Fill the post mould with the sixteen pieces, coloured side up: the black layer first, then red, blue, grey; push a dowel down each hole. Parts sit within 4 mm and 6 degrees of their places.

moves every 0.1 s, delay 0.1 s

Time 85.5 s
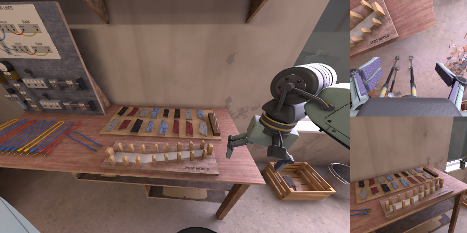C536 R559581302500600500591500458120e587545220 E525536

hold
B501502502
B504507507
B509514515
B513521522
B517527528
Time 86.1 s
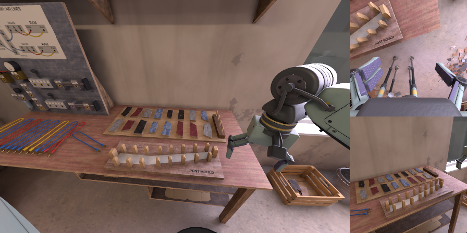C536 R558581302500600500591500458120e587546220 E525536

B520532533
B522536537
B524539540
B524540542
B524541542
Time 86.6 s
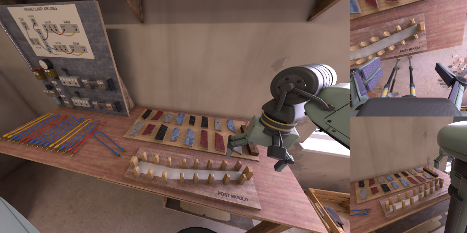C536 R558581302500600500591500458120e587545220 E525536

B523540541
B522537539
B520532534
B517528529
B514523524
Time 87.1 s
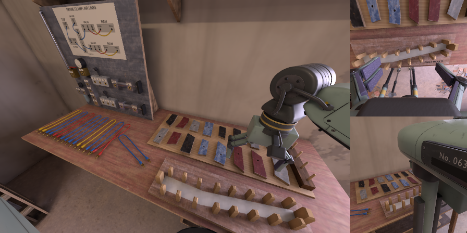C536 R558581302500600500591500458120e587545220 E525536

B511517518
B506510510
hold
hold
hold
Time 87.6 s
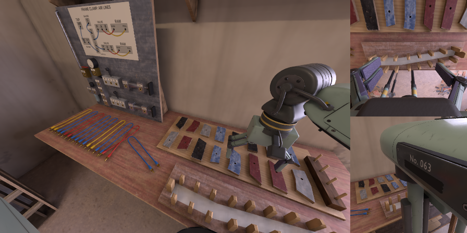C536 R559581302500600500591500458120e587545221 E525536

hold
hold
hold
hold
hold
R500499500e499502501
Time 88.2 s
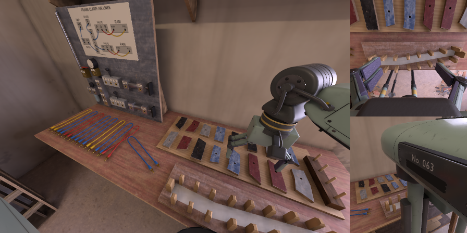C536 R559581302500600500591500458120e587545220 E525536

Re498505501
Re498507502
R500500500e498507502
Re498507502
R500501500
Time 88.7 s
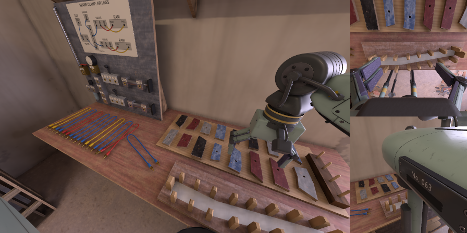C536 R558575302500600500591500458120e586543221 E525536

hold
R500500500
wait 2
E496503
E476515
E447533
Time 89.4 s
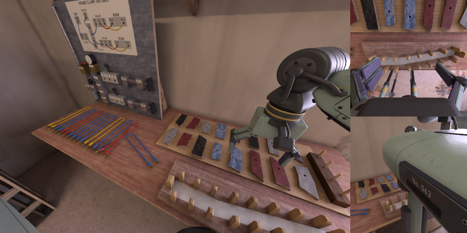C536 R558574303500600500591500459120e586542222 E524536

E422549
E413554
E428545
hold
hold
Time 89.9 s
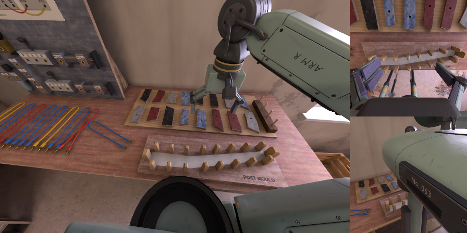C550 R525569322500600500600500496120e582537257 E502550

hold
hold
hold
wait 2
R500500503500503500460e499502503
R500500507500508500460e499502507
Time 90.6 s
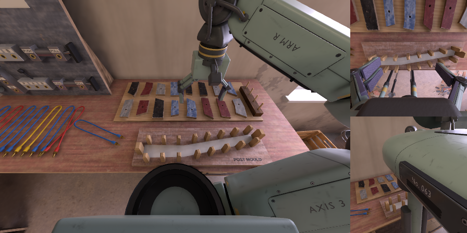C551 R521568323500600500600500500120e580537262 E500552

R500500514500515500460e498500511
R500500520500521500460e495495512
R500501523500526500460e494495514
R500502525500528500460e495499518
R500507526501529500465e494497516
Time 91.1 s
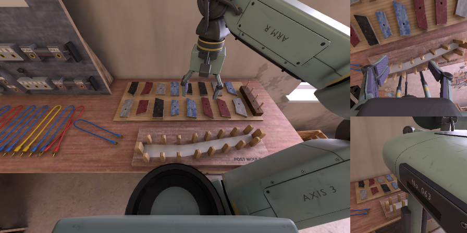C551 R522568333500600499593500463085e578535269 E500552

R500511526501529500500
R500514526501529500500
R500516527501529500500e496505518
R500517527501529500500e497509520
R500518526501528500500e495504518
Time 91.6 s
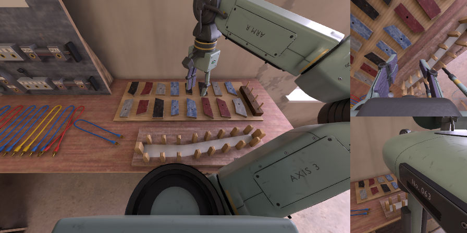C551 R521575347500600500560500420054e574535278 E500552

R500517525501529500500e497510520
R500517526501529500500e496511520
R500518527500529500500
R500517526501528500500
R500517526501529500500e495513520
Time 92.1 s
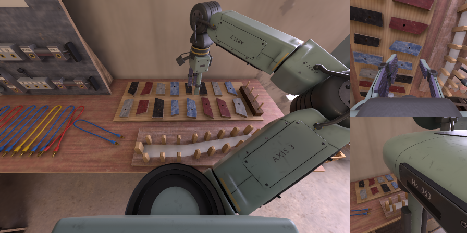C551 R521584361500600499509499400054e571537288 E500552

R501518526501530500500e495515521
R500519527501530500500e492509519
R500517526501529500500
R500516525501528500500
R500517526501528500500
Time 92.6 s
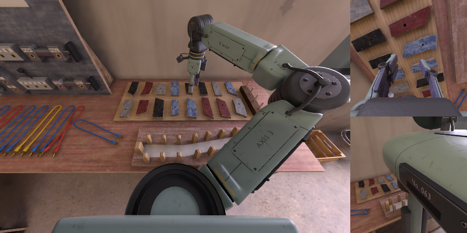C551 R522594376500600500454499411054e566543299 E500552

R500517526501528500500
R500517526501529500500
R500517527501530500500
R500517526500529500500
R500517526500529500500
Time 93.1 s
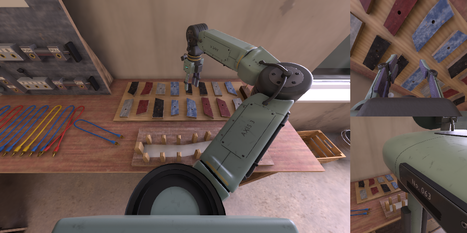C551 R522604390500600500414500448054e558546309 E500552

R500517526501528499500
R500516524501526499500
R500514521501524500500
R500510516501517500500
R500505509501510500500
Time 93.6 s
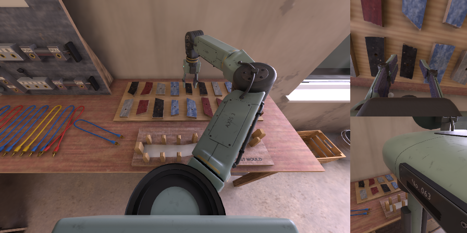C551 R521612403500600499400500495054e550551318 E500552

R500503504501505500500
hold
hold
hold
hold
R500503500
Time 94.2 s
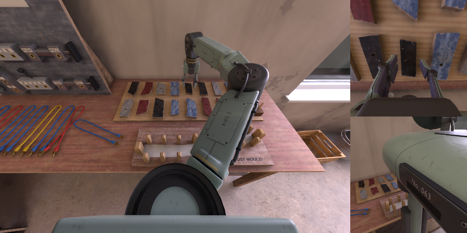C551 R521613405500600500400500501054e550552319 E500552

R500507501
R500510501
R500511500
R500508500
R500505500
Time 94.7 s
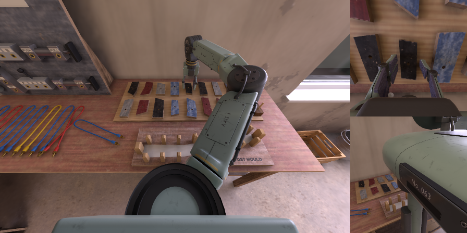C551 R522618405500600500400500501054e550554319 E500552

hold
hold
hold
R500500500500500500480
hold
hold
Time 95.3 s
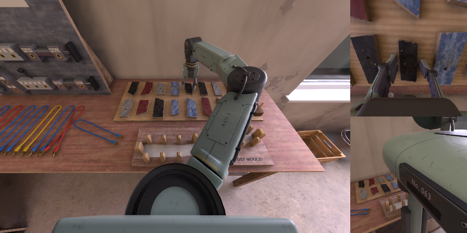C551 R521619405500600500400500501053e550554319 E500552

hold
hold
hold
hold
hold
R500496500500500500490
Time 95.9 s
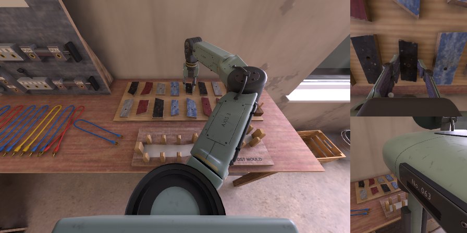C551 R521619405500600500400500501041e550554319 E500552

R500489500
R502478497500499500500
R504467493500496500500
R510463484500491500500
R517465472499485500500
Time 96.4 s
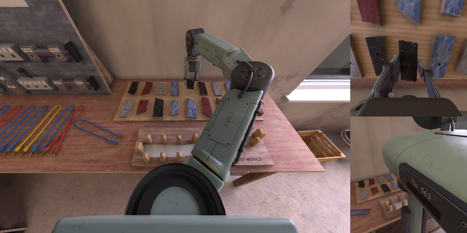C551 R524606401500600501400500494041e552547315 E500552

R524474460499479500500
R528487453499474500500
R532496448499471500500
R532500446499471500500
R532501447499471500500
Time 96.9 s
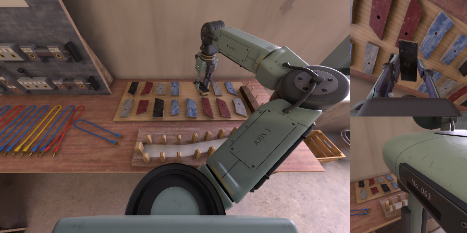C551 R539598376501600501414501449041e571542291 E500552

R532501446498471500500
R532501447498471500500
R531500448499471500500
R532500446499471500500
R532501446498471500500
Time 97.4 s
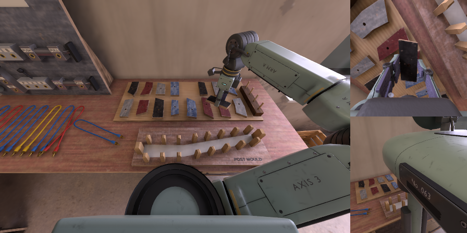C551 R556598347501600501453502412041e584546261 E500552

R532501447498471500500
R532501448499471501500
R531501449499472500500
R528500453499474500500e495506449
R522500462499479500500e491495458
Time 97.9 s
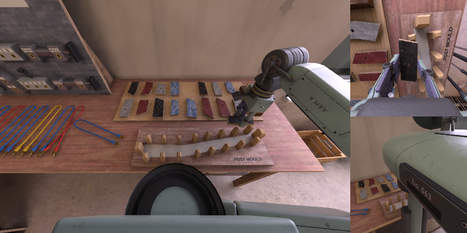C551 R573598319500600501504501400041e586553231 E500552

R515500475499487500500e493497474
R509501486499493500500e497501487
R503501495499497500500
hold
hold
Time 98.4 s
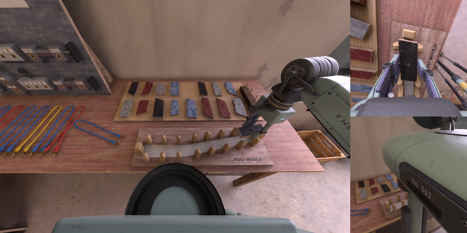C551 R577599312500600500517500402041e584553223 E500552

hold
hold
R501503501
R501507501
R500514501
R500520500
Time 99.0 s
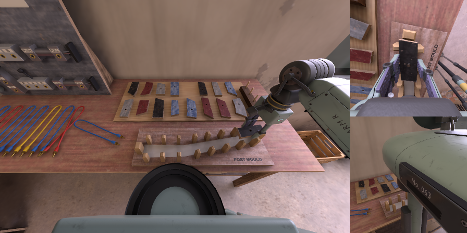C551 R577602312500600500517500401041e584554223 E500552

R500523500
R500523499
R500523500501500500500
R500521500
R500516500
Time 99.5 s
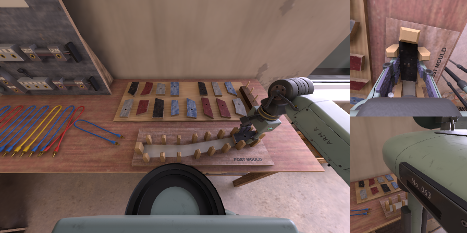C551 R577615312500600500517500401041e585561222 E500552

R501509500
R501505500
hold
R501501500
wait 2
R500500500
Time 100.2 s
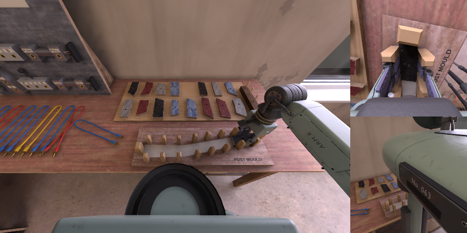C551 R577617312500600501517501402041e586562222 E500552

hold
hold
hold
R500500500500500500518
hold
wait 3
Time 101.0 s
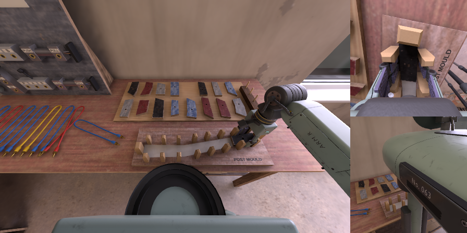C551 R577617312500600500517501402058e586562222 E500552

hold
R500497500
R501491500
R501482500
R500470500
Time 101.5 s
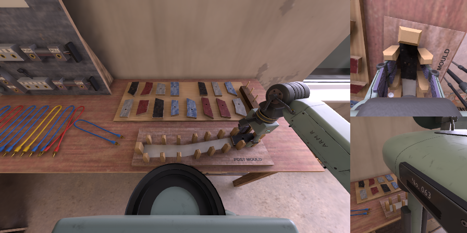C551 R578613312500600501517501401059e585560222 E500552

R499465501
R499471503500498500500
R497481510500495500500
R492492523499490500500
R487498537499484500500
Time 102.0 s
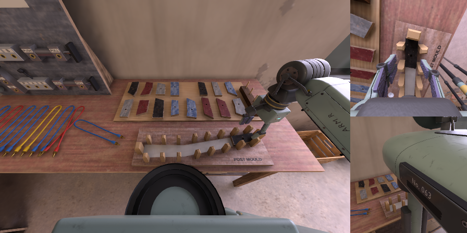C551 R576600318500600500526500403059e586554229 E500552

R482501549500479499500
R478501558500475499500
R478503560500473500500
R478506559501473500500
R478509560501473500500
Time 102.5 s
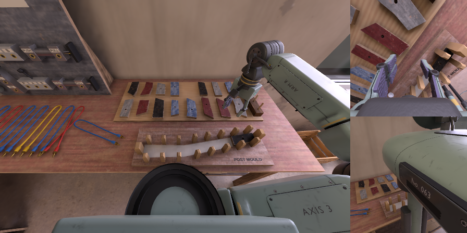C551 R564602348500600499566500425059e587555262 E500552

R478512560501474500500
R478514561501474499500
R477515561501473499500
R478515560501473500500
R480514558502474500500
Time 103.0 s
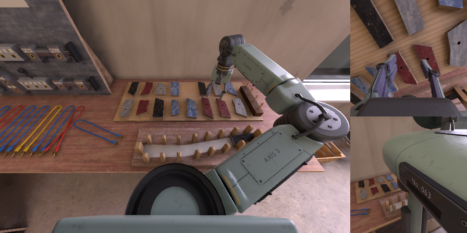C551 R552609380500600499594500466059e575560295 E500552

R481513555502476499500
R484511546502480499500
R489508530501486499500
R495504518501492499500
R499502507
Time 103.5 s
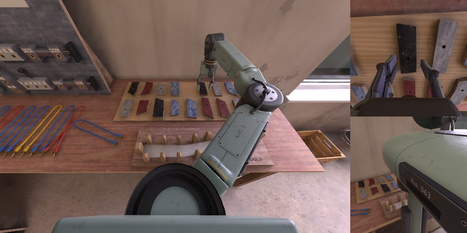C551 R544614401500600499600500498059e560563313 E500552

hold
R501500500501500500500
hold
hold
R500504500
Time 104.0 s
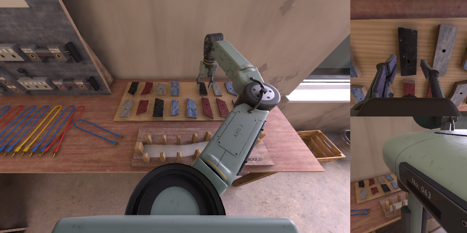C551 R544614402500600500600500498059e560563313 E500552

R500508500
R500511500
R500512500
R500509500
R500505500
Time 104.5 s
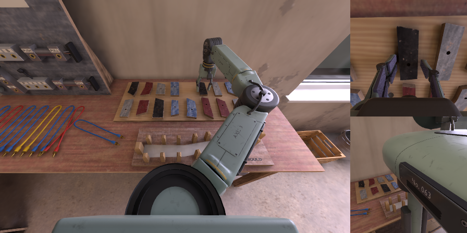C551 R544619402500600500600500498059e561565313 E500552

hold
hold
R500500500
hold
R500500500500500500480
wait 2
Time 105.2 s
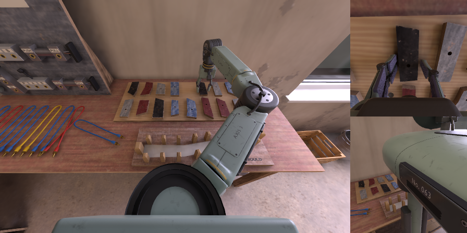C551 R544619402500600500600500498052e561566313 E500552

hold
hold
hold
R500499500
R500493500500500500490
R500484500
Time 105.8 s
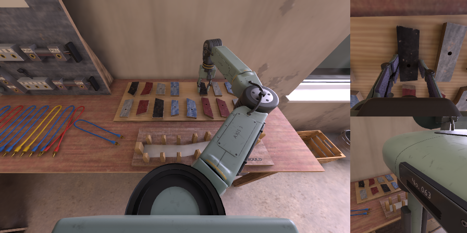C551 R544619402500600500600500498046e561565313 E500552

R500473496500502500500
R500464488500505500500
R500463474500510500500
R500468460500516501500
R501480448499521501500
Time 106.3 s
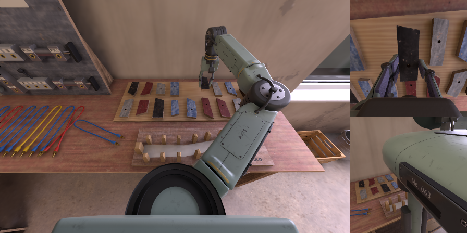C551 R544603394501600501599499487045e567556304 E500552

R501491441499524501500
R500498438499526501500
R500500437498526501500
R500500437498526501500
R500500436499526501500
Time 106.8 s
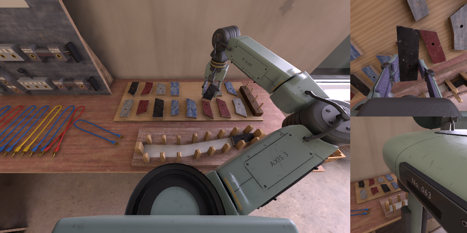C551 R545599361501600501583500444045e582552276 E500552

R500500437499526502500
R500501436499527502500
R500501437498527501500
R500501437498526501500
R500500442499524501500e495493440
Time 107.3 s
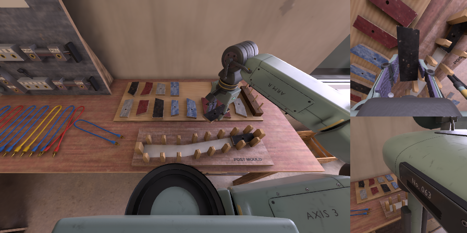C551 R545599327501600501546501411045e587550244 E500552

R500500449499521501500e492495445
R499500463499515501500
R499501478499510501500
R500500490
hold
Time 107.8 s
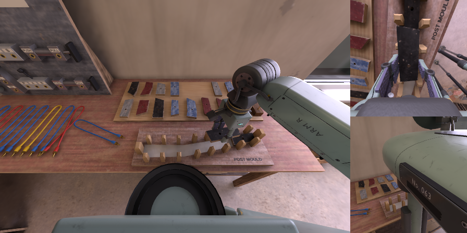C551 R545599306500600500518500402045e583549225 E500552

R500500500
hold
hold
R500503500
R500508500
R500515499
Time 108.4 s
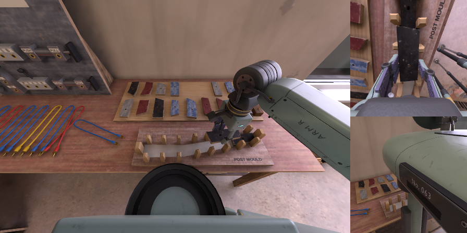C551 R545600306500600500518500402045e584550225 E500552

R500520500
R500522500
R500523500
R500523500
R500522500
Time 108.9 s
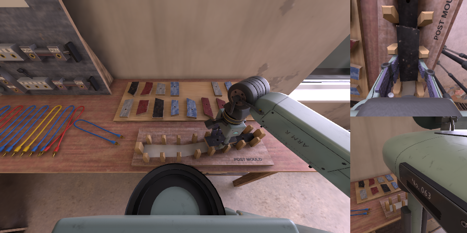C551 R545611306500600500518500402045e585555225 E500552

R501515500
R501509500
R501505500
R500503500
hold
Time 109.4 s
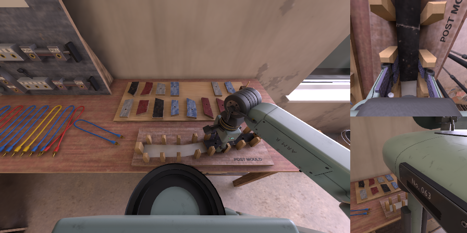C551 R545618306500600500518500402045e586558225 E500552

hold
R500500500
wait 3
R500500500500500500519
hold
hold
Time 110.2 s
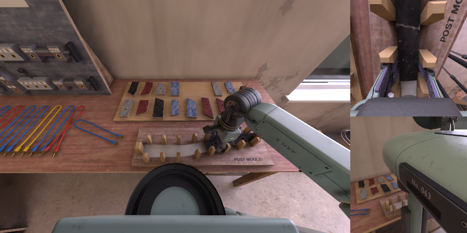C551 R545618306500600500518500402053e586558225 E500552

hold
hold
hold
R500497500
R500491500
R500481500500501500500
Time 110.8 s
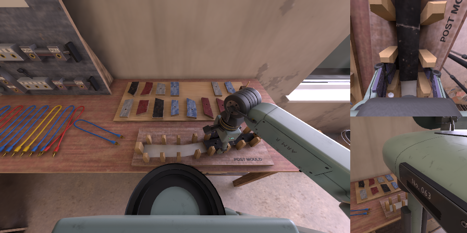C551 R545616306500600500518500402065e585557225 E500552

R500469500
R499465501500500500500
R497472503500498500500
R491483510500496500500
R481492522499492500500
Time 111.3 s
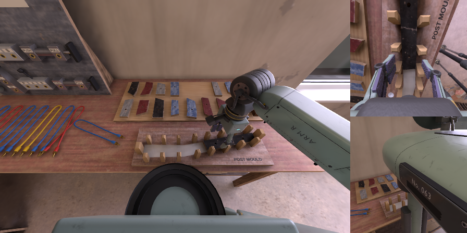C551 R544602307500600501519501402064e584550228 E500552

R471498532499488500500
R463500541500485500500
R458501546501483500500
R456501548501482500500
R454502550501482500500
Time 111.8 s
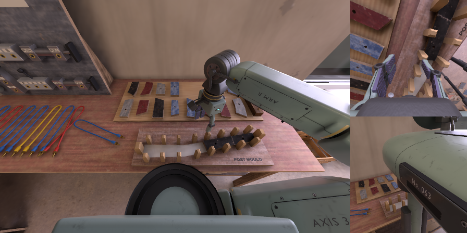C551 R525601327500600500544500410064e583545263 E500552

R454504550501482501500
R455506549501481501500
R456506549501481500500
R455506550501482500500
R455507550501482500500
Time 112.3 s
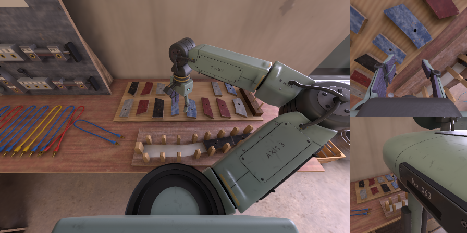C551 R501603354500600499572499430064e568546299 E500552

R455507550501481501500
R456507549501482501500
R457507548501482500500
R456507549502482500500
R455507551502482501500
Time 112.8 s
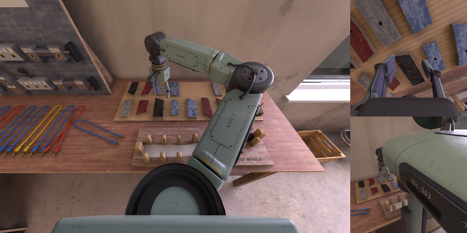C551 R476607381500600499591499459064e541552324 E500552

R455507551502481501500
R458507547502482500500
R460507546502483500500
R467506539501486500500
R477504527501490500500
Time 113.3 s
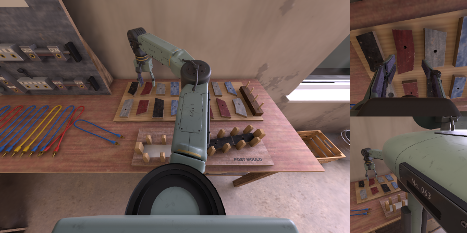C551 R453610406500600499600500490064e504559336 E500552

R488503515502495500500
R497502508
hold
R501500501501500500500
hold
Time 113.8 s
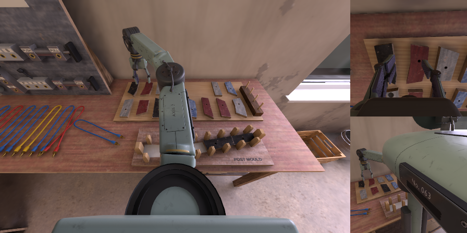C551 R448611412500600500600500497064e496560336 E500552

B499502500
B496508500
R500500500 B492517500
B488525500
B486530500
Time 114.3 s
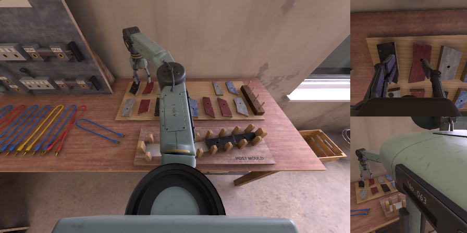C551 R448611412499600500600501497064e495560335 E500552

B486530501
B489525501
B493515500
hold
hold
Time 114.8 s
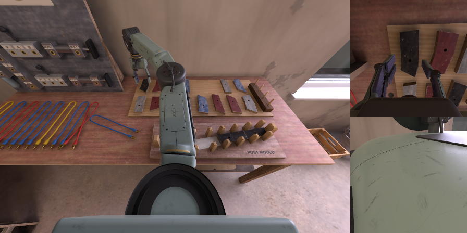C551 R448611412500600500600500497064e497560336 E500552

hold
hold
hold
hold
R500503500
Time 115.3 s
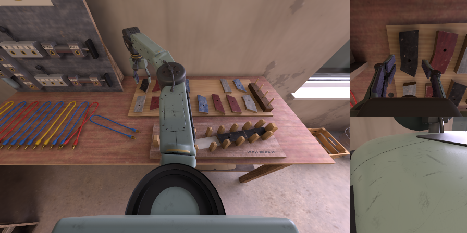C551 R448611412500600500600500497064e497560336 E500552

R500506500
R501507500
R501506500
hold
hold
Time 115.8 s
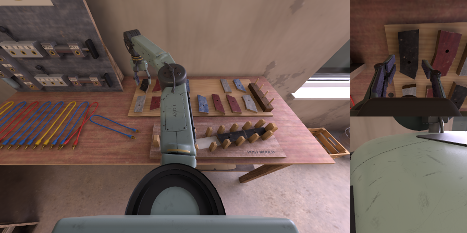C551 R448614412500600500600500497065e498561336 E500552

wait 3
R500504500500499500500
R501508500
R501511500
R500511500
R500509500
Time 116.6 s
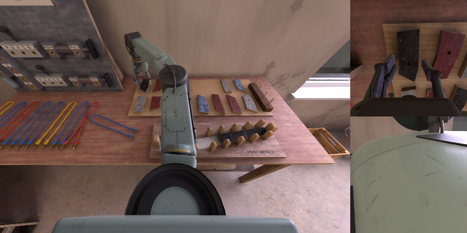C551 R448617412500600500600500498064e498563337 E500552

R500505501
R500502501
R500501500
hold
hold
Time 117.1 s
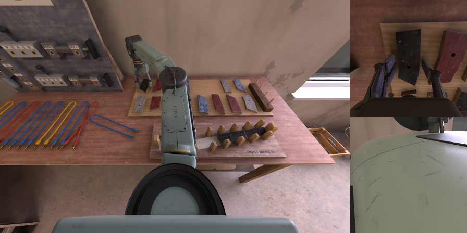C551 R448619412500600500600500498064e499564337 E500552

R500500500500500500479
hold
hold
hold
hold
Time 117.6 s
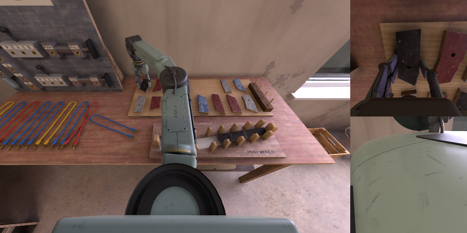C551 R448619412500600500600500498051e499564337 E500552

hold
R500498500
R500492500
R501483499500500500490
R504470495500501500500
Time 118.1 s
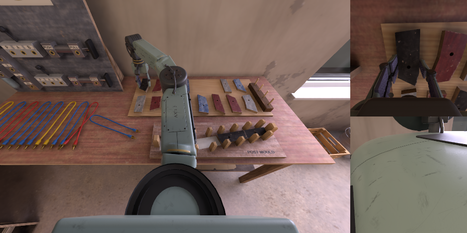C551 R448616412500600500600500498050e498562336 E500552

R509462489500504500500
R519462476500509500500
R528469464499514500500
R536482456499517500500
R541493449499519500500
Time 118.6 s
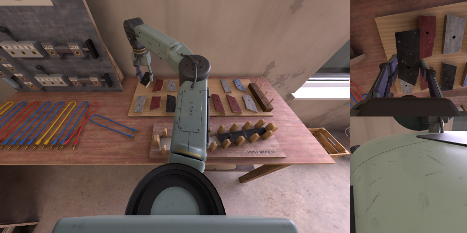C551 R460599397500600502598500479050e522551331 E500552

R542499447498520501500
R542500447498521501500
R541500448498520500500
R542500447498520500500
R542500447498520500500
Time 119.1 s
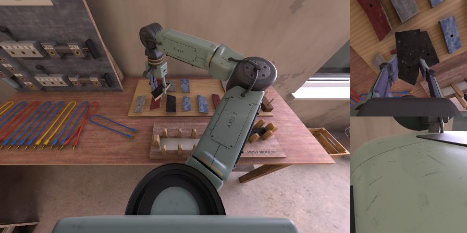C551 R483599368500600502583501444050e555546312 E500552

R541500448498520500500
R541501449498520500500
R542501448498520500500e536493443
R542500447499520500500
R541499448499520500500
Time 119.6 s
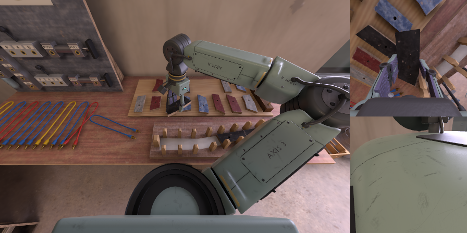C551 R506599340500600501557501418050e576542282 E500552

R541500449498520501500
R541501448498520501500
R539500451499519500500
R535500456499517500500
R526500468499513500500
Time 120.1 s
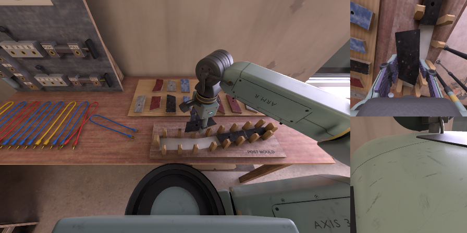C551 R527599313500600501524501403050e585547244 E500552

R515500482499507500500
R507500492499503500500
hold
hold
R500500500
hold
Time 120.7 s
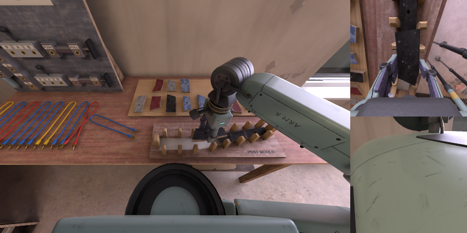C551 R531599308500600500518500402050e585548236 E500552

hold
hold
R500503500500502500500
R500507500
R500514500e500501500
R500520500500501500500
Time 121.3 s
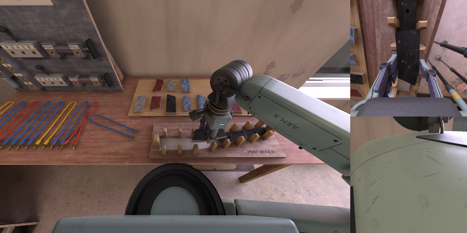C551 R531602308500600500516500401050e585549236 E500552

R500523500
R500523500
R500523500
R500522500
R500516500
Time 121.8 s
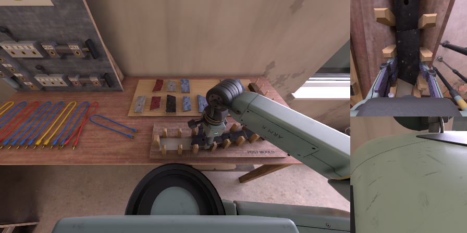C551 R531615308500600500515500401050e587554237 E500552

R501509500
R501505500
R501503500
hold
hold
R500501500500500500519
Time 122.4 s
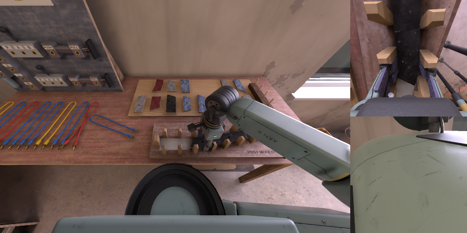C551 R532618308500600500515500401050e587555237 E500552

hold
R500500500
hold
hold
hold
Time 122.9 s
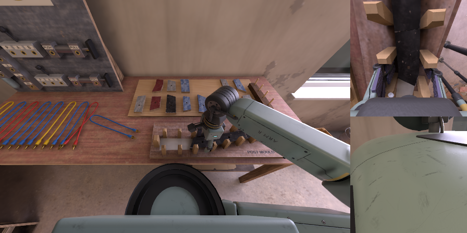C551 R532618308500600500515500401069e587555237 E500552

R500496500
R500490500
R500480500
R500469500
R499467500500499500500
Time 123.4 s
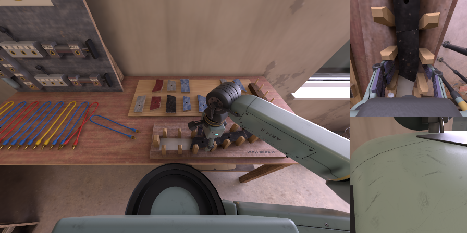C551 R532611308500600500515500401069e586552236 E500552

R498472502
R492482507499495500500
R483492515499489500500
R472499524500483500500
R462500532500478500500
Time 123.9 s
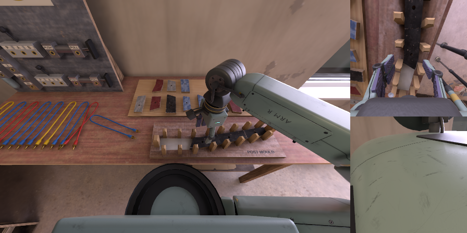C551 R526601313500600500527500404069e586547248 E500552

R456500537500475500500
R453500539500473500500e482493572
R453501538501472500500e477496567
R453501539501472500500
R453503540501472501500
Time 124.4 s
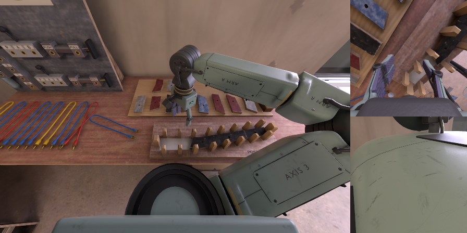C551 R502601333501600499570499428069e575544287 E500552

R453507540501472501500
R453511540501472500500
R453515540501472500500
R456516537501474501500
R460515534501476501500
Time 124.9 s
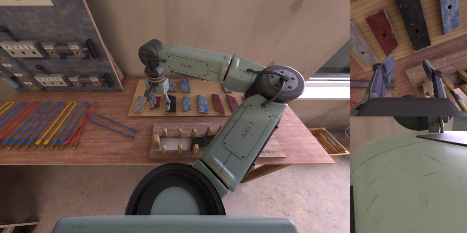C551 R476606354501600499596499473069e554550315 E500552

R468512527501481500500
R480508518501488500500
R490504510502493501500
R497502504
hold
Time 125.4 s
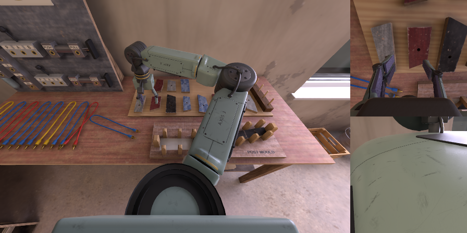C551 R463611365500600500600500499069e543554323 E500552

hold
hold
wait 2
R501500501
hold
hold
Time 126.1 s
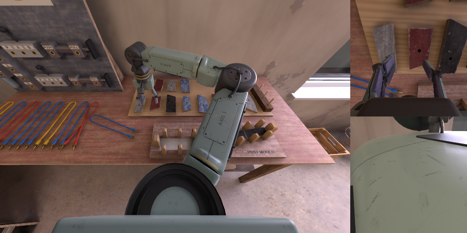C551 R464611365500600501600500499069e544554323 E500552

hold
B500498500
B500492500
B500483500
B500475500
B500469500
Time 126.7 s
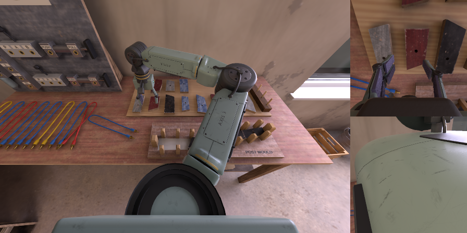C551 R464611365500600501600500499069e546554323 E500552

B500465500
B500463501
B500465501
B500469500
B500475500
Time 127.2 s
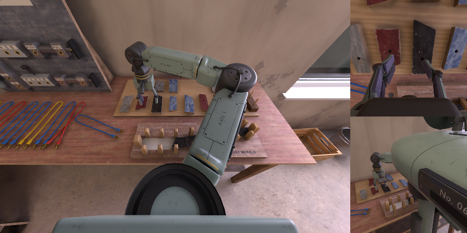C551 R464611365500600501600500499069e545554323 E500552

B500482500
B500490500
hold
hold
hold
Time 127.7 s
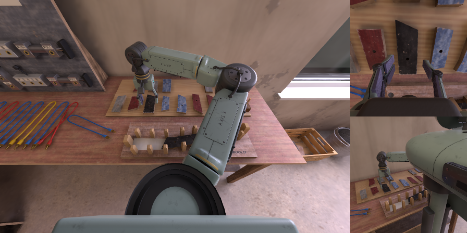C551 R464611365500600501600500499069e544554323 E500552

hold
hold
R500503500
R500506500
R499507499
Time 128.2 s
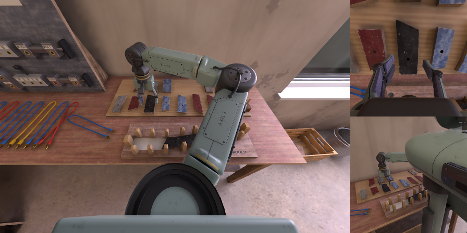C551 R464612365500600501600500499069e544555323 E500552

R499506499
R499504500
R500502500
hold
hold
hold
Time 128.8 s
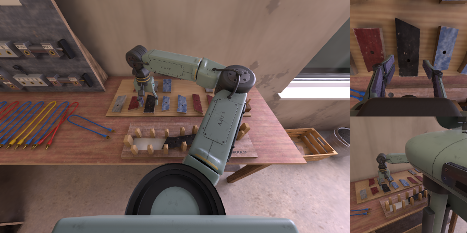C551 R463614365500600501600500499069e544556323 E500552

hold
hold
R499500500
hold
R499500500
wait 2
R500503500500501500500
R501507500
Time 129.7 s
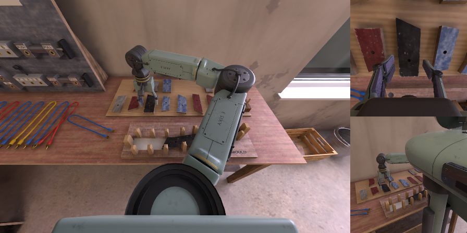C551 R463614365500600501600500498069e544556324 E500552

R501510500
R501511500
R500509500
R500505500
R500502500
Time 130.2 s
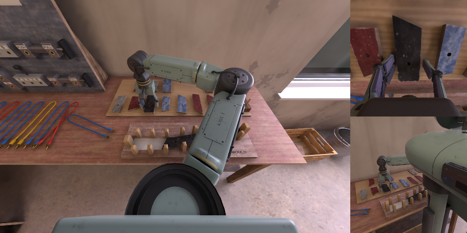C551 R463619365500600501600500498069e544558324 E500552

hold
hold
R500500500500500500480
hold
hold
hold
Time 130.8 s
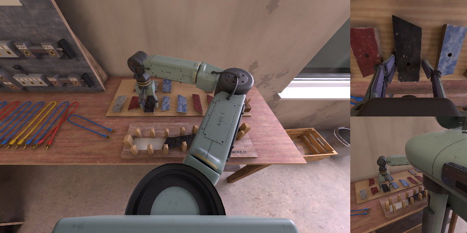C551 R463619365500600501600500498058e544558324 E500552

hold
hold
R500499500
R500492500
R500483499500500500490
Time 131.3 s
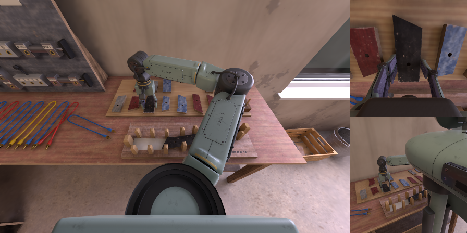C551 R463618365500600501600500498056e544557324 E500552

R500472496500503500500
R500463493500506500500
R500463484500512500500
R501469475500519500500
R501482468499525500500
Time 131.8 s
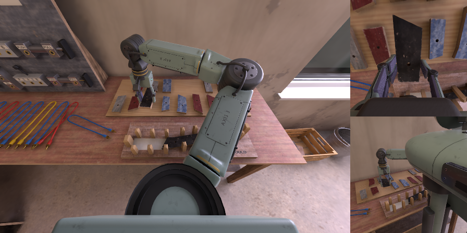C551 R464601358500600501598500480056e546547320 E500552

R501492464499528500500
R501498462499529500500e511494490
R501500461499530500500e512500492
R501501462499530501500e510497491
R501500463499529500500e509499493
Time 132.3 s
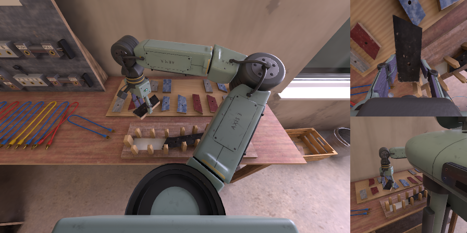C551 R464599338500600501573501431056e551543314 E500552

R501500462499528500500e508503495
R501501462499529500500e507499494
R502500463499529500500e506502496
R501500463499528501500e505499495
R501500466499527501500e504496494
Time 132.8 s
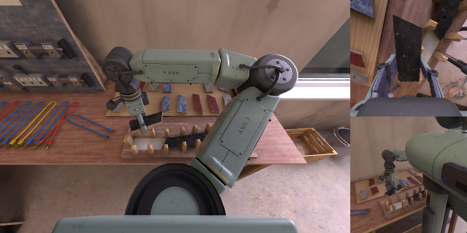C551 R465599317500600501527500404056e555543311 E500552

R501500470499524500500e502501499
R501500478499517500500e500503501
R500500487500510500500e500498499
R500500494500505500500
hold
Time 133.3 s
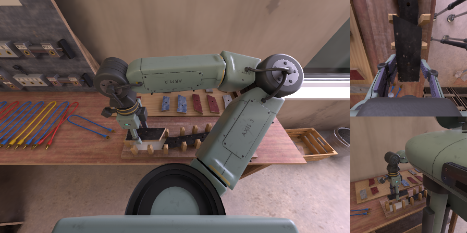C551 R465599307500600501499501400056e556542310 E500552

hold
hold
hold
R500503500
R500508500
R500514500
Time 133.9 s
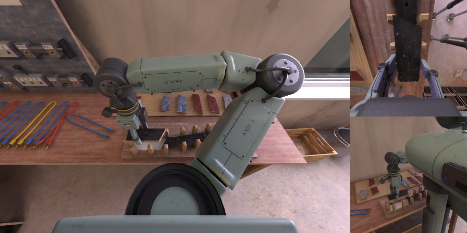C551 R465600307500600500498500400056e556542310 E500552

R500520500
R500523500
R500523500
R500523500
R500522500
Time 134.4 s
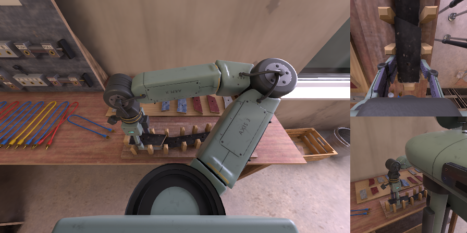C551 R465611307500600500499500400056e556546312 E500552

R500515500
R500508500
R501505500
R501504500
hold
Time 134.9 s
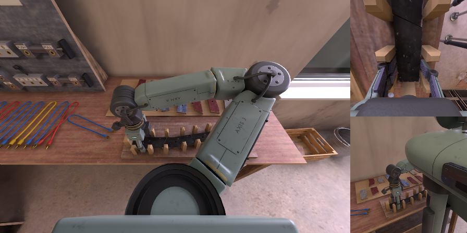C551 R466618307500600500499500400056e555548313 E500552

hold
R500500500
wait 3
R500500500500500500510
R500500500500500500509
hold
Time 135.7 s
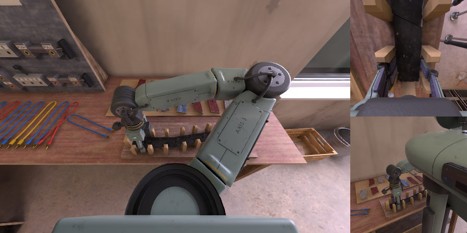C551 R466618307500600500499500400062e555548313 E500552

hold
R500497500
R500490500
R500481500
R500470500
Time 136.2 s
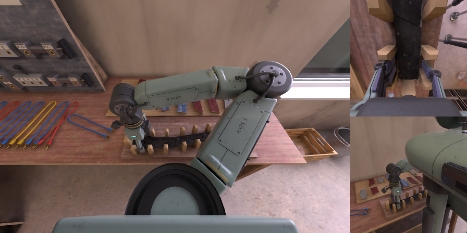C551 R465613307500600500499500400065e556546312 E500552

R501465501
R503471504499498500500
R509482510499494500500
R518493520500488500500
R528499530500481499500
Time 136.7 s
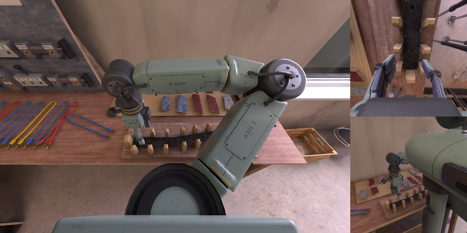C551 R470600312499600500509500400065e560546308 E500552

R537500538500475499500
R542500543500472499500e525518478
R544501547500470499500e523507475
R544501547501470499500e516500478
R544504546501470499500e512502483
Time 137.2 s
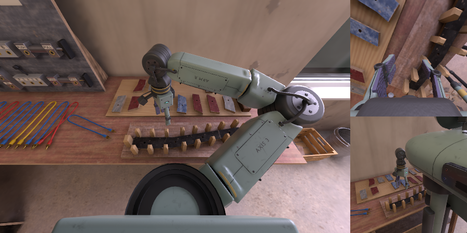C551 R492601335500600499557500418065e572555297 E500552

R545508547501470499500e509500486
R544512547501470500500e506505492
R543514546501470499500
R544516547501470499500
R542517545501471499500
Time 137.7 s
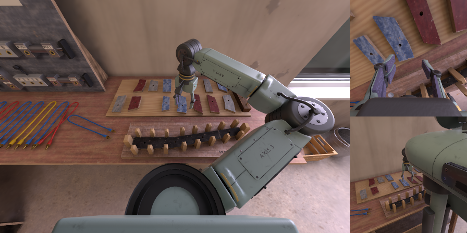C551 R516607360499600499592500462065e576561294 E500552

R539516542501473499500
R533513536501477499500
R524509525501484499500
R513505515502491499500
R505502507502496499500
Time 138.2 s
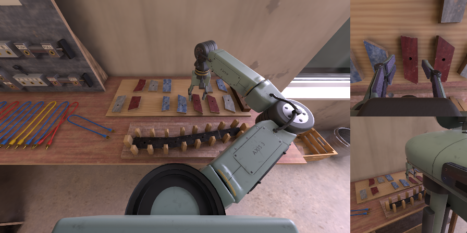C551 R531613376500600499600500497065e574566298 E500552

hold
hold
hold
hold
R500504500
R499508500
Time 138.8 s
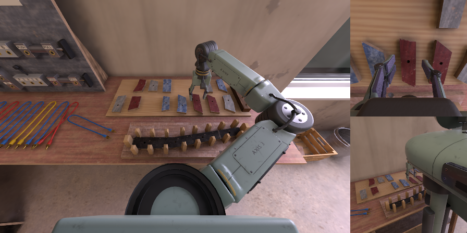C551 R532614377501600500600499498065e574566298 E500552

R499511500
R500511500500499500500
R500508500
R500505500
hold
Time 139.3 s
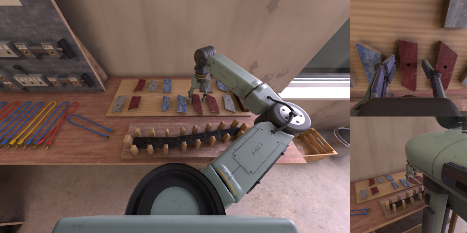C551 R531619377501600500600499499065e574568298 E500552

R500501500
hold
hold
R500500500500500500469
hold
hold
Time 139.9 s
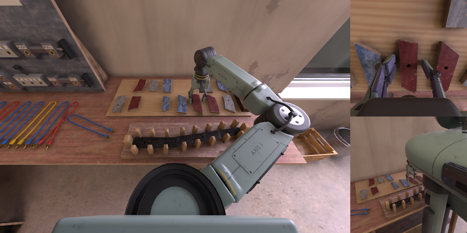C551 R531619377501600500600499499057e574569298 E500552

hold
hold
hold
hold
hold
R500496500500500500490
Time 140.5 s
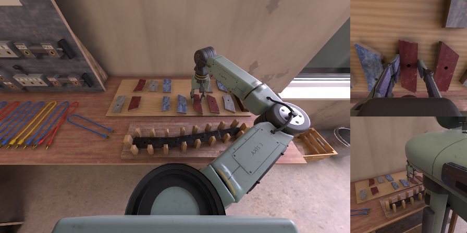C551 R531619377501600500600499499041e574569298 E500552

R500488500
R501476498500502500500
R503465494500505500500
R508461486500510500500e504473487
R514466476500516500500e509467474
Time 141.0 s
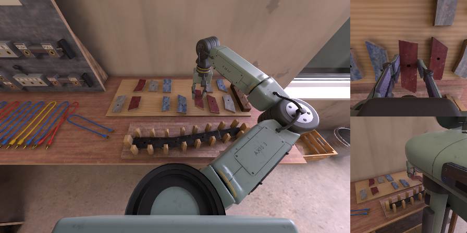C551 R533605373501600500600499491041e575560295 E500552

R520476467500523501500e514475465
R523488461499527501500
R524497459499529501500
R525500457499530500500
R525500456499531500500
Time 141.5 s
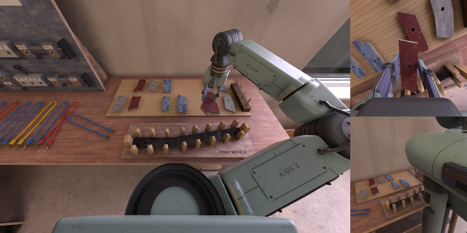C551 R545599353500600501583500444041e584553272 E500552

R524500457499530501500
R525500458499530501500
R525500457499531500500
R524500458499529500500
R522501462500526500500
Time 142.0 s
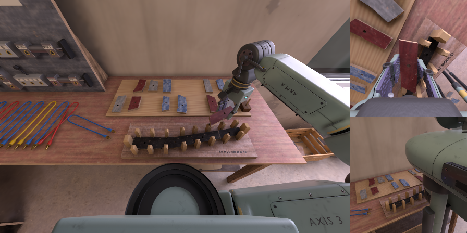C551 R558598330500600500540500409041e587551245 E500552

R518501469500522500500
R511500480499514500500
R506500490499508500500
R502500496
R501500499
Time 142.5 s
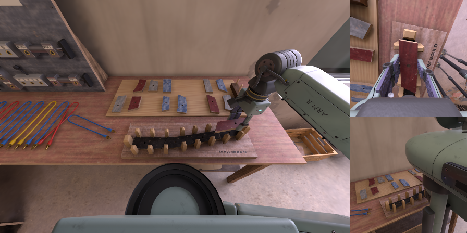C551 R564599320500600500517500401041e586551233 E500552

hold
hold
hold
R500503500
R501508501
R501516501
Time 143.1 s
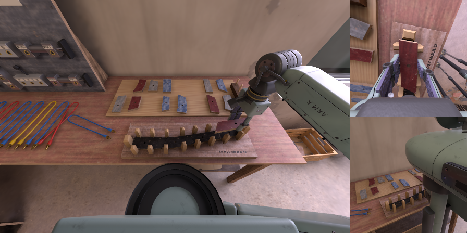C551 R564600320500600500517500401041e586552233 E500552

R500523500
R500527500
R500526499
R500518500
R500510500
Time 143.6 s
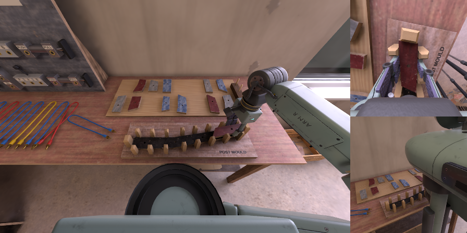C551 R564612320500600500517500401041e587557233 E500552

R500505500
R501503500
hold
hold
R500500500
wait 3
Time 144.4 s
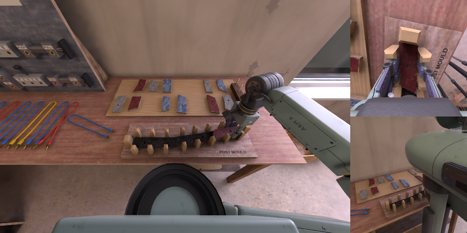C551 R564614320500600500517500401041e587558233 E500552

R500500500500500500518
hold
hold
hold
hold
hold
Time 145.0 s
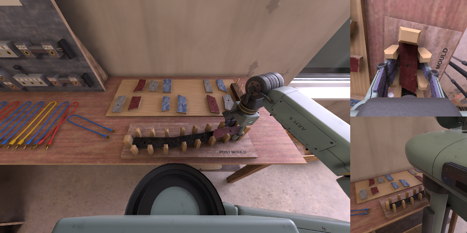C551 R564614320500600500517500401059e587558233 E500552

R500497500
R500491500
R500482500
R500472500
R500470502500499500500
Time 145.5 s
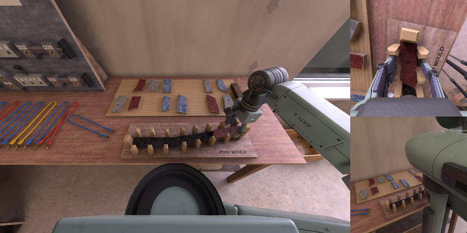C551 R564606320500600500517500401059e587555233 E500552

R499479507500495500500
R498491514500490500500
R496497524500483500500
R494499531500477500500
R493500537500473500500
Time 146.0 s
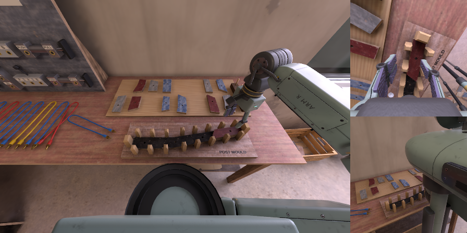C551 R563600330500600500541500409059e587553244 E500552

R493501539500471500500
R493501540500471500500
R493502539500472499500
R493506540501471499500
R493511540501471500500
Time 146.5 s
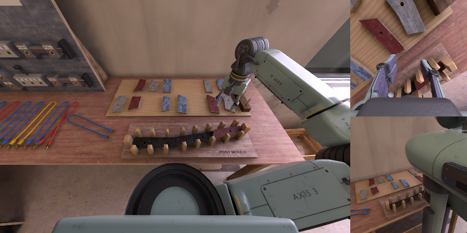C551 R559602352500600499583500444059e586557267 E500552

R493517540501471500500
R493521539501472500500
R493522536501473499500
R495519531501477499500
R497513520501485500500
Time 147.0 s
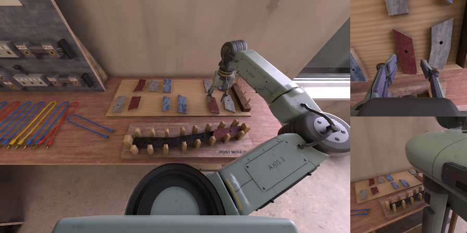C551 R555612372500600499600500491059e580563286 E500552

R498507511501492500500
R499503505
hold
hold
hold
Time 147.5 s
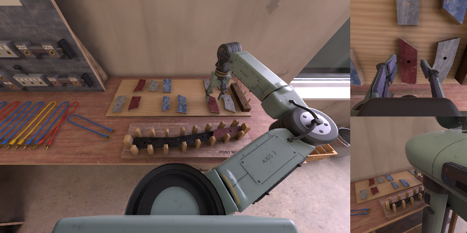C551 R554614375500600500600500498059e579564289 E500552

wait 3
R501500500
hold
R501500500
hold
hold
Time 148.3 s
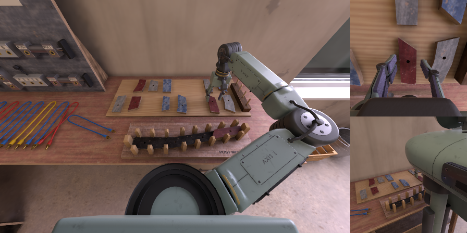C551 R555614375500600500600500498059e579564289 E500552

R499504500
R499508499
R499511499
R500511500
R500508501
R500505500
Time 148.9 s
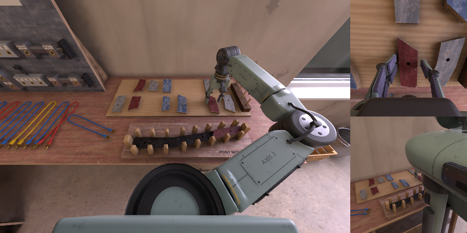C551 R554618374500600500600500498059e580567288 E500552

hold
R500501500
hold
hold
R500500500500500500480
hold
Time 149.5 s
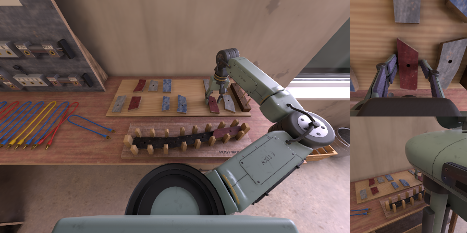C551 R554619375500600500600500498059e580567288 E500552

hold
hold
hold
hold
R500499500
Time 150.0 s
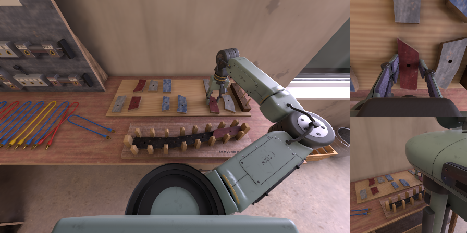C551 R554619375500600500600500498045e580567288 E500552

R500492500500500500490
R500482499
R498471496500502500500
R496462490500506500500
R492463479500513500500
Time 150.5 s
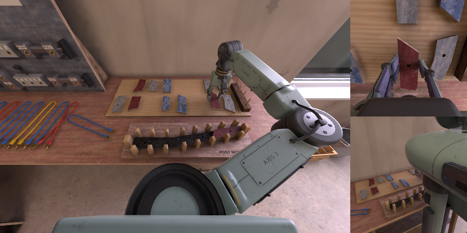C551 R554608372500600500600500494045e580561287 E500552

R488469469500520500500
R485482461500526500500
R484493456499529501500
R483499455499530501500
R483500455499530501500
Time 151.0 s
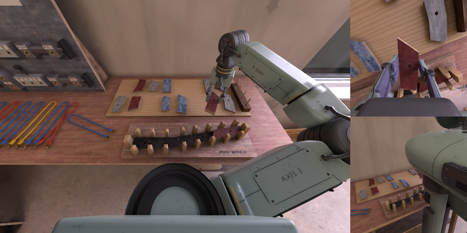C551 R546599352501600501586500449045e584554271 E500552

R483501454499530501500
R482501453499530501500
R482500454499530501500
R483500454499530501500e499485463
R484500458500528501500
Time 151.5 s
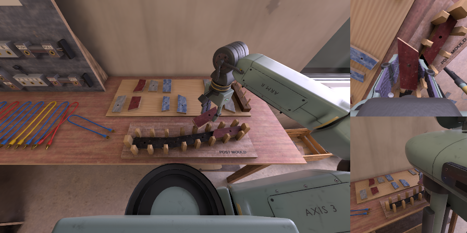C551 R536599327501600501545500411045e586548252 E500552

R486500463500525501500
R489501472499518501500
R493501483499511501500
R497500492499506501500
hold
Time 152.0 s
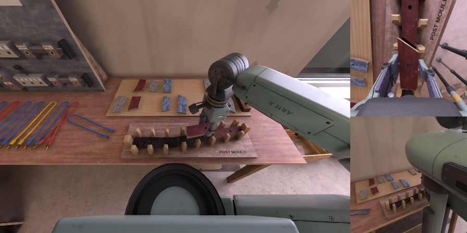C551 R532599314501600500517500402045e584544241 E500552

R500500500
hold
hold
R499503500
R499508500500499500500
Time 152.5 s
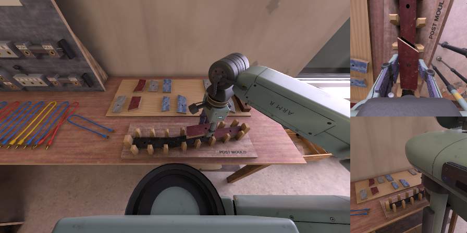C551 R531599314500600500517500401045e584544241 E500552

R499516500
R500523500
R500526500
R500525500
R500519500
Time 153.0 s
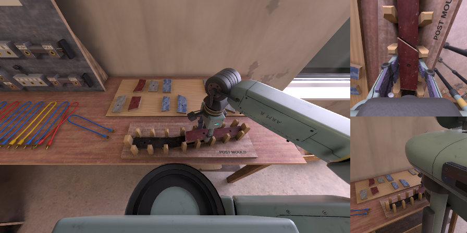C551 R531611314500600500518500402045e586549242 E500552

R502510500
R501504500
R500502500
hold
hold
R500500500
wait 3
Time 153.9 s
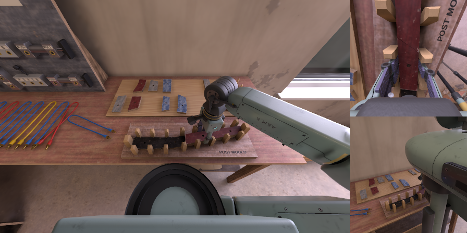C551 R532614314500600500518500402045e587550242 E500552

R500500500500500500519
hold
hold
hold
hold
hold
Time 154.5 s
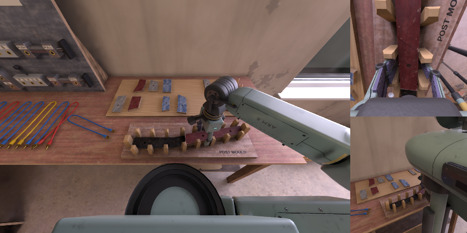C551 R532614314500600500518500402064e587550242 E500552

R500497500
R500490500
R500481500
R500472500
R498471504500499500500
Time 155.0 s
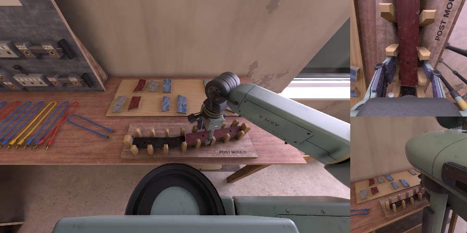C551 R532608314500600500518500402064e586547241 E500552

R494480511500496500500
R487491522500492500500
R479498537500487500500
R473500548500483500500
R469501554500480500500
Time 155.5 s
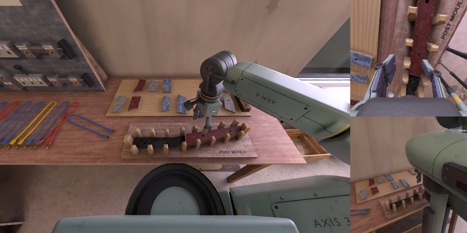C551 R525601326500600500533500405064e583544262 E500552

R466501558501479500500
R466503558501479500500
R466505557501479500500
R466507557501479500500
R466508559501479500500
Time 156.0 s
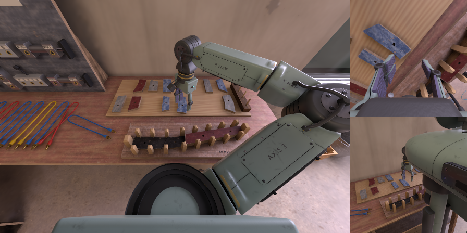C551 R506602357500600499566499425064e569547298 E500552

R466508560502478500500
R467508558502478500500
R466509558501479500500
R466509559501479500500
R467509558502479500500
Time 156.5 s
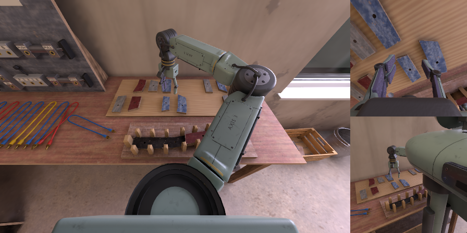C551 R487606389500600498591499458064e543554324 E500552

R469508556502479500500
R471508551502481500500
R475507545502484500500
R483505532502489500500
R490504520502493500500
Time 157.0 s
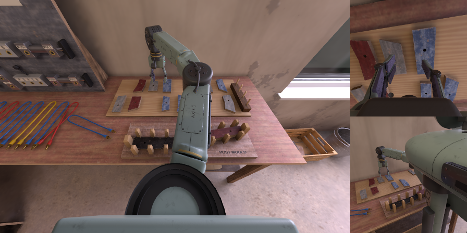C551 R472610416500600499600500490064e508560336 E500552

R496502510
hold
R501500501501500500500
R501500501
hold
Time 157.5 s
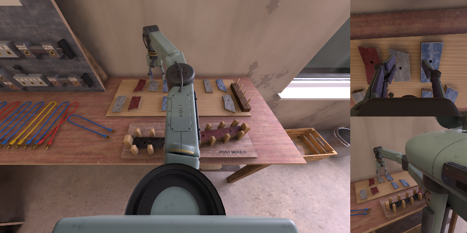C551 R470611419499600500600501495064e504561336 E500552

B500501500
B500505500
B500513500
B500522500
B500530500
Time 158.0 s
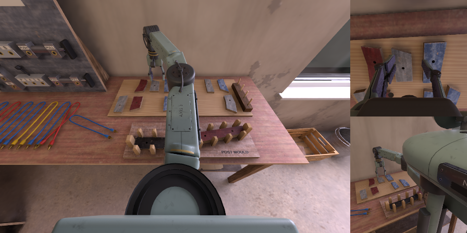C551 R470611419499600500600501495064e504561336 E500552

B500534500
B500535500
B500534500
B500530500
B500524500
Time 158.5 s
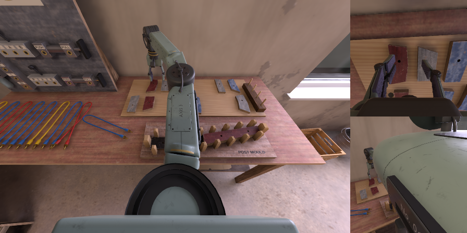C551 R470611419500600500600500495064e504561336 E500552

B500516500
B500508500
hold
hold
hold
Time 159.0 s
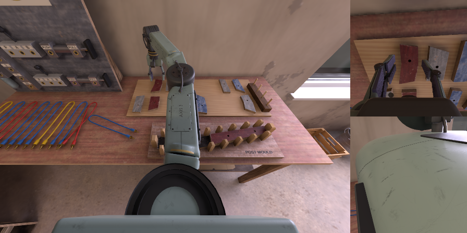C551 R470611419500600500600500495064e504561336 E500552

hold
hold
R500503500
R500506500
R501507499
R501506499
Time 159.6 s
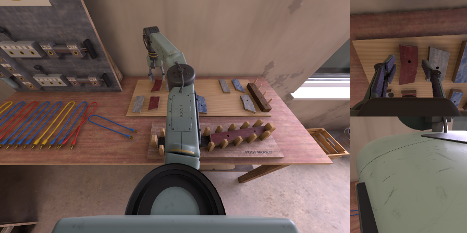C551 R470613419500600500600501495064e505561336 E500552

R500504500
hold
hold
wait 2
R500501500500499500500
R500502500500498500500
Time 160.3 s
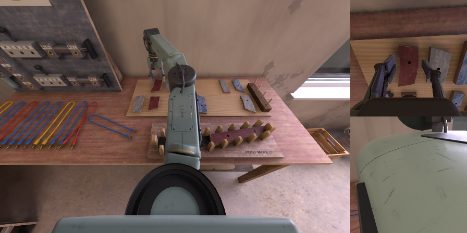C551 R470614419499600500600501495064e506562336 E500552

R501502500500497500500
R501503500
R500505500500499500500
R500506500
R500508500
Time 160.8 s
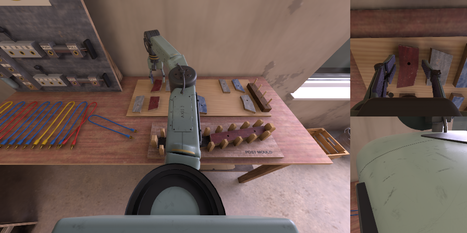C551 R470616419500600500600500499064e506563336 E500552

R500509500
R500507500
R500504500
R500502500
hold
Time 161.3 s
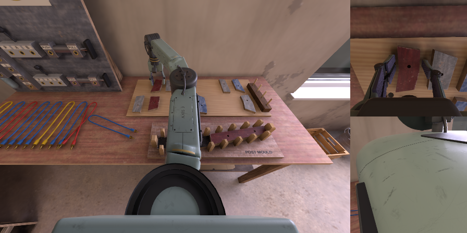C551 R470619419500600500600501498065e507565337 E500552

hold
hold
R500500500500500500479
hold
hold
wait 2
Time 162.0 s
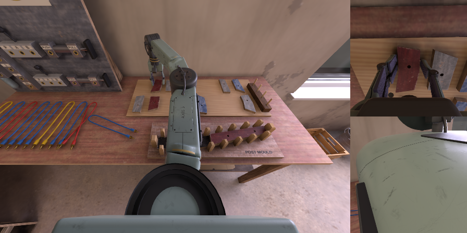C551 R470619419500600500600500498051e507565337 E500552

hold
hold
hold
R500496500500500500490
R500489500
R501478497
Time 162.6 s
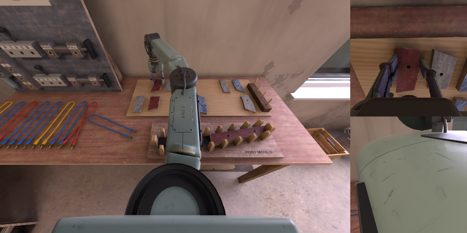C551 R470617419499600500600501498050e507564336 E500552

R504467493500502500500
R509461484500506500500
R516464470499511500500
R523474458499515500500
R528486448499518500500
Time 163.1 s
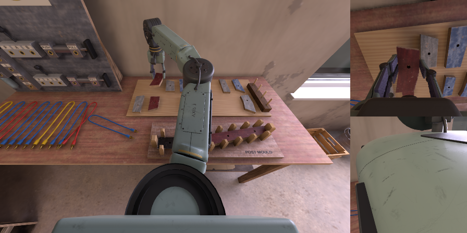C551 R477600407500600502599500483050e525553331 E500552

R529495444499520501500
R530499443498520501500
R531500442498520501500
R530500442498521500500
R529500444498521500500
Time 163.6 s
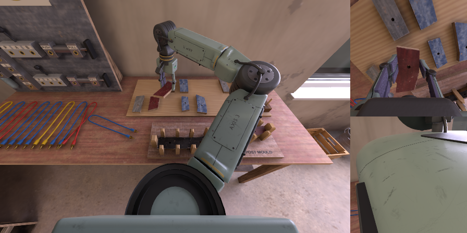C551 R493599376500600502585501448050e557548312 E500552

R529500444498520501500
R530500444498520501500
R530500444498520500500
R530501443498520500500e528492445
R530501442499521500500
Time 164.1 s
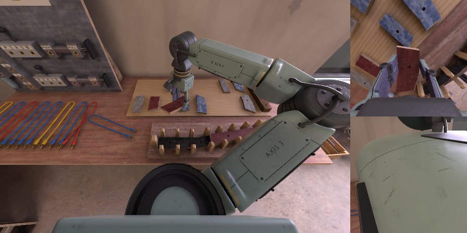C551 R510599345500600501560501420050e576544284 E500552

R530500443499521500500
R529500444498520501500
R528500446498519501500
R527500450499518500500
R521500459499515500500
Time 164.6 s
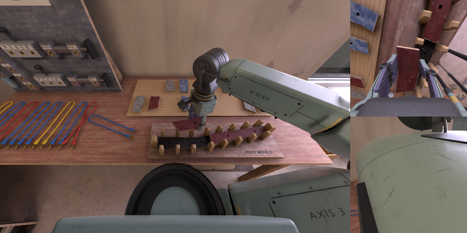C551 R525599316500600501527501404050e585545248 E500552

R514500473499510500500
R507500487499505500500
R503500495
hold
hold
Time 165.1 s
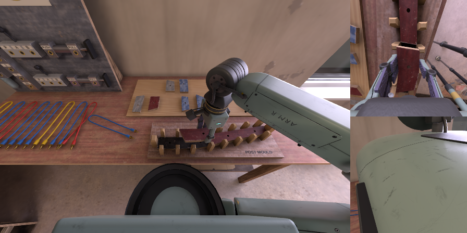C551 R529599308500600500518500402050e585546237 E500552

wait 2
R500503501500502500500
R499508501500503500500e500498499
R499516500e501502499
R500523499e502508500
R500526500e503510501
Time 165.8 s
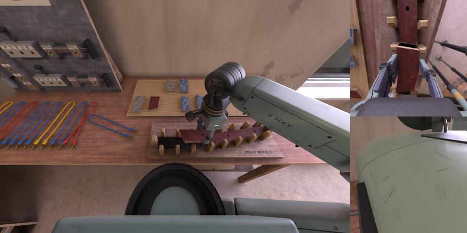C551 R529604308501600500515500401050e585548238 E500552

R500525500
R501518500
R502510500
R501504500
R500502500
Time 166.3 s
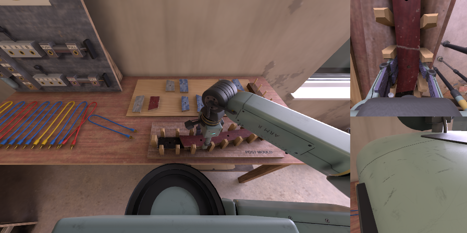C551 R529614308501600500515500401050e586551238 E500552

R500501500
hold
hold
R500501500499500500519
hold
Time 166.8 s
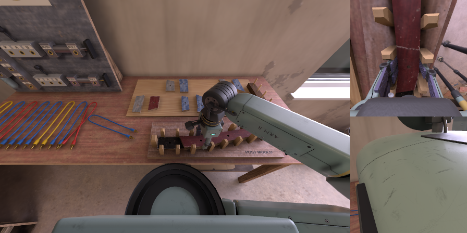C551 R529614308500600500515500401051e586551238 E500552

R500501500500500500500
hold
hold
hold
R500495500
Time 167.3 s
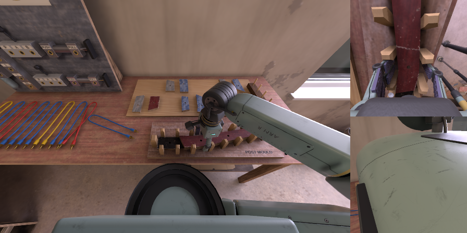C551 R529614308500600500515500401069e586551238 E500552

R500487500
R500478500
R500471500
R495473503500502500500
R487484506499505500500
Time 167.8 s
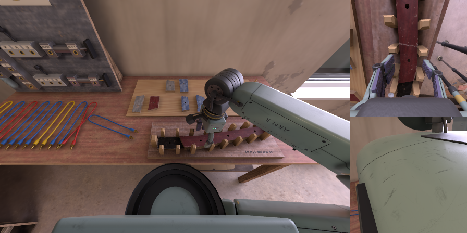C551 R529602309500600501514500401069e585546238 E500552

R475493513499511500500
R461498521500517500500e497489553
R449500526500521500500e496503576
R442501529500523501500e488508585
R440500530501524501500e478506583
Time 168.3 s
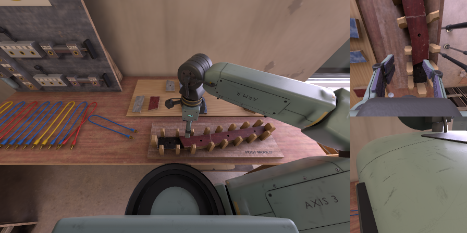C551 R506601320500600499482499402069e581542270 E500552

R440499530501524501500e469503577
R440500531501525501500e461500570
R441502530501524500500e457505565
R440503530501524500500e452503558
R439506531501525501500e449504551
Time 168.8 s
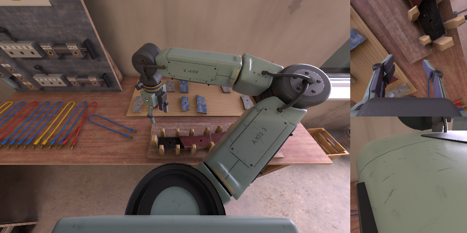C551 R473602336501600499440500420069e558544308 E500552

R441507530501524501500e449509544
R442508530501524501500e447506537
R441509531501525501500e444502531
R440509531501525501500e442500525
R441509530501524501500e441501520
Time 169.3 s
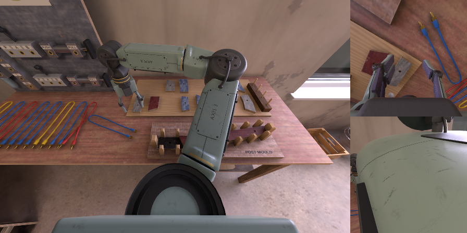C551 R441606352500600498411500455069e527546328 E500552

R440509531502524501500e438505517
R443509531502524501500
R448509528501522501500
R458507523501518501500
R472505516502512501500
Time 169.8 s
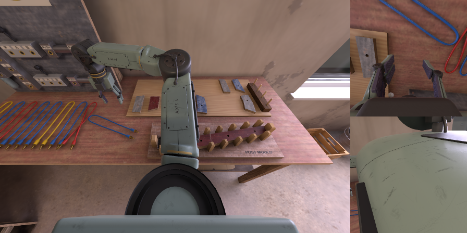C551 R411611367500600498400500495069e495550334 E500552

R486502509502506501500
R496501505
R500500502501501500500
R501500501
hold
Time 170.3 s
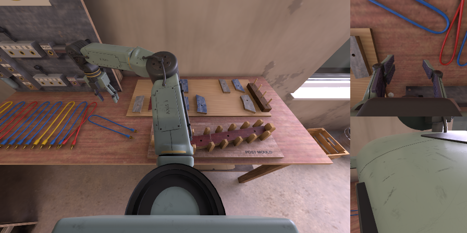C551 R407611369500600500400500501069e491550334 E500552

B500498500
B500494500
B500489500
B501483500
B501477500
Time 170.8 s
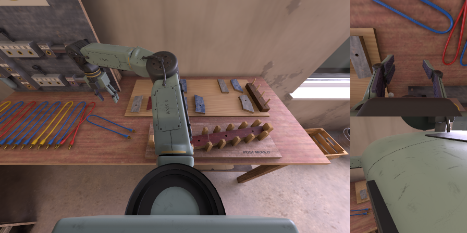C551 R408611369500600500400500501069e491550334 E500552

B501471500
B501467500
B501464500
B501462500
B501460501
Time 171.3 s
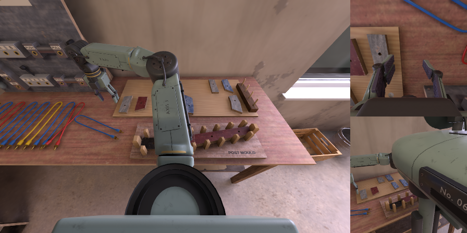C551 R408611369500600500400500501069e491550334 E500552

B501459501
B502459500
B502460500
B501461500
B501464500
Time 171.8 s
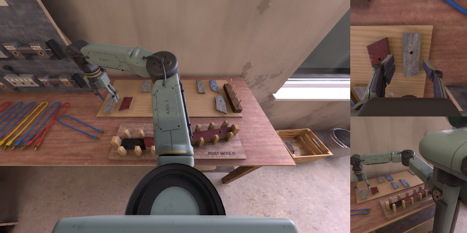C551 R407611369500600500400500501069e491550333 E500552

B501468500
B501472500
B501477500
B500482500
B500487501
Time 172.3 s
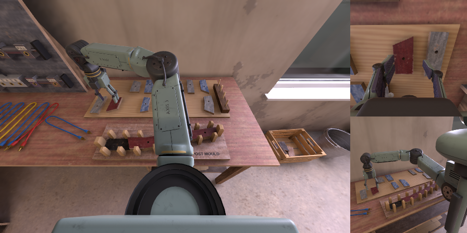C551 R407611369500600500400500501069e491550334 E500552

B500493500
hold
hold
hold
hold
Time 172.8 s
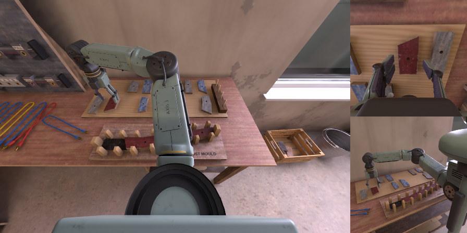C551 R407611369500600500400500501069e491550334 E500552

hold
R500503500
R500506500
R500507500
R500506500
R500504500
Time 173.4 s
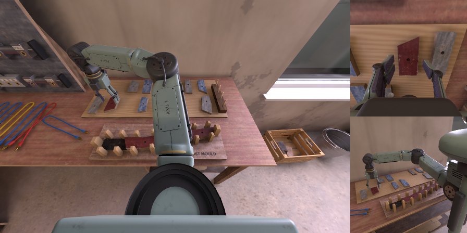C551 R407613369500600500400500501069e491552334 E500552

hold
hold
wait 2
R501504500
R501508501
R501511501
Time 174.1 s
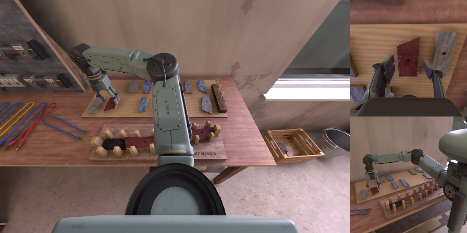C551 R408615369500600500400500501069e491553334 E500552

R500511500
R500508500
R500505500
hold
hold
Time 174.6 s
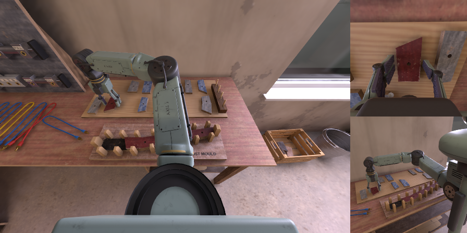C551 R408620369500600500400500501069e491554335 E500552

hold
R500500500500500500480
hold
hold
hold
hold
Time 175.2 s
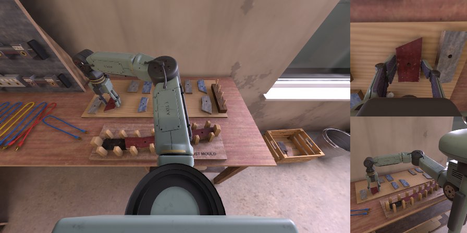C551 R408620369500600500400500501056e491554335 E500552

hold
hold
hold
R500496500500500500490
R500488500
R501477498500499500500
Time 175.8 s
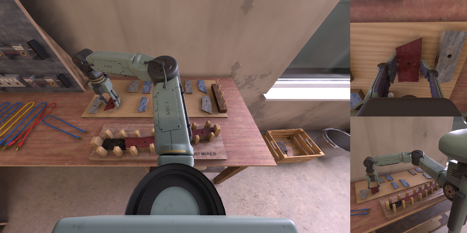C551 R408617369500600500400500501056e491553334 E500552

R502466495500497500500
R505462487500491500500
R509465477500484500500
R512475468499478500500
R514487462499474499500
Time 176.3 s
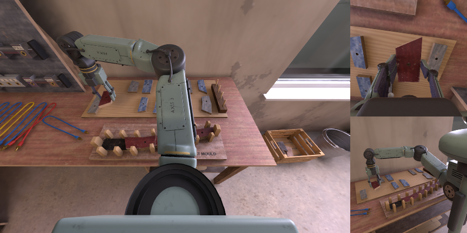C551 R411600360499600501402499478056e498544332 E500552

R515496460499472499500
R516500459499471499500
R516501458499471500500
R516501458499470500500
R516500459499471499500
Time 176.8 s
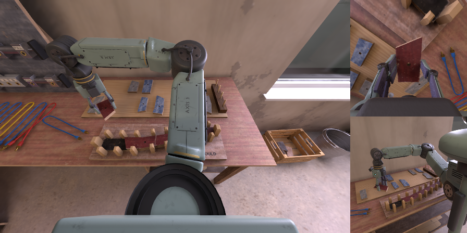C551 R420599337499600501428500430056e511542331 E500552

R515500458499471499500
R515501457499470500500
R516501457499470500500
R516500459499472499500
R514500463499474499500e505509502
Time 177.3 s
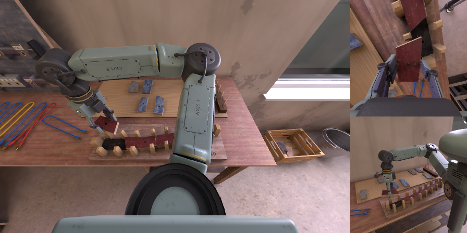C551 R429599315500600501474501403056e518544330 E500552

R511501470499479499500
R507501480499486499500
R504500489499492500500
hold
hold
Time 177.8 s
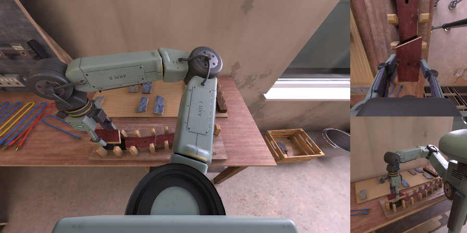C551 R432599305500600500498500400056e519546331 E500552

hold
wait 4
R499500500
hold
hold
hold
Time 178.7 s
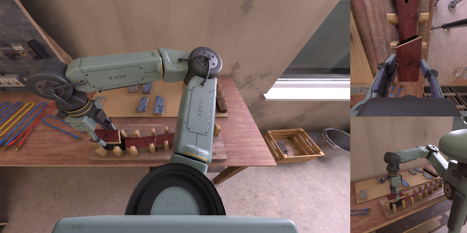C551 R432599305500600500498500400056e519546331 E500552

R500503499
R501508499500499500500
R501517500
R500523500
R500527500
R500526500
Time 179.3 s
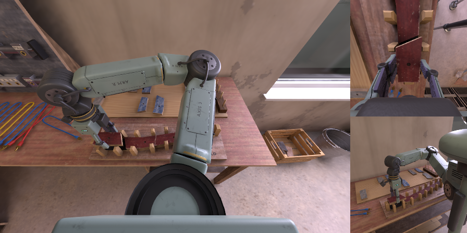C551 R432607305500600500499500400056e519551332 E500552

R500518500
R500510500
R500505500
R500503500
hold
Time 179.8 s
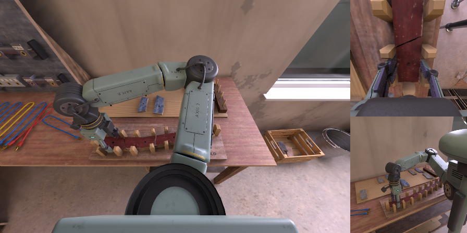C551 R432614305500600500499500400056e518553333 E500552

hold
R500500500500500500500
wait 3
R500500500500500500510
R500500500500500500509
hold
hold
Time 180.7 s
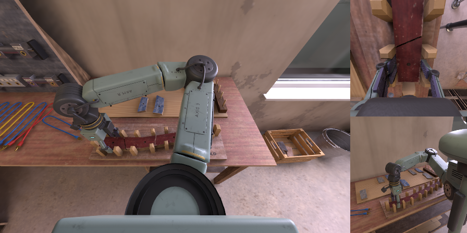C551 R432614305500600500499500400065e518553333 E500552

R500497500
R500491500
R500482500
R500473500
R501470501500499500500
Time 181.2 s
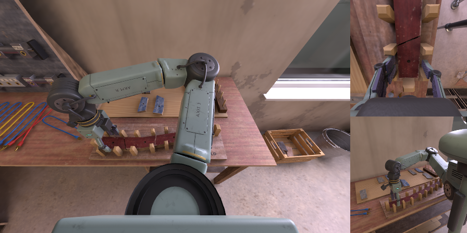C551 R432607305500600500499500400065e519549332 E500552

R502479506500496500500
R504490513500491500500
R507496524499484500500
R510499532500478499500
R512501537500474499500
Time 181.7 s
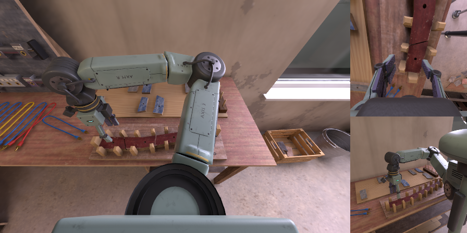C551 R435600315500600500522500403065e524552331 E500552

R513501540500473500500e516512498
R514500541500472500500e517502495
R514501542501471500500e513503496
R513504542501470500500e510504497
R513508541501471500500e509499496
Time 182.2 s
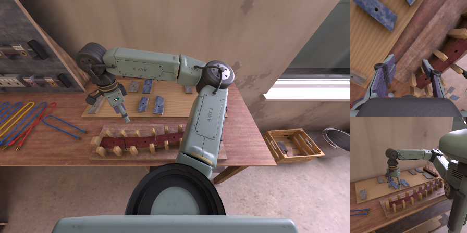C551 R443601337500600499569499428065e531556330 E500552

R513511541501471500500e509502497
R513514540501471500500
R513517541501471500500
R513517541501472500500
R512516537501474500500
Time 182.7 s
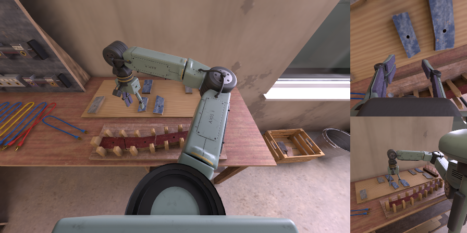C551 R450609359500600499596500473065e534562330 E500552

R510514531501478500500
R506510521501485500500
R503505512501491500500
hold
R500500501
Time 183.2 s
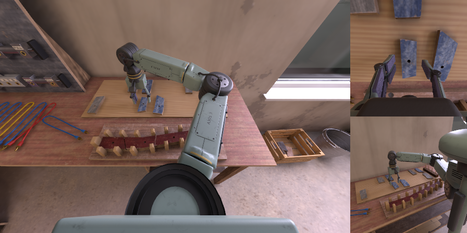C551 R453614370500600499600500498065e534565330 E500552

hold
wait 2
R500504500
R500508500
R500510500
R500510500
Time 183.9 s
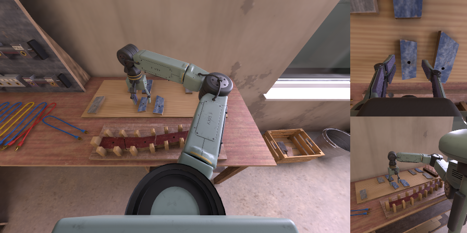C551 R453616370500600500600500498065e534566330 E500552

R500509500
R500506500
hold
hold
hold
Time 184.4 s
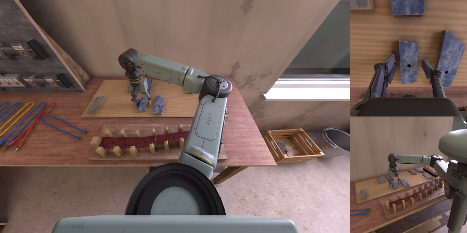C551 R453619370500600500600500498065e534568330 E500552

R500500500500500500470
hold
hold
hold
hold
hold
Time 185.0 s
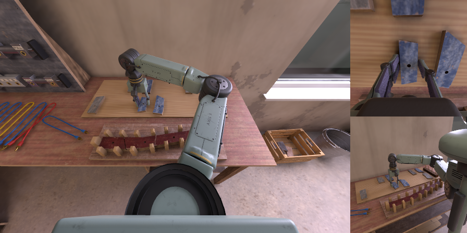C551 R453619370500600500600500498041e534568330 E500552

hold
hold
R500496500
R500490500500500500490
R502479498500501500500
R506468496500503500500
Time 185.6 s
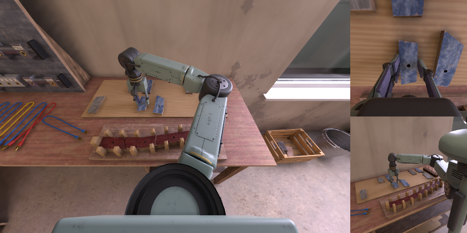C551 R453616370500600500600500498041e534565330 E500552

R515464491500507500500e511474491
R525465483500513500500e522467483
R536473476500519500500e534475476
R545485470499523500500e543486470
R551495466498525500500
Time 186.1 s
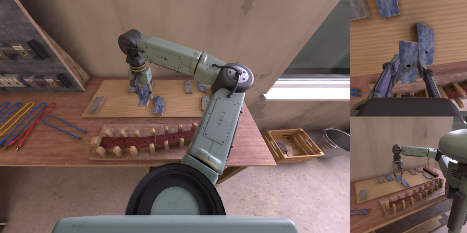C551 R466599361500600501597501475041e549553319 E500552

R552499465499526500500
R551500466499527500500
R551500466498527499500
R553501465498527499500
R553500465499527500500
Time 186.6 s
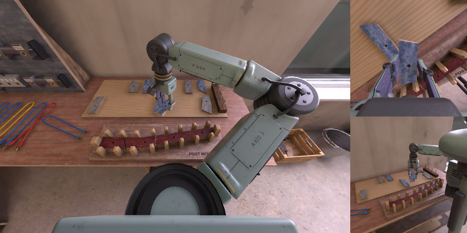C551 R494599342500600501573500432041e573551294 E500552

R553501465499527500500
R552501465499526500500
R550500467499525500500
R546500470499523500500
R536500476499519499500
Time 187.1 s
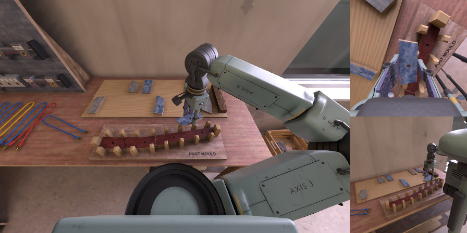C551 R522599324499600501533501406041e587554259 E500552

R524501484499513499500
R513501491499507499500
R505500497
hold
hold
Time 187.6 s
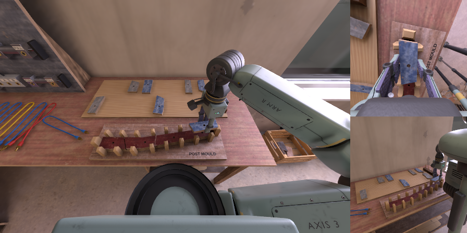C551 R531599318500600499517499401041e588555250 E500552

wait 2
R501503501
R502507501
R501513500
R500517500
R500519500501500500500
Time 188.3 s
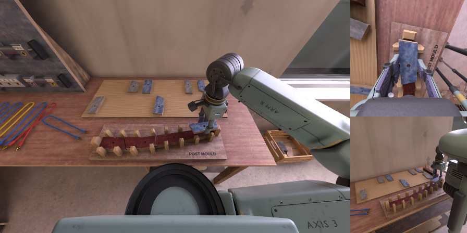C551 R531603318500600499517499401041e588558250 E500552

R500518500
R500514500
R500508500
R500504500
R501503500
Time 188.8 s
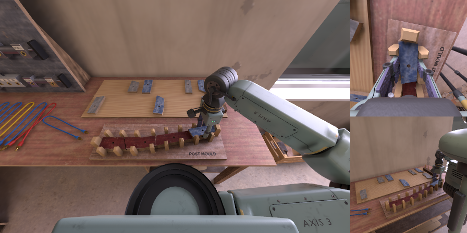C551 R531610318500600500517500401041e589561250 E500552

hold
R500502500
hold
hold
R500500500500500500500
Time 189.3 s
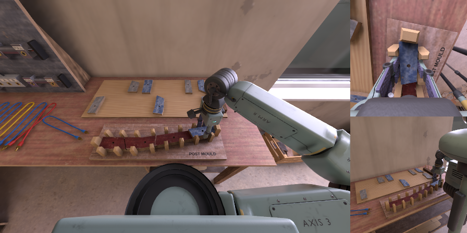C551 R531611318500600500517500401041e589561250 E500552

hold
hold
hold
R500500500500500500518
hold
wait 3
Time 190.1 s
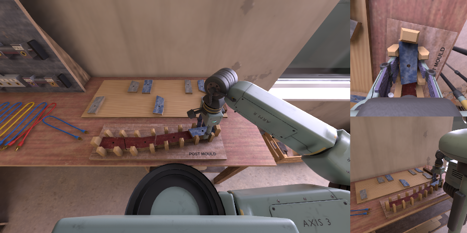C551 R531611318500600500517500401057e589562250 E500552

hold
hold
R500494500
R500487500
R500480501
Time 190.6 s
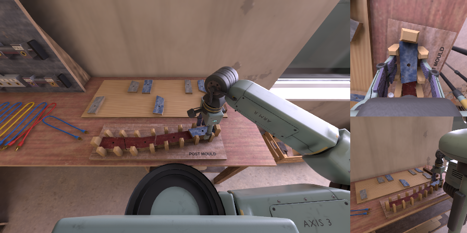C551 R531608318500600500517500401059e589560250 E500552

R501476503500499500500
R502482512500495500500e495480507
R503492524500489500500e494480516
R506498540500483500500e494490532
R508500554500477500500
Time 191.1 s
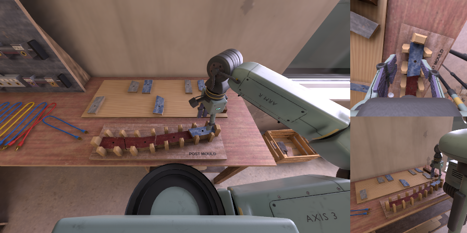C551 R533600329500600500532500405059e587553258 E500552

R508501560500474500500
R509502562501473499500
R509505564501472499500
R509508564501472499500
R509512565501472500500
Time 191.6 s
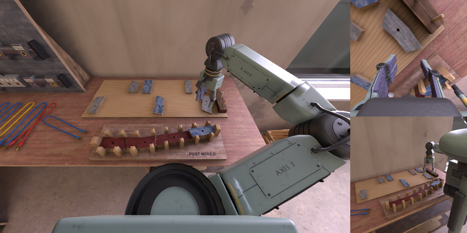C551 R538602363500600499575499434059e580557285 E500552

R509515564502472500500
R509516564502472499500
R509517565502472499500
R508516560502474499500
R508514555502476499500
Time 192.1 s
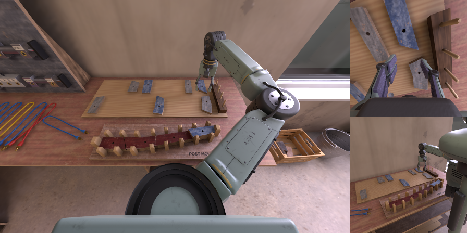C551 R542611397499600499598501479059e563563311 E500552

R506511539501482499500
R504507525501489499500
R503504513502494499500
hold
hold
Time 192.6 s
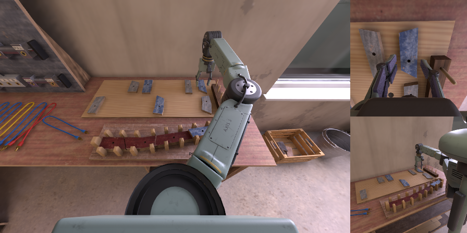C551 R544614409500600500600500499059e552564320 E500552

R500500500
hold
hold
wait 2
R500504501
R500508501500501500500
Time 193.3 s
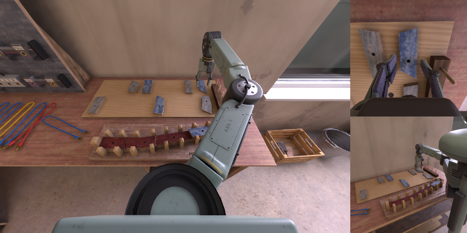C551 R544614409500600500600500498059e552564320 E500552

R500511501
R500511500
R500508500
R500506500
hold
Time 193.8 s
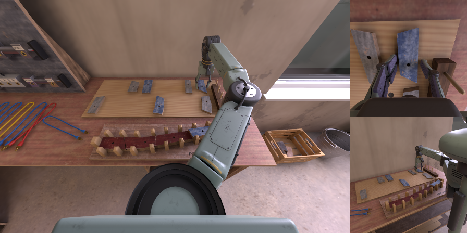C551 R544619410500600500600500498059e552567320 E500552

hold
hold
R500500500500500500480
hold
hold
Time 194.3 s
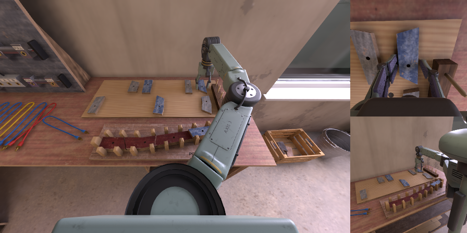C551 R544620410500600500600500498051e553567320 E500552

hold
hold
hold
R500499500
R500493500500500500490
R499484500
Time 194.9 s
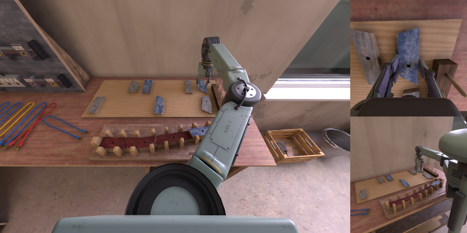C551 R544619410500600500600500498045e552566320 E500552

R498473496500502500500
R496465490500504500500
R490462478500509500500
R484467466499514500500
R479479454499518500500
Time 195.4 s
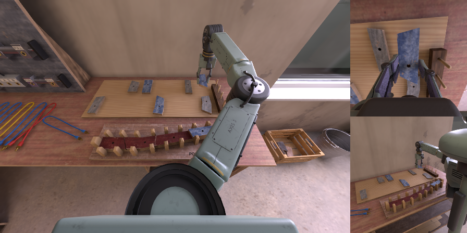C551 R541603403501600501599499488045e558558314 E500552

R475490446499521501500
R474497443499523502500
R474499443499523502500
R473500444499523501500
R473500443498523501500
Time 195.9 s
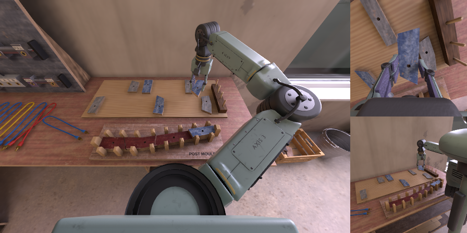C551 R527599374501600502586500450045e573555295 E500552

R473500442498523501500
R473501442499524501500
R473501443499524501500
R473500443499523501500
R473500443499523501500
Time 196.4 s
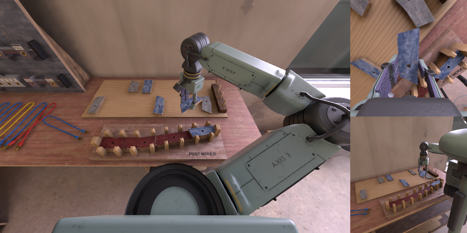C551 R513599343501600501557500418045e579549281 E500552

R474500445499523502500
R475500449499521502500
R478500455498518501500
R484500467498513501500
R491500481499508501500e501500498
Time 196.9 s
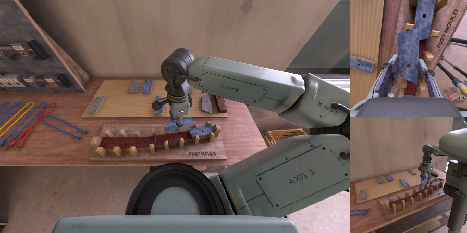C551 R500599315501600501523500403045e579541273 E500552

R495500491499504501500e502506502
hold
hold
hold
hold
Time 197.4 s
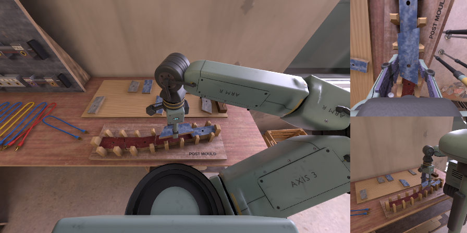C551 R498599312500600500517500402045e580542273 E500552

R500503500500501500500
R500507500
R500513500
R500518500
R500519500
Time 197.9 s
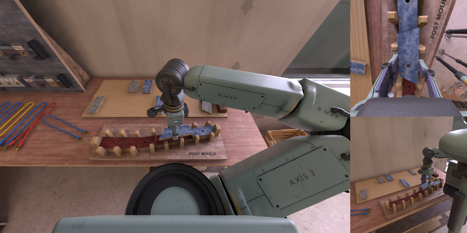C551 R498604312500600499517499401045e580544274 E500552

R500517500
R501514500
R502509500
R502504500
R501502500
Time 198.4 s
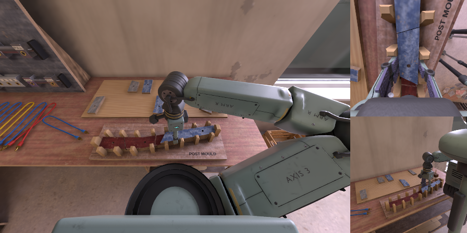C551 R499611312500600500517500401045e581546274 E500552

hold
R500501500
hold
hold
R500501500500500500519
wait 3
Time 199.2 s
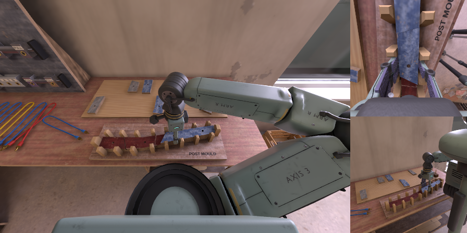C551 R499611312500600500517500401053e581546274 E500552

hold
hold
R500496500
R500489500
R500482501
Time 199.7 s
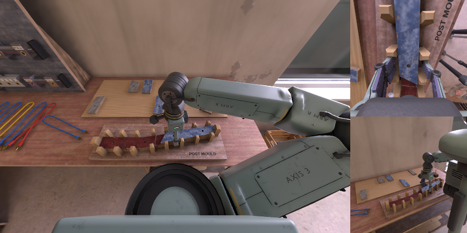C551 R499610312500600500517500401065e581546274 E500552

R499477501
R497479505500496500500
R495489511500491500500
R492497520500485500500
R489500529500479500500
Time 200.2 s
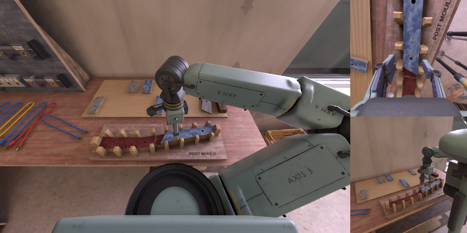C551 R497601315500600500525500403064e579544279 E500552

R485500534500474500500
R484500537500472500500
R485500537501472500500
R485501538501472500500
R484503538501472500500
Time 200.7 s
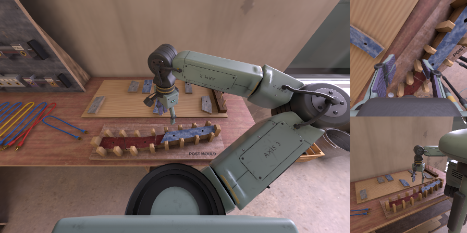C551 R490601334500600499568500427064e570550298 E500552

R484508538501472500500
R484514538501472500500
R484519537501472500500
R485521536501473500500
R487520533501475500500
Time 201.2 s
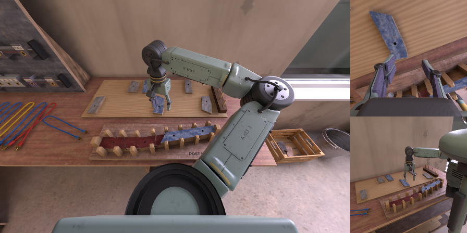C551 R481608355500600499596500472064e559559314 E500552

R489516526501480500500
R492511518501487500500
R496506510502493500500
hold
hold
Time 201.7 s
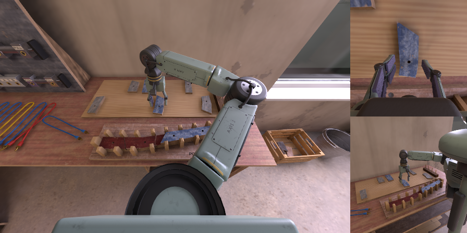C551 R476614365500600500600500499065e553562319 E500552

hold
hold
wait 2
R501504500
R501508500
R501511500
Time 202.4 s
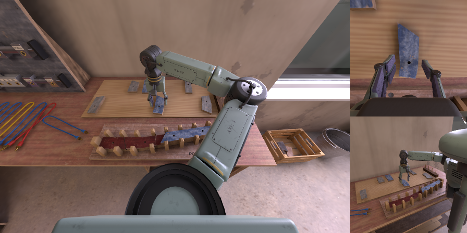C551 R477615365500600500600500498064e554563319 E500552

R500511500
R500508500
R500505500
R500502500
hold
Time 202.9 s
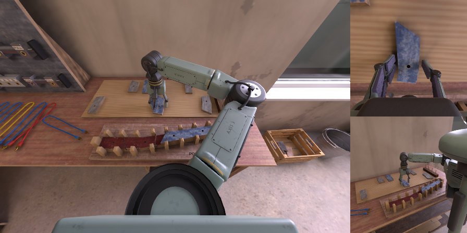C551 R477619365500600500600500498065e554565319 E500552

hold
R500500500500501500479
hold
hold
hold
hold
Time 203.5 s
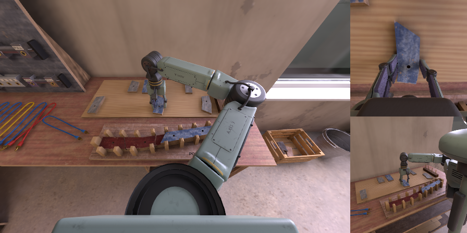C551 R477619365500600500600500497051e554565319 E500552

hold
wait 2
R500496500500500500490
R500488500
R499476497500501500500
R499466494500504500500
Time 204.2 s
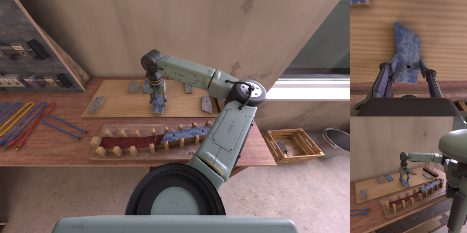C551 R477616365500600500600500497050e554562318 E500552

R498463486499509500500
R496466475499516500500
R495475465500523500500
R494488459500527500500
R493497457499529501500
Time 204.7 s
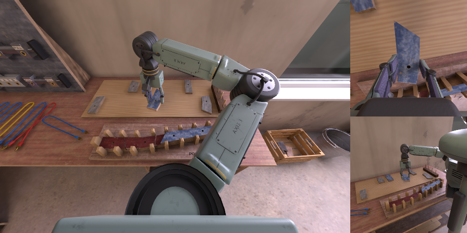C551 R475599352500600501595500469050e556551313 E500552

R493500455499530501500
R493500455499530501500e506481486
R493500456499530500500
R493501456499530500500e502489493
R493501455499530501500e502497496
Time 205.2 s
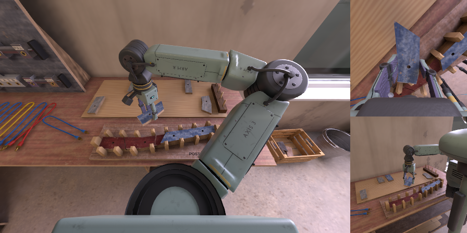C551 R471599328501600501564501423050e559542307 E500552

R493500457499529501500e501500499
R494500461499527501500e498501502
R495501468499522500500e497500503
R496501478499514500500e497501504
R497500488499508501500e498503503
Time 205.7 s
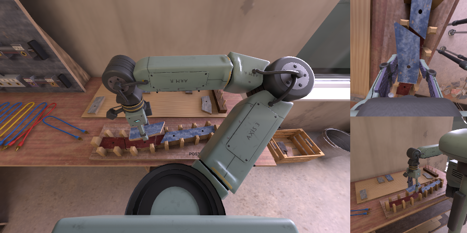C551 R468599308500600501521501402050e558542307 E500552

hold
hold
hold
hold
hold
R501503500500501500500
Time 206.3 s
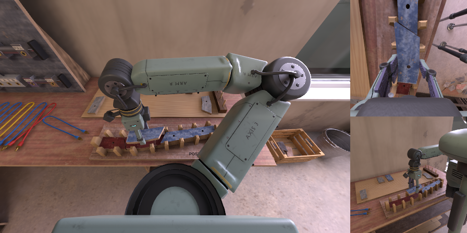C551 R468599306499600500517500401050e558542308 E500552

R501507500
R501513500500501500500
R500517500
R499518500
R500518500
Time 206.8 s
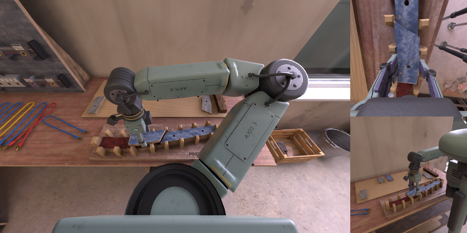C551 R468606306500600500515500401050e559545309 E500552

R501513500
R502508500
R501505500
R500503500
R500501500
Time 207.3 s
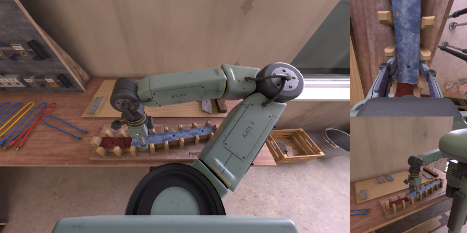C551 R468611306500600500515500401050e559546309 E500552

hold
hold
R500501500500500500519
hold
hold
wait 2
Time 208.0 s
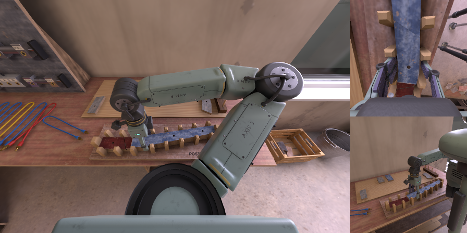C551 R468611306500600500515500401068e559546309 E500552

hold
R500496500
R500488500
R500481501
R500476502500501500500
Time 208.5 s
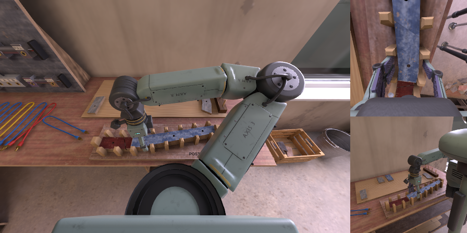C551 R468608306500600500515500401069e559545308 E500552

R498480511500505500500
R497490524500511500500
R495497539500518500500e493507510
R492500552500524500500e488512517
R491502560500528500500e484504516
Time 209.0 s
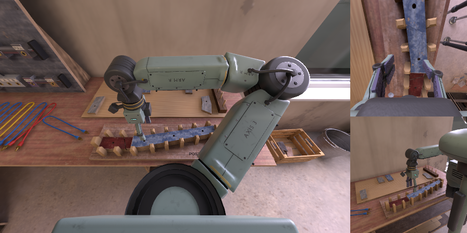C551 R467601319500600500495500400069e556545311 E500552

R491502564501529500500e481497514
R491504565501530500500
R491507566501530500500
R491510565502530500500
R491511566502530500500
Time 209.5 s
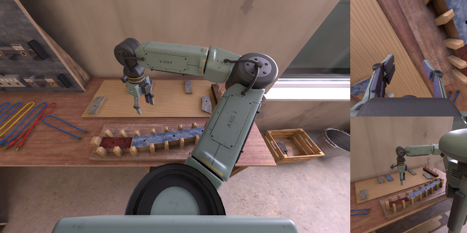C551 R462603354500600499443499418069e543545320 E500552

R491511565502530500500
R490512565501530500500
R490512565502530500500
R491512565502530500500
R491511562502528500500
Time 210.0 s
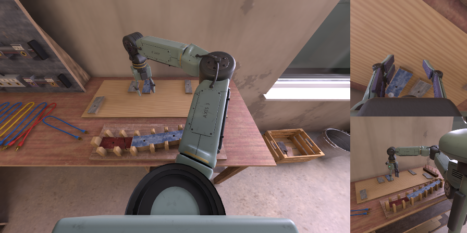C551 R457610389500600499407500462069e522551331 E500552

R491510557502526500500
R493508547502521500500
R495506532502514499500
R497504519502509499500
hold
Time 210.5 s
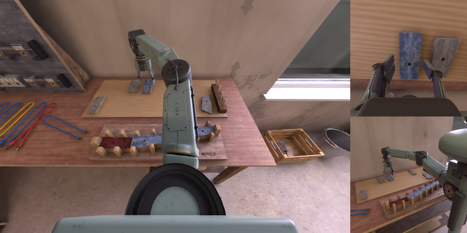C551 R453614413500600499400500500069e497559336 E500552

hold
hold
hold
hold
hold
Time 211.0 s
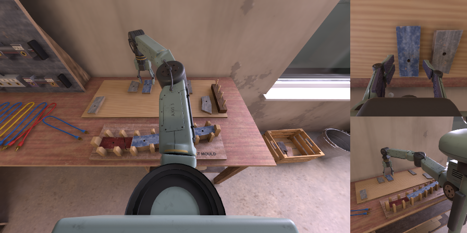C551 R453614415501600500400501502069e497559336 E500552

R500503501
R499507502
R499511501
R500512500
R500509500
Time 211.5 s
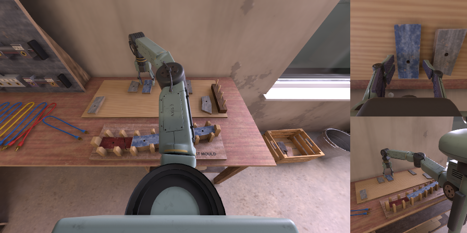C551 R453618415501600500400501502069e497560336 E500552

R500505500
R500502500
hold
hold
R500500500500500500480
hold
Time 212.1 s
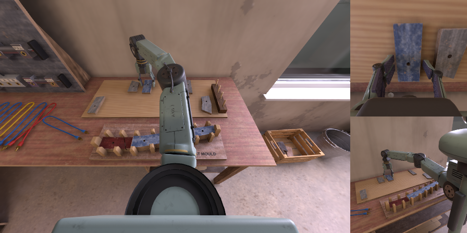C551 R453620415501600500400501502069e498561336 E500552

hold
hold
hold
hold
R500499500
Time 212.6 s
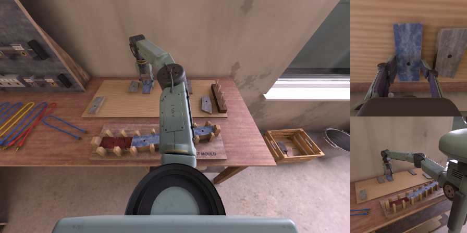C551 R453620415501600500400501502056e498561336 E500552

R500492500
R499483499500500500490
R499472495500498500500
R498464488500495500500
R495463474500490500500
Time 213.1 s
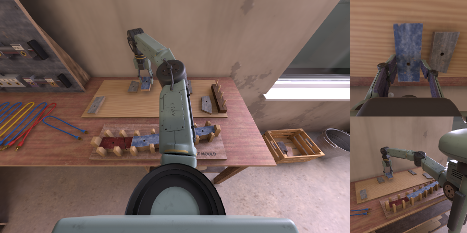C551 R452609413501600501400501498056e499555335 E500552

R492467459499484500500
R491480447499478500500
R489492440499475500500
R488498437498474500500
R488499437498474500500
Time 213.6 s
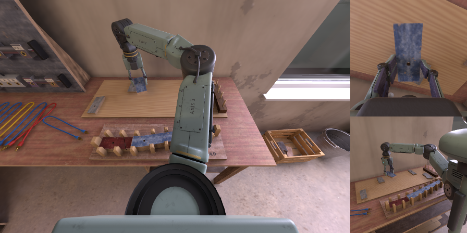C551 R447599384501600502409501459056e519544330 E500552

R488500437498474500500
R488501437498474500500
R487501437498474500500e512505498
R487500437498474500500e508515503
R488500437498474500500e503514504
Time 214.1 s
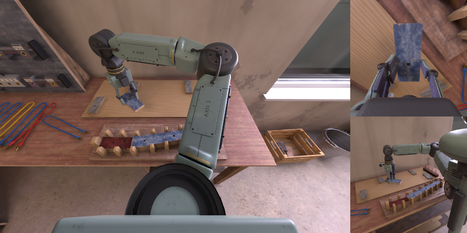C551 R441599350500600501439501421056e528544327 E500552

R488500436498474500500
R487500437499474500500
R487500438499474500500
R488500442498476500500
R490500449498479500500
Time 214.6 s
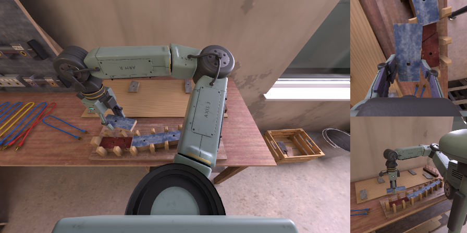C551 R435599317500600501482501402056e524544328 E500552

R492500462499485500500
R495500477499491500500
R497500490
hold
hold
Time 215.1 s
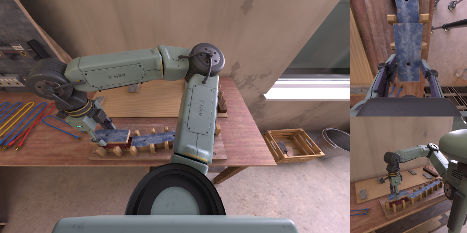C551 R432599305500600500498500400056e519544330 E500552

R500500500500499500500
hold
hold
R500503499
R499507499
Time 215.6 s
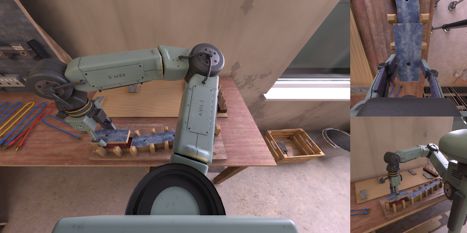C551 R432599305500600500498500400056e519544330 E500552

R499512500
R500517500
R500519500
R500518500
R500513500
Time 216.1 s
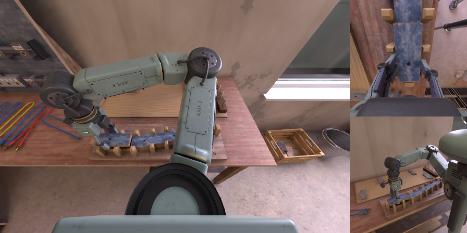C551 R432608305500600500499500400056e519548331 E500552

R501508500
R501505500
R500503500
hold
hold
R500501500500500500510
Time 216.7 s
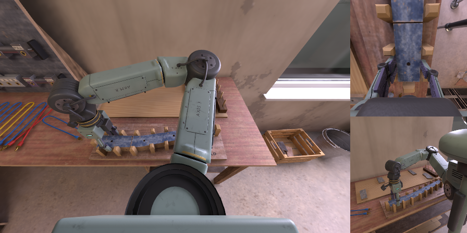C551 R432611305500600500498500400056e519549331 E500552

R500501500500500500509
hold
hold
R500495500
R500488500
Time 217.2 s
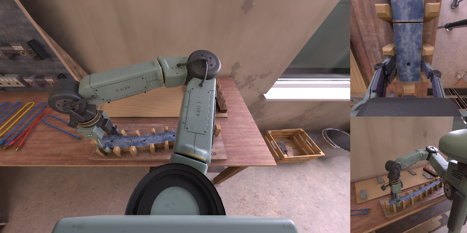C551 R432611305500600500498500400065e519548331 E500552

R501480501e501494498
R502475502500499500500e502495498
R507479508500496500500e509497497
R515490519500492500500
R525497532500488499500
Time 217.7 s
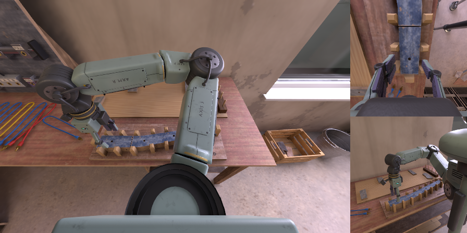C551 R435601308500600500503500400065e524548330 E500552

R534500542500483499500
R540500549500480500500
R542501550500479500500e541510483
R543502552500478499500e537504481
R542502552501478499500e530501482
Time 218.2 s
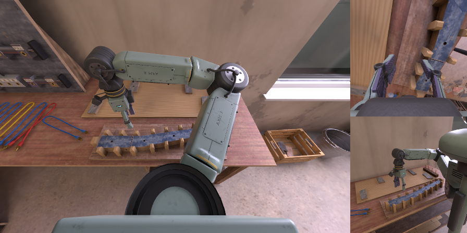C551 R454601332500600499536500407065e545555323 E500552

R542504552501479500500e524498483
R542507553501479499500e520503487
R541508551501479499500
R542509552501478500500
R542509552501478500500
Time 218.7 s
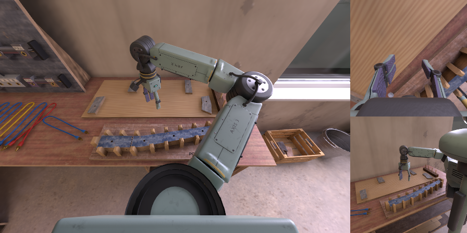C551 R478604360500600499570500429065e556560317 E500552

R541510551501479499500
R542510553501479499500
R541509552501479499500
R542509553501478499500
R542509553501478499500
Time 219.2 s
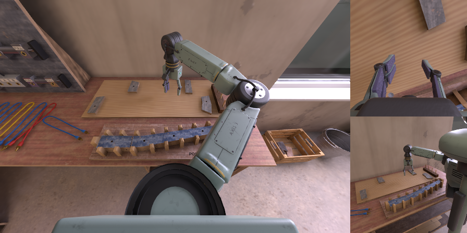C551 R501609389500600499593500462065e553564319 E500552

R539509550502480500500
R537508548502481500500
R529506539502484499500
R519504527502489499500
R509502514502494499500
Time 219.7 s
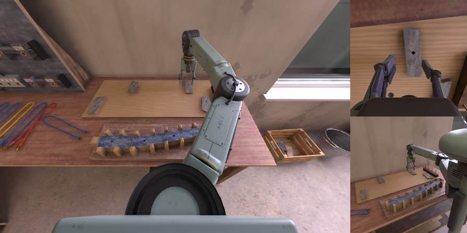C551 R520613412499600499600501495065e541565327 E500552

R503501506
hold
hold
hold
hold
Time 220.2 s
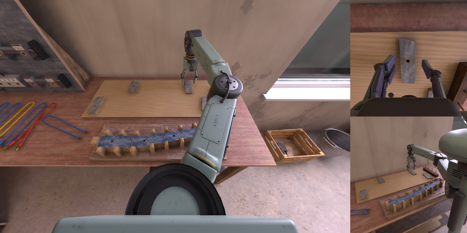C551 R522614415500600500600500498065e541565327 E500552

R498503501
R497507502
R498511501
R499512500
R500509500
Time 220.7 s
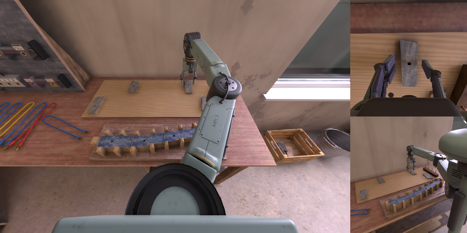C551 R521618415500600500600500498065e541567327 E500552

R500505500
hold
R500501500
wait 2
R500500500500500500469
hold
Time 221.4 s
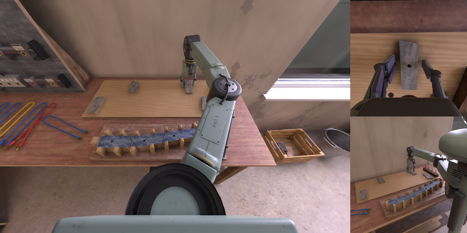C551 R521619415500600500600500498065e541568327 E500552

hold
hold
hold
hold
hold
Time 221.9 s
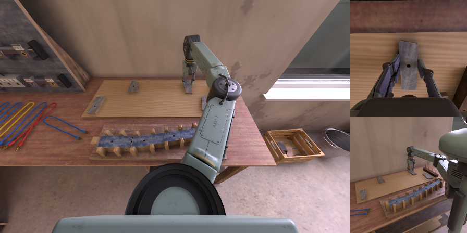C551 R521619415500600500600500498041e541568327 E500552

hold
R500496500
R500489500500500500490
R500478497500501500500
R500467492500503500500
R502463481499508500500
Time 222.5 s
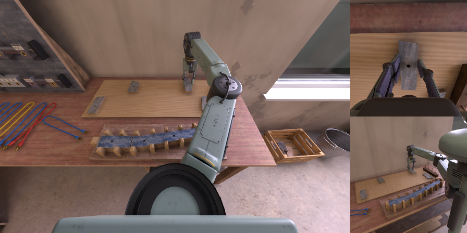C551 R521613414500600500600500497041e542563326 E500552

R504464467499514500500
R506474453500519500500
R507486442500523501500e548485460
R507496438498525501500e545487454
R507500435498527501500
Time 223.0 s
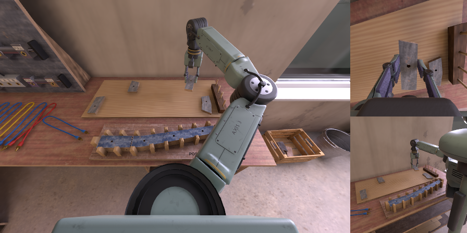C551 R523599391501600502594500465041e564555308 E500552

R507500436498526501500
R507500435498527501500
R506500436498527501500
R506500436499526501500
R507501435499526501500
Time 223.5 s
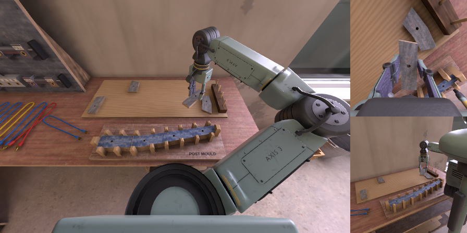C551 R527599357501600501566500425041e580552281 E500552

R507501435499527501500
R506500438498526501500
R505500445498523501500
R505500456499518501500
R503500470499513501500
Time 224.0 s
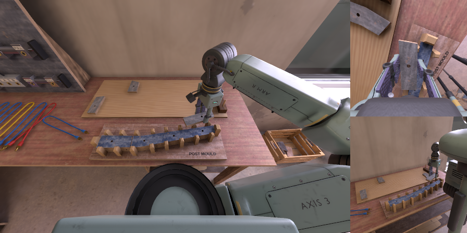C551 R530599324501600501526501403041e587550252 E500552

R501500484499507501500
hold
R501500499
hold
R500500500
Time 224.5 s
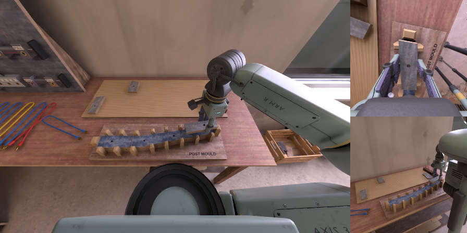C551 R531599318500600500517500401041e587550248 E500552

hold
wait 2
R501503500
R501508500500501500500
R501514500
R501518500
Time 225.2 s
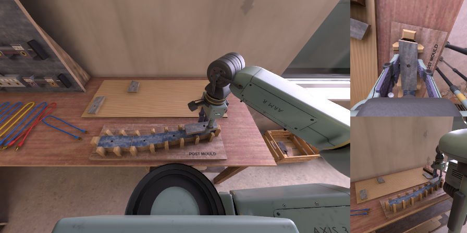C551 R531602318500600500516500401041e587552248 E500552

R500515500
R500509500
R500504500
R500502500
hold
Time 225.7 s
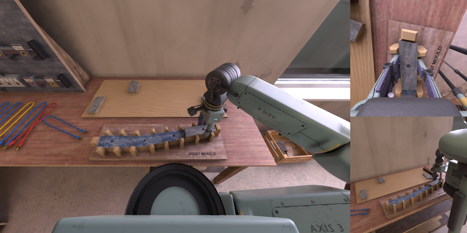C551 R531607318500600500516500401041e588554248 E500552

R500501500
hold
hold
R500501500500500500518
hold
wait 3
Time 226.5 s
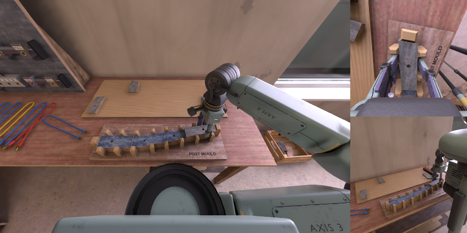C551 R531607318500600500516500401056e588554248 E500552

hold
R500497500
R500493500
R499488501
R497484501500501500500e496487503
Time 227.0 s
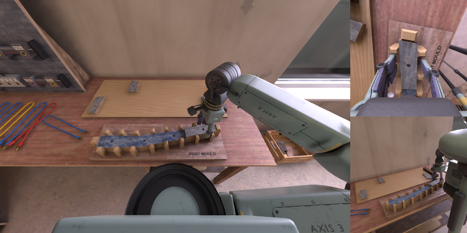C551 R531605318500600500516500401059e587553248 E500552

R488487504500504500500
R474493508500509500500
R460498513500514500500
R448500516500518500500e487487555
R440500519500520500500e482493567
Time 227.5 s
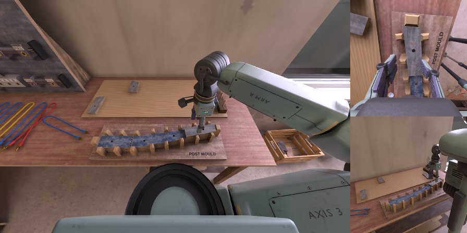C551 R518601322501600500500500400059e583544264 E500552

R437500520500521501500e476497570
R437500519500522501500e470501569
R437500519501522501500e465502565
R437500520501521501500e459506563
R439500520501521501500e455503555
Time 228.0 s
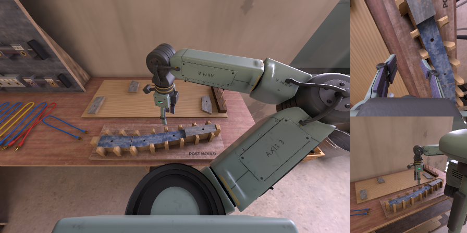C551 R484601333501600500460500408059e564543302 E500552

R439503519500521501500e451507550
R439505519501521501500e448504543
R438507520501521501500e444499536
R438508520501521501500e443497530
R437510520501522501500e442509529
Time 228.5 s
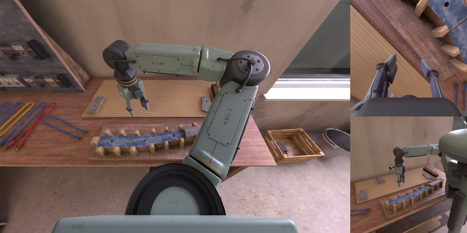C551 R450603343500600499428500431059e534543324 E500552

R437511520501522501500e441515526
R438511520501521501500e439514520
R438510521501521501500
R438511521501522501500
R438512521501522500500
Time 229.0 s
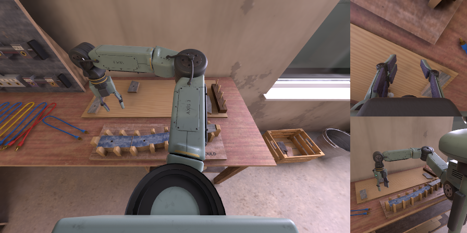C551 R416608354500600499406500465059e500550334 E500552

R441511520501521500500
R447510518501519501500
R457508515502515501500
R471505510502510501500
R485503506501505501500
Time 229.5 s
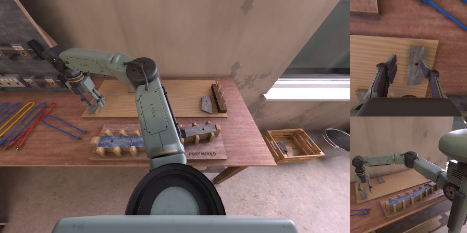C551 R387613362501600499400501498059e470555330 E500552

R495502504501502501500
R500501502
hold
hold
hold
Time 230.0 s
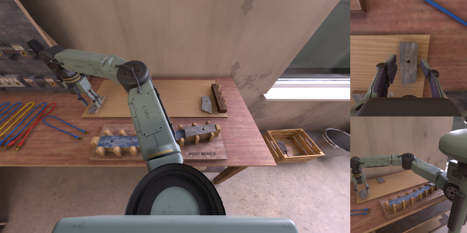C551 R385614363500600500400500501059e469555330 E500552

hold
hold
R501500501
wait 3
R499504500500501500500
R499508500
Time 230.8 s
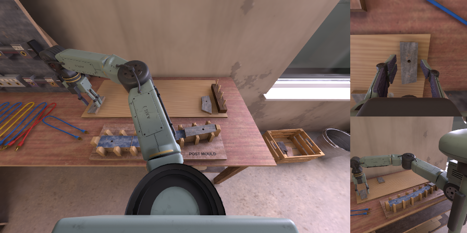C551 R385614364500600500400500502059e469556330 E500552

R500510500
R500511500
R500509500
R500506500
R500502500
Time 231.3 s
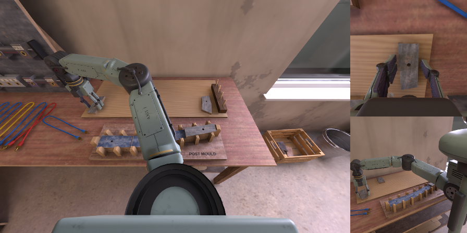C551 R385619364500600500400500502059e469558330 E500552

hold
hold
R500500500500500500480
hold
hold
hold
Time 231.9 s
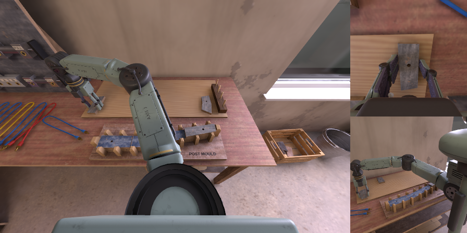C551 R385619364500600500400500502046e469558331 E500552

hold
hold
R500496500
R500489500500500500490
R502478499500499500500
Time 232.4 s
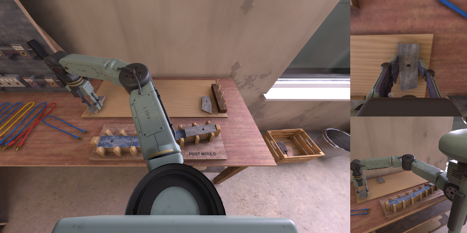C551 R385617364500600500400500502045e469557330 E500552

R506467497500497500500
R517463492500493500500
R531464486500487500500
R543474481499481499500
R552486477499477499500
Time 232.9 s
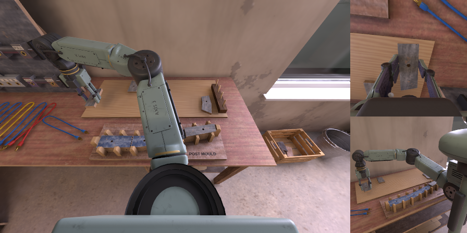C551 R397600358499600501401500483045e484547331 E500552

R557495474499474499500
R559499473499474499500
R558500473499474499500
R558501473498474499500e559506493
R558501473498474499500e557509490
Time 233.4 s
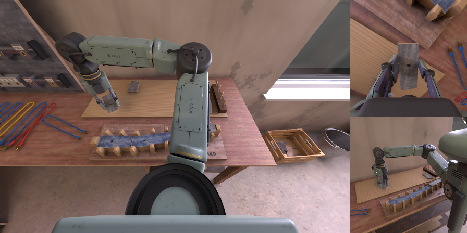C551 R429598344499600501421500439045e518545330 E500552

R558501474499474499500e558509485
R559500473499474499500e557512481
R558500473499474499500
R559501473499474499500
R558501474499474499500e553512466
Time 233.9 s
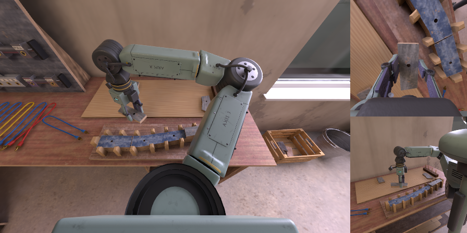C551 R461598329499600501459501409045e550551318 E500552

R557501474499474499500e552505457
R558500474499474499500e550499447
R556500474499475499500e546503444
R552500476499477499500e540504442
R540501481499482499500e528501450
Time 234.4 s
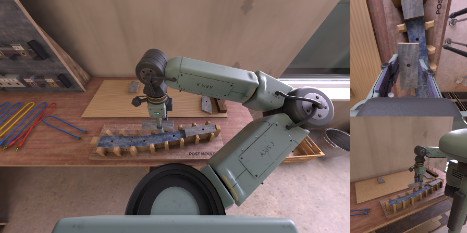C551 R490599316499600501504501400045e576554290 E500552

R528500487499487499500e517495461
R515500493499493499500e508492477
Re503494490
hold
hold
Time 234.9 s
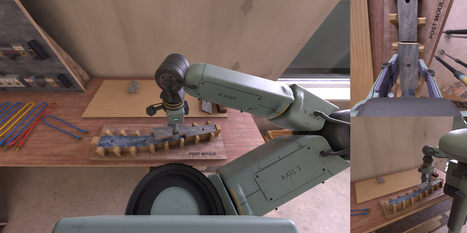C551 R498599312500600500517500401045e581552279 E500552

hold
hold
R499503500
R499507500
R499514500
R500519500
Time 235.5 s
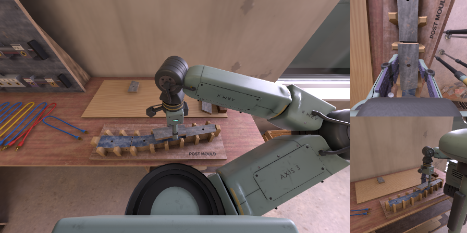C551 R498602312500600500517500401045e581553279 E500552

R501515500
R502509500
R501505500
R500503500
hold
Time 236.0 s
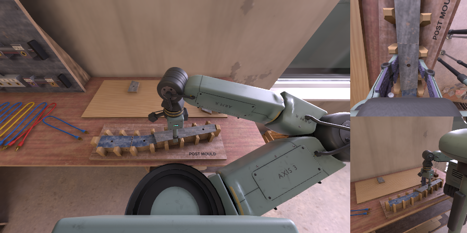C551 R499607312500600500517500401045e582556279 E500552

hold
R500501500500500500519
hold
hold
hold
hold
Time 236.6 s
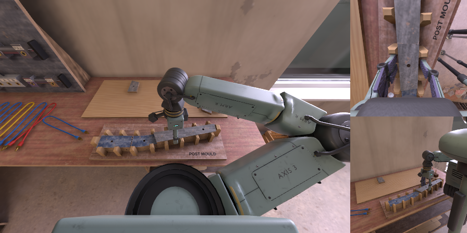C551 R499608312500600500517500401064e582556279 E500552

hold
R500497500
R500493500
R500488501500499500500
R501484502
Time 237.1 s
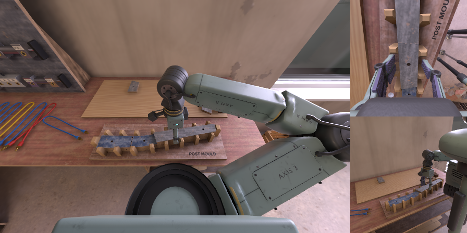C551 R499605312500600500517500401065e582555279 E500552

R506486507500496500500
R512493516500490500500e502504497
R519498526500484500500e502501494
R525499535500478500500e503500493
R530500541500474500500e501496494
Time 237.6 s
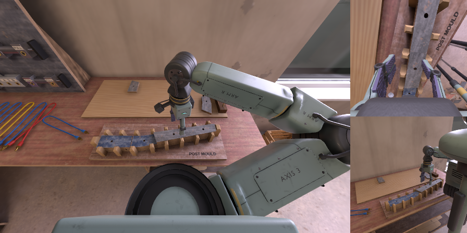C551 R507601323500600500540500408065e583555277 E500552

R532500543500473500500e500501500
R532500544501473500500e499500503
R533501545501472499500e498497505
R533503544501472499500e497503510
R532507544501472499500
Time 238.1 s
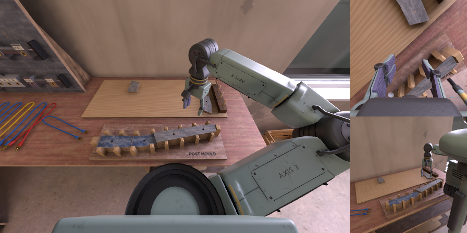C551 R524601347499600499580500440065e582555279 E500552

R532513545501473500500
R532518544501473500500
R530521542502474499500
R528522539502475499500
R522517531501481499500
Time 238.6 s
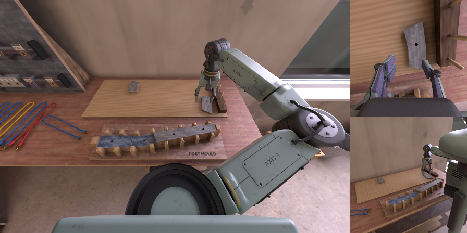C551 R541611370499600499599501487065e579564289 E500552

R514511520501488499500
R507506511501493499500
hold
hold
R499500500501500500500
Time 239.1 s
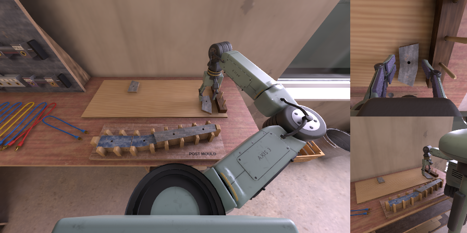C551 R545614376500600499600500499065e577566293 E500552

hold
hold
R500504500
R500508500
R500510500500501500500
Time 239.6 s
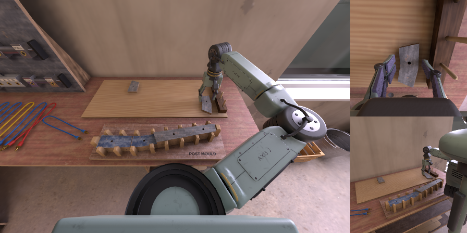C551 R545616376500600500600500499064e578567292 E500552

R500510500
R500509500
R500506500
hold
R500501499
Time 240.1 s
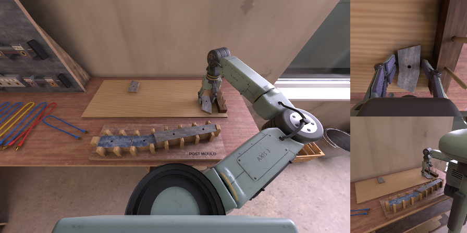C551 R545619376500600500600500498065e578569292 E500552

hold
hold
R500500500500500500479
hold
hold
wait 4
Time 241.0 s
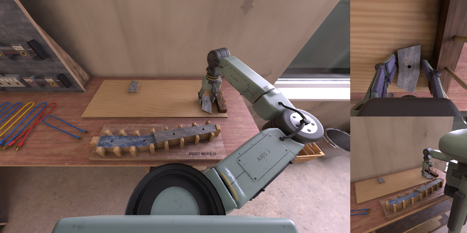C551 R545619376500600500600500498057e578569292 E500552

hold
hold
hold
R500499500
R500492500500500500490
R499482500
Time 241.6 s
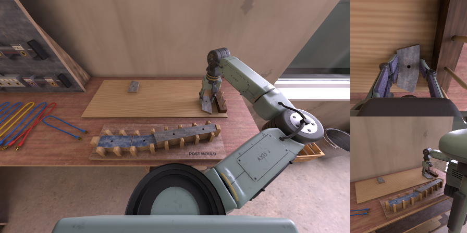C551 R545619375500600500600500498050e578568292 E500552

R495470496500502500500
R490462491500506500500
R478463480500511500500e499467491
R466468469499517500500e500463485
R457482461499522500500e501475486
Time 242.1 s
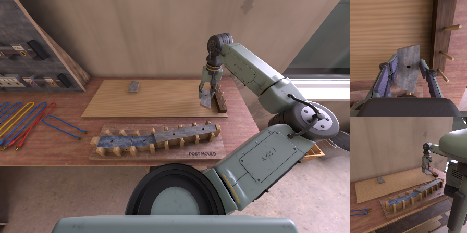C551 R538602369500600501599500485050e577554288 E500552

R452494457499525501500e502484487
R451499457499525501500e500485490
R450500455499525501500e499490496
R450500455499525501500e497492501
R450501456499526502500e493486503
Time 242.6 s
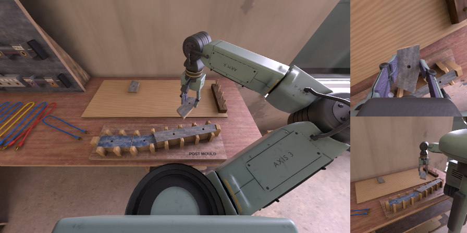C551 R512599346501600501582500443050e577546284 E500552

R450501456499526501500e490484507
R450500455499525501500e488494517
R449500455500525501500e486502527
R449500456500526501500e481504535
R453500459499524502500e476503536
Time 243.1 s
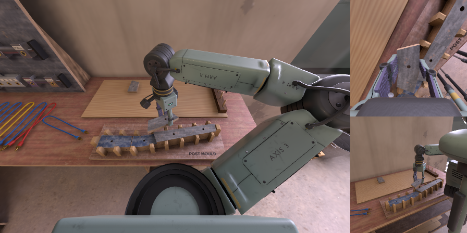C551 R485599321501600501546501411050e569542295 E500552

R458501463499521502500e473502535
R469500473499515501500e477504530
R480500483499509501500e484501518
R491500492499505501500e493500507
Re498500502
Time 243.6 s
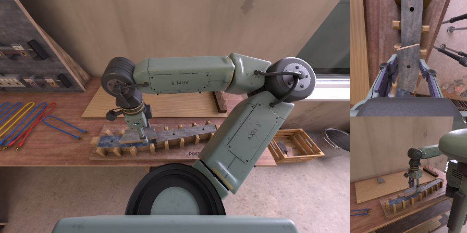C551 R468599306500600500518500402050e558541307 E500552

hold
hold
hold
R499504500500501500500
R498508500500502500500
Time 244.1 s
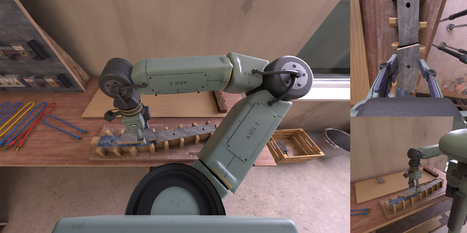C551 R468600306500600500516500401050e558542307 E500552

R499514499
R500518499
R501515500
R501509501
R501505500
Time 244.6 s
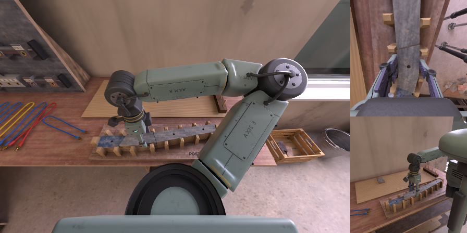C551 R468607306500600500515500401050e558544308 E500552

R501503500
R500501500
hold
hold
R500500500
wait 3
R500500500500500500519
hold
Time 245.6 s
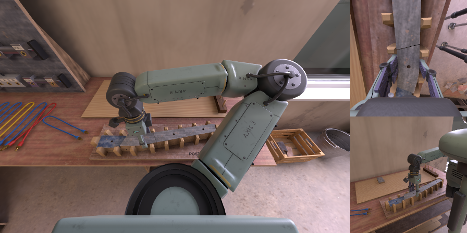C551 R468607306500600500515500401051e558544308 E500552

hold
hold
hold
hold
R500499500
R500495500
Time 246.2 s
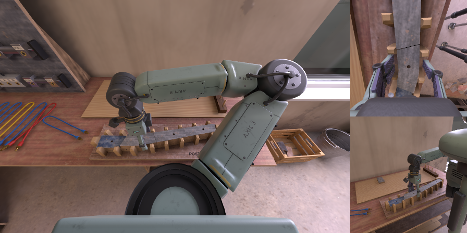C551 R468607306500600500515500401069e558544308 E500552

R500489501
R499485503500499500500
R496486510500496500500
R492492522500491500500
R487498536500486500500
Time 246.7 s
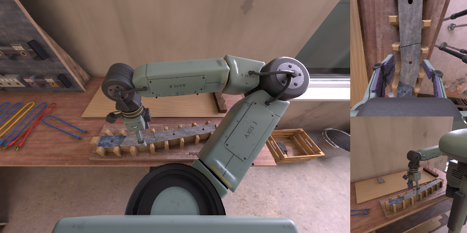C551 R467601309500600500519500402069e557544310 E500552

R482500550500481500500
R479500558500478500500
R478501560501476500500
R477502561501476500500
R478505561501476500500
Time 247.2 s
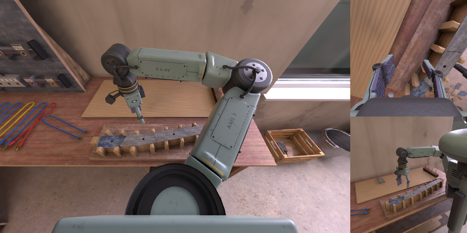C551 R456601338500600499555499417069e543551323 E500552

R478508561502476500500
R478511562502476501500
R478512561501477501500
R478512560502477500500
R477513562502476500500
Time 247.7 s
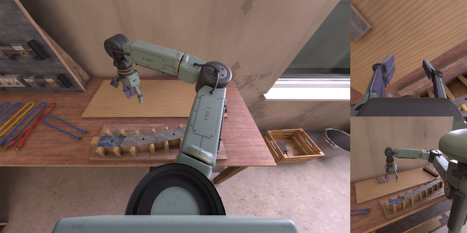C551 R444606372500600498586499449069e522558333 E500552

R477513561502476500500
R478512560502477501500
R482510550502481501500
R485508543502484500500
R488506533503487500500
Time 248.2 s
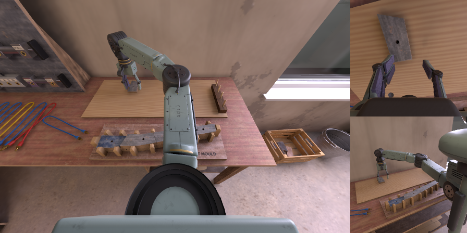C551 R434613402500600498599500487069e490563336 E500552

R491505522502491500500
R495502513502495500500
hold
R500500502
hold
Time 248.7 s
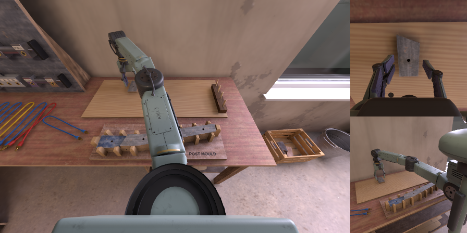C551 R430614410500600499600500499069e479564334 E500552

hold
R500503501
R500507500500501500500
R500510500
R500511500
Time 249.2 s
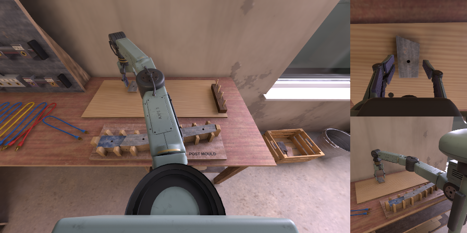C551 R430616410500600500600500498069e479565335 E500552

R499508500
R500505500
R500502500
hold
hold
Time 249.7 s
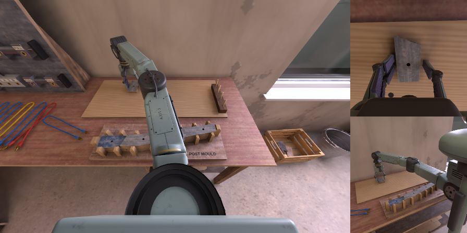C551 R430620410500600500600500498069e480566335 E500552

R500500500500500500480
hold
hold
hold
hold
hold
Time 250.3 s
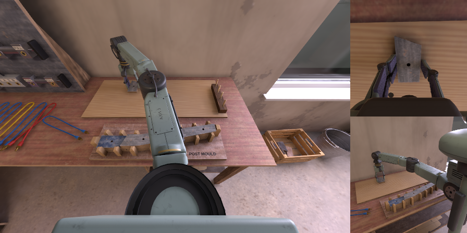C551 R430620410500600500600500498056e480566335 E500552

R500499500
R500492500
R500482499500501500490
R500470493500503500500
R500462486500506500500
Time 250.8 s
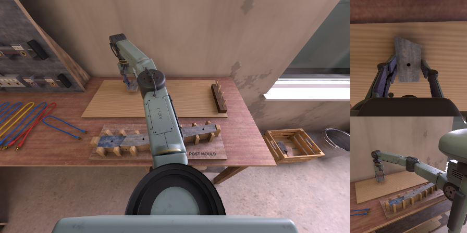C551 R430614409500600500600500497056e481563334 E500552

R500464474500511500500
R501473463499515500500
R501482453499520501500
R501490441499525501500
R502497433499528500500
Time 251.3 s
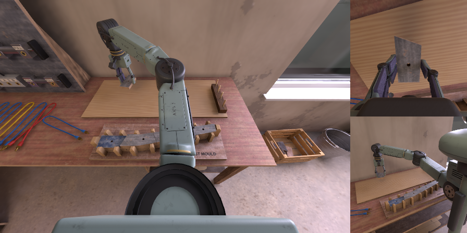C551 R430599391500600501595501469056e504555335 E500552

R502500431498530500500
R501500432498530501500
R501500431498530501500
R501500431498529500500
R501501432498529500500
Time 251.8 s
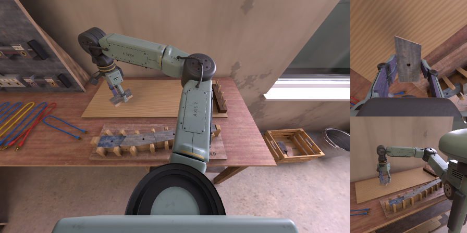C551 R432599354500600502565502424056e520550331 E500552

R500500432498529500500
R500500433498529501500
R501500434498528501500e501486494
R501500440498526500500e495499501
R500500450498522500500e492501503
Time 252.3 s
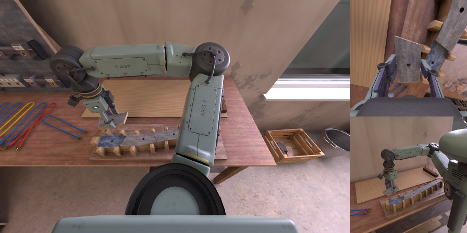C551 R432599318500600501517501402056e521543329 E500552

R499500468499514500500e494495500
R499500481499508500500e495495499
hold
hold
R500500500
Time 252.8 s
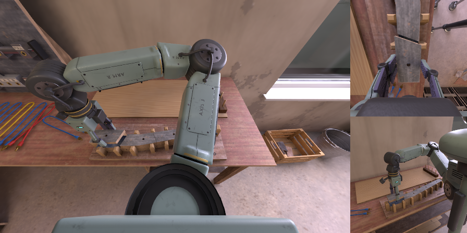C551 R432599305500600500499500400056e519541328 E500552

hold
hold
hold
R501503500500501500500
R502507500
R502513500
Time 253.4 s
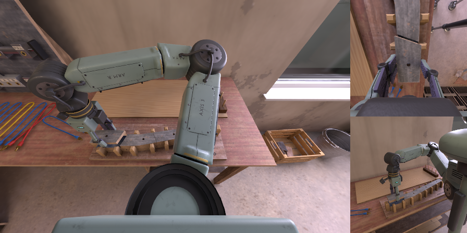C551 R433601305500600500498500400056e520542329 E500552

R500518500
R500515500
R501509499
R501504500
R500503500
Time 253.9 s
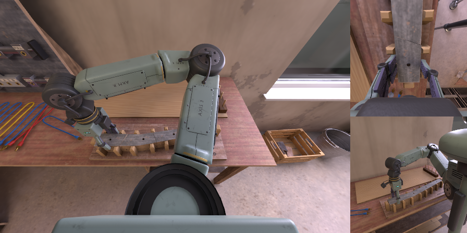C551 R433607305500600500498500400056e520544330 E500552

hold
hold
R500501500500500500510
R500501500500500500509
hold
hold
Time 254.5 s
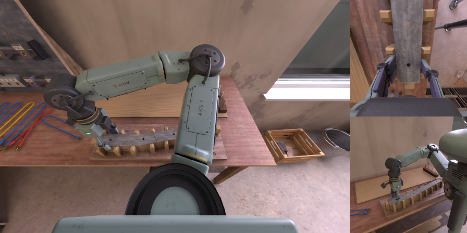C551 R433608305500600500498500400063e520544330 E500552

R500498500
R500491500
R501483500
R506478503
R514476506
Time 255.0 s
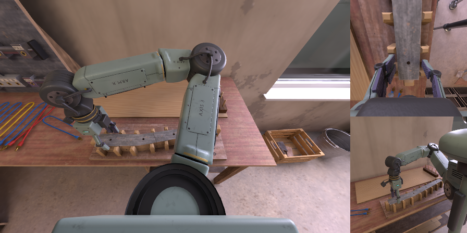C551 R434603305500600500498500400065e522542328 E500552

R529485512
R544494518
R554500522
R561501525
R561500525
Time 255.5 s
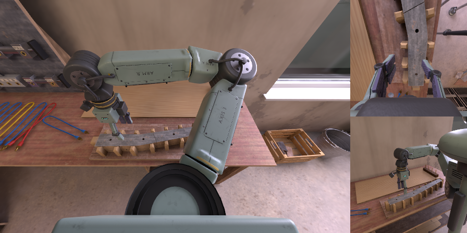C551 R455597314499600500498500400065e548548318 E500552

R561500525500499499500e554515461
R562501526e548507455
R562500526e542500451
R563500526e536498450
R563500526e529495451
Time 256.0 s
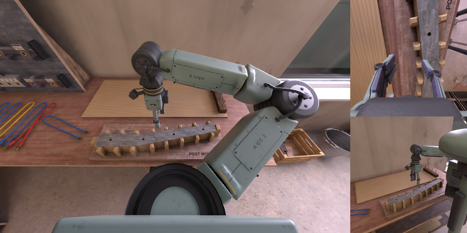C551 R489597328499600500499500400065e574553293 E500552

R562500526e521494457
R562500526e517502465
R561500526e513503471
R561501526501499499500e508495474
R563500526e506496479
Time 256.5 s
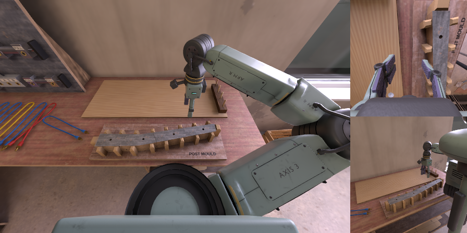C551 R523597342499600500499500400065e583552274 E500552

R562500526e504501488
R561500526e503506495
R561500526
R553501523
R542501518
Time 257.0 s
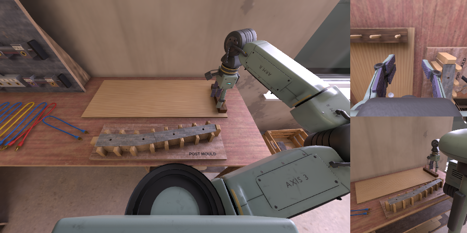C551 R556597356499600500499500400065e584555272 E500552

R526500512
R513500507
R504501503
R501501501
hold
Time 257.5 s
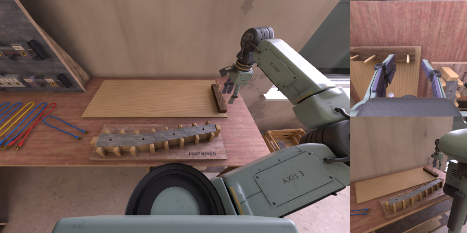C551 R566597360500600500500500400065e584555273 E500552

hold
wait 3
R499504501500499500460
R499508501500499500460
R500511501500499500460
R500513500500500500463
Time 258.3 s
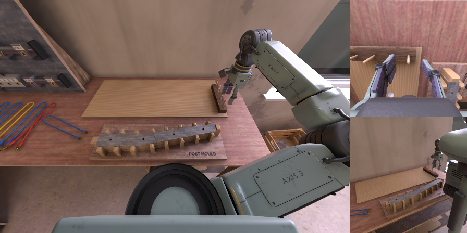C551 R566600360500600500500500400058e584557273 E500552

R500511500
R500507500
R500503500
hold
hold
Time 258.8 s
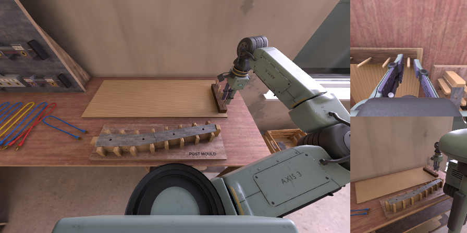C551 R566604360500600500500500400024e585558273 E500552

hold
R500500500500500500476
hold
hold
hold
hold
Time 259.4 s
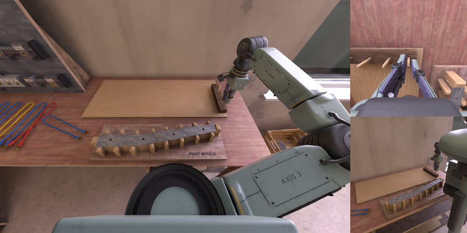C551 R566604360500600500500500400008e585558273 E500552

hold
hold
hold
R500495500
R500488500
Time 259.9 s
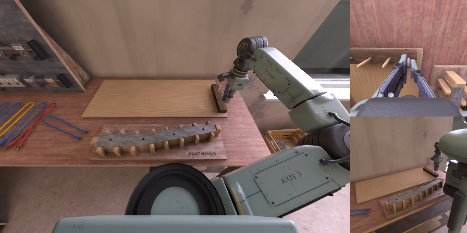C551 R566603360500600500500500400007e585558273 E500552

R499477500
R497466499e493474501
R488463495e491466497
R475470489e493473495
R461481484
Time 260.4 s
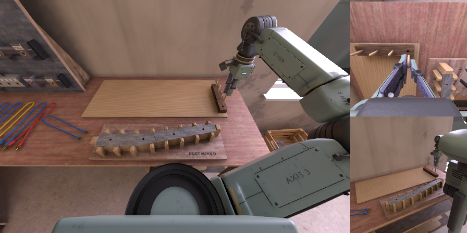C551 R560587358500600501500501400007e581545272 E500552

R450493479
R441498475
R438500474e498497503
R438501474499500501500e497498509
R439501474e493493512
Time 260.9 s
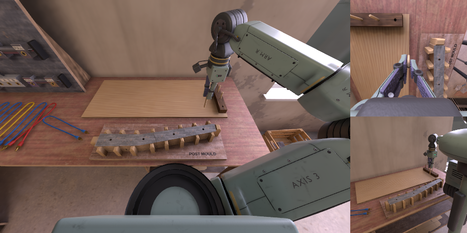C551 R530585345501600501500501400007e580542272 E500552

R439500474e490488514
R439500475e488488518
R438500474e486496529
R437500474e484505539
R438501475e479503542
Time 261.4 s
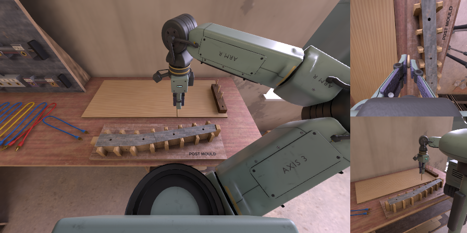C551 R496585331501600500500500400007e573537285 E500552

R438501475e473500545
R438500475e466502549
R438500474e459501549
R438500474e451503549
R438500474e444504547
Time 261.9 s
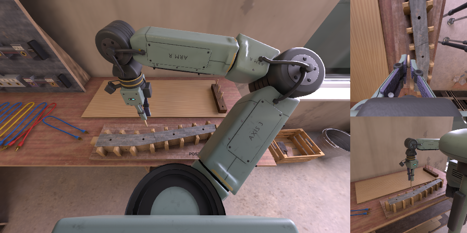C551 R463585316501600500500500400007e552537310 E500552

R439500475e441502540
R444500477e442503533
R454500481e449506526
R470500488e467504514
R484500494e483500505
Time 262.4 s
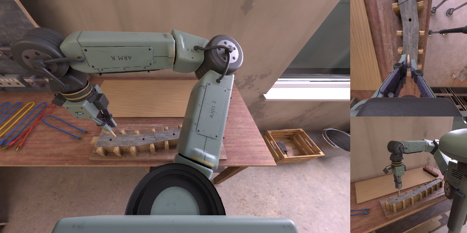C551 R437585305501600500500500400007e524538326 E500552

R494500498
hold
hold
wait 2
R496502500
R494504500
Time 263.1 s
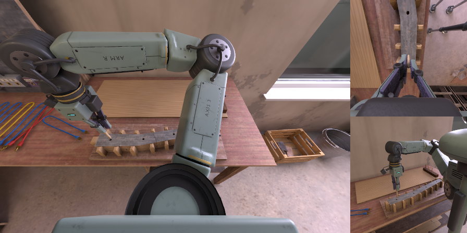C551 R436585305500600500500500400007e522538326 E500552

R496507500
R499509500
R500510500
R500510500
R500512500
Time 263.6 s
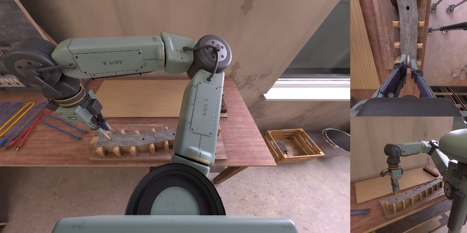C551 R434590305500600500500500400007e521539327 E500552

R500515500
R500516500
R500516500
R500516500
R500515500
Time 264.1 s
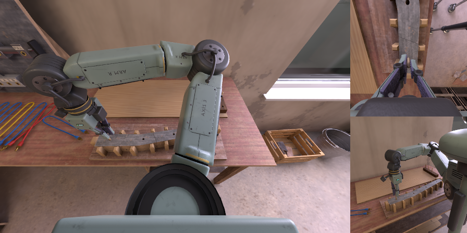C551 R434598305500600500500500400007e521542329 E500552

R500511500
R500507500
R500504500
hold
hold
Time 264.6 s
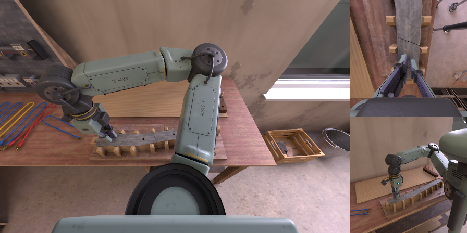C551 R434602305500600500500500400007e521544329 E500552

R500500500
hold
hold
hold
R500500500500500500517
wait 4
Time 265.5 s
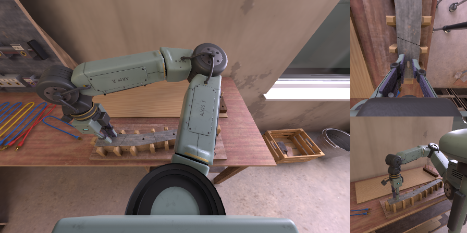C551 R434602305500600500500500400024e521544329 E500552

hold
R500498500
R500494500
R501489501
R504484502
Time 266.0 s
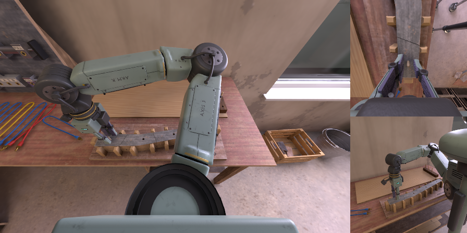C551 R434600305500600500500500400024e521542329 E500552

R511484505
R523490512
R535497519
R546500525
R554500528
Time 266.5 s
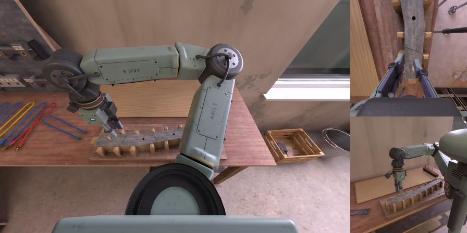C551 R446595311500600500500500400024e538546323 E500552

R556500529
R555501529e550508466
R556501530e545503462
R557500530e540501460
R556500530e533497460
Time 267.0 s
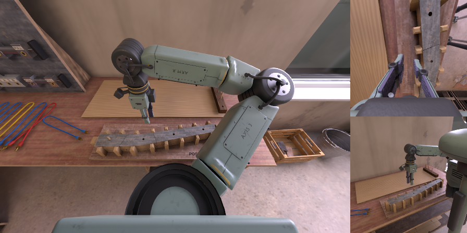C551 R477595328499600500500500400024e565552305 E500552

R556500530e528499463
R557499530e522493464
R556500530e517495469
R556500530
R557501531
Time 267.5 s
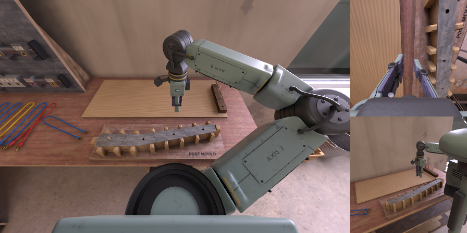C551 R508595344499600500500500400024e577551287 E500552

R556500530500500499500e506494484
R555500530e503489487
R556499530
R555500530
R556500531
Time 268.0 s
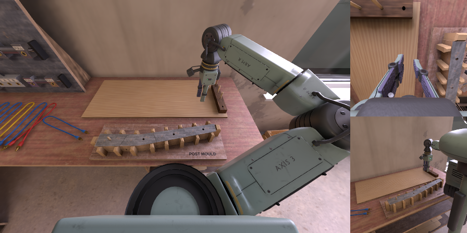C551 R539595360499600499500499400024e580551282 E500552

R553500530
R549501527
R538502522
R526505516
R513506509
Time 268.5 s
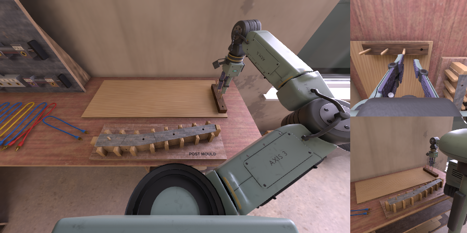C551 R564596374499600499500499400024e578554287 E500552

R504505504
R499503502
hold
hold
R500500500
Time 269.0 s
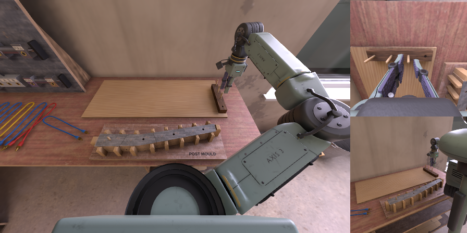C551 R566598375500600500500500400024e578554288 E500552

hold
hold
R500504500
R500508500
R500511500
R500512500
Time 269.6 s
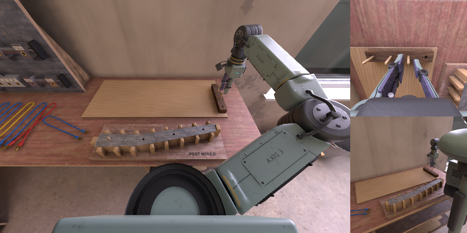C551 R566601375500600500500500400024e578556287 E500552

R500510500
R500507500
hold
R500501500
hold
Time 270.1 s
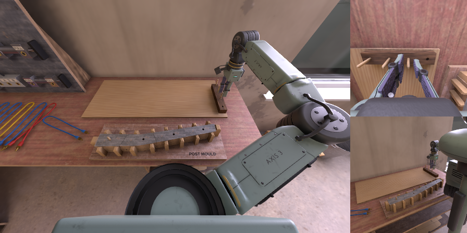C551 R566604375500600500500500400024e579557287 E500552

hold
R500500500500500500476
hold
hold
hold
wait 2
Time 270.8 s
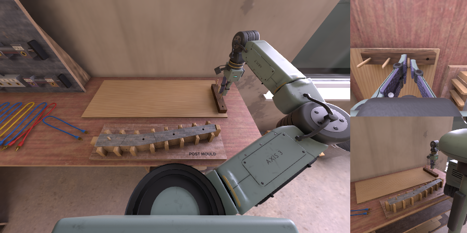C551 R566604375500600500500500400007e579557287 E500552

hold
hold
R500496500
R500489500
R499478500
R498468499
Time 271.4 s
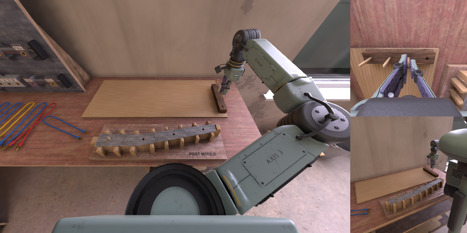C551 R566601375500600500500500400007e578555287 E500552

R492464494
R482469487
R470480479
R459490471
R453498466
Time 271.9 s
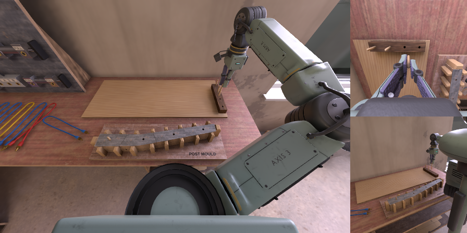C551 R556586368501600500500500400007e578547282 E500552

R450500464
R448500463
R447500462
R449500464
R448501463
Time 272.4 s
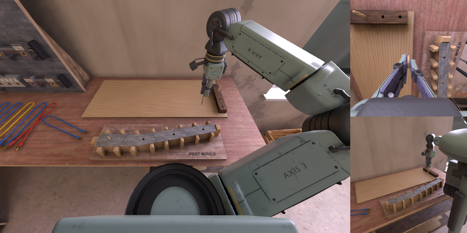C551 R529585348501600501500501400007e579544276 E500552

R448501463
R447500463
R449500464
R448501463e490495519
R447501463e486497527
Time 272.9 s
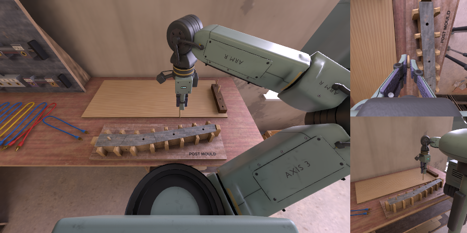C551 R501585328501600500500500400007e575538281 E500552

R448500464e482501535
R450500465e478499537
R454500467e474501540
R464500475e477498531
R475500483e482499522
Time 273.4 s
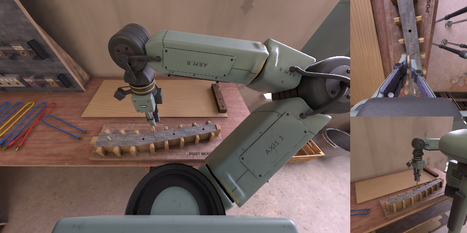C551 R475585309501600500501500400007e562536300 E500552

R487500491500501501500e491503513
R494500496e497504507
R498500499500500501500
hold
hold
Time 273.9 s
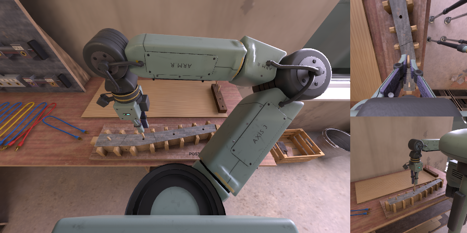C551 R470585306500600500500500400007e559537303 E500552

hold
R498502500
R496504500
R496507500
R499508500
R500509500
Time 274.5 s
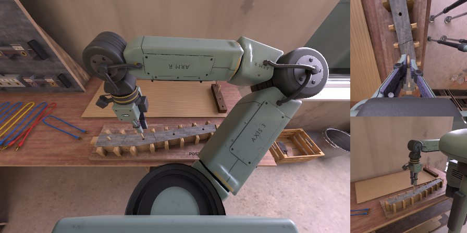C551 R468588306500600500500500400007e558537304 E500552

R500510500
R500513500
R500515500e500515509
R500516500e499523514
R500517500e500519511
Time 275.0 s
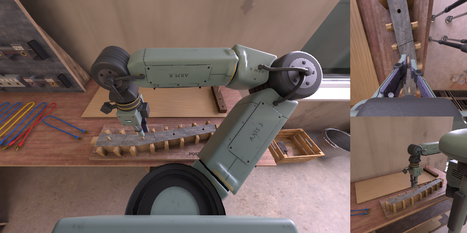C551 R468594306500600500500500400007e558543308 E500552

R500516500
R500514500
R500511500
R500507500
hold
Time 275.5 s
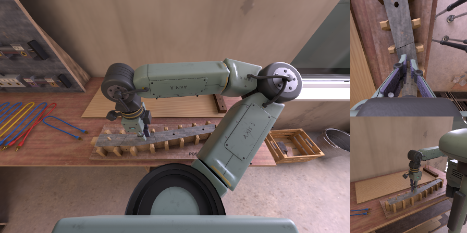C551 R468602306500600500500500400007e558547310 E500552

R500501500
hold
hold
R500501500500500500517
hold
hold
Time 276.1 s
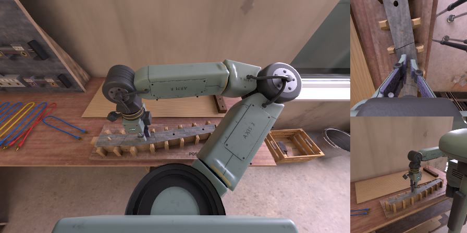C551 R468603306500600500500500400012e559547310 E500552

hold
R500500500
hold
R500497500
R500491500
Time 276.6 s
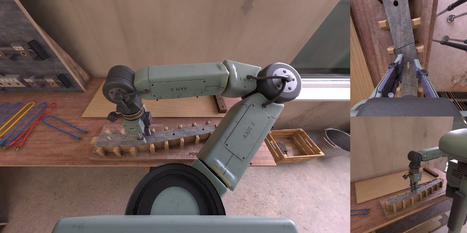C551 R468602306500600500500500400024e559547309 E500552

R502486501
R505483504
R513486512
R525493522
R537498532
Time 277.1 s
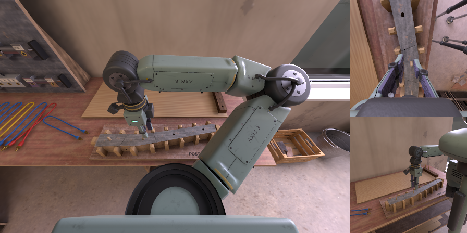C551 R474595311499600500500500400024e564548305 E500552

R546500539e530511466
R550500543e527504463
R552500544e521495464
R552500544e515497472
R552500544e511504481
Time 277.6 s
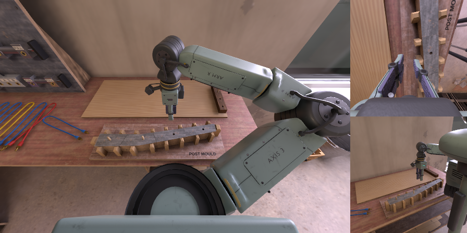C551 R501595334499600500500500400024e577551287 E500552

R550500544e507503488
R552500545e502491490
R551500544e500492495
R551500544
R552501545
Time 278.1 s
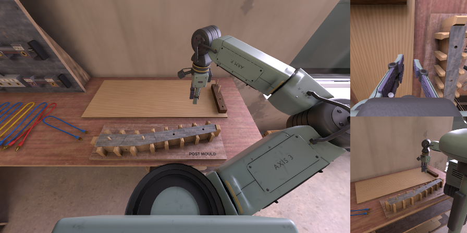C551 R529595358499600499500499400024e579551284 E500552

R551500545
R551500545
R550500544
R548500542
R544501539501499498500
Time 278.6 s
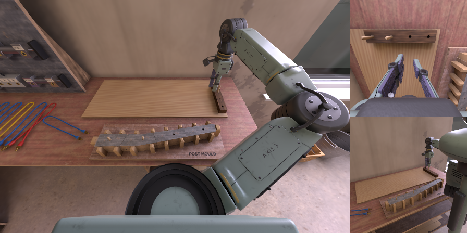C551 R556595381498600499500499400024e573554295 E500552

R532502529
R521504519
R510505511
R503505505
hold
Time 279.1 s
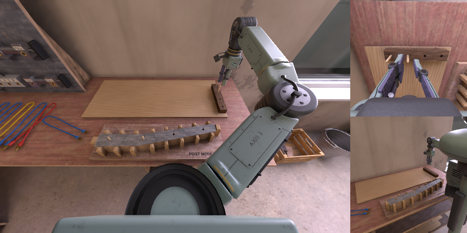C551 R566597390500600500501500400024e569555302 E500552

R500501500
hold
hold
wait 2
R499503501
R499508501
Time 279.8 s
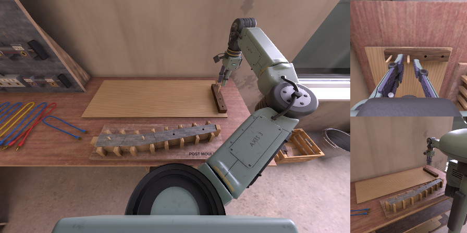C551 R567598390500600500501500400024e569555302 E500552

R499512500
R500512500
R500510500
R500507500
hold
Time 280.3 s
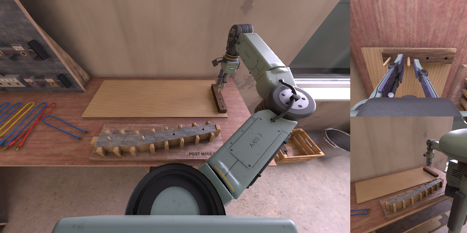C551 R566603390500600500501500400024e570558301 E500552

hold
hold
R500500500500501500476
hold
hold
hold
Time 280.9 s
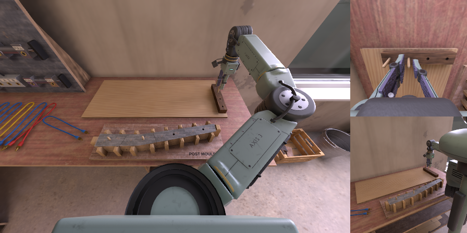C551 R566604390500600500500500400013e570558301 E500552

hold
hold
hold
hold
R500496500
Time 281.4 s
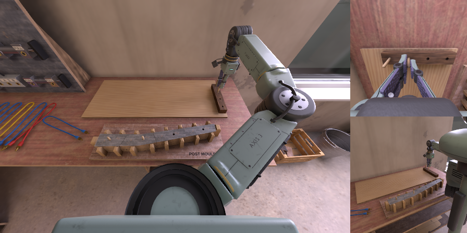C551 R566604390500600500500500400007e570558301 E500552

R500487500
R499476499
R497465497
R491463489
R481470477
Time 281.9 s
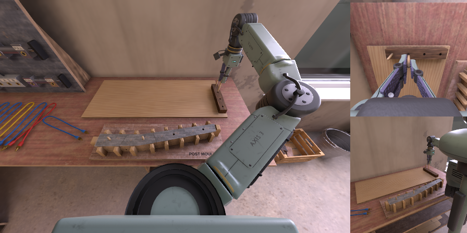C551 R564590388500600500500500400007e569551300 E500552

R471482465
R463493455
R458499449
R456501447
R456500448
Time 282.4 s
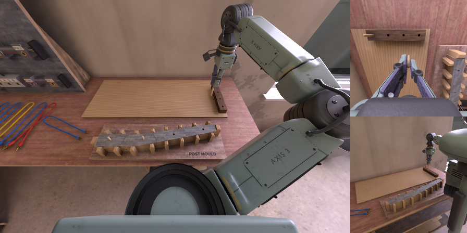C551 R544585364501600501500501400007e578547283 E500552

R456500447
R456501447
R456501448
R455500447
R456500447
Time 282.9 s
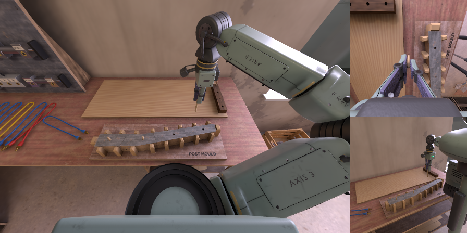C551 R521585336501600501500501400007e581544271 E500552

R457501448
R459501452
R468500461
R478500473
R488500485
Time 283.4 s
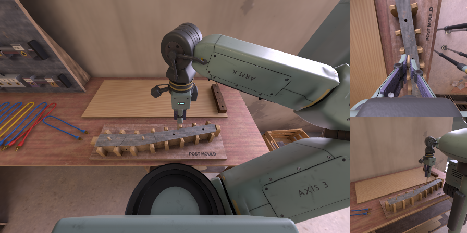C551 R502585313501600501500501400007e579538269 E500552

R495501495
hold
hold
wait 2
R497501500
R495504500
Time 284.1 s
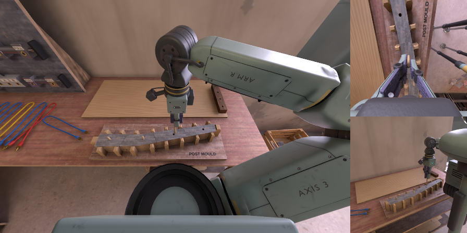C551 R501586312500600500500500400007e579538269 E500552

R496506500
R499508500
R500509501500500501500e501502498
R500510500
R500512500
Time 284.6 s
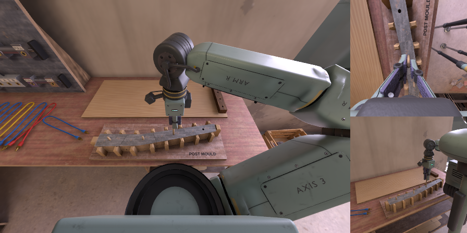C551 R499590312500600500500500400007e579538270 E500552

R500515500
R500516500
R500516500
R500516500
R500514500
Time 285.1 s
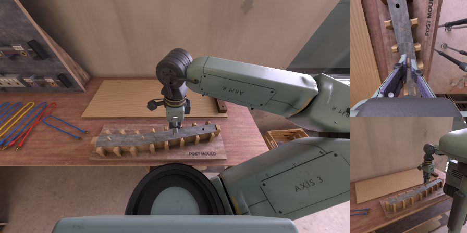C551 R499598312500600500500500400007e580541271 E500552

R500511500
R500507500
R500504500
hold
hold
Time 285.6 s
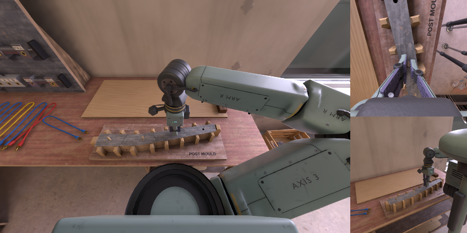C551 R499602312500600500500500400007e580543271 E500552

R500500500
hold
hold
hold
R500500500500500500517
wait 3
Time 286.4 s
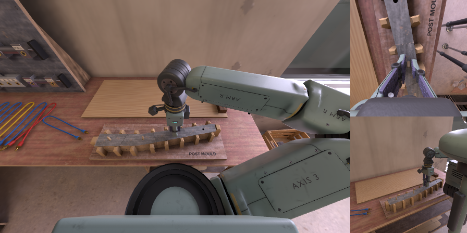C551 R499602312500600500500500400021e580542271 E500552

hold
hold
R500498500
R500493500
R501488501
R503484504
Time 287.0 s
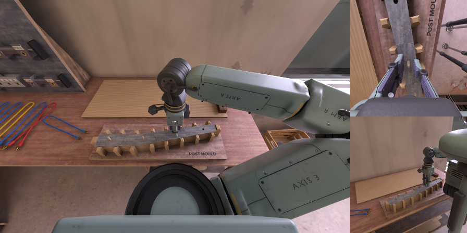C551 R499600312500600500500500400024e580542271 E500552

R509485512
R518491525
R526497537
R533500546
R537501552
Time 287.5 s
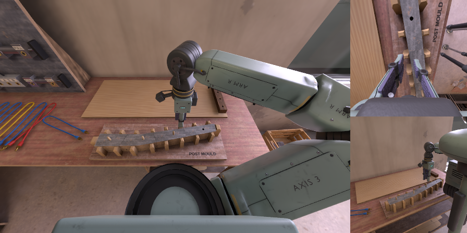C551 R509595325499600500500500400024e581545272 E500552

R539501554
R540500556
R539500556
R539501555
R539501554
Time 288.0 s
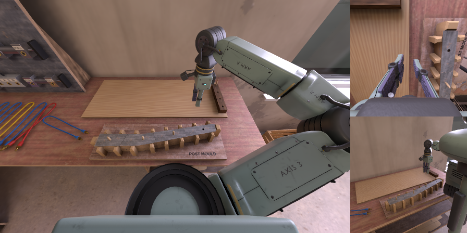C551 R530595354499600499500499400024e579550282 E500552

R540500555
R538500554
R539500556
R538501555
R537501553
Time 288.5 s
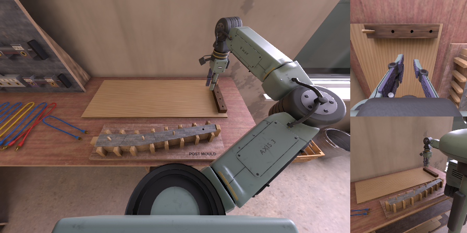C551 R551595384498600499500499400024e569552301 E500552

R532501547
R527501539502499498500
R518503526
R510505515
R505505508
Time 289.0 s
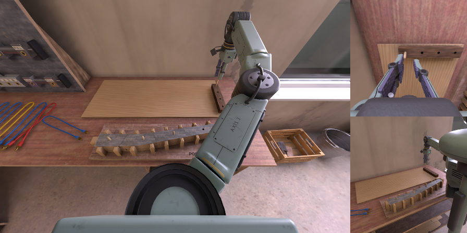C551 R565596404499600499500499400024e552554318 E500552

R501504503
hold
hold
hold
hold
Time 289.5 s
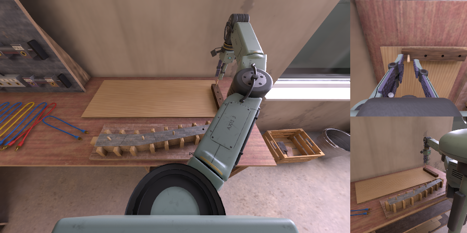C551 R566597405500600500500500400024e552555318 E500552

hold
R501504500
R501508500
R501511500
R500513500
R500511500
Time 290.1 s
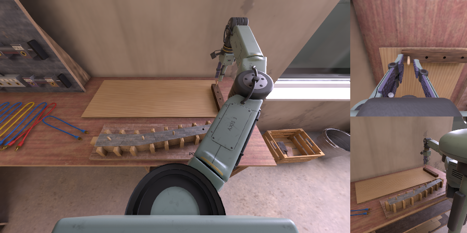C551 R566602405500600500500500400024e554557317 E500552

R500507501500501500500
hold
R500501500
hold
hold
R500500500500500500476
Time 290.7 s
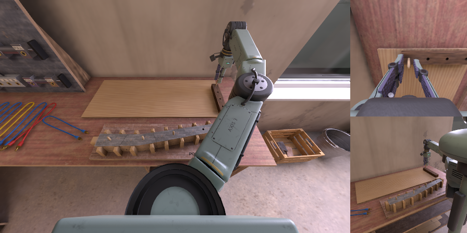C551 R566604405500600500500500400024e554558317 E500552

hold
hold
hold
hold
hold
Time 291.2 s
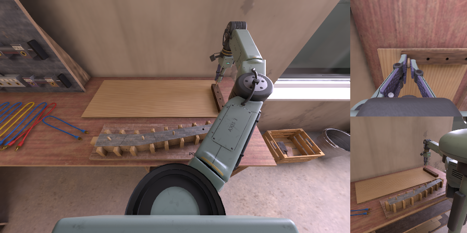C551 R566604405500600500500500400007e554558317 E500552

hold
hold
R500498500
R500492500
R499484500
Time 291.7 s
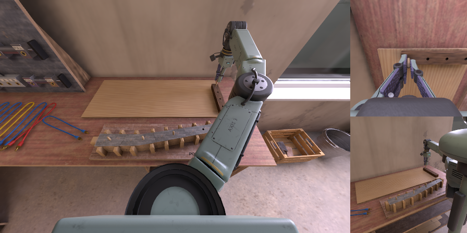C551 R566602405500600500500500400007e554557317 E500552

R499473498
R498464495
R494466484
R489473472
R487486462
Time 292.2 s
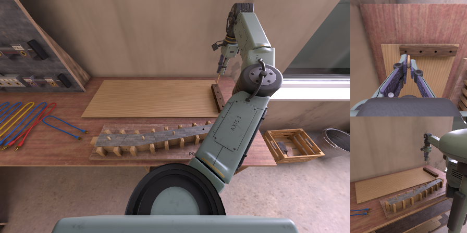C551 R564586399501600501500501400007e558549311 E500552

R483495454
R480500448
R478500442
R477500439
R477500438
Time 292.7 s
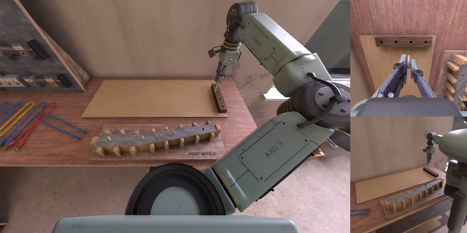C551 R553585371501600502500502400007e576546285 E500552

R476501438
R477501440
R477501440498499501500
R477501440
R478501441e506499458
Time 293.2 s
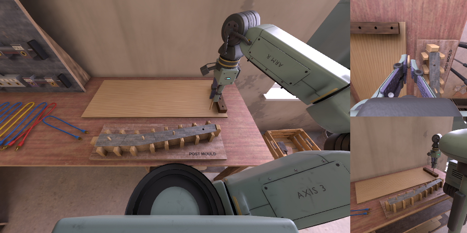C551 R541585337501600501501501400007e584545261 E500552

R480500447e504499462
R484500459e502499471
R489501473e501501482
R494501486
hold
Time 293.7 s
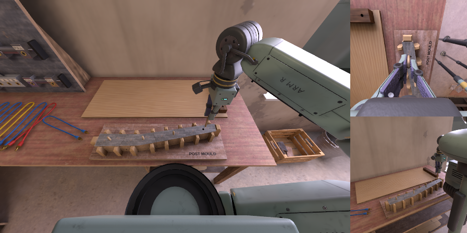C551 R533585318500600500501500400007e585545247 E500552

hold
R500500500
hold
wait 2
R498502500
R496504500
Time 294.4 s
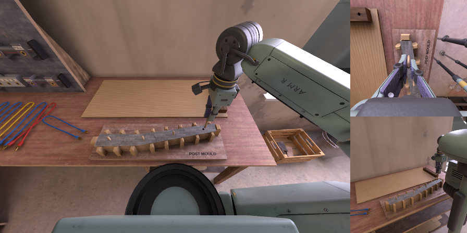C551 R533585318500600500500500400007e585545247 E500552

R497506501
R499508501
R500510500
R500511499
R500513500
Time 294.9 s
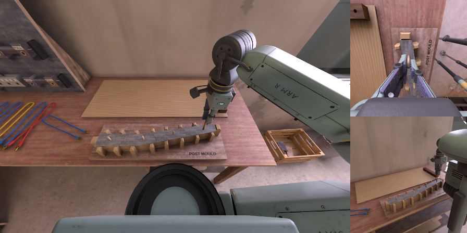C551 R532590318500600500501500400007e586547248 E500552

R500514500
R500516500
R500517500
R500516500
R500514500
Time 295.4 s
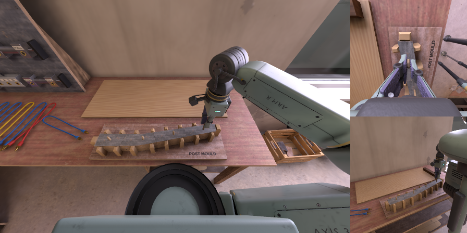C551 R532599318500600500501500400007e587551248 E500552

R500510500
R500507500
R500504500
hold
hold
R500501500500500500533
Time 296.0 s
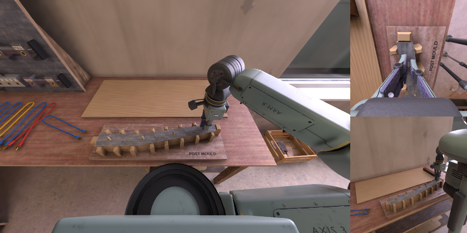C551 R532602318500600500500500400007e587553248 E500552

hold
hold
hold
hold
hold
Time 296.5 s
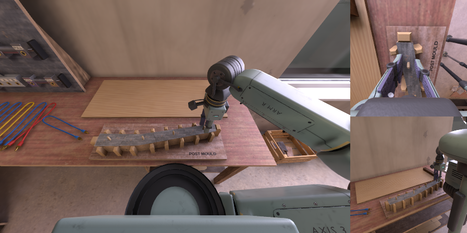C551 R532602318500600500500500400038e587553247 E500552

hold
hold
R500497500
R500490500
R499481501
R498471503
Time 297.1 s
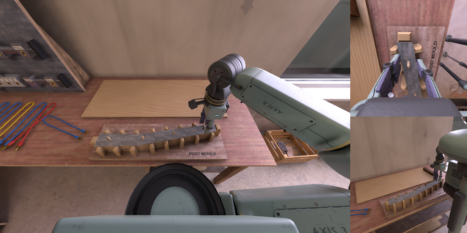C551 R532599318500600500500500400040e587551248 E500552

R495465510
R490464519
R487469523
R487478522
R491488516
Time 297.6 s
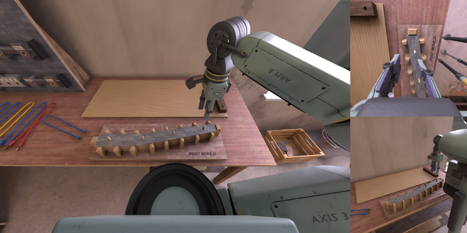C551 R528582326500600500500500400040e582540259 E500552

R496496508
hold
hold
hold
hold
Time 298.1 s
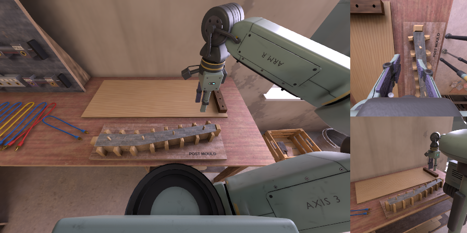C551 R526580329500600500500500400040e582539261 E500552

hold
hold
hold
hold
hold
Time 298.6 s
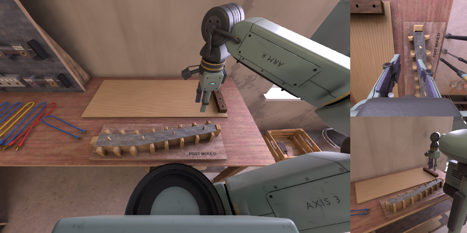C551 R526580329500600500500500400040e582539261 E500552

done
